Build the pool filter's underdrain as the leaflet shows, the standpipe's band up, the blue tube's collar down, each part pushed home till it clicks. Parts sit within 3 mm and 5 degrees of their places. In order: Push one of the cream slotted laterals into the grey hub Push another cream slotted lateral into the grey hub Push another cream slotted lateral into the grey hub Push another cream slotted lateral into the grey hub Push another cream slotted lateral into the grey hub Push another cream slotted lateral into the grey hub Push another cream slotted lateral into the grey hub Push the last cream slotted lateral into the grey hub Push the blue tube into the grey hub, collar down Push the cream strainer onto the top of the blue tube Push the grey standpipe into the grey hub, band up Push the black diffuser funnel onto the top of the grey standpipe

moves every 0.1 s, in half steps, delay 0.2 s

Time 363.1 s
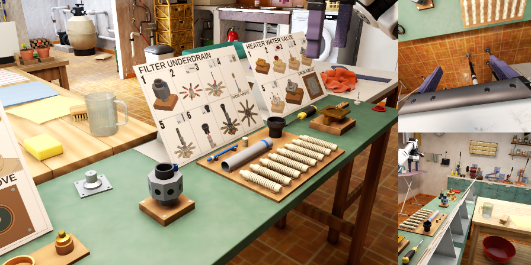C524 R555531399500600501566499575110e604514461

hold
B500503500
B499510500
B498520500
B496529500
B496535500
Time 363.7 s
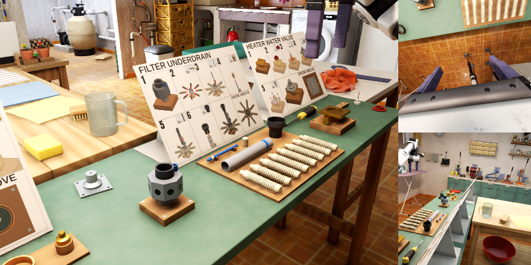C524 R554531398500600500566500575110e603514460

B496536500
B496532500
B497526500
B498516500
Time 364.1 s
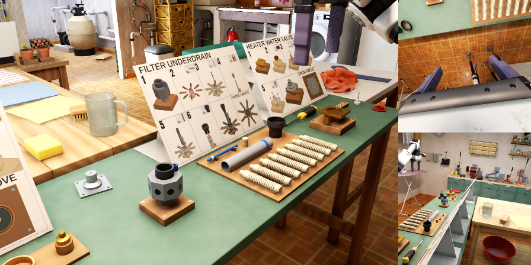C524 R546531386501600501566499575110e596514449

hold
hold
hold
hold
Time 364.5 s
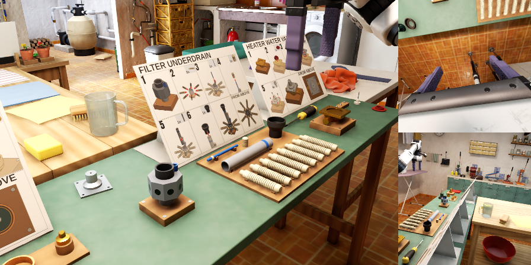C524 R542531381501600501566499575110e592514442

hold
hold
hold
R498508507500512500500
R497518514498526501491
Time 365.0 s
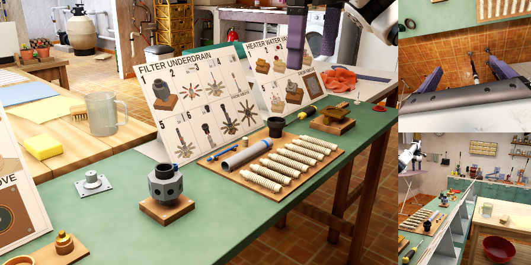C524 R543531381500600501566499575110e592514443

R495536527498548501500
R493548539500566500483
R491558546500580500500
R490560548500586500476
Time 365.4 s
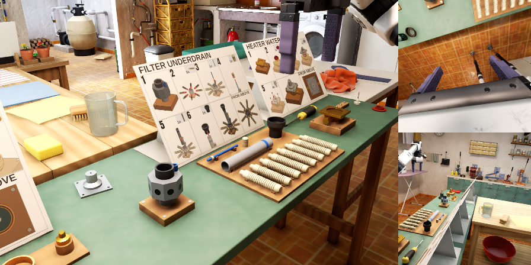C524 R543534384500600500577500563110e596515445

R490562548500586500500
R490562548500586500493
R490562548500586500500
R491562550500586500492e531516514
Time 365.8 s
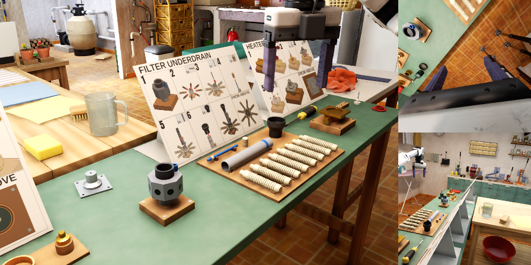C524 R541547393501600500599499511086e606514448

R491560550501586502500e527522516
R490562548501586502493e525522514
R492562548500586500500e519530516
R490562548500586500493e516530515
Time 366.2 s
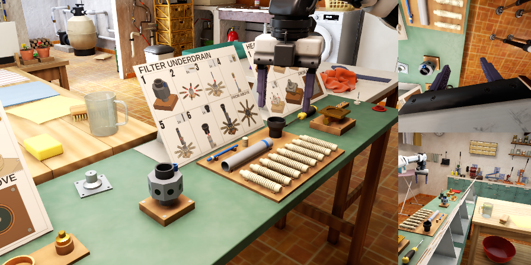C524 R539559403500600500588500452071e613516450

R490562548500586500500
R490560548500586500492e519508506
R492560548500586500500e512534515
R491562550501586502493e510538516
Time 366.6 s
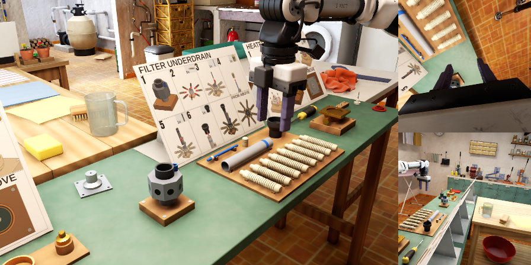C524 R538570412500600500552500415057e617521453

R490564548501586502500
R490562548500586500493
R492564548500586500500
R491566546500584500500
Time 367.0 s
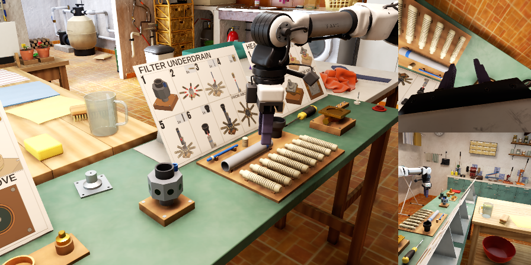C524 R536584423500600500487500401042e619526455

R493564534501566502500
R497558520501546502500
R499542509500522500500
R499524503500508500503
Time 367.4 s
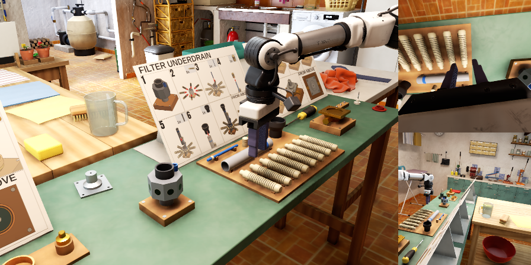C524 R534597431500600500436500423035e620528456

hold
hold
R500498500500500500495
R500500500
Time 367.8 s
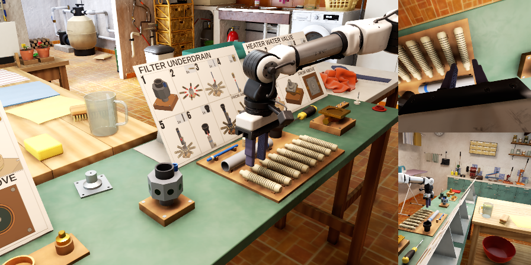C524 R534603432500600500429500430038e619531456

hold
R500500500500500500505
hold
hold
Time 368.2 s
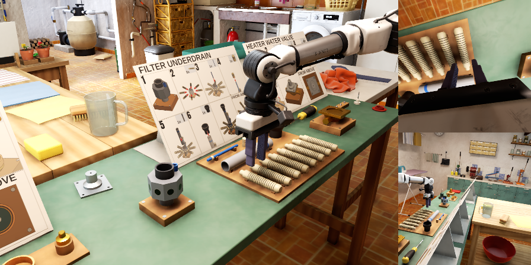C524 R534603432500600500429500430033e619531456

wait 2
R500508500
R500518500
R500536500500498500500
R500548500
R500552500
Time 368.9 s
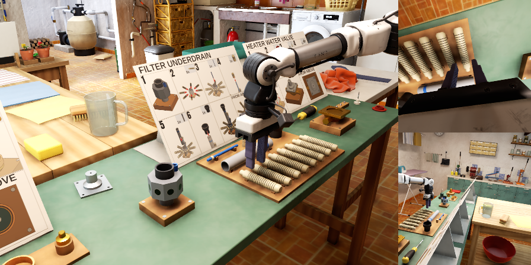C524 R534606432500600500429500430033e619531457

R498542501
R500528500
R500518500500500500467
hold
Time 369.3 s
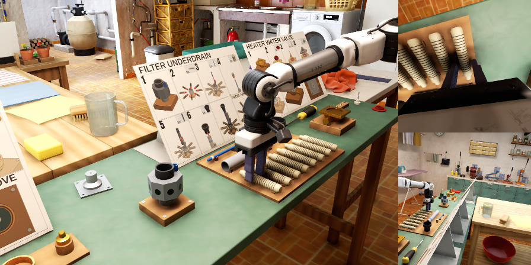C524 R534615432500600500429500429033e618536457

hold
hold
hold
hold
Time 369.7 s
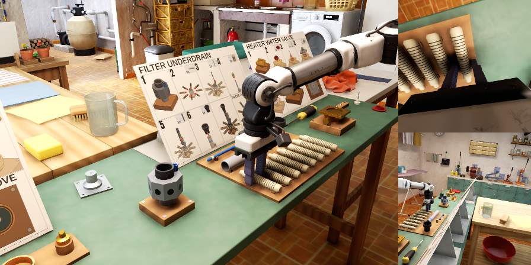C524 R534617432500600500429500429026e617537458

R500498500
R500492500
R499480498500502500500
R493452494500508500500
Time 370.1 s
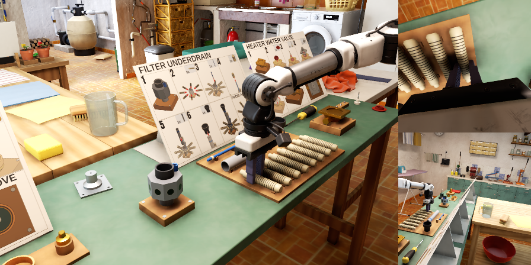C524 R534616432500600500429500429021e617537458

R482424485500518500500
R459410468500530500500
R436416449500540500500
R418436434500544500500
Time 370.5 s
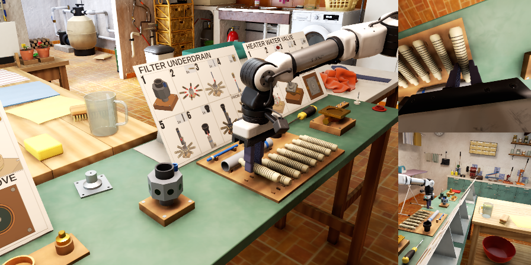C524 R531605431500600500423500436021e617532457

R408454425500546500500
R403468421500546500500
R400474420498546501500e391500453
R400478420498546501500e394524454
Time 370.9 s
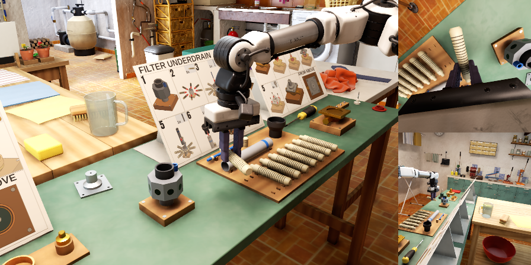C524 R515593418500600500407500462021e600524451

R401480422500546500500e397524446
R401486422501546502500e399512433
R401492422501548502500
R402512425501550502500
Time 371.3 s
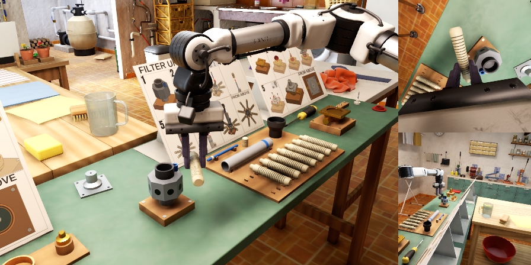C524 R494589402501600500400501493021e578526440

R406534435501550502500
R431562457501542502500
R460576483499532503500
R484566502499520503500
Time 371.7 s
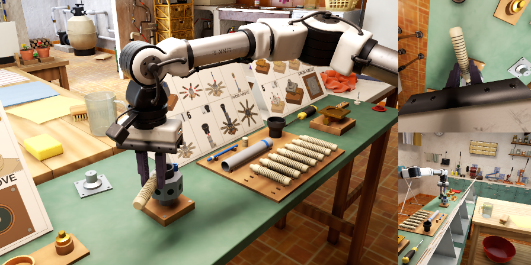C524 R477591389501600500403501524021e559529424

R496544506
R501520504500502500500
hold
R501500502
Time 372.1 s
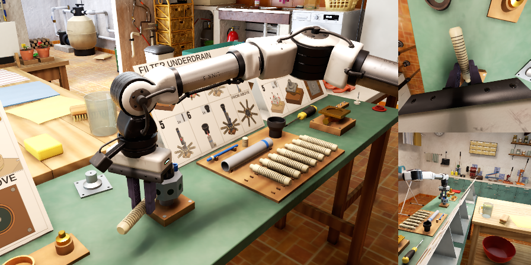C524 R472604387500600500408500539021e555535421

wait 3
R501500502
R500500506
R502502510
R502502512500498500500
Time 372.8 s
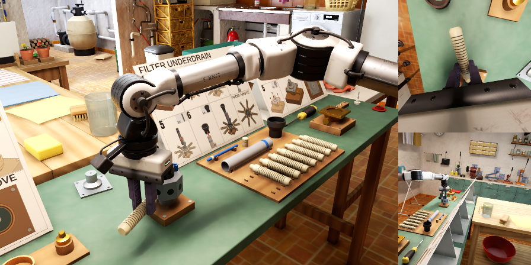C524 R472604387500600500408500539021e555536421

R502502512
R502502512
R504502511
R504500511
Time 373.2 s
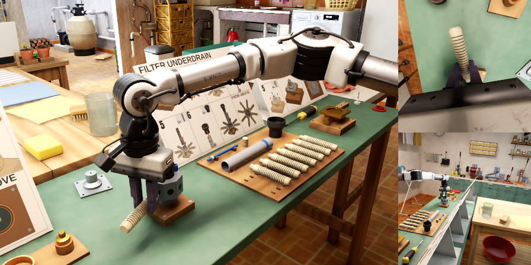C524 R472604390500600500407500538021e555536422

R504500511
R504500511
R505500513
R506502515
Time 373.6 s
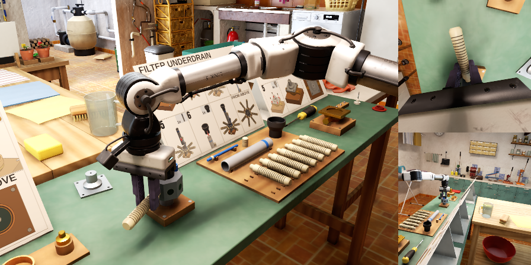C524 R473605392500600500407500538021e556536423

R505502513
R504502511
R503502509
hold
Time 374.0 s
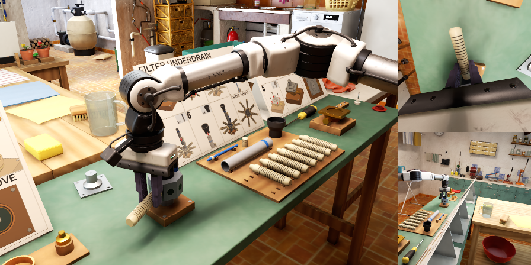C524 R474604394500600500407500538021e558536425

R503502508
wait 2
R501500504500498500515
R500500500500498500513
hold
R500500500
hold
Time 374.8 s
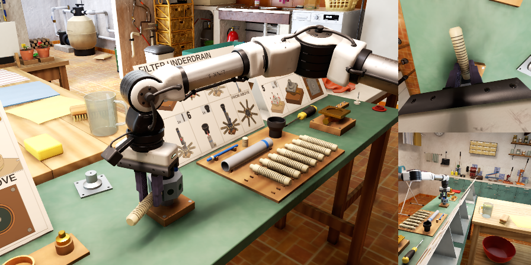C524 R474604394500600500407500538021e558536425

hold
hold
R500498500
R500492500
R502482499
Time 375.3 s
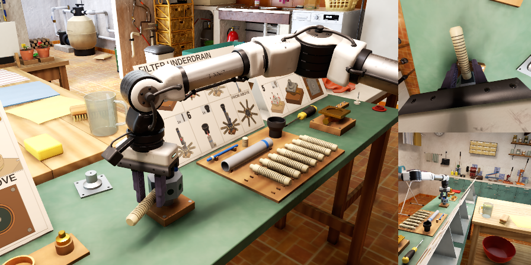C524 R474604394500600500407500537034e558536425

R508454504500492500500
R519428512500480500500
R547424534500466500500
R573440552500454500500
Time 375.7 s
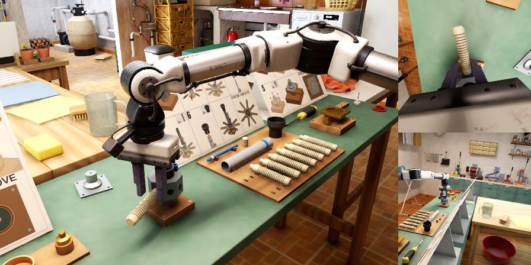C524 R475600394500600500407500536034e559534425

R593470568502450499500
R601494571502450499500
R604510573499454498500
R604514573499454498500e603510566
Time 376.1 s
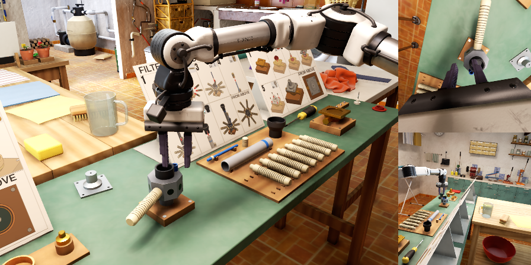C524 R490588405500600500400500504034e572526435

R604518573499454498500e608518561
R604518573500454500500
R604520573502456499500
R604518573501456497500
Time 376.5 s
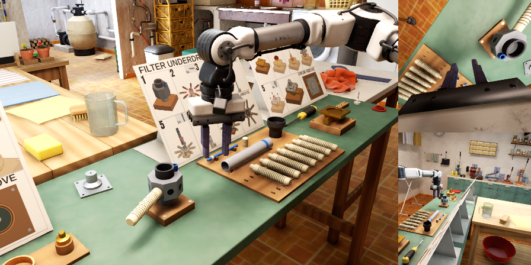C524 R509590418500600500403500476034e593527449

R603522571501454497500
R598530568499456498500
R577550553500462500500
R552564536500470500500
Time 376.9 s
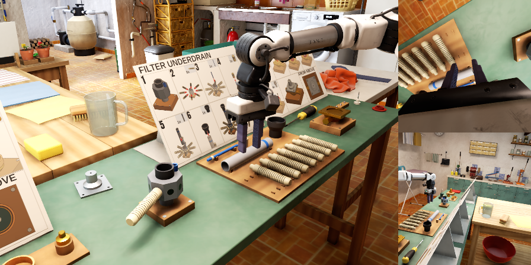C524 R529594432500600500415500447034e616530456

R525556516499482498500
R509536507
R500518500502500499500
R500510500
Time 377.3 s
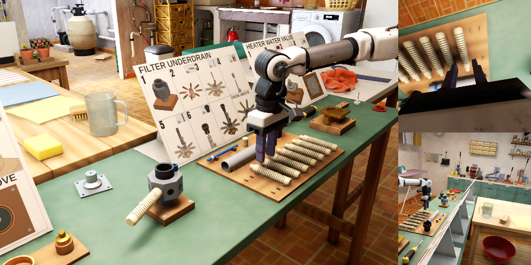C524 R541605440500600499429499430034e629537458

hold
R500502500
hold
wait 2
R498506501
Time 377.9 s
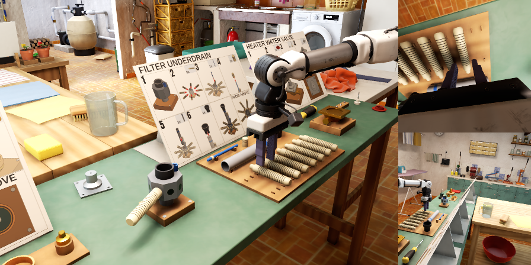C524 R541607440500600500429500430034e628538458

R498512501
R499524498500498500500
R501534497
R501536497
R500528500
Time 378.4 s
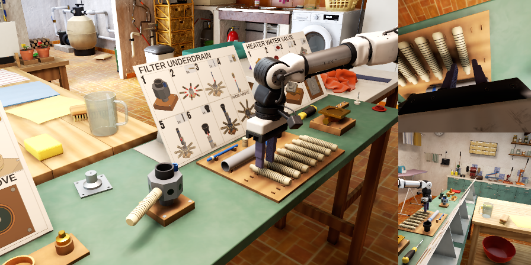C524 R541610440500600500429500430034e628539458

R500518500
R500512500500500500467
hold
hold
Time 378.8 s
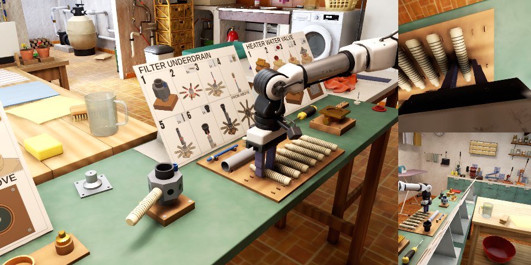C524 R541616439500600500429500429034e627542459

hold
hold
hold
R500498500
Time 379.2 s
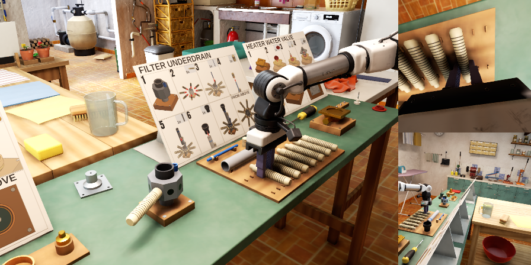C524 R541616439500600500429500429021e627542459

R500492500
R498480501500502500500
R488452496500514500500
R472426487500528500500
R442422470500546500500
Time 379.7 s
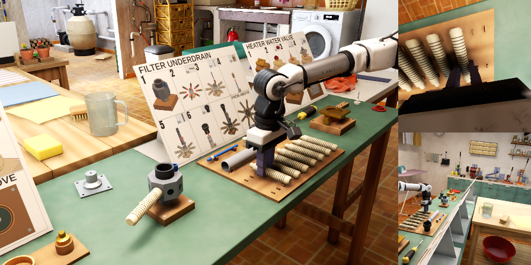C524 R541615439500600500429500429021e627541459

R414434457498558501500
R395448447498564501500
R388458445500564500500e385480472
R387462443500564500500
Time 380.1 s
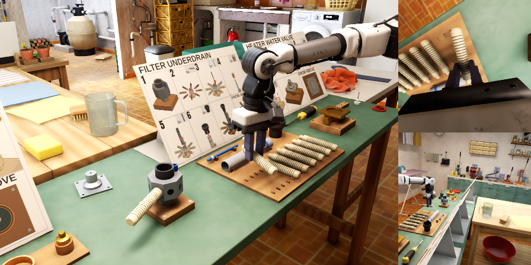C524 R531601434500600500412500453022e617533457

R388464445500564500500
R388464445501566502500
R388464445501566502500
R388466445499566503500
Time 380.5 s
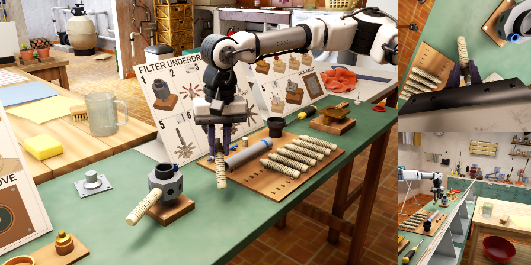C524 R508593424501600500400501496020e593529450

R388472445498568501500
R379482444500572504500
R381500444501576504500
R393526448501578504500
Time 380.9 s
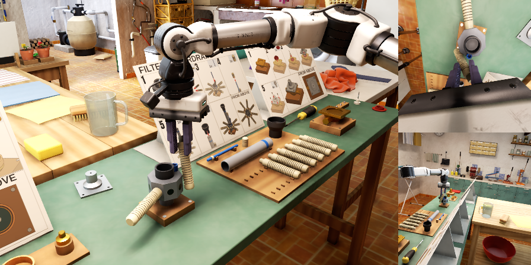C524 R486586413502600499409502540008e572527436

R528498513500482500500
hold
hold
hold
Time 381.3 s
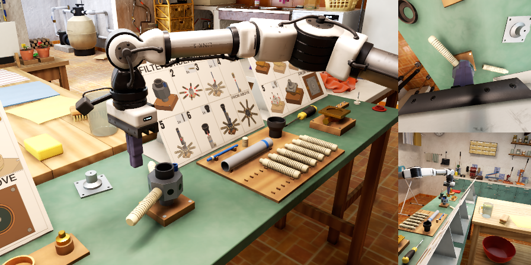C524 R470587404502600499427502568000e558529422

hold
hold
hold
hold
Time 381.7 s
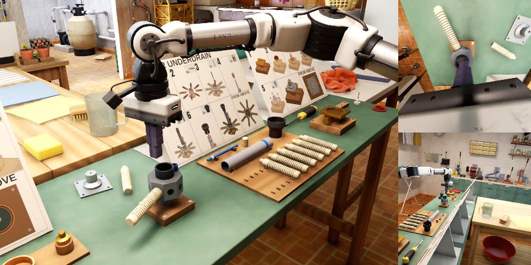C524 R477585408502600499417502556000e564527429

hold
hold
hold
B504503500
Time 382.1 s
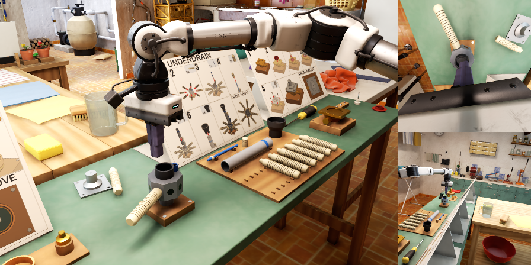C524 R477585409501600499417502556000e564527429

B512510500
B525520500
B536529500
B543535501
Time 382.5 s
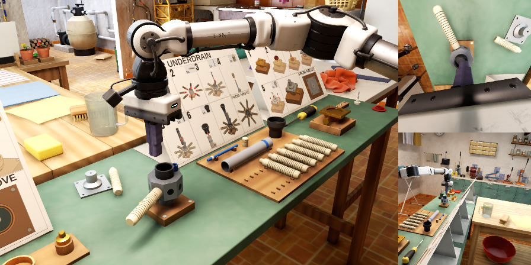C524 R476584409501600499417501556000e562527429

B544536501
B541534500
B534527500
B523519500
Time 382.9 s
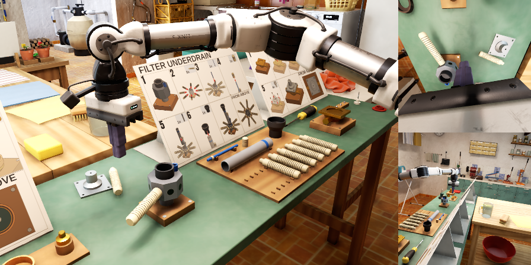C524 R455585409501600499417502556000e542527429

hold
hold
hold
hold
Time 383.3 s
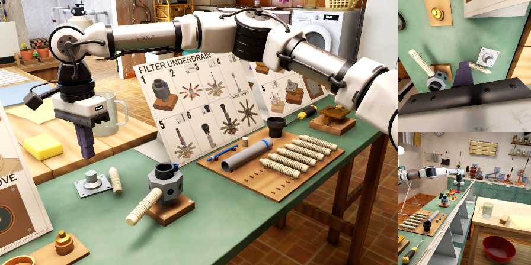C524 R441586410502600499417502556000e528527430

hold
hold
hold
hold
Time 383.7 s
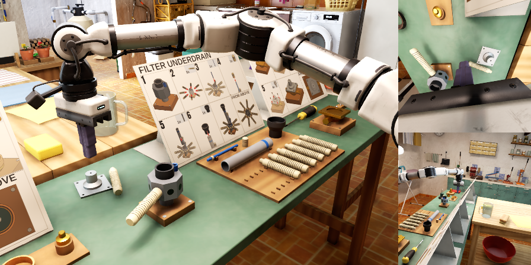C524 R442585410502600499417502556000e529527430

hold
R500506511501490502514
R501514525501478504512
R504528552501460502500
R507540570500442500522
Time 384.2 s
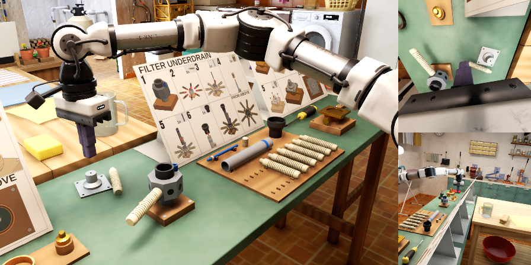C524 R442585410501600499416501554000e529527430

R508548586502428499500
R509552588503422501519
R508556591503422501500
R508560585500426500500
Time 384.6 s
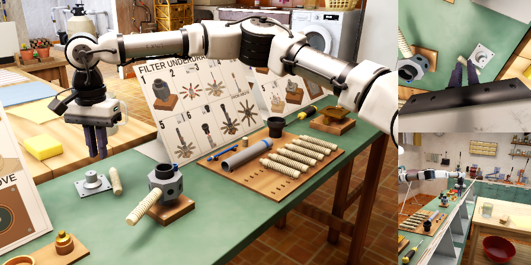C524 R443591421500600499404500527013e532532435

R504560558500444500500
R503552531500466500500
R502534510
R501518504500496500505
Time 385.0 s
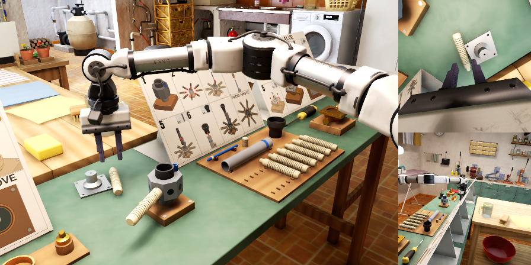C524 R445603438500600499403500475031e534541439

R500506500
hold
hold
R500500500502500499497
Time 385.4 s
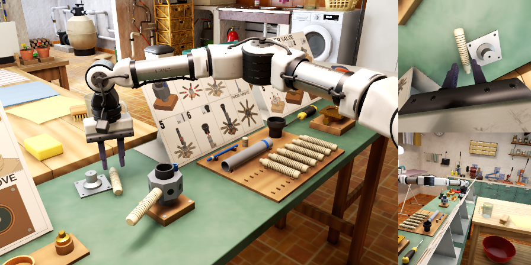C524 R445609440500600499406500466031e534543440

hold
hold
hold
hold
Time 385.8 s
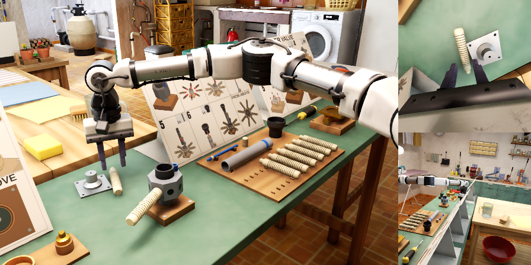C524 R445609440501600500406501466036e534543439

hold
hold
R500506500
R498512501
R498526501
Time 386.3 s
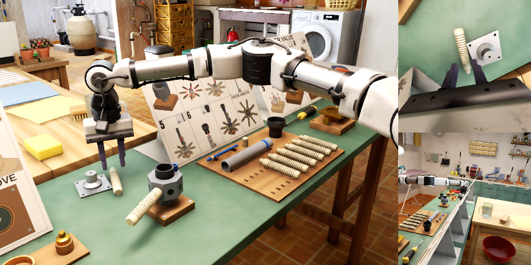C524 R445609440501600500406501466033e534543439

R496534501499502503500
R498536501
R498530501500500500500
R500520500
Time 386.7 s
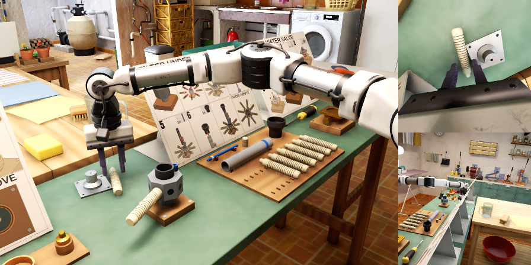C524 R445614440500600500406500467033e534545440

R500514500500500500467
R500506500
hold
hold
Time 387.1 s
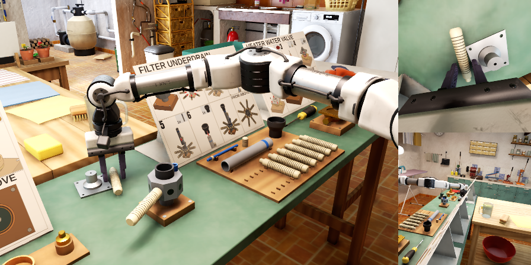C524 R445618440500600500406500466033e534548439

hold
hold
R500498500
R500492500
R502482499
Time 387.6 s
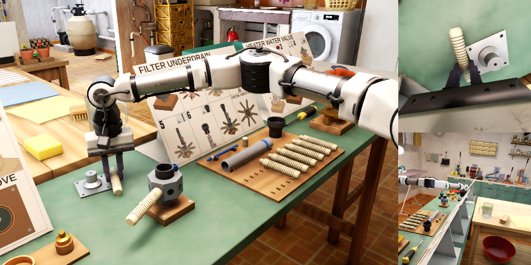C524 R445618440500600500406500467021e534548440

R506456493
R515430482
R534418460500498500500
R554424438
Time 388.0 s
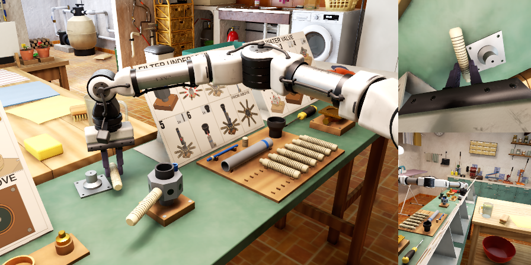C524 R445614440500600500406500467021e534546440

R568438424499498498500
R573446415499498498500
R574452413499496498500
R576454410
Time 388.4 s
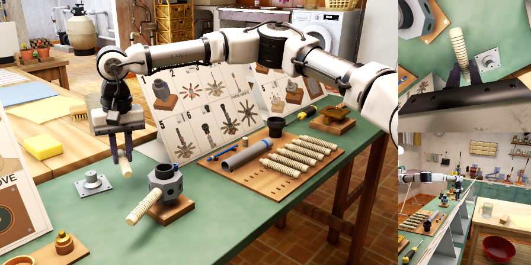C524 R456598427499600500406499465021e543535444

R576456410497498499500
R578460410497498499500
R579470409e524490508
R581486408499498498500e513516512
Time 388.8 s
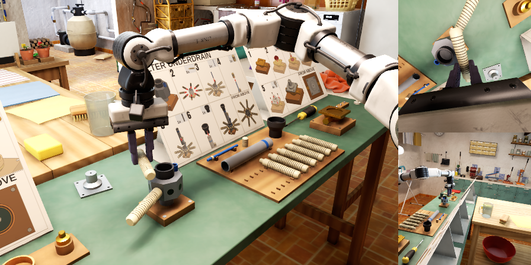C524 R471589409499600500407499464021e551526446

R574520417499496498500
R564552432
R542576457
R519580482497498499500
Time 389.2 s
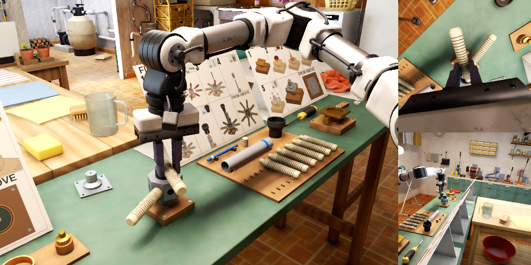C524 R486589392499600501408500462021e555526448

R504564499
R501540504
R501518502
hold
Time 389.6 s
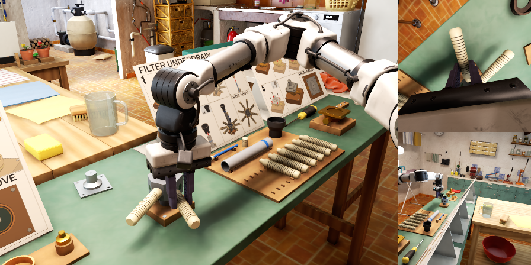C524 R490602388500600500408500461021e554531449

hold
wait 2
R498500501
R495500504500502500500
R492502507
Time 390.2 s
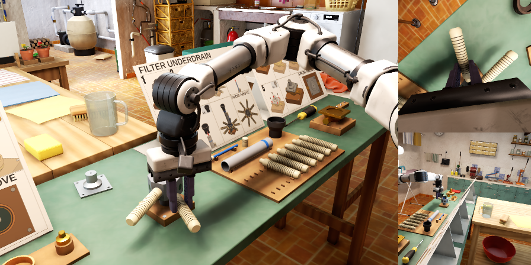C524 R490604389500600500408500461021e554532450

R490502508
R491502510
R493500509
R493500511
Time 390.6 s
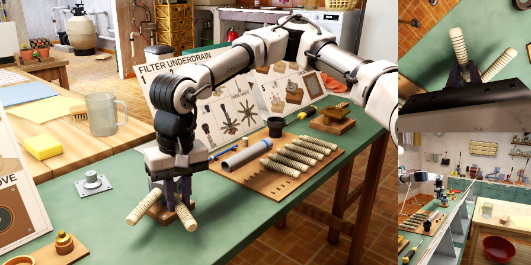C524 R489604390500600500408500462021e554533450

R494498513
R494500517503502501500
R491500521
R488500526
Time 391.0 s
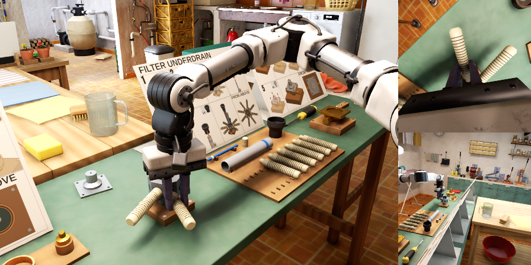C524 R488604391501600498408500461021e554533450

R499502503500500500500
R499502503503502503500
R499502503
hold
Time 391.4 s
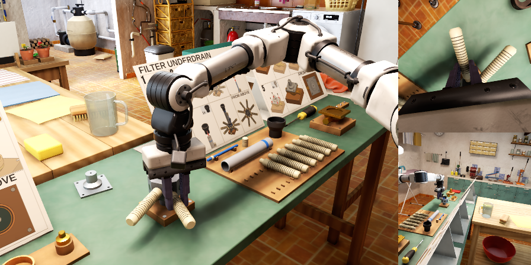C524 R488604390501600497408500462021e554534450

hold
hold
R500498504504500500500
R499498503
hold
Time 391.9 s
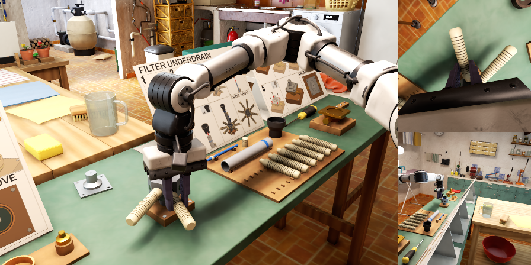C524 R488604391500600498407500462021e554533450

hold
hold
R500498504
R498498505
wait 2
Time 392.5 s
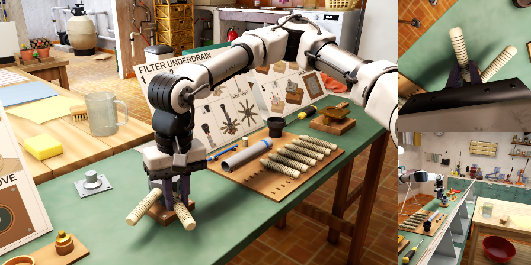C524 R488604391500600499408500462021e554533450

R498500505
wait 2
R496498506
hold
R498498505
R498498507
hold
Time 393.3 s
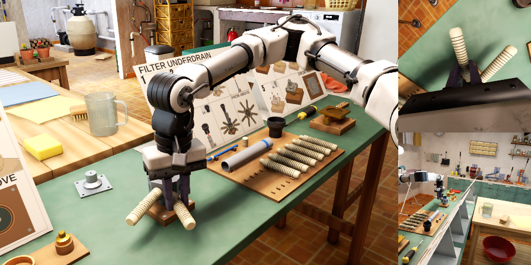C524 R488604391501600499408500462021e554533450

hold
R498500501
R497500503501500502500
R496500508
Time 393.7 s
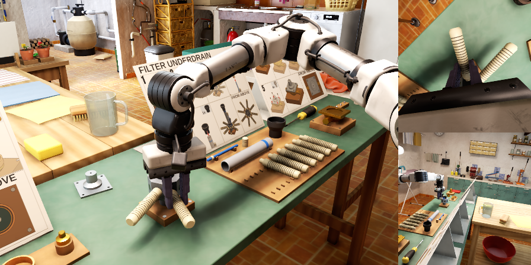C524 R488604392500600500407500462021e554532450

R495500510503500501500
R495500510
R495500510
R494500513
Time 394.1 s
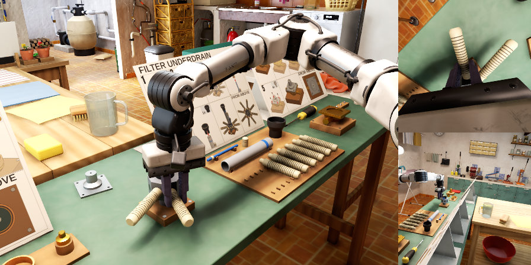C524 R487604393499600501407500462021e555532450

R494500513
R492500514
R493500515
R493500515503502501500
R494500513
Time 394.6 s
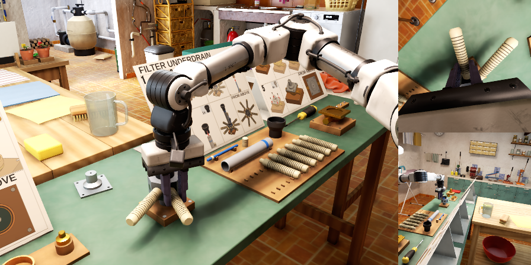C524 R487604394500600500407500462021e555532450

R494500513501502502500
R496500512
hold
R501500502500500500500
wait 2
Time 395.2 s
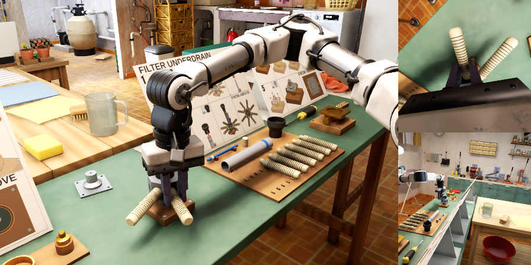C524 R487604394500600499407500463021e555533450

hold
hold
R500500500
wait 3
R500500500500500500514
R500500500500500500513
hold
hold
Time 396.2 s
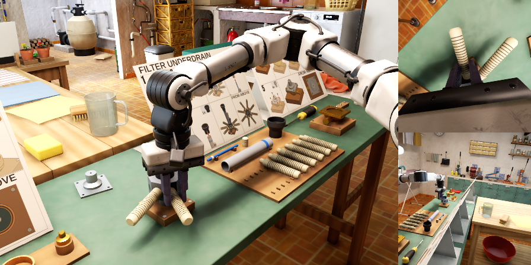C524 R487604394500600500407500463021e555532450

hold
hold
R500494500
R503482503
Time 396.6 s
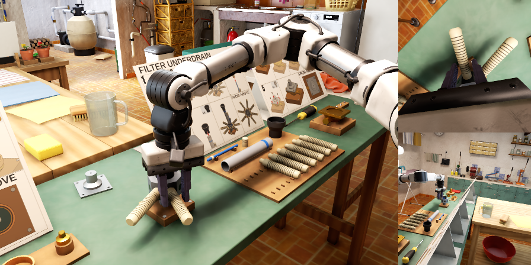C524 R487604394500600500407500463034e555532450

R514454514500494500500
R532434529500490500500
R560448553500486500500
R585478575502484499500
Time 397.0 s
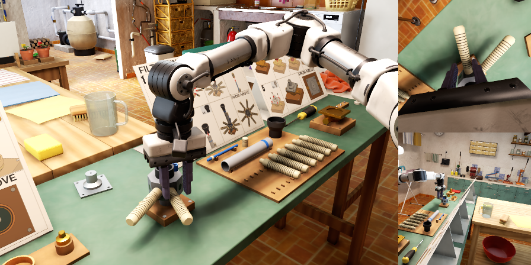C524 R488600395500600500408500461034e557531451

R598504587502482499500
R601512589499482498500e638524526
R601516589499482498500e640530516
R599518589502484499500e640530504
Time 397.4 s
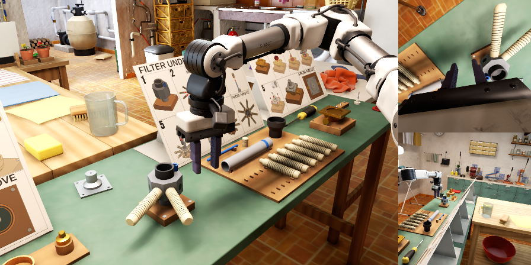C524 R505594410500600500413500450034e578528456

R600518587502484499500
R600516587502484499500
R601514589499482498500
R598516587499484498500
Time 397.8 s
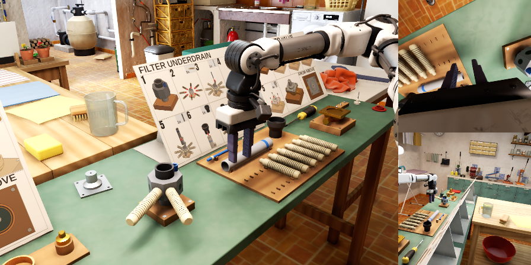C524 R526597427500600500420500440034e607534457

R589526580502484499500
R575536566502486499500
R547538540
R517532517
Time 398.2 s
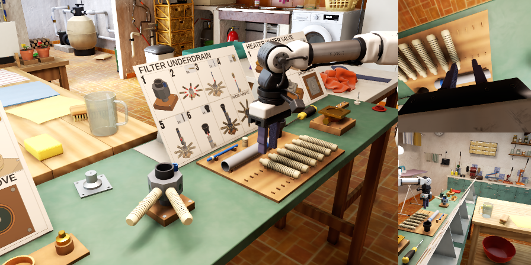C524 R545601443500600500427500432034e632539450

R501520502502498499500
R498512501
hold
R500502500
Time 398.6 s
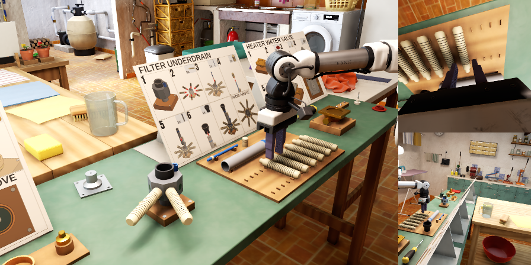C524 R549607447500600500429500429034e638543447

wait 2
R500506500
R500512500
R501524497
R501532497
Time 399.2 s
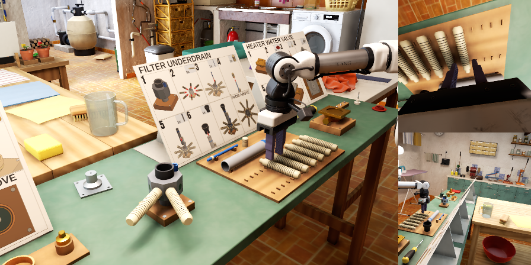C524 R549607447500600501429500429034e638543447

R501536497
R500530500
R500520500
R498510501500500500467
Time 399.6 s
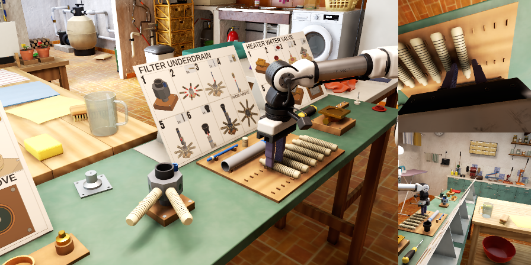C524 R549613447500600501429500429034e638546447

R500504500
hold
hold
hold
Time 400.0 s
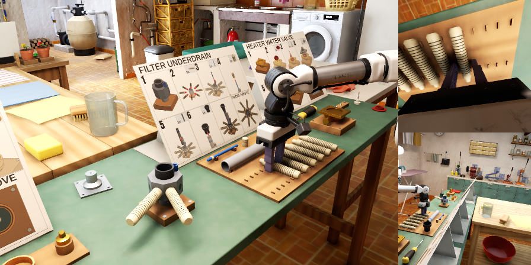C524 R549616446500600500429500429034e638548448

hold
hold
R500492500e500506500
R498480501500498500500e500500500
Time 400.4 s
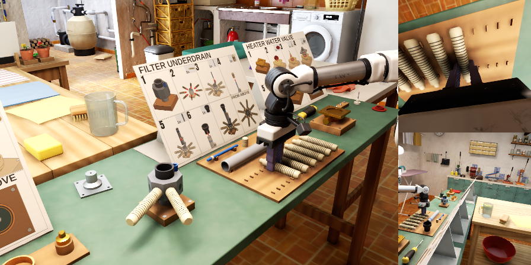C524 R549616446500600500429500429021e638548447

R492454496500478500500
R485428493500454500500
R470422483500432500500
R458434477499420498500
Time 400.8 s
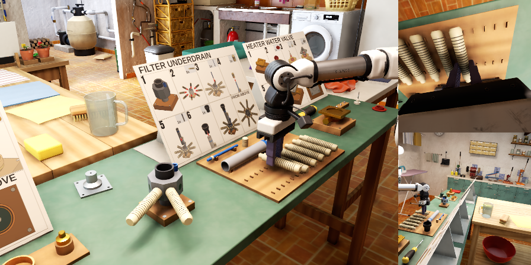C524 R548610446500600501436500423021e638547447

R447452471499416498500
R440464469500416500500
R436474464500416500500
R431480464500416500500
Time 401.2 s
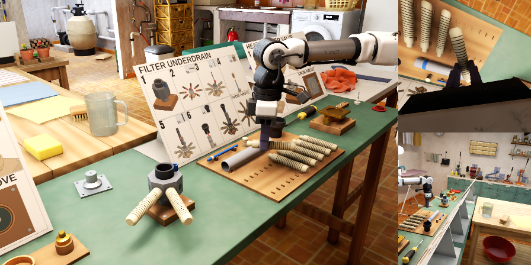C524 R541599442500600500478500402021e629541451

R429484462500416500500
R429488462500416500500e415512523
R429488462500416500500
R428490461500414500500
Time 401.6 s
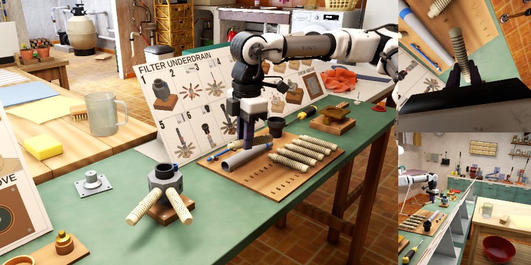C524 R527594435500600500536500407021e614540457

R428490461500414500500
R428490461500416500500
R429490462500416500500
R429490462500416500500
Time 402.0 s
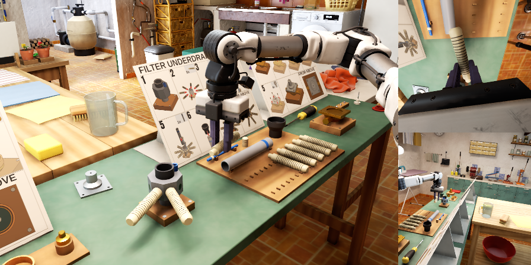C524 R511592427501600500586500450021e595542460

R429490462501416502500
R428488461501416502500
R428488461500416500500
R429490462500414500500
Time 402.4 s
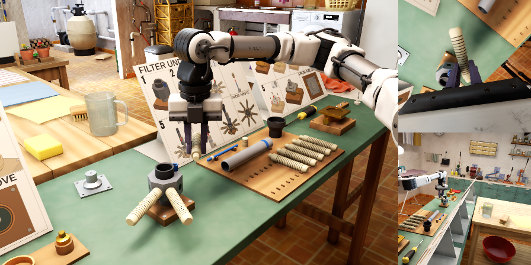C524 R496590420500600500600500506021e578542459

R429492462500414500500
R429494462501416502500
R431496464501416502500
R436502466501416502500
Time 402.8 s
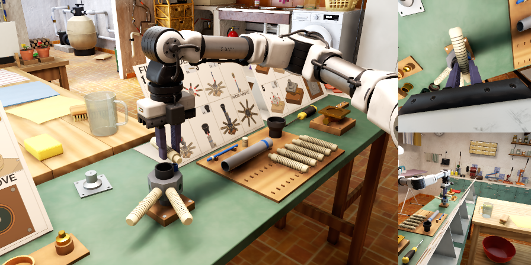C524 R482587412501600500579499561021e561543455

R439508467500414500500
R441516468500414500500
R447528471500416500500
R455540476501418502500
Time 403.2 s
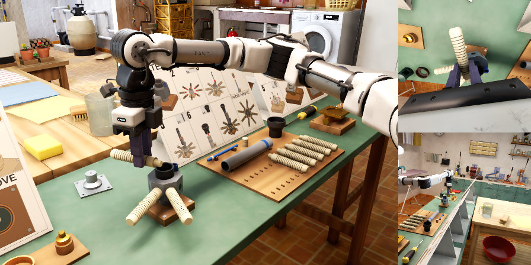C524 R468588405501600500532500595021e547544448

R470556483501424502500
R483566489501436502500
R496558495500456500500
R502540499500474500500
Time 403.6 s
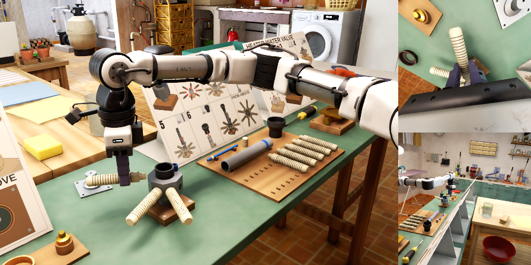C524 R461597401501600500477500597021e539548443

R503520501
hold
hold
hold
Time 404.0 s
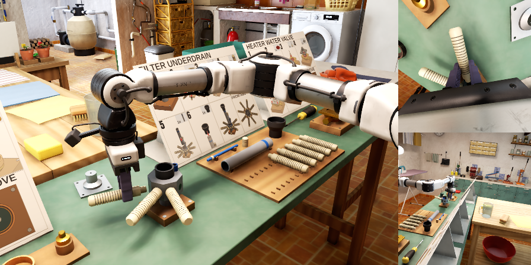C524 R460605401500600500462500592021e538553444

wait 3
R503500503e503508503
R508498504
R510500505
R510500505
R510500505
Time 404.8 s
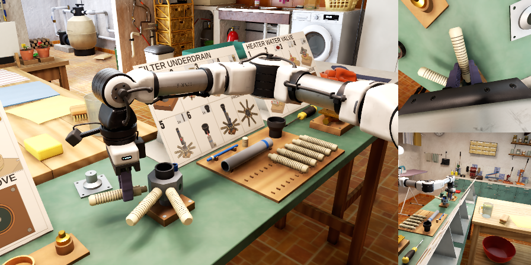C524 R461605401500600500462500593021e539554444

R510500503
R510500505
R513502506
R513502506
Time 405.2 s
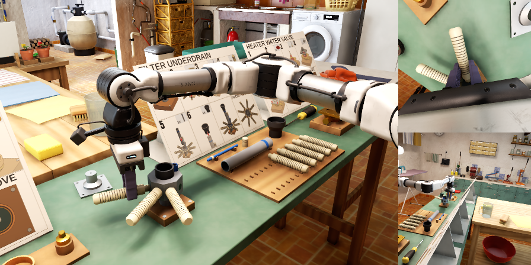C524 R463604402500600500462500593021e541554445

R510502505
R508502505
R508502504
R508502504
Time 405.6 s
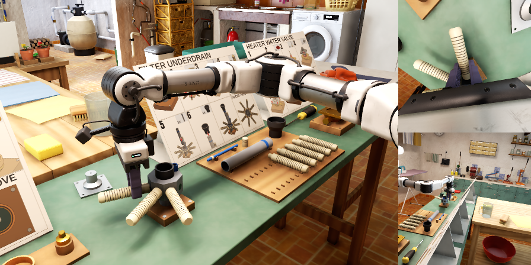C524 R465604403501600500462500593021e543554446

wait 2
R503502501500500500514
R500500500500500500513
R498500501
hold
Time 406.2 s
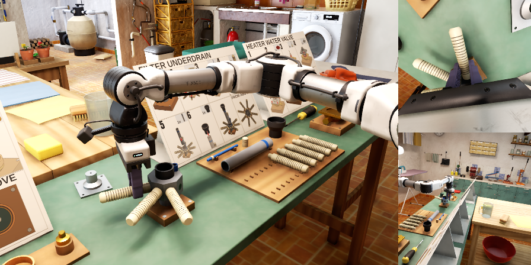C524 R466604403500600500462500593021e543554447

hold
R500498500
R500492500
R502480499500504500500
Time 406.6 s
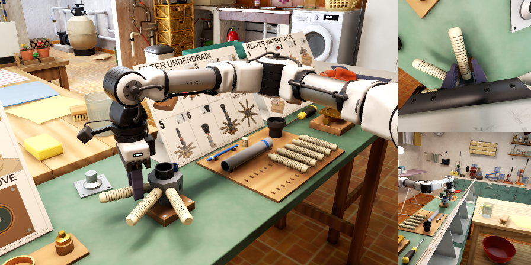C524 R466604403500600500462500593034e543554447

R505456502500524500500
R511436507500548500500
R525434514500568500500
R538448522500578500500
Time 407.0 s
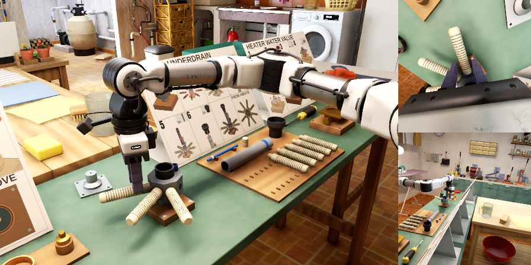C524 R466598403500600500472500596034e543552447

R546466528500584500500
R552480532500586500500
R557492534499584498500
R562498535497584499500e565498527
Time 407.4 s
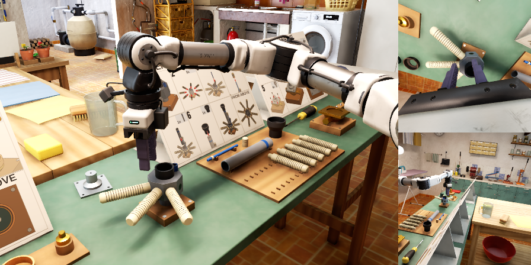C524 R473589407500600500519500598034e550545450

R564504536498584501500e569502526
R565508538500586500500e573502524
R566512540499586498500e574504522
R566512540499584498500e577502518
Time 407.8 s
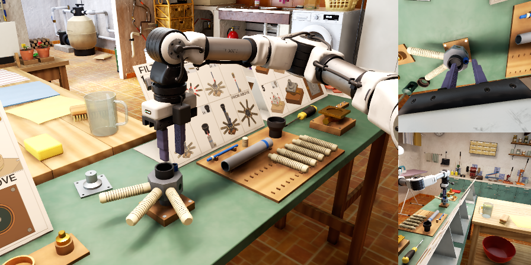C524 R485588414500600500570500571034e563544455

R568512539500584500500
R568512539500584500500
R568512539500586500500
R566512540497586499500
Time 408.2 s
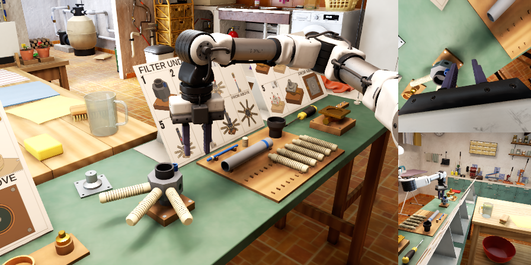C524 R500591422500600500599500513034e578544459

R566512540497584499500
R568512541500584500500
R568512539502584499500
R568510539500584500500
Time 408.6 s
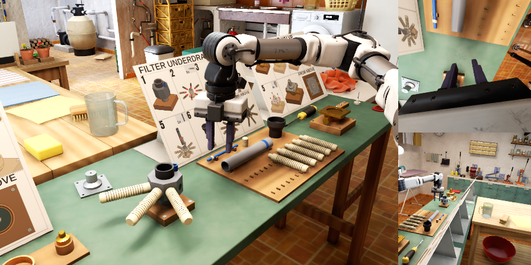C524 R514593430500600500589500455034e595544460

R566510540500584500500
R568512541500586500500
R568512539500586500500
R568512539498584501500
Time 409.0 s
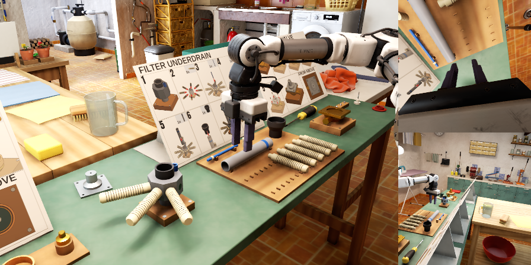C524 R527596438500600500549501413034e613543457

R566512540499584498500e575504472
R566512540499584498500
R566514540500584500500
R567516537500584500500
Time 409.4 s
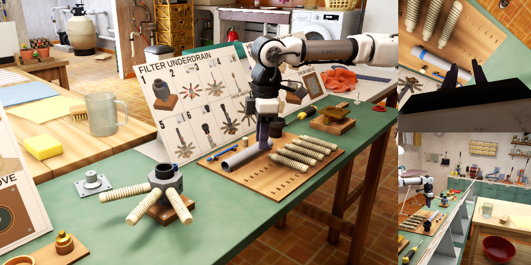C524 R541598445500600500491500400034e629542452

R559522534500578500500
R549528529500568500500
R530532519500544500500
R513528506500520500500
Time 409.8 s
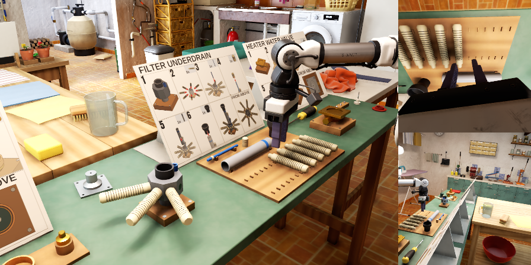C524 R553602452500600500440500420034e641543445

R503520501
R498512501
R498506501
hold
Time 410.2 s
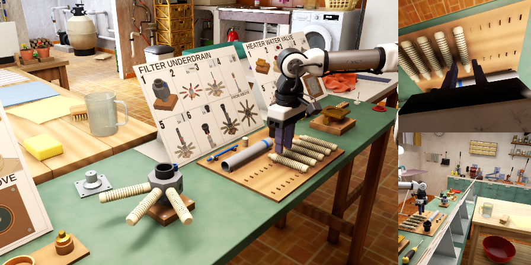C524 R556607454500600500429500430034e645545442

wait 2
R500506500
R499514498
R501526497
R501532497
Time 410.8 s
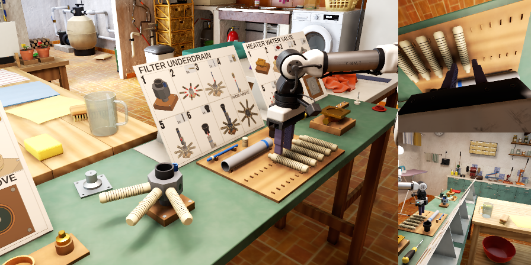C524 R556608454500600500429500430034e645545443

R502534499
R500528500
R500520500
R500510500500500500467
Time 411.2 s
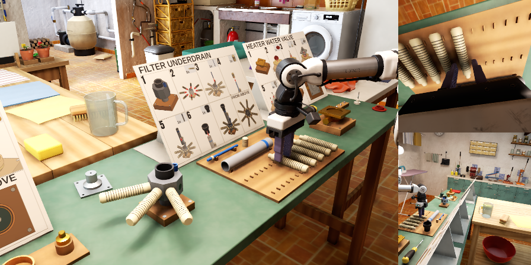C524 R556613454500600500429500430034e645548443

R500504500
R500502500
hold
hold
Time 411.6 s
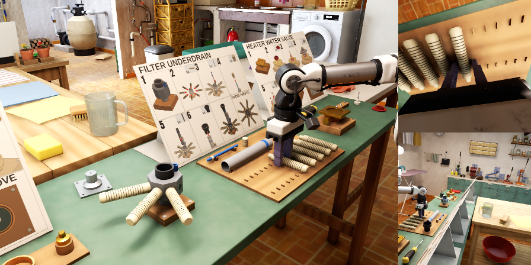C524 R556616454500600500429500430034e645549443

hold
R500498500
R500492500
R497484499500496500500
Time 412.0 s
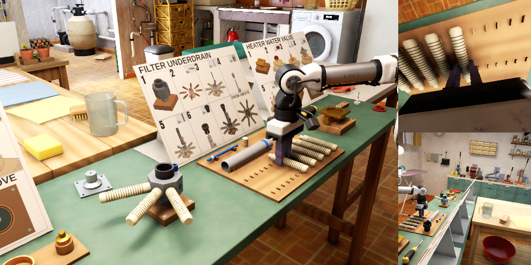C524 R556616454500600500429500430021e645549443

R485466495500478500500
R468450488500458500500
R444450480500438500500
R426462474500426500500e430492541
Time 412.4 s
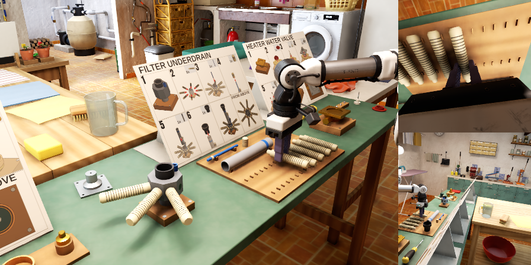C524 R554612453500600500436500423021e644547443

R414474470500420500500e419498545
R414478468500418500500e411498541
R414478468502418499500e405494537
R414478468500420500500e407498532
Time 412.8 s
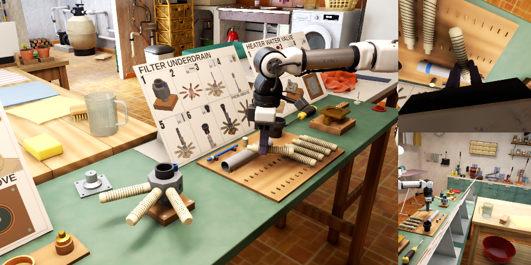C524 R539604448500600500482500402021e631545451

R412478469500420500500
R412478469500420500500
R414478468501418502500
R414478470501420502500
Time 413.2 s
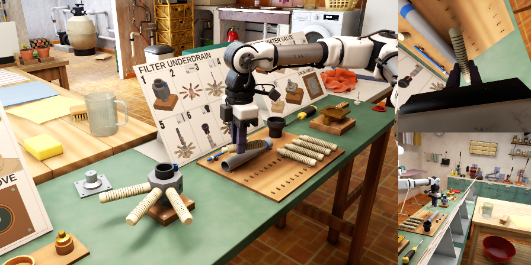C524 R522600442501600500538500407020e612544458

R414478470500420500500
R412478469500420500500
R414478468500418500500
R414478468501418502500
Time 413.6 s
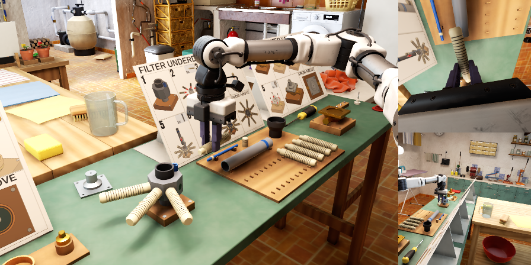C524 R507596437500600500577500436020e593543460

R414478468501418502500
R414480468501420502500
R416484469500420500500
R421488470500418500500
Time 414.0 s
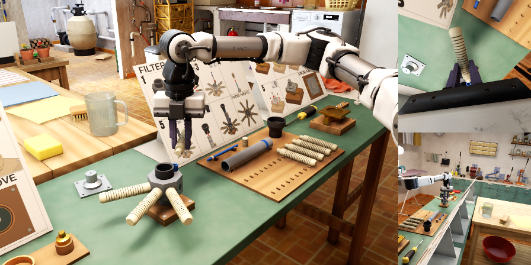C524 R487591430500600500600500495020e574542458

R423496471501418502500
R428506471501418502500
R436522470503420501500
R444536469502422499500
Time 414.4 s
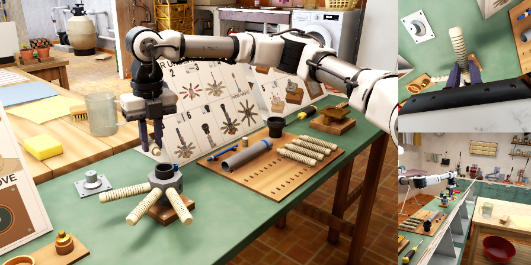C524 R471589424500600500587500550020e557542453

R463554475501430502500
R480564480500442500500
R496556489501462502500
R500538494500478500500
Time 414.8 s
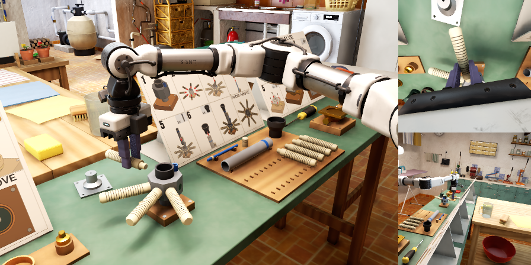C524 R461598419500600500551500586020e545546448

R504518499
hold
hold
hold
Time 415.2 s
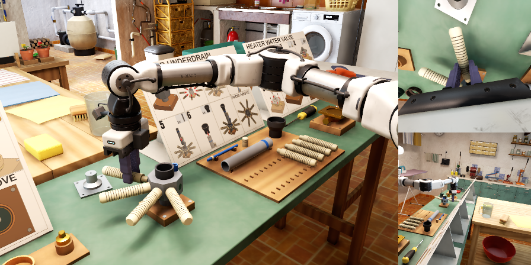C524 R461604417500600500538500592021e545550448

hold
hold
hold
R499500503
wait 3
R504500499
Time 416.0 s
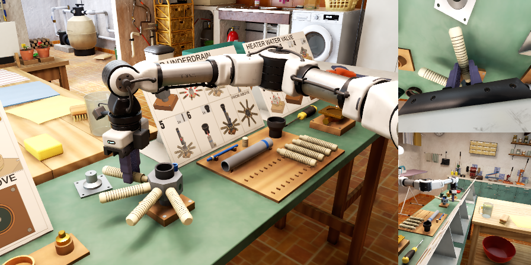C524 R461604418500600500539500592020e545550448

R508500497501500502500
R509500497
R511498496e508508505
R511500496
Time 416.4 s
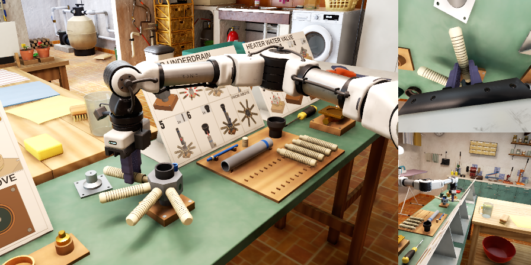C524 R462605417500600500539500592020e545550448

R511500496
R511500496
R516502496
R514502497
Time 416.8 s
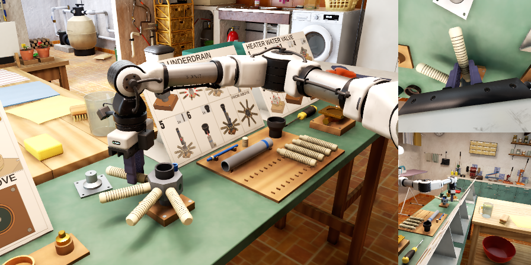C524 R464604416499600500539500592020e547551449

R512502498
R508502499
hold
hold
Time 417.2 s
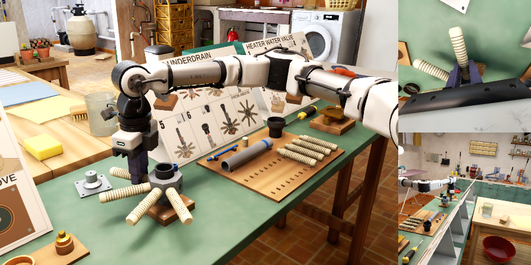C524 R466604415499600500539500592021e548551450

R503500501500498500514
R501500502500498500513
hold
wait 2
R497498499
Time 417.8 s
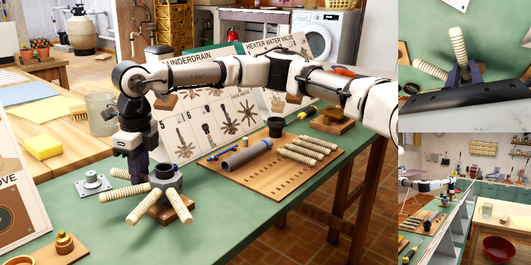C524 R466604415500600500539500592024e548551450

R497492499
R500482500500504500500
R510460505500522500500
R521442509500542500500
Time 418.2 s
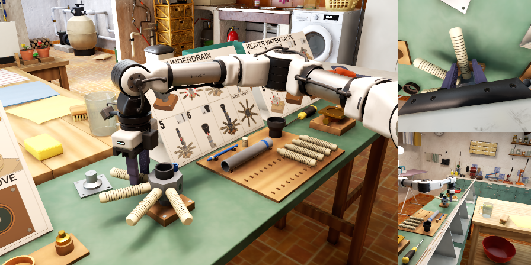C524 R466604415499600500538500592034e548551450

R539446520500562500500
R557464528500574500500
R571486536500582500500
R578498537497582499500
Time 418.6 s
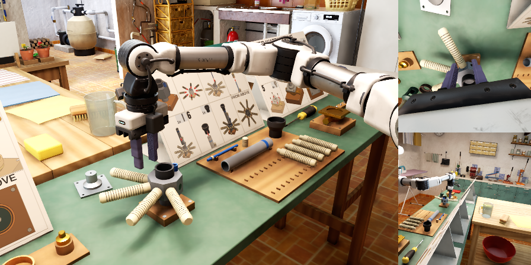C524 R471594418499600501566500575034e552546451

R581506540497582499500
R582508542497582499500
R583508540500582500500
R583508540500580500500
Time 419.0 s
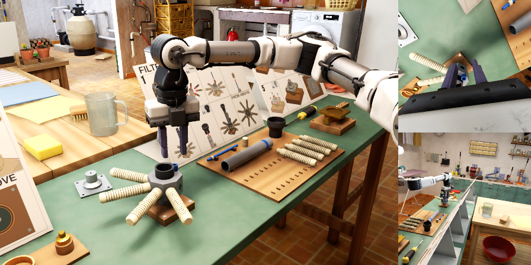C524 R485593424500600500594500535034e568544457

R583508540499580498500
R584510542497582499500e593504504
R584510542499582498500e594504500
R582508542500582500500e596502494
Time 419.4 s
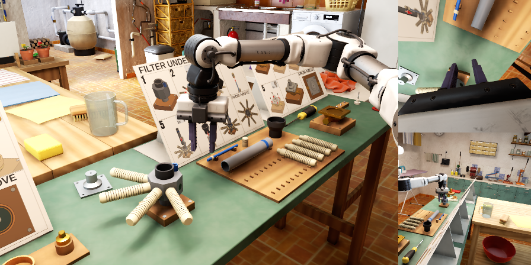C524 R504595433500600500596500472034e587543460

R581508540500580500500
R583508540500580500500
R584508542499582498500
R584508542499582498500
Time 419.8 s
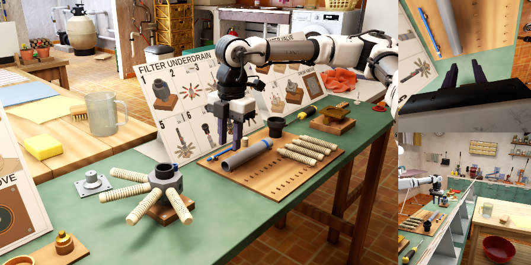C524 R518596440500600500571501429034e606544459

R584508542500582500500
R583508540500580500500
R584508542500580500500
R583508540498580501500
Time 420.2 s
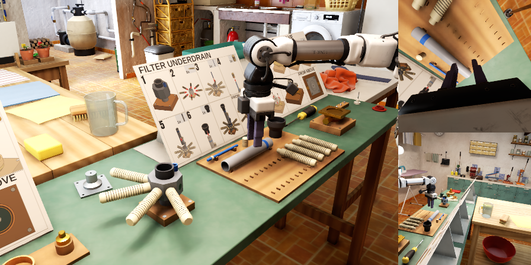C524 R537598449500600500514500401034e625543454

R581510540500582500500
R578512539500580500500e569508455
R571522536500574500500e556512460
R558532530500562500500
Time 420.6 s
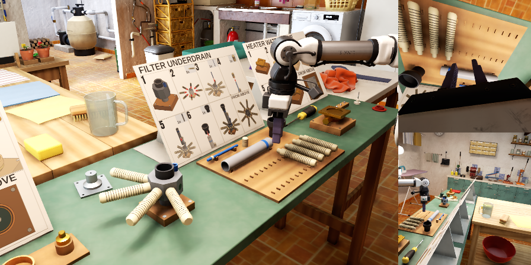C524 R554600457500600500459500409034e641543445

R534532517499538498500
R513526506
R500516500500502500500
R499510498
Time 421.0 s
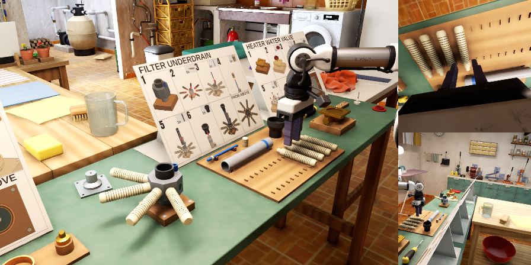C524 R564606462500600500429500430034e650545438

R500504500
hold
hold
R500506500
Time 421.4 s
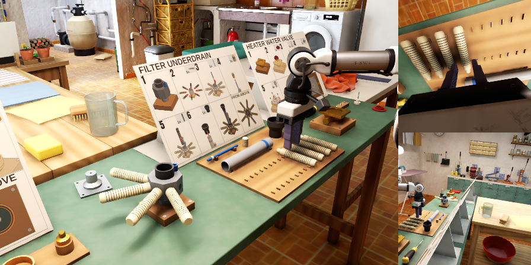C524 R564607462500600500429500430034e650546438

R499514498
R501526497
R500532496
R501534497
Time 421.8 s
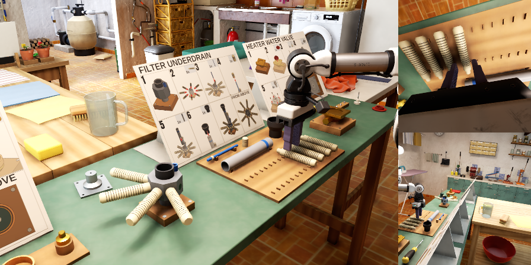C524 R564609462500600500429500430034e650547438

R499528498
R500520500
R500512500500500500467
hold
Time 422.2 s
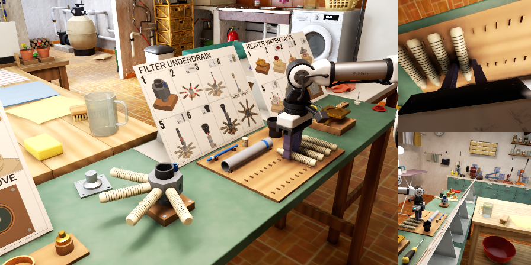C524 R564616461500600500429500430034e650550438

hold
hold
hold
hold
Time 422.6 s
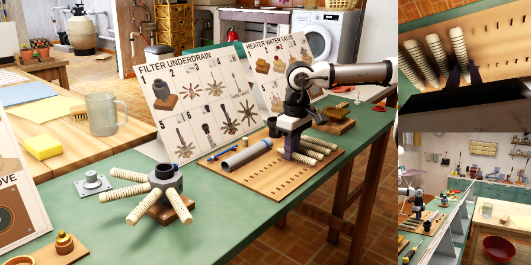C524 R564617461500600500429500430021e650550439

R500498500
R500492500
R497484499500496500500
R483468494500478500500
R462454489500456500500
R437460479500436500500
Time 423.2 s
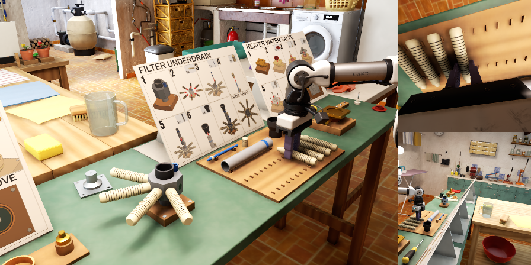C524 R564615461500600500429500429021e650550439

R417474471500426500500
R405486467500420500500
R400490466500418500500e404504552
R400492465500418500500e405510548
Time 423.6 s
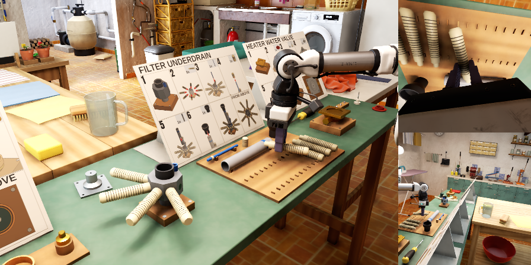C524 R555608458500600500456500410021e641546445

R400494465500418500500
R400492466501418502500
R402492466501420502500
R401492464501420502500
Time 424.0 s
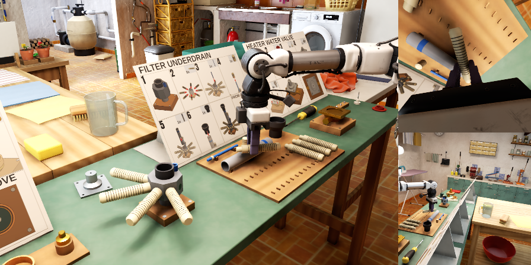C524 R532606451500600500519500402021e622547455

R401492464500418500500
R400492466500418500500
R402490466501418502500
R402492466501418502500
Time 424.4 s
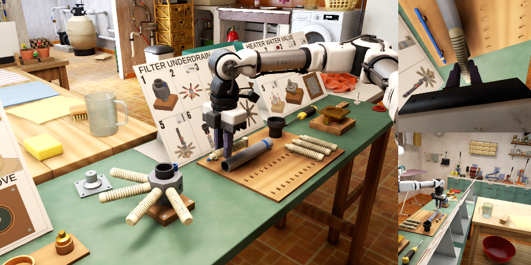C524 R513604444500600500569499427021e600547460

R401492464501418502500
R400492466502418499500
R404494465503420501500
R417498467501428502500
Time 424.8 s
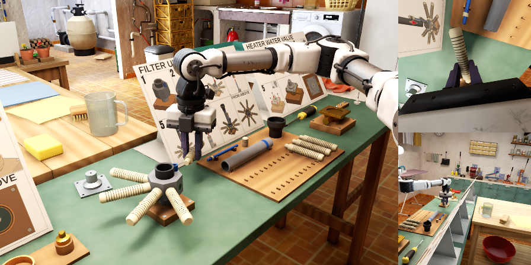C524 R493603437500600499597500476021e579547459

R433504469501438502500
R458510477500456500500
R479514482500474500500
R493510492500488500500
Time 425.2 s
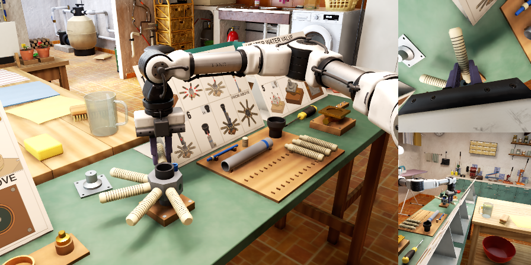C524 R476602431500600500596500526021e561547455

hold
hold
hold
hold
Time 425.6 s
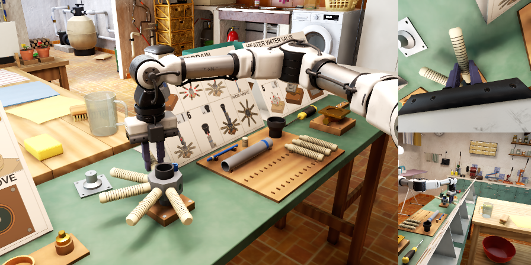C524 R473604429500600500592500539021e558548454

R501502497
R502502495
R504502492
R505500490
R505500490
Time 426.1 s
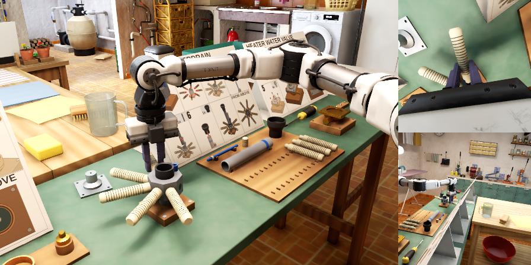C524 R473604428500600500592500538021e558548454

R505500490
R505500490
R505500490
R505500490
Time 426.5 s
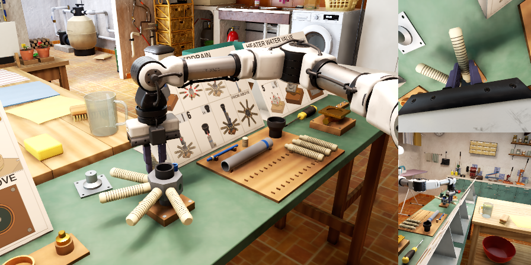C524 R474605426500600500592500538021e558548454

R505500490e505508502
R505500490
R503500490
R504500492500500500500
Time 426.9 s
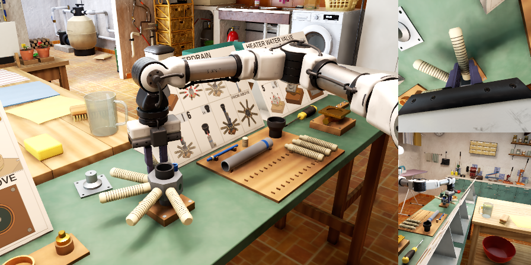C524 R475605424500600500592500538021e559548454

hold
hold
R501500497500500500515
R500500500500500500513
R501500502
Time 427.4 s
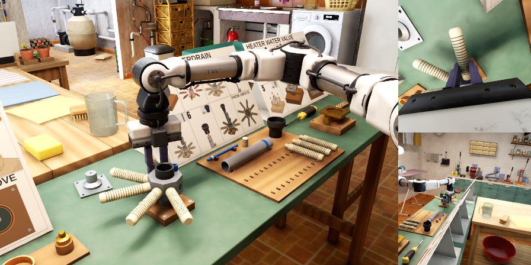C524 R475605424500600500593500538021e559549454

hold
hold
hold
R500492500
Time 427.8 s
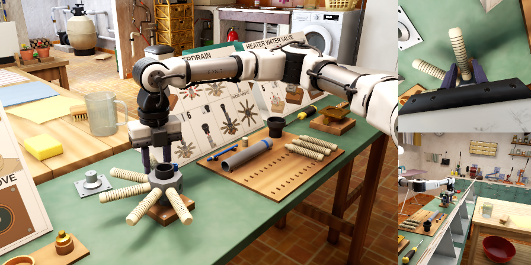C524 R475605424500600500593500538034e559549454

R500482500500502500500
R505462502500510500500
R518450508500524500500
R549456524500548500500
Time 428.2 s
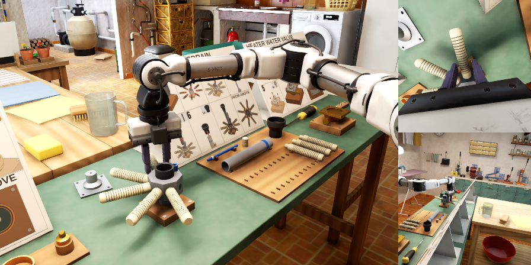C524 R475602424500600500593500537034e559548454

R580476539498570501500
R602496550497584499500
R607504552497586499500
R607506552499586498500
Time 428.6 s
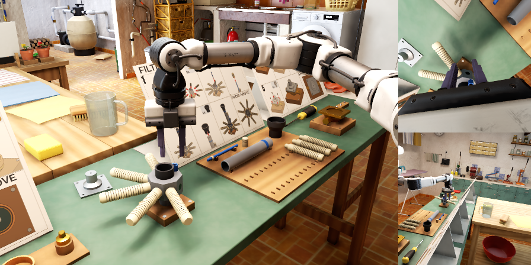C524 R484595428499600500600501508034e568543457

R607508552500586500500
R609508552500586500500
R609508552499586498500
R609508552499586498500e615502481
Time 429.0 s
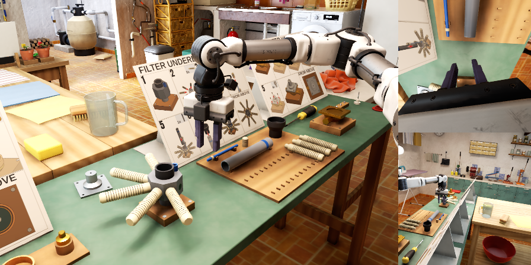C524 R508596439499600500583501444034e592542460

R609508552499586498500
R609508553498584501500
R609508553500584500500
R609508552500586500500
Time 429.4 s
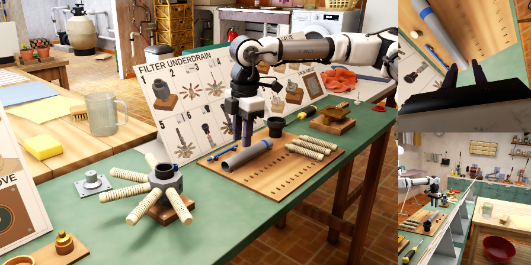C524 R530598450500600500536500407034e616542456

R607508552499586498500
R607508552499586498500
R607510552499584498500
R598518547500578500500
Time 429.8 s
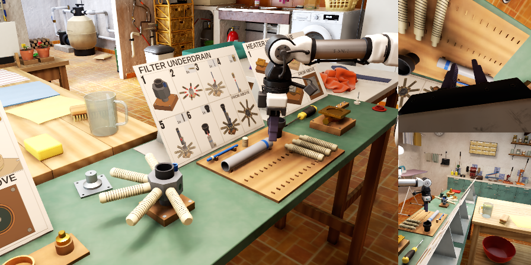C524 R552600460500600500477500403034e638542447

R583526540500570500500
R549532524500544500500
R521530509500520500500
R503522501
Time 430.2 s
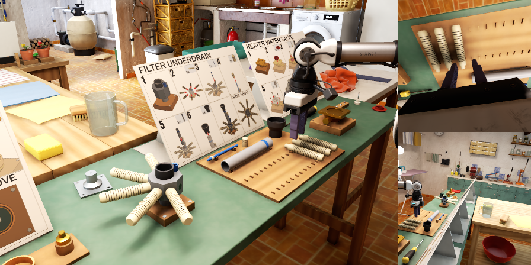C524 R570604468500600500431500427034e652542436

R500512500
hold
hold
hold
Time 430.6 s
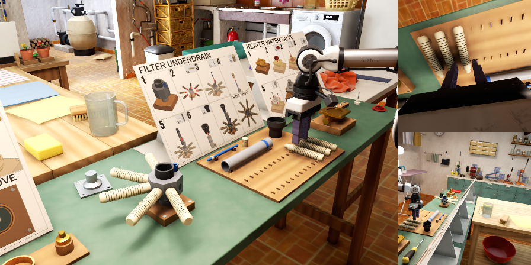C524 R571607469499600500429499430034e654544434

R500506500
R500514500
R499526498
R499534496
R499534498
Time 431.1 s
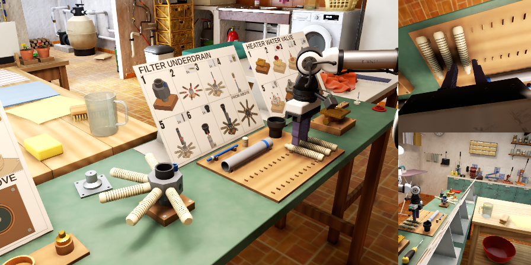C524 R571609469499600500429500430034e654545435

R501528497e499522503
R502520499
R500512500500500500467
hold
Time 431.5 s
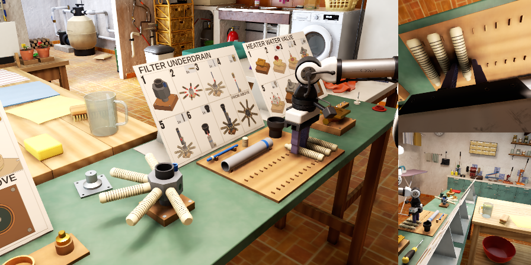C524 R571615468500600500429500430034e654548435

hold
hold
R502500499
hold
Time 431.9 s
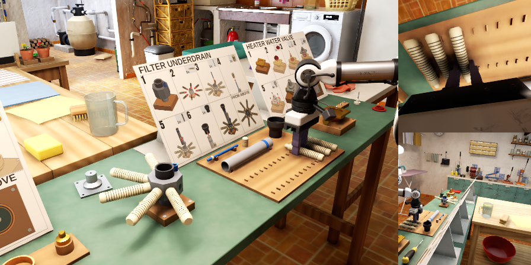C524 R571617468500600500429500430021e654549435

R500500500
R500494500
R497484499500496500500
R479464491500480500500
R456452480500462500500
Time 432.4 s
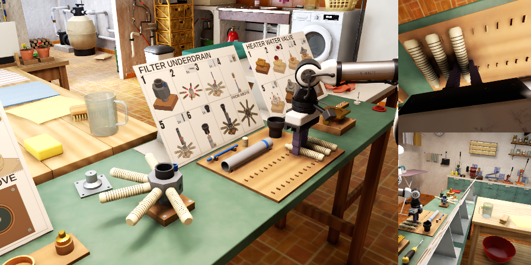C524 R571617468499600500429500430021e654549435

R426458466502442499500
R404474452500430500500
R388486445499426498500
R386490446500426500500
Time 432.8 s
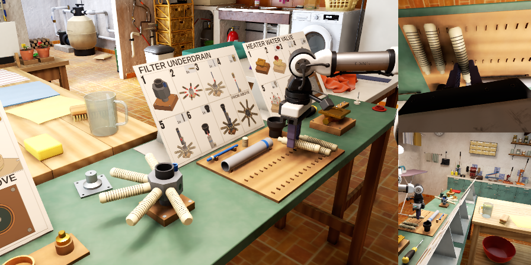C524 R563608465500600500447500415021e649545439

R386490446500426500500
R388488445501426502500e394506548
R386488446500426500500
R388490445500426500500
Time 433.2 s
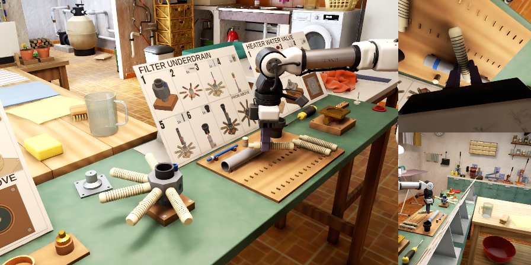C524 R541606454500600500497500400021e630544451

R388488445500426500500
R388490445499426503500
R386490446499426503500
R391492447501428502500
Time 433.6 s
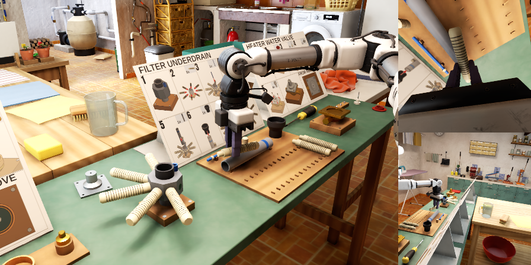C524 R518604444501600500547500412021e606544459

R403498451500436500500
R420504457500446500500
R448510468501462502500
R471512479501478502500
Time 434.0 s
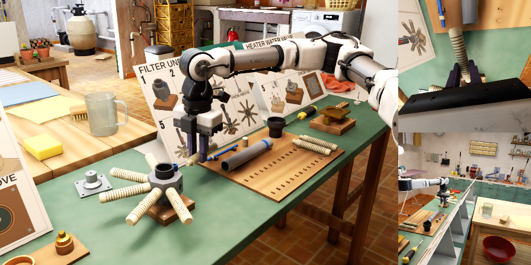C524 R497602433500600500583500445021e582544460

R490510491
R497504497500498500500
hold
hold
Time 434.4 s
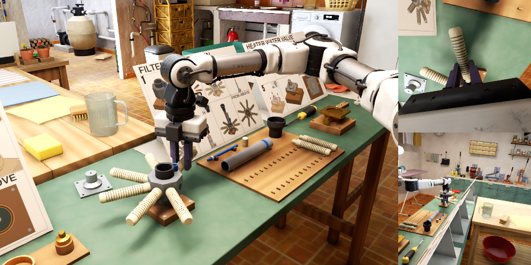C524 R489604429500600500592500461021e573545458

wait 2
R500500496
R499500492
R496500489498500501500
R496500489
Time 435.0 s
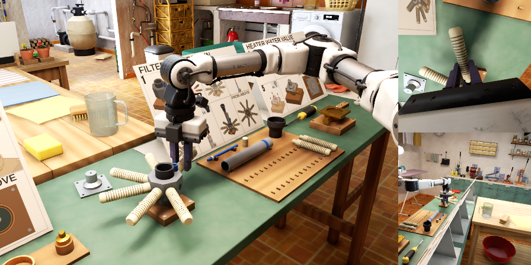C524 R489604428500600500592500461021e573545458

R496500489
R496500489
R496500489
R496500489
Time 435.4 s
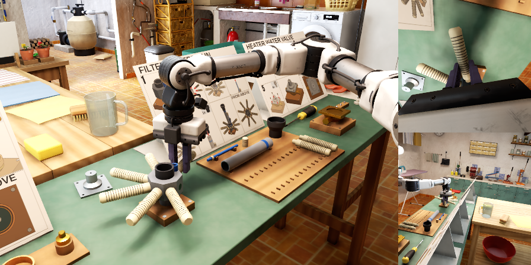C524 R488604426500600499592500461021e572546458

R496500489
R496500489
R497500491
R497500491
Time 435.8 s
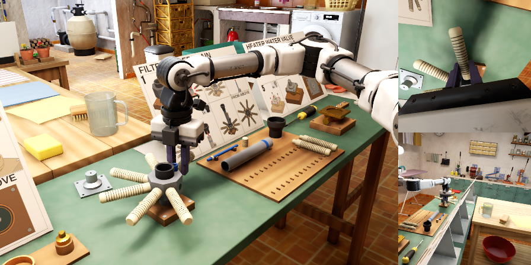C524 R487604424500600499592500461021e571546458

hold
R497500492
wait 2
R499500496500500500514
R500500500500500500513
hold
R500500500
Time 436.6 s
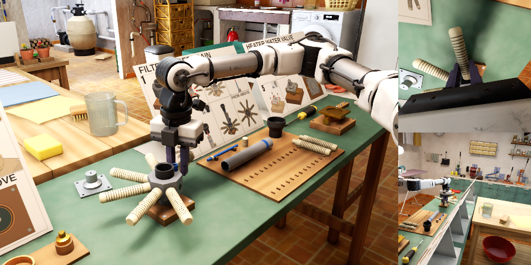C524 R487604423500600500592500461021e570545458

hold
hold
R500492500
R503482501500502500500
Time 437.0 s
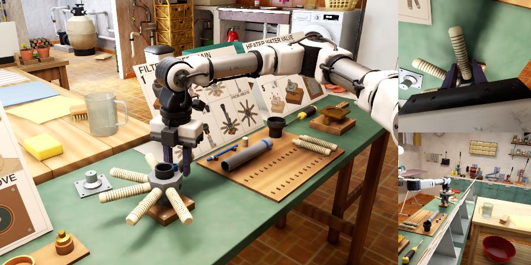C524 R487604423500600500592500461034e570545458

R516454509500516500500e518482502
R535434521500536500500
R566444542500554500500
R594474557500564500500
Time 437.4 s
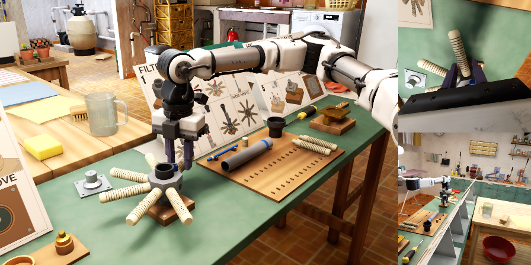C524 R488601424500600500591500458034e571544458

R610498566500568500500
R612508567499566498500
R612512567499566498500
R612512567497566499500
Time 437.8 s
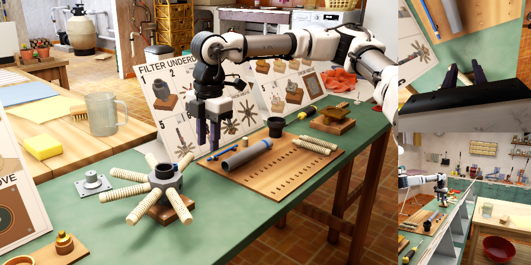C524 R508593435499600500561501421034e591539459

R614512567500566500500
R614512567500564500500e623512463
R614512567499564498500e610510457
R612512567499564498500
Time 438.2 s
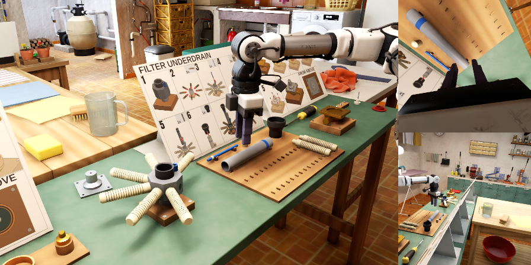C524 R528596447499600500525500403034e617539456

R612512567499566498500
R612512567500566500500
R612512567500564500500
R612514565501564497500
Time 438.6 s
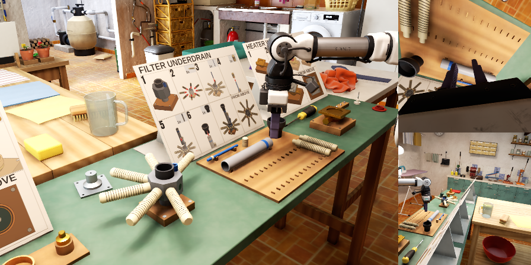C524 R553598461499600500474499403034e639541446

R601522559499560498500
R583532551500552500500
R550534531500532500500
R519530512501514497500
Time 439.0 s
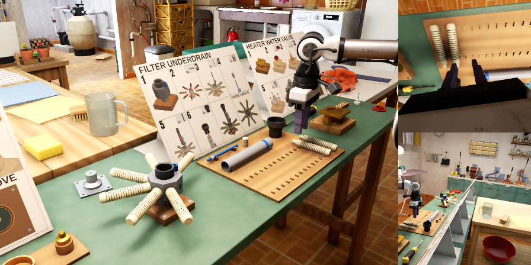C524 R575602474499600499436499423034e654542435

R503520501
R498512501
hold
hold
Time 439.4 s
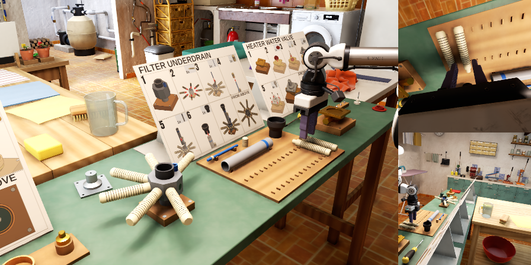C524 R579607476500600500428500430034e656544432

hold
R499506498
R501512497
R500524496
R501532497
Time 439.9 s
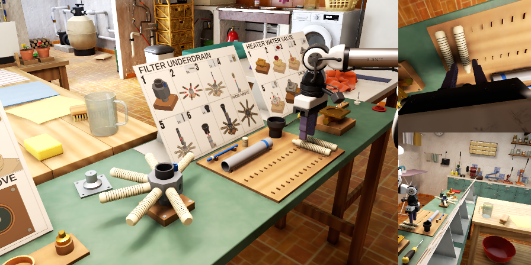C524 R579608476500600500429500430034e656545432

R499534498
R499530498
R499520498
R500512500500500500467
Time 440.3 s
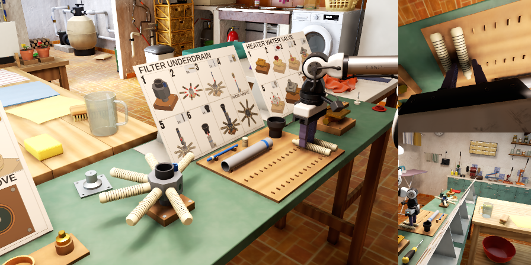C524 R579614476500600500429500430034e657547432

hold
R500502500
hold
hold
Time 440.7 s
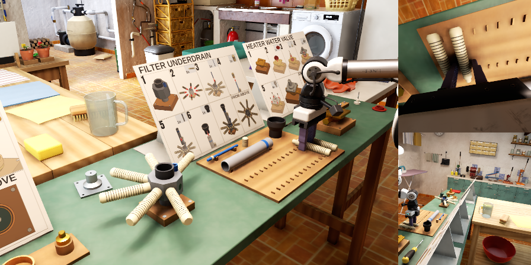C524 R579617476500600500429500430034e656549433

hold
R500498500
R500492500
R497482497501498502500
R479464484500486500500e492494507
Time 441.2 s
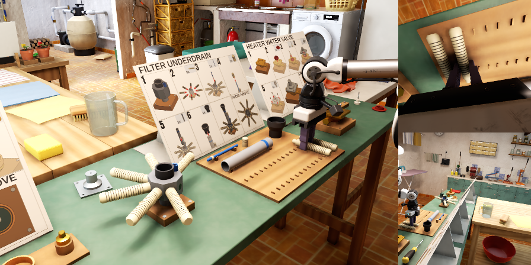C524 R579617476500600500429500430021e657549433

R455452465500474500500e484484514
R426458444500464500500
R407474428500458500500
R396486421498456501500
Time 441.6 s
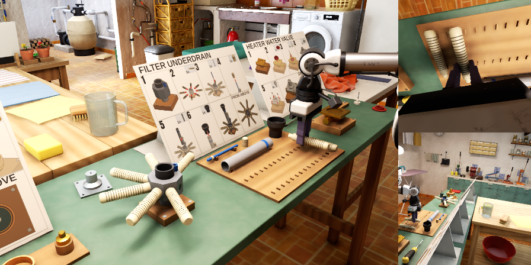C524 R573609471500600501437500422021e655547434

R396490419498456501500
R396490419498456501500
R396490419500456500500
R396490419500456500500e397500555
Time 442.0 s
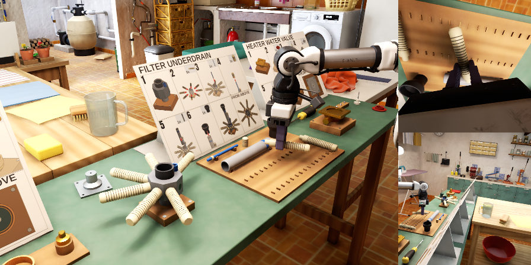C524 R553606456500600500464500407021e643544443

R396490419501456502500
R397490418499456503500
R397492418500456500500
R397490418500456500500
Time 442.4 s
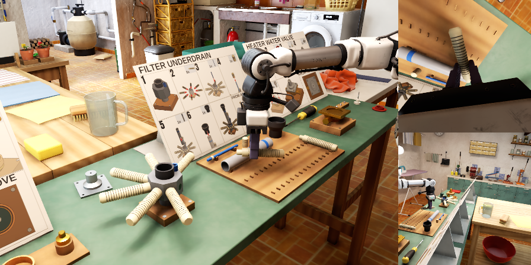C524 R532604440500600500494500400021e623543454

R398492420500456500500
R408496430498462501500
R421502442498468501500
R445510461501478502500
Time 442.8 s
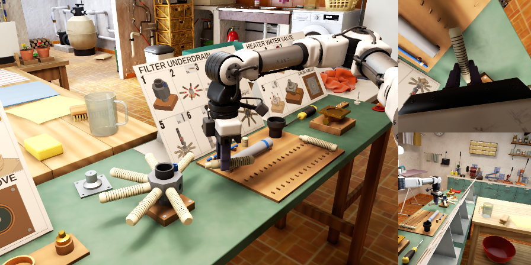C524 R511602424501600500525500403021e596541460

R466514476501486502500
R486510490
hold
R500500500
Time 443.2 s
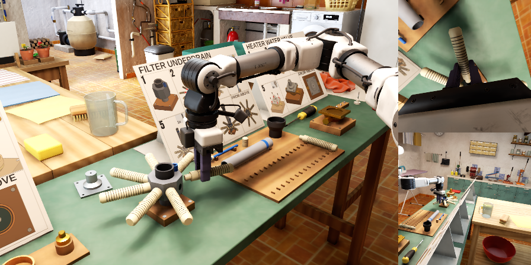C524 R501604417500600500538500408021e580542459

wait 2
R497500499
R495500498
R492500496
R492500495
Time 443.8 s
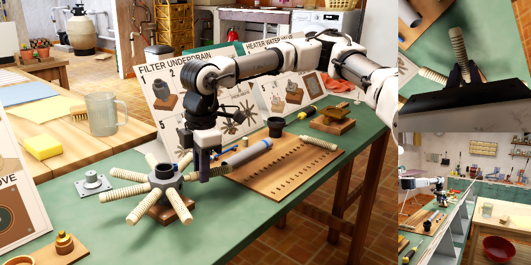C524 R500604417500600500538500407021e579542459

R490500495
R490500495
R490500497
R490500495
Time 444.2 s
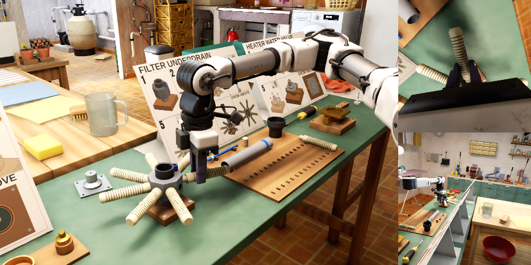C524 R498604416500600500538500407021e577542459

R490500495
R490500495
R490498495
R490500495
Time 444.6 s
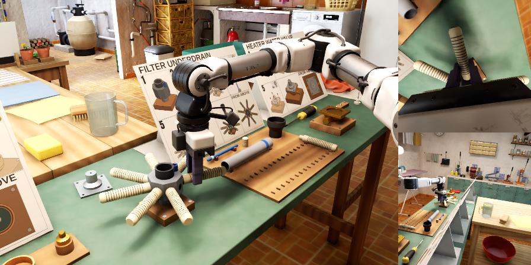C524 R496605415500600500538500407021e575542458

hold
R492500496
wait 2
R497500499501500502515
R500500500501500502513
hold
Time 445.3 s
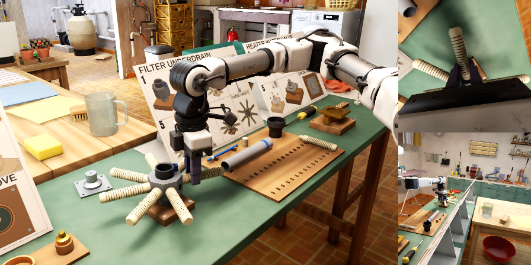C524 R496604415501600500538500407021e573542458

hold
hold
hold
R500492500
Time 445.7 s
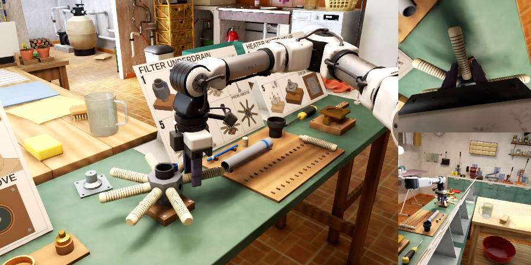C524 R496604414500600501538500407034e573542458

R505484502500498500500
R521466516500484500500
R542456533500468500500e556492507
R568462556500452500500e591504511
R590482569499444498500
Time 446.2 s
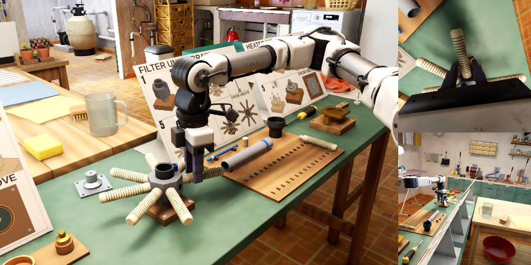C524 R497601415500600500541500409034e576541458

R599496578499440498500
R602500580500440500500
R599500578502440499500
R599500578502440499500
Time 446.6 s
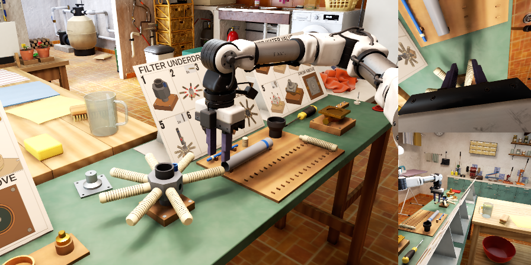C524 R511596426500600500567500426034e597542460

R599500578501440497500
R602500580499440498500
R601500578501440497500
R599500578502440499500
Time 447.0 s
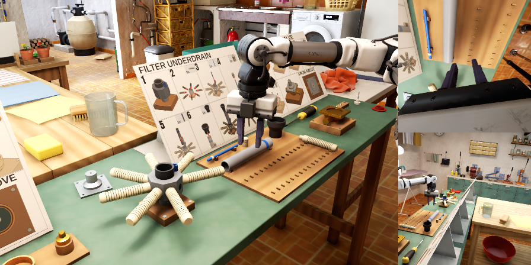C524 R534596444499600500593501464034e622547455

R599500578502440499500e583494448
R602500580499440498500e580484445
R602498580501438497500
R599498578502438499500
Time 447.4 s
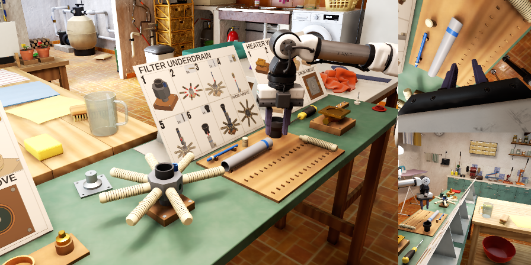C524 R554596459499600500600501505034e642550445

R599502578502438499500
R596512575501440497500
R577538559501448497500
R554558542500458500500
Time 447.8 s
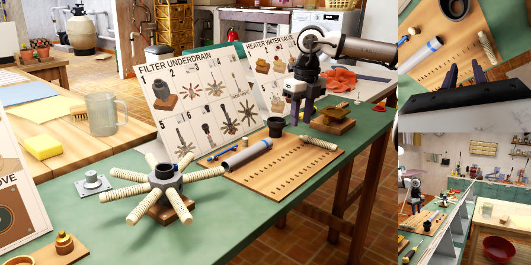C524 R574596475499600500589501546034e654551435

R527554522500474500500
R510534509
R498518501
R497510499
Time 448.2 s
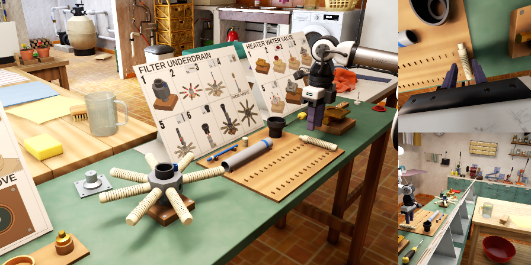C524 R586605484499600499572501570034e658557431

hold
R500502500
hold
hold
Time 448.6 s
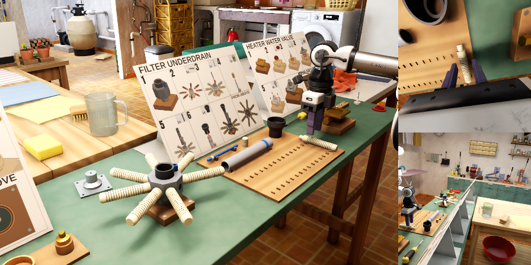C524 R586608484500600500571500570034e658558431

hold
R499506498
R500512496
R500524494
R502532493
R500534494
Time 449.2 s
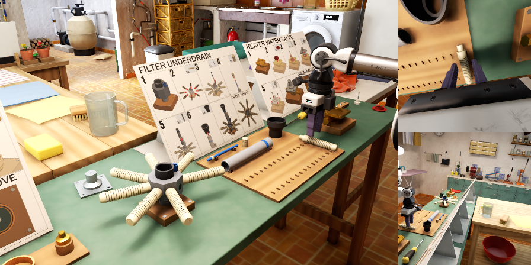C524 R586609483500600500571500570034e658558431

R500530496
R499520498
R500512500502500499467
hold
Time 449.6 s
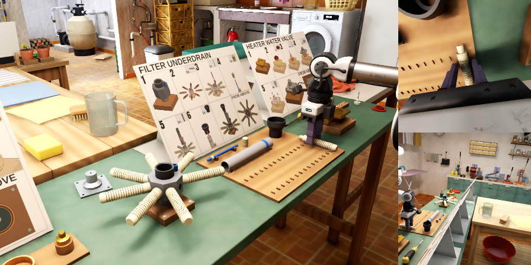C524 R586616482500600500571501570034e659561430

R500502500500500500500
hold
hold
hold
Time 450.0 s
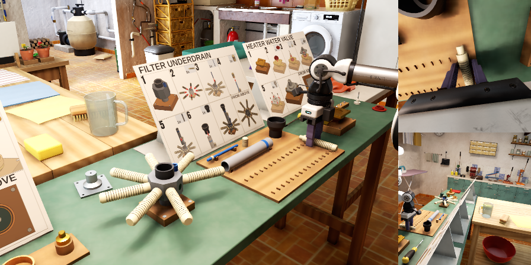C524 R586617482500600500571500570028e659562430

R500498500
R500492500
R497482497
R482462481500496500500
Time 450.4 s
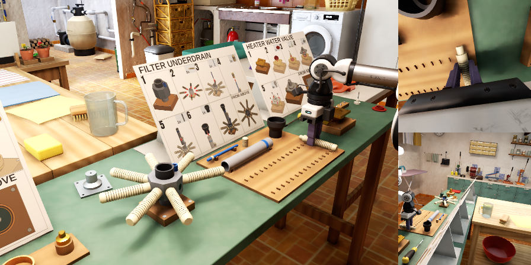C524 R586616482500600500571500570021e659562430

R462448461500492500500
R438452436500490500500
R420466416500490500500
R412476405498488501500e464492537
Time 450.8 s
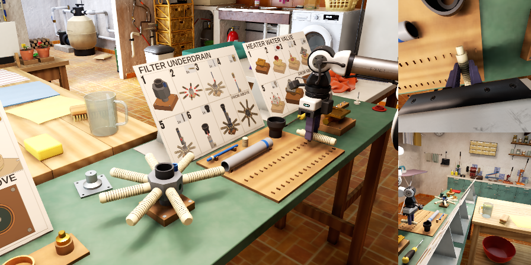C524 R583610479500600500569500572021e658558431

R410480405498488501500e455492544
R410482405498488501500e446494550
R410480405498488501500
R409482404498488501500
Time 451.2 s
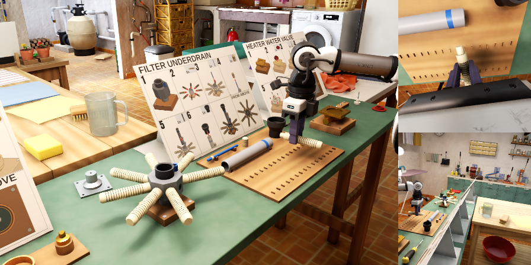C524 R564604459500600500563500578021e652556437

R409480404500488500500
R409480404500488500500
R412480405498488501500
R412480405498488501500
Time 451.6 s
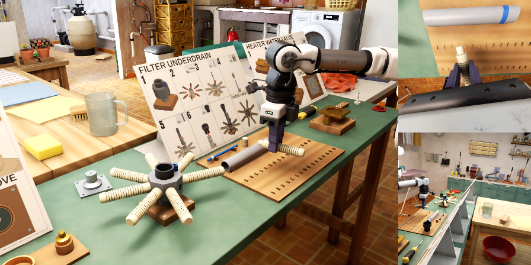C524 R545600440501600501556499583021e636552449

R412480405498488501500
R410480405499488503500
R410484405499488503500
R407494409498488501500
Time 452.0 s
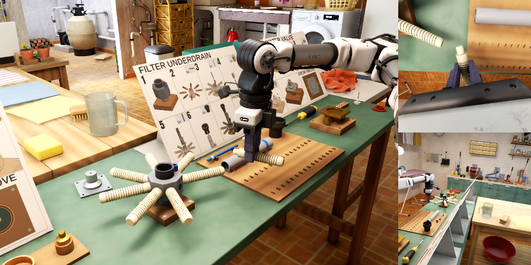C524 R530596424501600500550499587021e612546458

R407508415500488500500
R416532435500490500500
R434550458501492502500
R458550484499494503500
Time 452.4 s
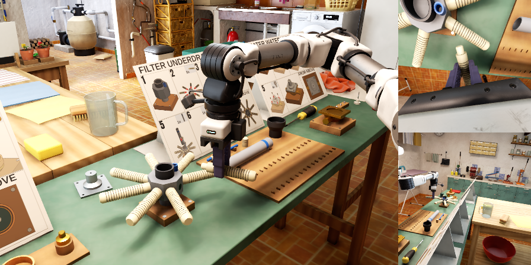C524 R509595404501600500542499591021e582542459

R476536498
R491518503
hold
R500502500
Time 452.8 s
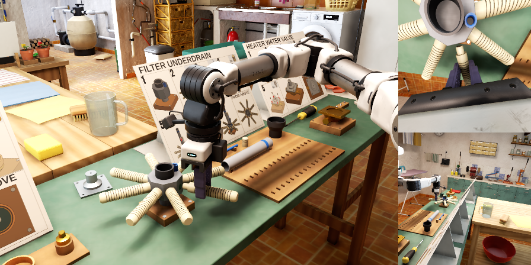C524 R501604400500600500539500592021e570545458

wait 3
R498500501
R496500500
R492500501
R490500502501500502500
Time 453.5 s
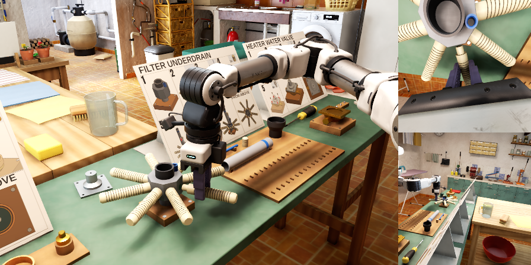C524 R501604400500600500539500592021e570546458

R491500503
R491500503
R491500503
R489498504
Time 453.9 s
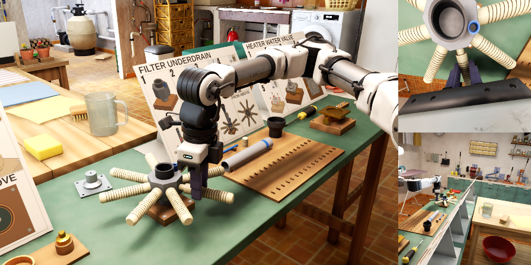C524 R499604401499600500539500592021e569546457

R489500504500500500500
R488500502
R490500502
R491500503
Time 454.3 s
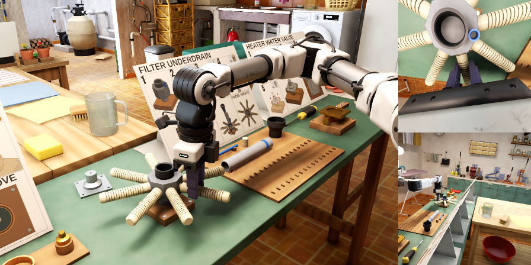C524 R497604402499600500539500592021e568546457

R491500503
hold
hold
R496500501501500502515
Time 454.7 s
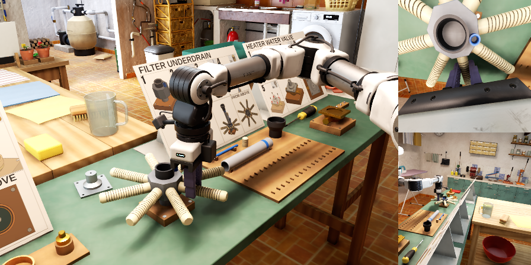C524 R496604402500600500539500592021e567546457

R500500500501500502513
hold
hold
hold
hold
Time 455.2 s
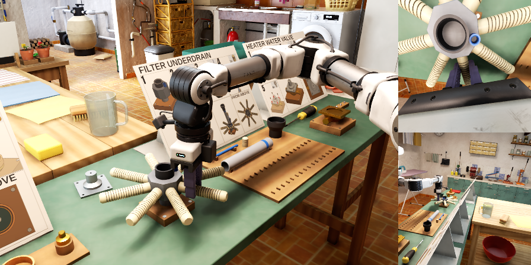C524 R496604402500600500539500592021e567546457

hold
R500498500
R500492500
R503480501499504498500
R507458512496522495500
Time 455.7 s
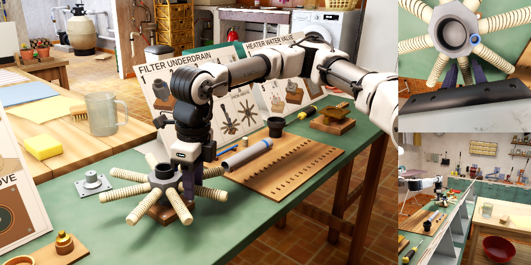C524 R496604402499600500539500592034e567546457

R513440529493544488503
R522448554487564483500
R530472574484574480497
R534496592480580482500
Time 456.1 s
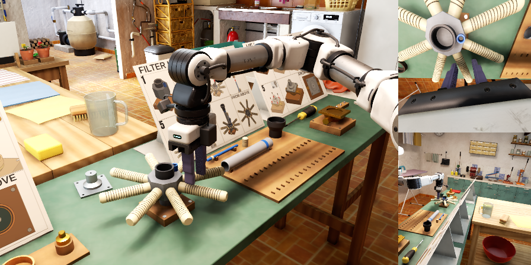C524 R497597405503600498552500585034e569542457

R534508598479582484493
R532514599477582489500
R532514599476580492500
R530514600475580496500
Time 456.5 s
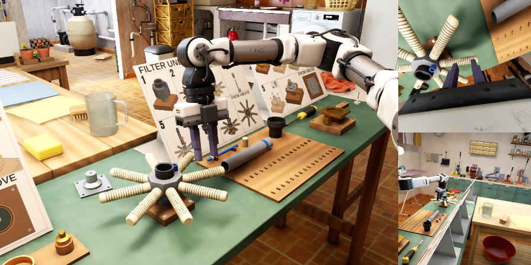C524 R504594421509598481589500546030e583543459

R528512600474580499500
R525512602474580503500
R524514604475580507497
R523518602478580510500
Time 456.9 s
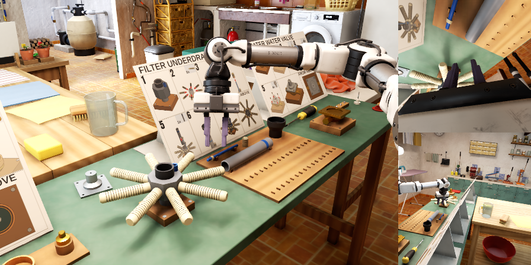C524 R510597441496592462600500491030e601550460

R521524599481576511500
R515532569486556509500
R507538536492532507500
R500530511497514503500
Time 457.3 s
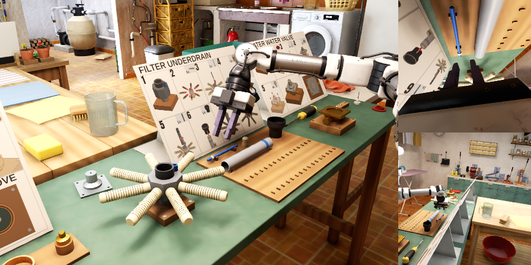C524 R515601463465584458577500436027e617558457

R499518503
hold
hold
hold
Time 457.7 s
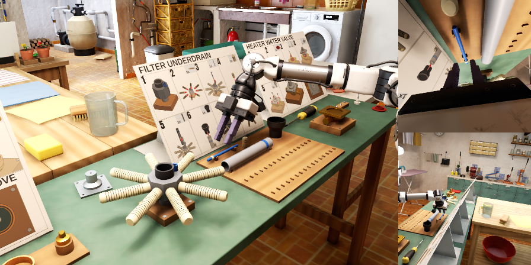C524 R515606466459582460570500428027e622563455

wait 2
R500506500
R500514500
R502526499
R502532499
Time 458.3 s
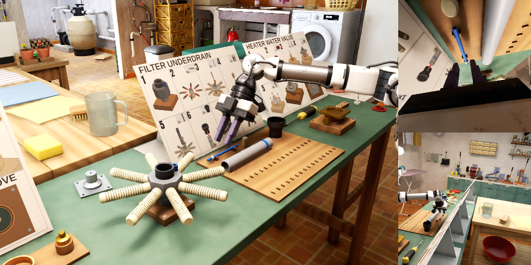C524 R515607466459582460570500429027e622563455

R499532498
R499528498
R500520500
R501512502500500500474
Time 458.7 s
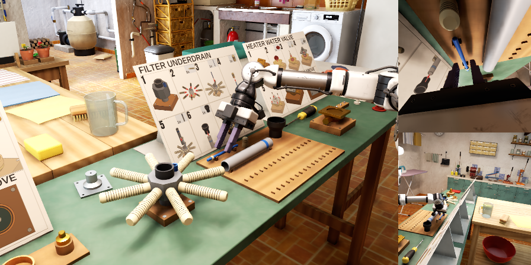C524 R516612466459582460570500429027e622566455

hold
hold
hold
hold
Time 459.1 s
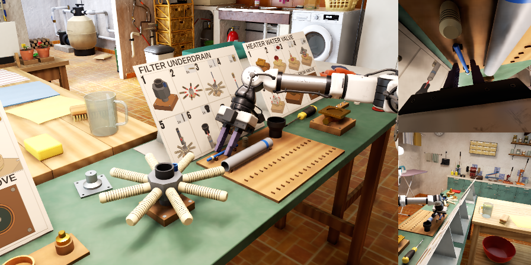C524 R515615466459582460570500429024e622568454

hold
hold
R500494500
R499484498502496499500
R499466492508482493500
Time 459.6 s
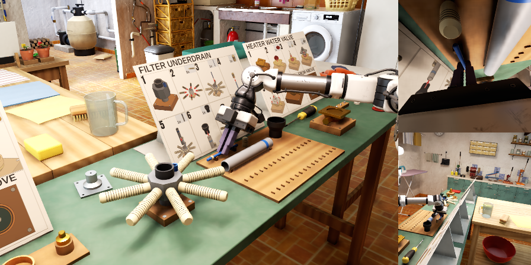C524 R515615466459582460570500429007e622568454

R498454482519464487500
R493450470527446481500
R491456463534436481500
R484462457538432482500
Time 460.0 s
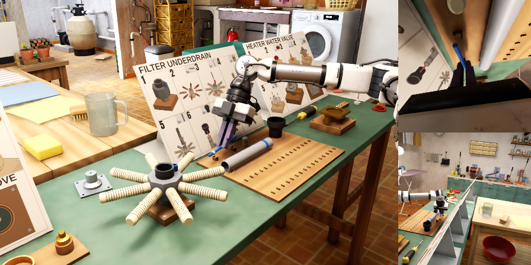C524 R515608464471587461581501441007e618562456

R482466456540432487500
R480468456540432492500
R478468457542432497500
R473466457541432502500
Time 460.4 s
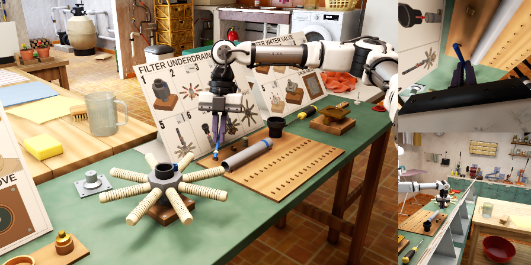C524 R512600455496597478599501485007e605548459

R471466457541432508500
R470464458539432513500
R469464456539432518500
R466464453535432521500
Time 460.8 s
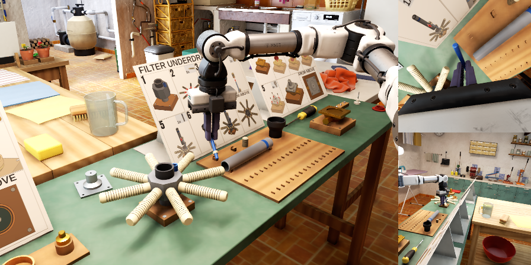C524 R508594448499600502596501527007e597538459

R463464452532432524500
R462462450528432530500
R462462450525432533500
R463460445520430537500
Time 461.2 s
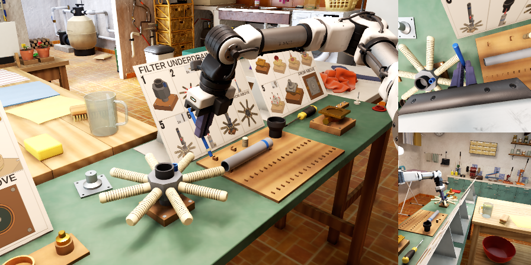C524 R500586438475594524569500573007e597533458

R462460444516430539500
R463462441511432541500
R465464440506432540500
R467470440503432542500
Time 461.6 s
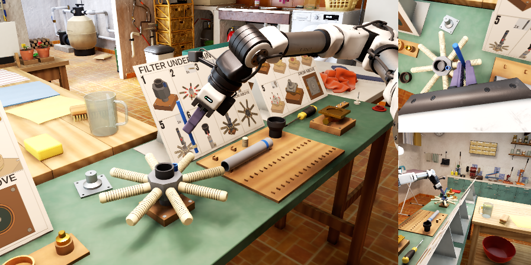C524 R492578427442580516527500596007e604538458

R470478443497434539500
R481500460496454529500
R491516480495474517500
R498520494
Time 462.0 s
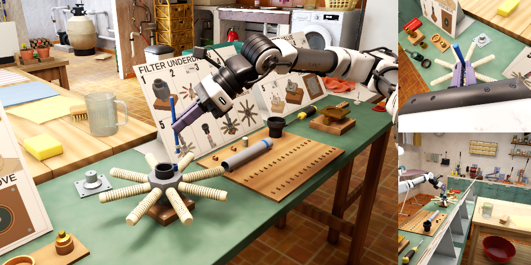C524 R485573415422561485481500598007e611554458

R500512500
hold
hold
hold
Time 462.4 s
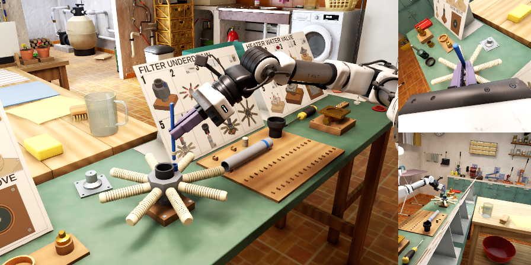C524 R485576414421557479474500597007e613563458

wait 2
R500504500
R499508498
R499510498
R502510499501498502500
R502512499
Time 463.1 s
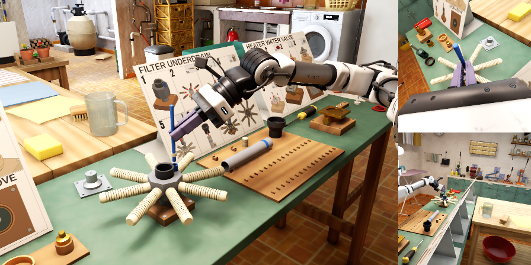C524 R485577413421557479475500597007e613563458

R500514500500500500500
R500514500
R500512500
R500510500
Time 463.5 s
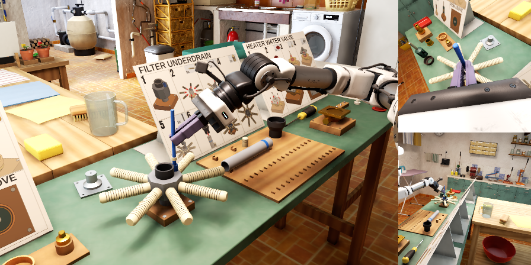C524 R485579413421557479474500597007e613565457

R500512500
R500512500
R500512500
R500510500
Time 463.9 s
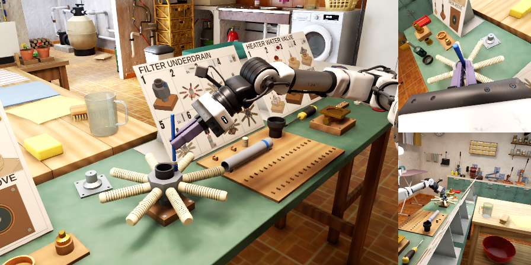C524 R485582413421557479474500597007e614566457

hold
hold
R500506500500500500515
R500502500502500499519
R500500500
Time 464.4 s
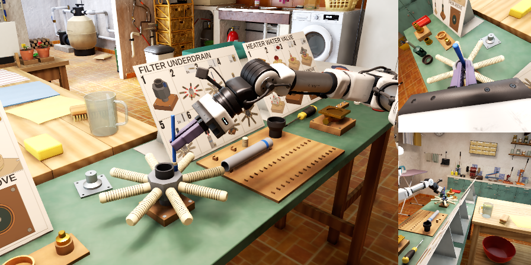C524 R485582413420557479474500597007e614567457

R500500500500500500500
hold
R502498499
R507494502
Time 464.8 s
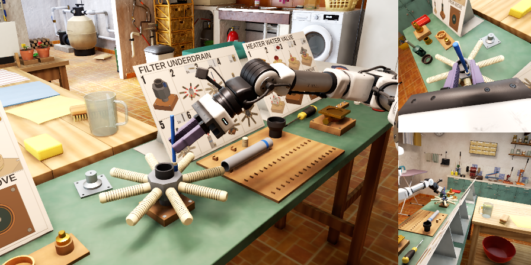C524 R485582413421557479474499597026e614566457

R516490509499502498500
R540488534502514493500e545488490
R562492564502528489503
R576506596503540484500
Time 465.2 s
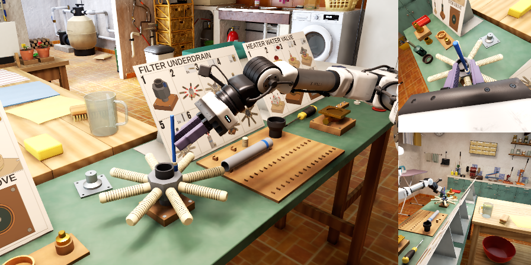C524 R487581414421557480475500597026e615566457

R574522613501546480505
R571534623501550478500
R572536625498552477507
R574536624496552478500
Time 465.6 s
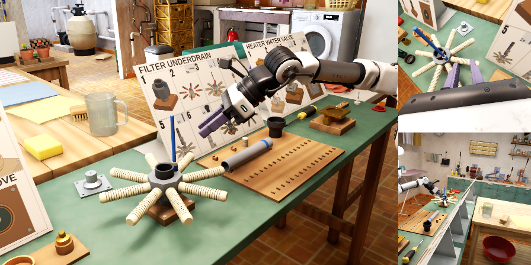C524 R500582430424565499499500600026e630561452

R573536622494550479500e537482480
R575536622492550479500e526486484
R574536620491552480503
R573540618491552482500
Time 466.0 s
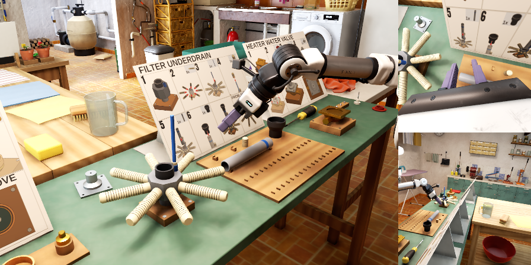C524 R517590458441577524538500593033e640556446

R570544609489548483500
R549548576491536488500
R526546542495520493500
R509534514499508496500
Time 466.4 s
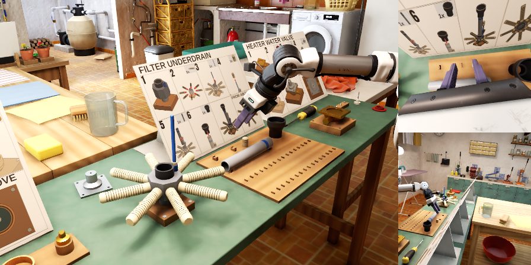C524 R532598481461585535567500575036e643554445

R503518503
R499506498
hold
hold
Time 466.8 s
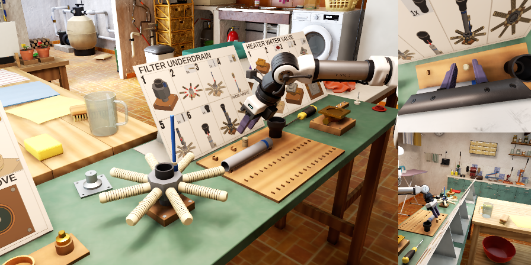C524 R534604484465587536571500571036e642555445

R500500500
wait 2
R500506500
R500514500
R501528497
R501536497
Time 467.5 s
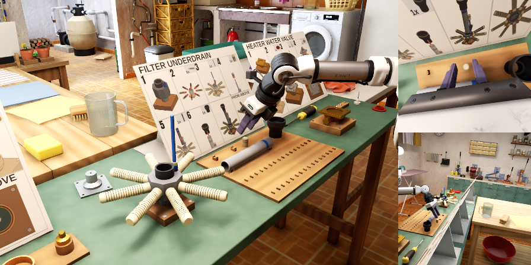C524 R533605484465586536571500571036e642555445

R501536497e499528498
R502530499e499526498
R502522499e499516498
R500514500500502500464
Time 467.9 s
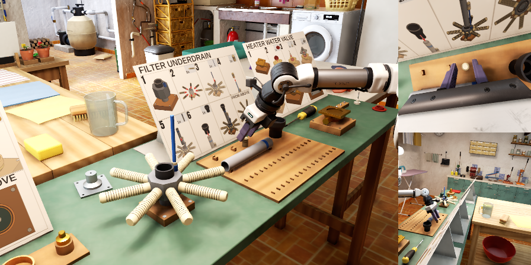C524 R534610483465587536571500571036e642559445

hold
R500502500500500500500
hold
hold
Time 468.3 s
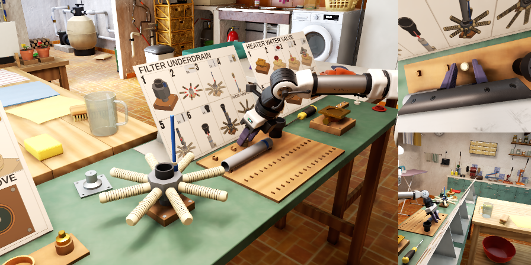C524 R534614483465587536571500570032e642561445

hold
hold
R500492500
R499482498
R490456484500496500500
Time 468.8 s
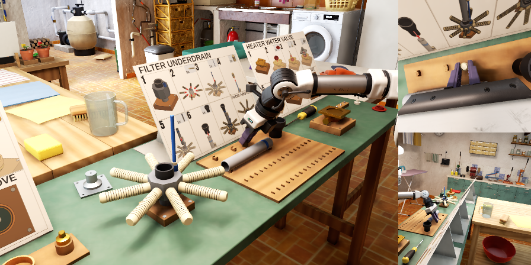C524 R534614483465586536571500570017e642561445

R477432466500490500500
R458420443500486500500
R444422423500482500500
R437428410498480501500
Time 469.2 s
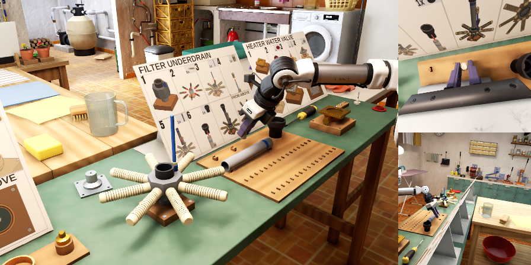C524 R532606480464586535569500572017e641556445

R436430408498480501500e448464526
R436430408500482500500e439462527
R436430408500480500500
R436428408500480500500
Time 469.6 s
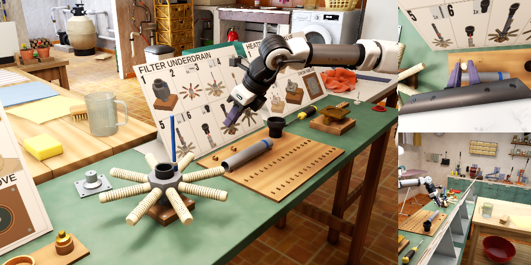C524 R518589462459586529558500581017e633547450

R436430408498480501500
R436430408500482500500
R437430410500480500500
R437430410500480500500
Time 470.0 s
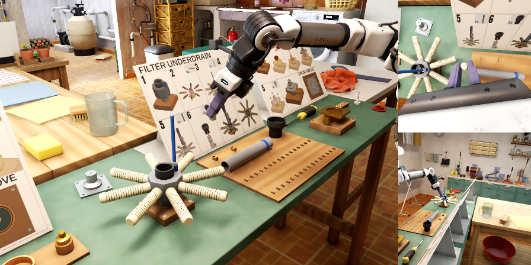C524 R506575443456587523547500588017e619538455

R436432408498480501500
R436434406498480501500
R439442410500482500500
R455474436501486502500
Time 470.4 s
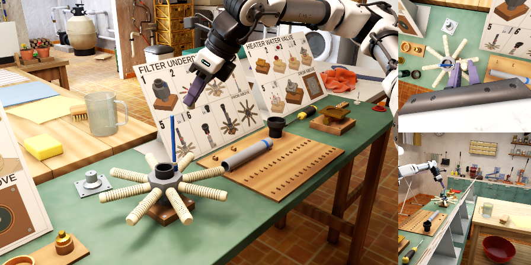C524 R493561425453587517534500594017e601527456

R475506467501492502500
R492520490
R499514498
hold
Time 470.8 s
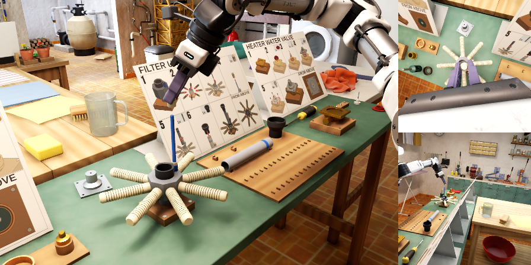C524 R485556414452587514527499596017e587521454

hold
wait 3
R500504500
R500508500
R502510499
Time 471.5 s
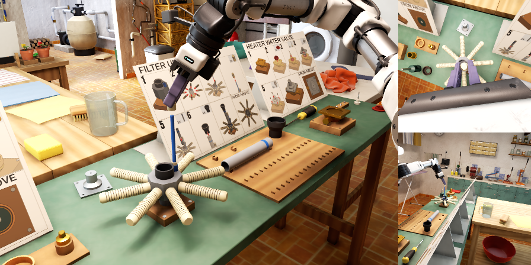C524 R485558414452586514526500596017e587522454

R503512501
R503512501
R500512500
R499512498
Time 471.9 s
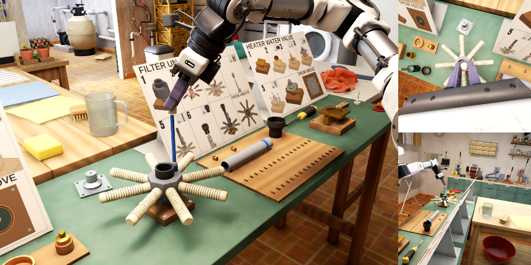C524 R485560414452586514527500596017e588523455

R500514500
R502514499
R501514502
R500512500
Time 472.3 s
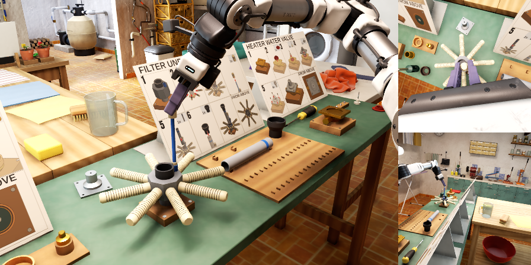C524 R485563414451586514526500596017e588524455

R500512500
R502512499
R503512501499498498500
hold
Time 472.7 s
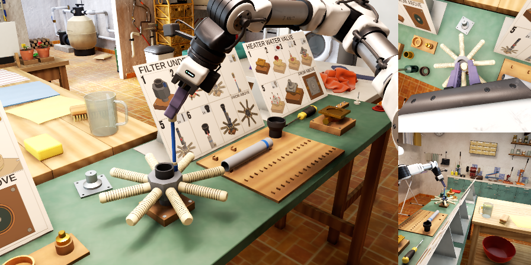C524 R485564414451586514526500596017e588525455

hold
R500506500499500496516
R500502500499500498519
R500500500
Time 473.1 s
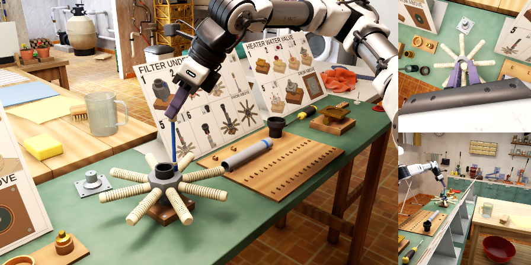C524 R485564414451586513526500597017e588525455

hold
hold
hold
hold
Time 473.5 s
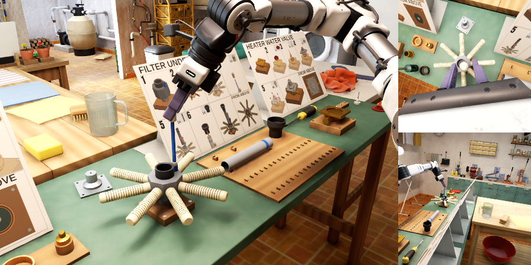C524 R485564414451586513526500597036e588525455

R500496500
R500484500e496486501
R500468500e496470501
R500452500e498454501
R502444499e499448498
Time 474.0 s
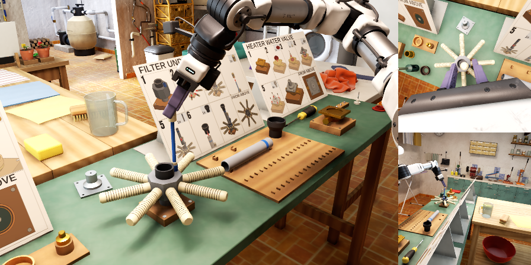C524 R485562414451586513526500597036e588524455

R500440500e499444496
R500448500e497450499
R500452500e497452499
R500456500e498454501
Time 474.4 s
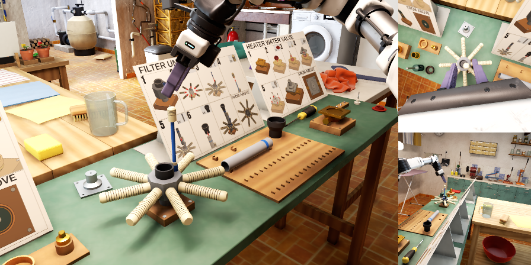C524 R485551414451586513526500597036e588514455

R500466500e498458501
hold
hold
hold
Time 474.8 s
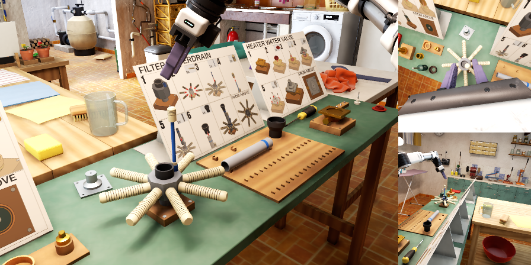C524 R485543414451586513526500597036e588505456

hold
hold
hold
R508508510498510494504
R518520521496522489500
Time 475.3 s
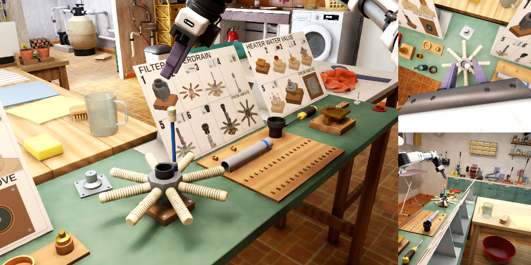C524 R485543414451586513526500597036e588504456

R537540536492540479500
R550556548488554473500
R560566559482566468500
R565570559478570470500
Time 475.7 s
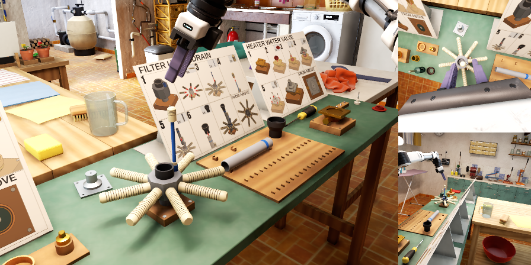C524 R489547418460590517539500592039e588503455

R566570559473572472500
R565570555469572475503
R561570556466572478500
R560570553464572483500
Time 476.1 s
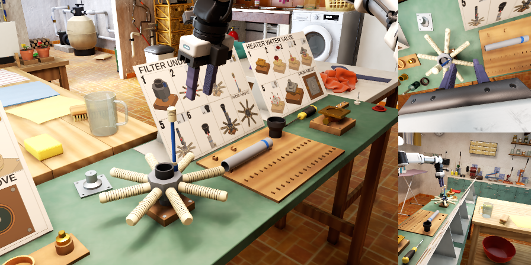C524 R501561429487598515577500564040e591503455

R558568553464572488500
R555566552462570495503
R554566553461570499500
R551566552461572504500
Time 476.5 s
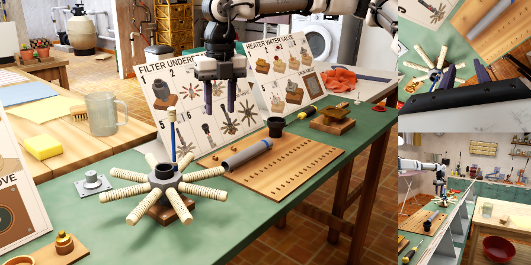C524 R514575439502600492598500518043e601513458

R548566555462572508500
R546566555464572513500
R544570556466570517500
R538572552469566520505
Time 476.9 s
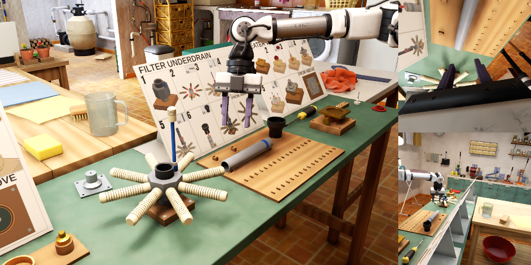C524 R524588450489594467595500469046e619528456

R524564536480548516500
R511548517492524507500
R501528504499508503500
R500516500500502500497
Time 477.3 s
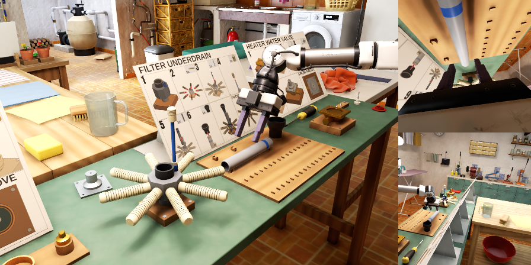C524 R531602459462583459572499431046e636544448

hold
R500502500
hold
hold
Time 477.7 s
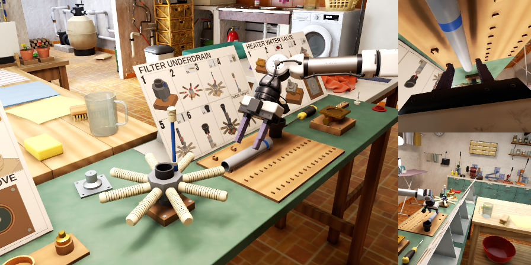C524 R532606460459582460570499428051e637547447

hold
R500506500
R499512498
R499524498
R499534496
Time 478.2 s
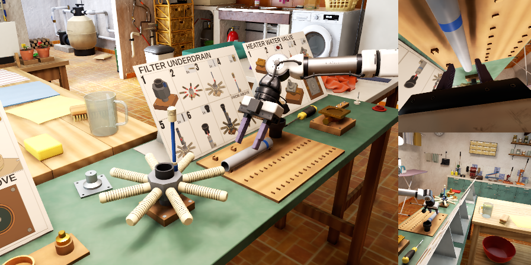C524 R532606460460582460570500428048e637547447

R499536496
R499528498
R500518500
R500512500500500500460
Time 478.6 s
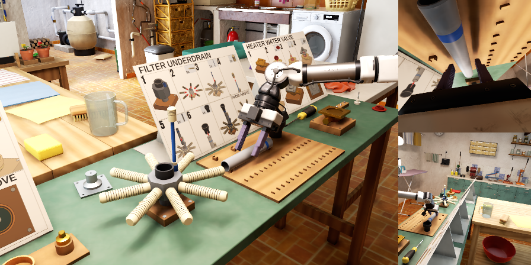C524 R531612459460582460570499428048e636550447

R500506500500500500460
R500502500500500500460
hold
R500500500500500500463
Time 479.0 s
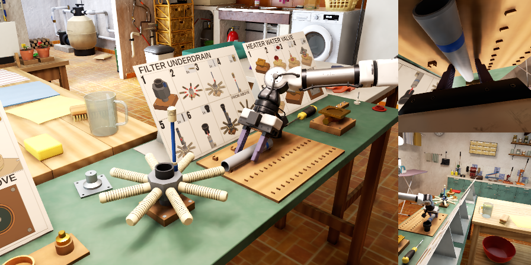C524 R531615459459582460570499428048e636551447

hold
R500498500
R500492500
R500482500502502499500
R491462499506520493500
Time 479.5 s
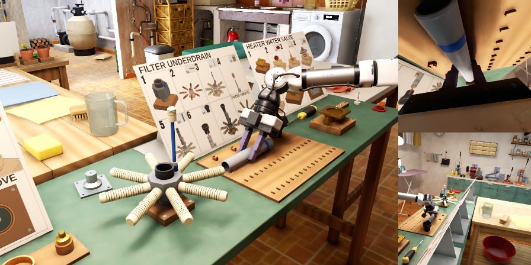C524 R531615459460582460570499428031e636551447

R481446494512540485500
R467440486517558477500
R459446481517566470500
R452452475514572467500
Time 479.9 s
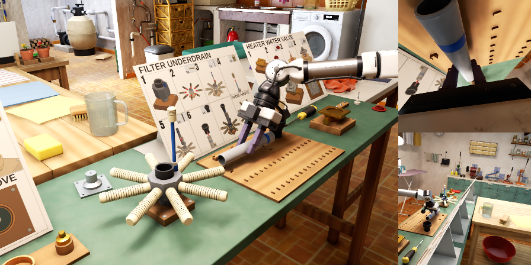C524 R530608459459586469560499420031e637544448

R454456472508574465500
R455458470504574464500
R456458467499574464500
R456458467495576463500
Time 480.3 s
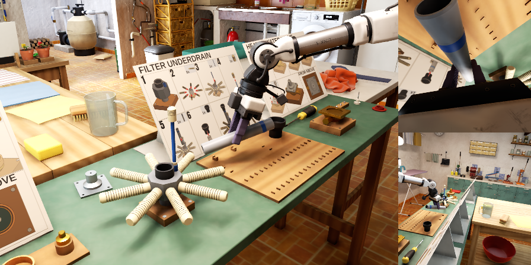C524 R521599454472596495516499401031e624520453

R456456463491576465500
R456454461485576465500e394492507
R455454459481574466500e404510506
R454456457476574470500
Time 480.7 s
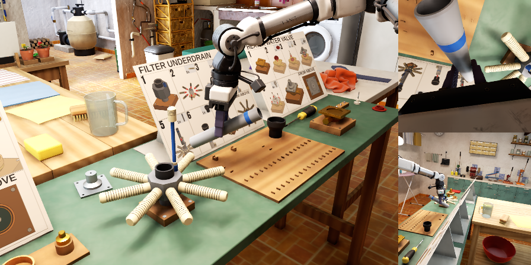C524 R512590448496600501464500407031e600506456

R452456456475574473500
R449454453471574479500
R447454454468574482500
R445454454465574487500
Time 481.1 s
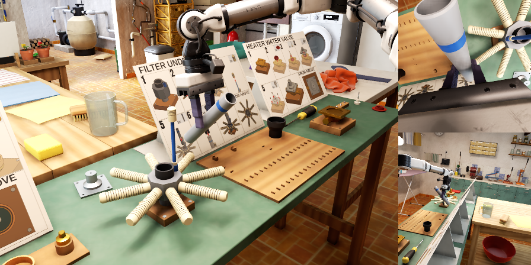C524 R503581440514598483423500437031e583507456

R443452455462574490500
R441452456462572495500
R439452456461572499500
R436450460462574506500
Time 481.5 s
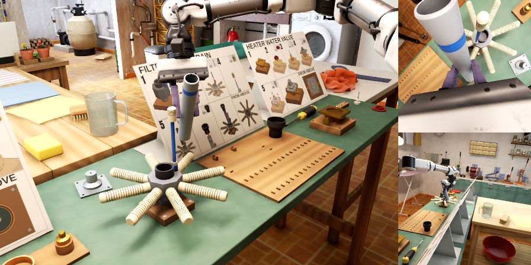C524 R492572430508589455401500483031e576509456

R434450460464574511500
R439450461465574515500
R447454455468572518500
R481472443475558518500
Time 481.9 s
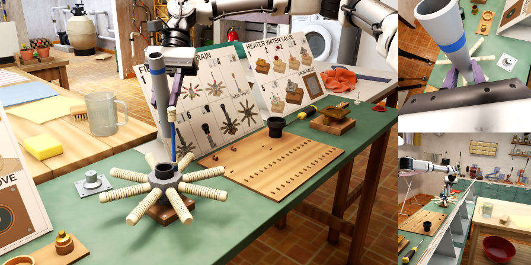C524 R479562422478574437406500534031e581511457

R514496433484540514500
R532532443493522509500
R533556462
R522558483
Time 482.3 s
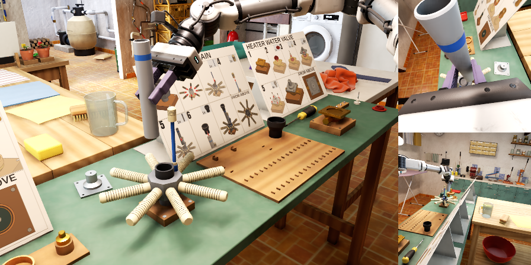C524 R473556411445559441427501568031e594508457

R511544494
R504526499
R502514499
hold
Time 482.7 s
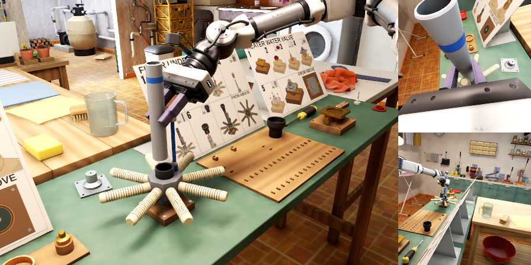C524 R478566406442557442430500571031e597510457

R500502500
hold
R500500500
hold
hold
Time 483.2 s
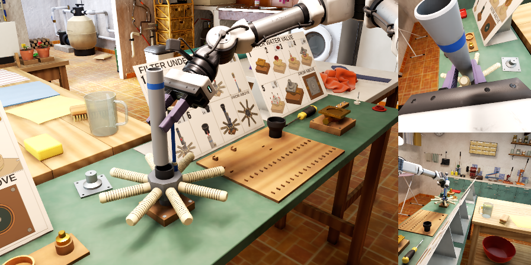C524 R478568406442558442430500571031e597511458

R501502502
R503504503
R506506504
R508506505498500501500
R506506504
R505508502
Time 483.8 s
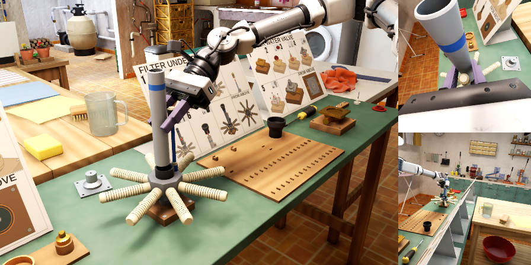C524 R479569407442558442430500571031e597512458

R503510501
R501512502
R500512500
R500512500
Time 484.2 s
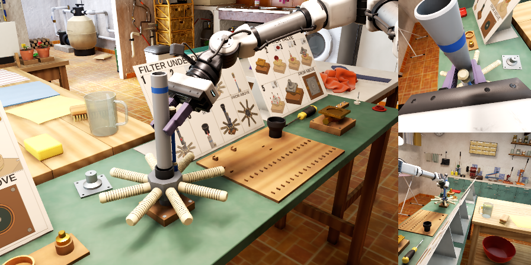C524 R480571407442557442430500571031e599514458

R500512500
R501512502
R501512502
R501512502
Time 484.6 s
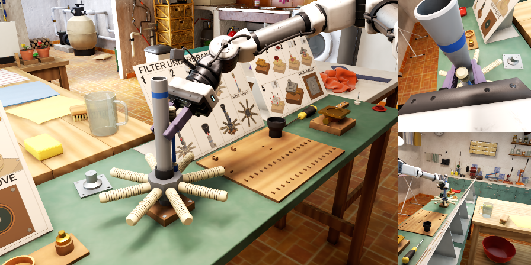C524 R479573407442557442430501571031e598515458

R501510502
R501510502
R501512502
R501512502
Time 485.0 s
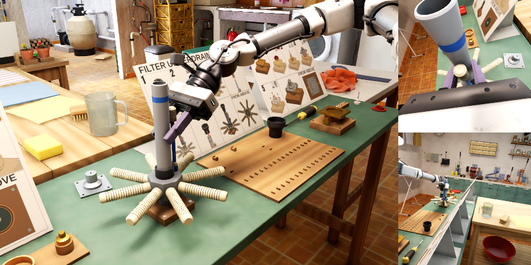C524 R480575407442556442430501571031e598517459

R501512502
hold
hold
R501506502502500499515
R501500502502500499517
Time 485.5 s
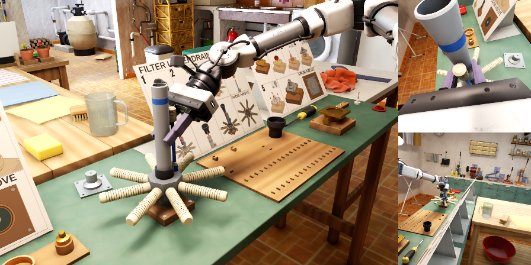C524 R479576407442556442430501571031e598517459

hold
hold
hold
R502498499
R505496502
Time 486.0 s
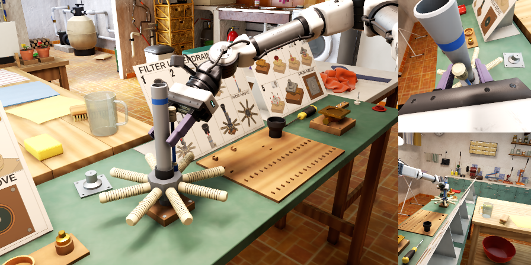C524 R479576407442557442430500571048e598517459

R513490512
R535486538503500497500e543498495
R558484564504500494506e567496490
R575496587508500493500e580498485
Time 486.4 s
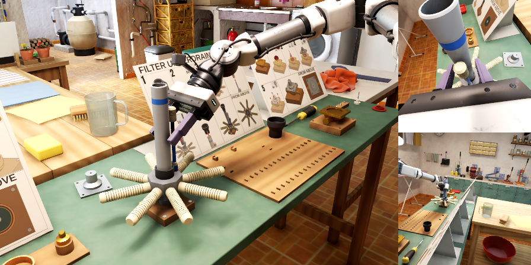C524 R480575408442557442430500571048e599516458

R583512597509500490509e581500483
R587524602511500490500
R587526602509500490513
R587526604509500490500
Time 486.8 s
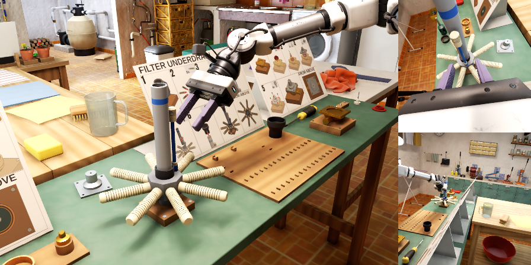C524 R494574424444563445430500571048e614516456

R587526604510500488504
R589526603510500488500
R587526602511500490504
R587526604511500490500
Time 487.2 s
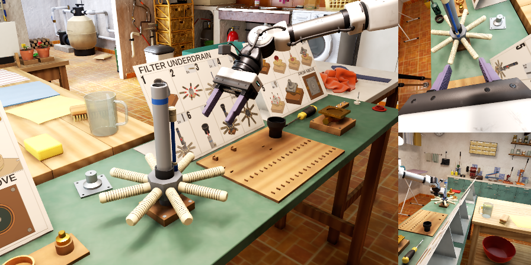C524 R512579444449570450430500571065e626516452

R587526604511500490503
R587526602510500488500e515510494
R587526602510500488504e511510496
R587524602511500490500
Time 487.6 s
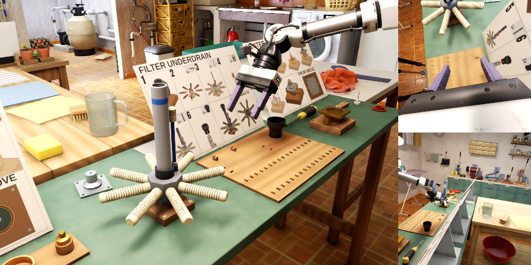C524 R530584464454576455430500571072e632516449

R587526604511500490504
R587530602511500490500
R580536594511500490500
R557542567507500491500
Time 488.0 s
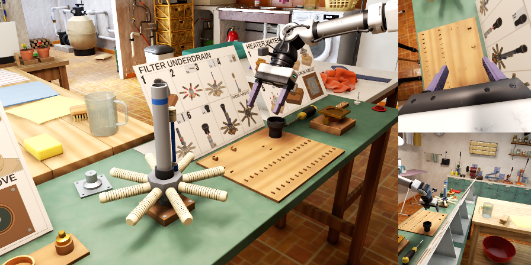C524 R546588482459582460430500571080e634518448

R528544535504500494500
R509534512
R501518504
R498506501
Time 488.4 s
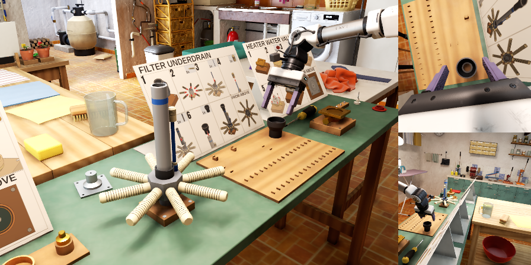C524 R560597499464586464430501571080e632522450

R497502499
hold
hold
hold
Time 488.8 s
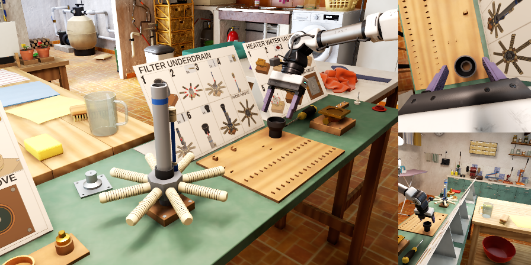C524 R560599499465587465430501571080e632523450

R499506498
R499514498
R499526496
R498532494
R500534494
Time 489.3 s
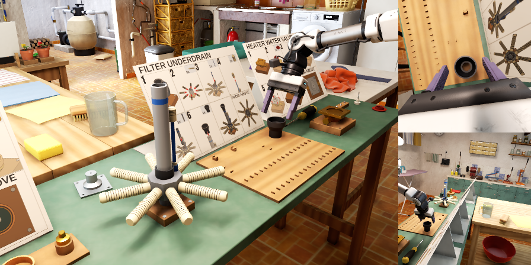C524 R560600499465587465430501571080e632524450

R500528496
R500520500
R500512500502500499460
R500504500502500499460
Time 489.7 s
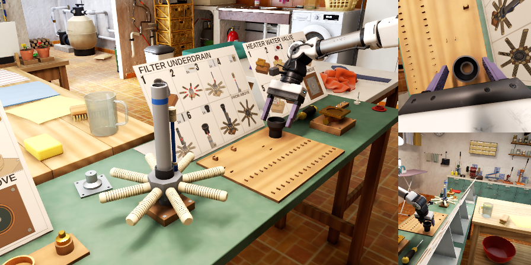C524 R560607498465587464430501571080e632527451

R500500500500500500460
hold
hold
R500500500500500500460
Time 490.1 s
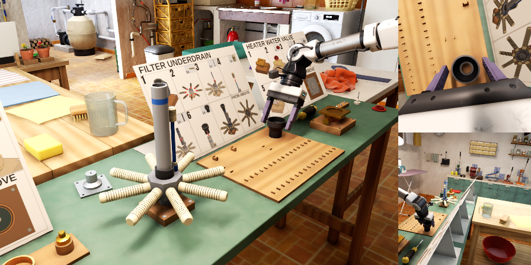C524 R560608498465587465430500571080e632528451

R502500499500500500460
R502500499500500500490
R500500500500500500490
R500494500500500500490
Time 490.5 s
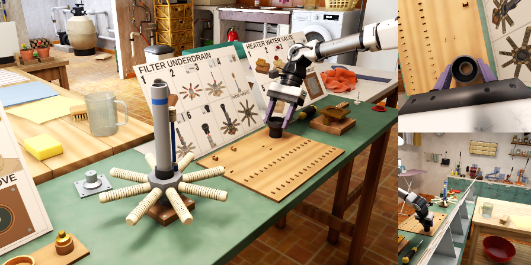C524 R560608498465587465430500571057e632528451

R497482497
R487454483500492500500
R473430467500486500500
R451422443500478500500
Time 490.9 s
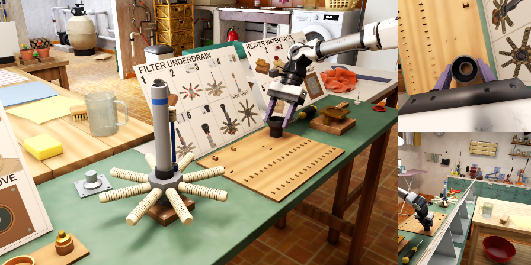C524 R560607498465587465430500571057e632527451

R436426425500474500500
R426432414500472500500
R426434414498472501500
R427434412498474501500
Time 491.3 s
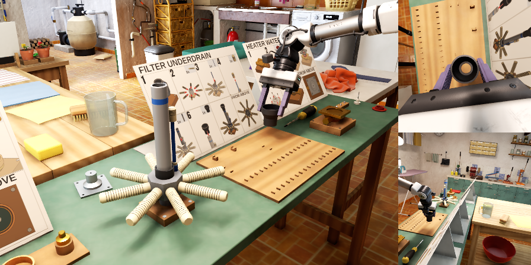C524 R551593488470587461421500561057e630517450

R427434412498474501500
R428434414500472500500
R426434414498472501500
R426434414498472501500e448480510
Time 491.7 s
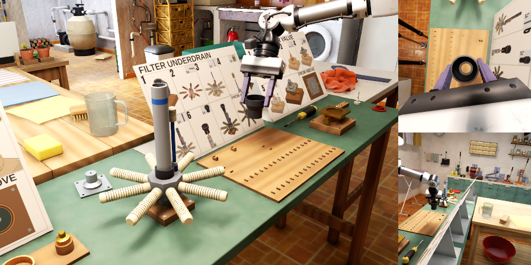C524 R537579470478587456411500546057e624509451

R428436414498474501500e447504518
R428436414500474500500e442500515
R428436414500472500500e429502516
R428434414500472500500e422502514
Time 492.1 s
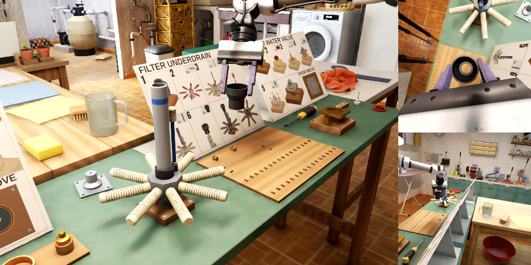C524 R522566453487587452404500528057e614505453

R428434414498472501500
R428434416498474501500
R428434414498474501500e401488496
R426436414500474500500e394502495
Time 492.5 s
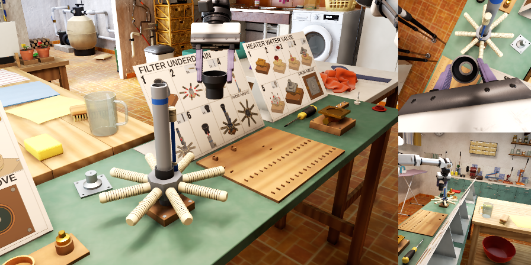C524 R507553436496587451400500509057e598504455

R428436414500472500500e391500487
R428438414498472501500e388484473
R431446417498474501500
R448478440500480500500
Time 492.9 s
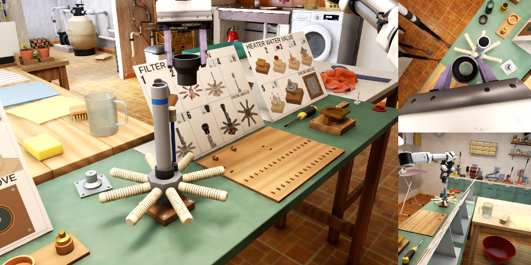C524 R492540420506587451401501490057e577502454

R470508466500488500500
R490520489
R497514499
R500506500501500502500
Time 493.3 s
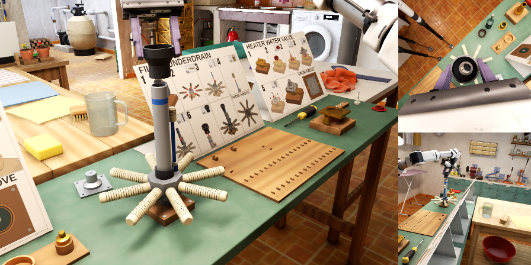C524 R482534408513587452403501476057e561500448

hold
hold
hold
hold
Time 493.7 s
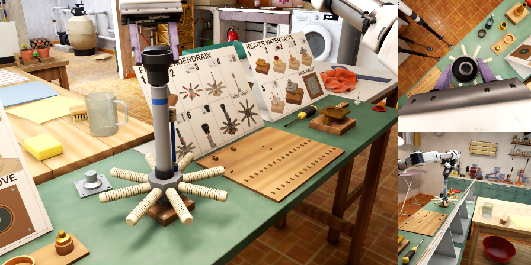C524 R481536407513587452403500475057e561501449

R500502500
R502506499
R502510499
R502510499
R500510500
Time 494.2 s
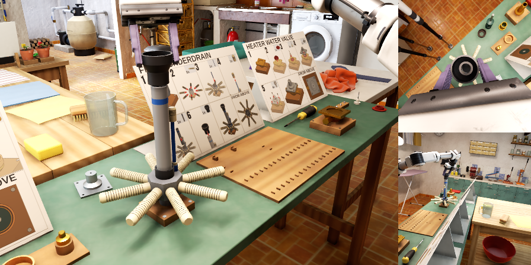C524 R481537407513587452403500475057e561501449

R500512500
R500512500
R500512500
R500512500
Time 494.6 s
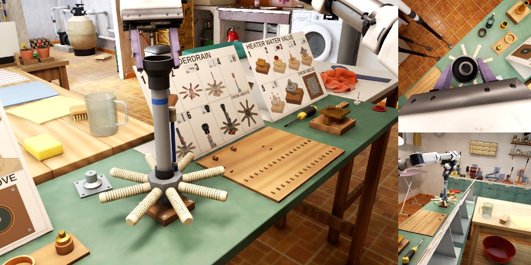C524 R481539407513587452403500475057e561502449

R500514500
R500512500
R500512500
R500510500
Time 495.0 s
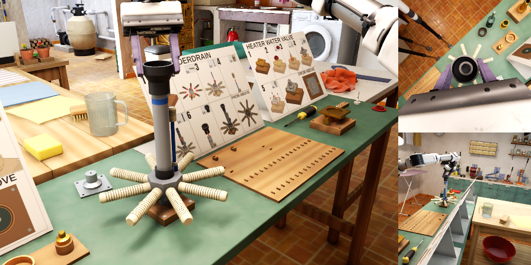C524 R481542407513587452403500475057e561503450

R500512500
R500512500
hold
hold
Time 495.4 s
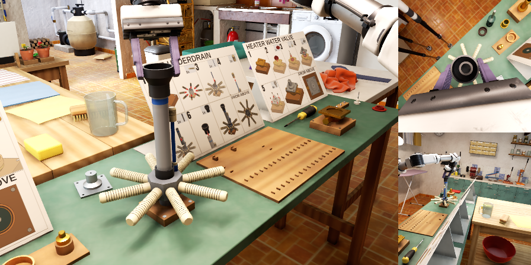C524 R481543407513587452403500475057e561504450

R500506500500500500519
R500502500500500500523
hold
R500500500
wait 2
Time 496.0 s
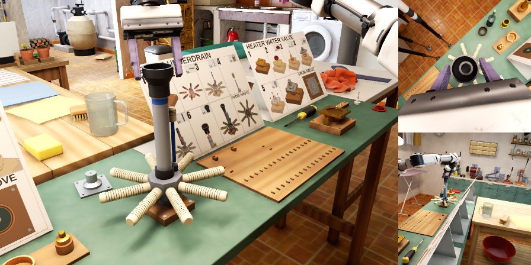C524 R481543407513587452403501475074e561504450

hold
hold
R500494504
R499486509
R495470517
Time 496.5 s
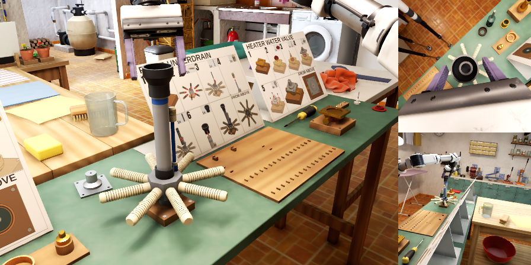C524 R481543407513587452403500475080e561504450

R496458525
R505452537
R520454548
R539462560
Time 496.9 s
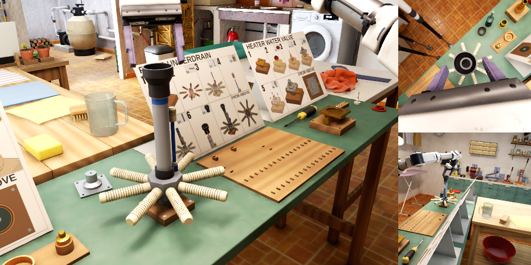C524 R481536411513587452403500475080e561502449

R554474565
R554484561
R546488549
R531490533
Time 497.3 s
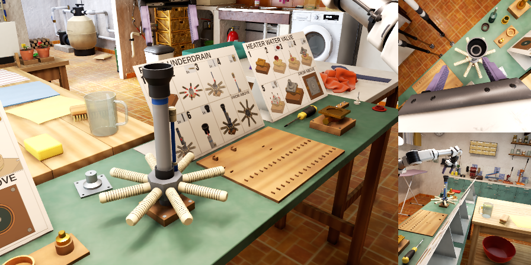C524 R489529422512587452403500475080e567499450

R521494522
hold
hold
hold
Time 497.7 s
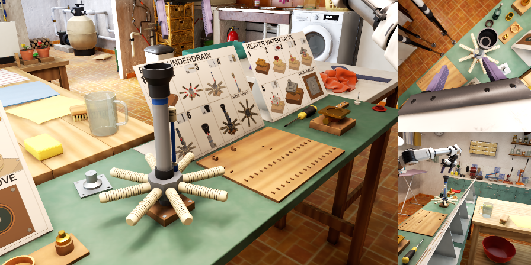C524 R495527428513587452403500475080e574499452

R500500500
hold
hold
hold
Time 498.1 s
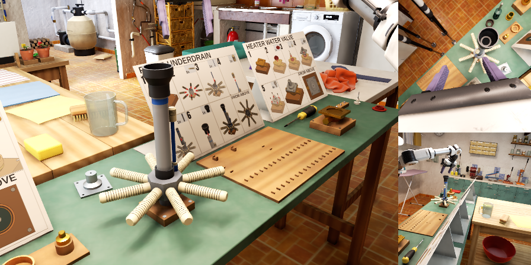C524 R495527429513587452403500475080e574499452

hold
hold
hold
hold
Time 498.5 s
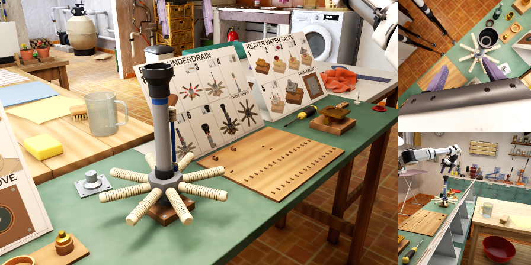C524 R495527429513587452403500475080e574499452

hold
hold
hold
hold
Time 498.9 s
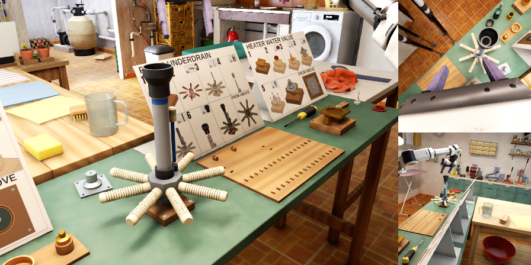C524 R495527429513587452403500475080e574499452

done
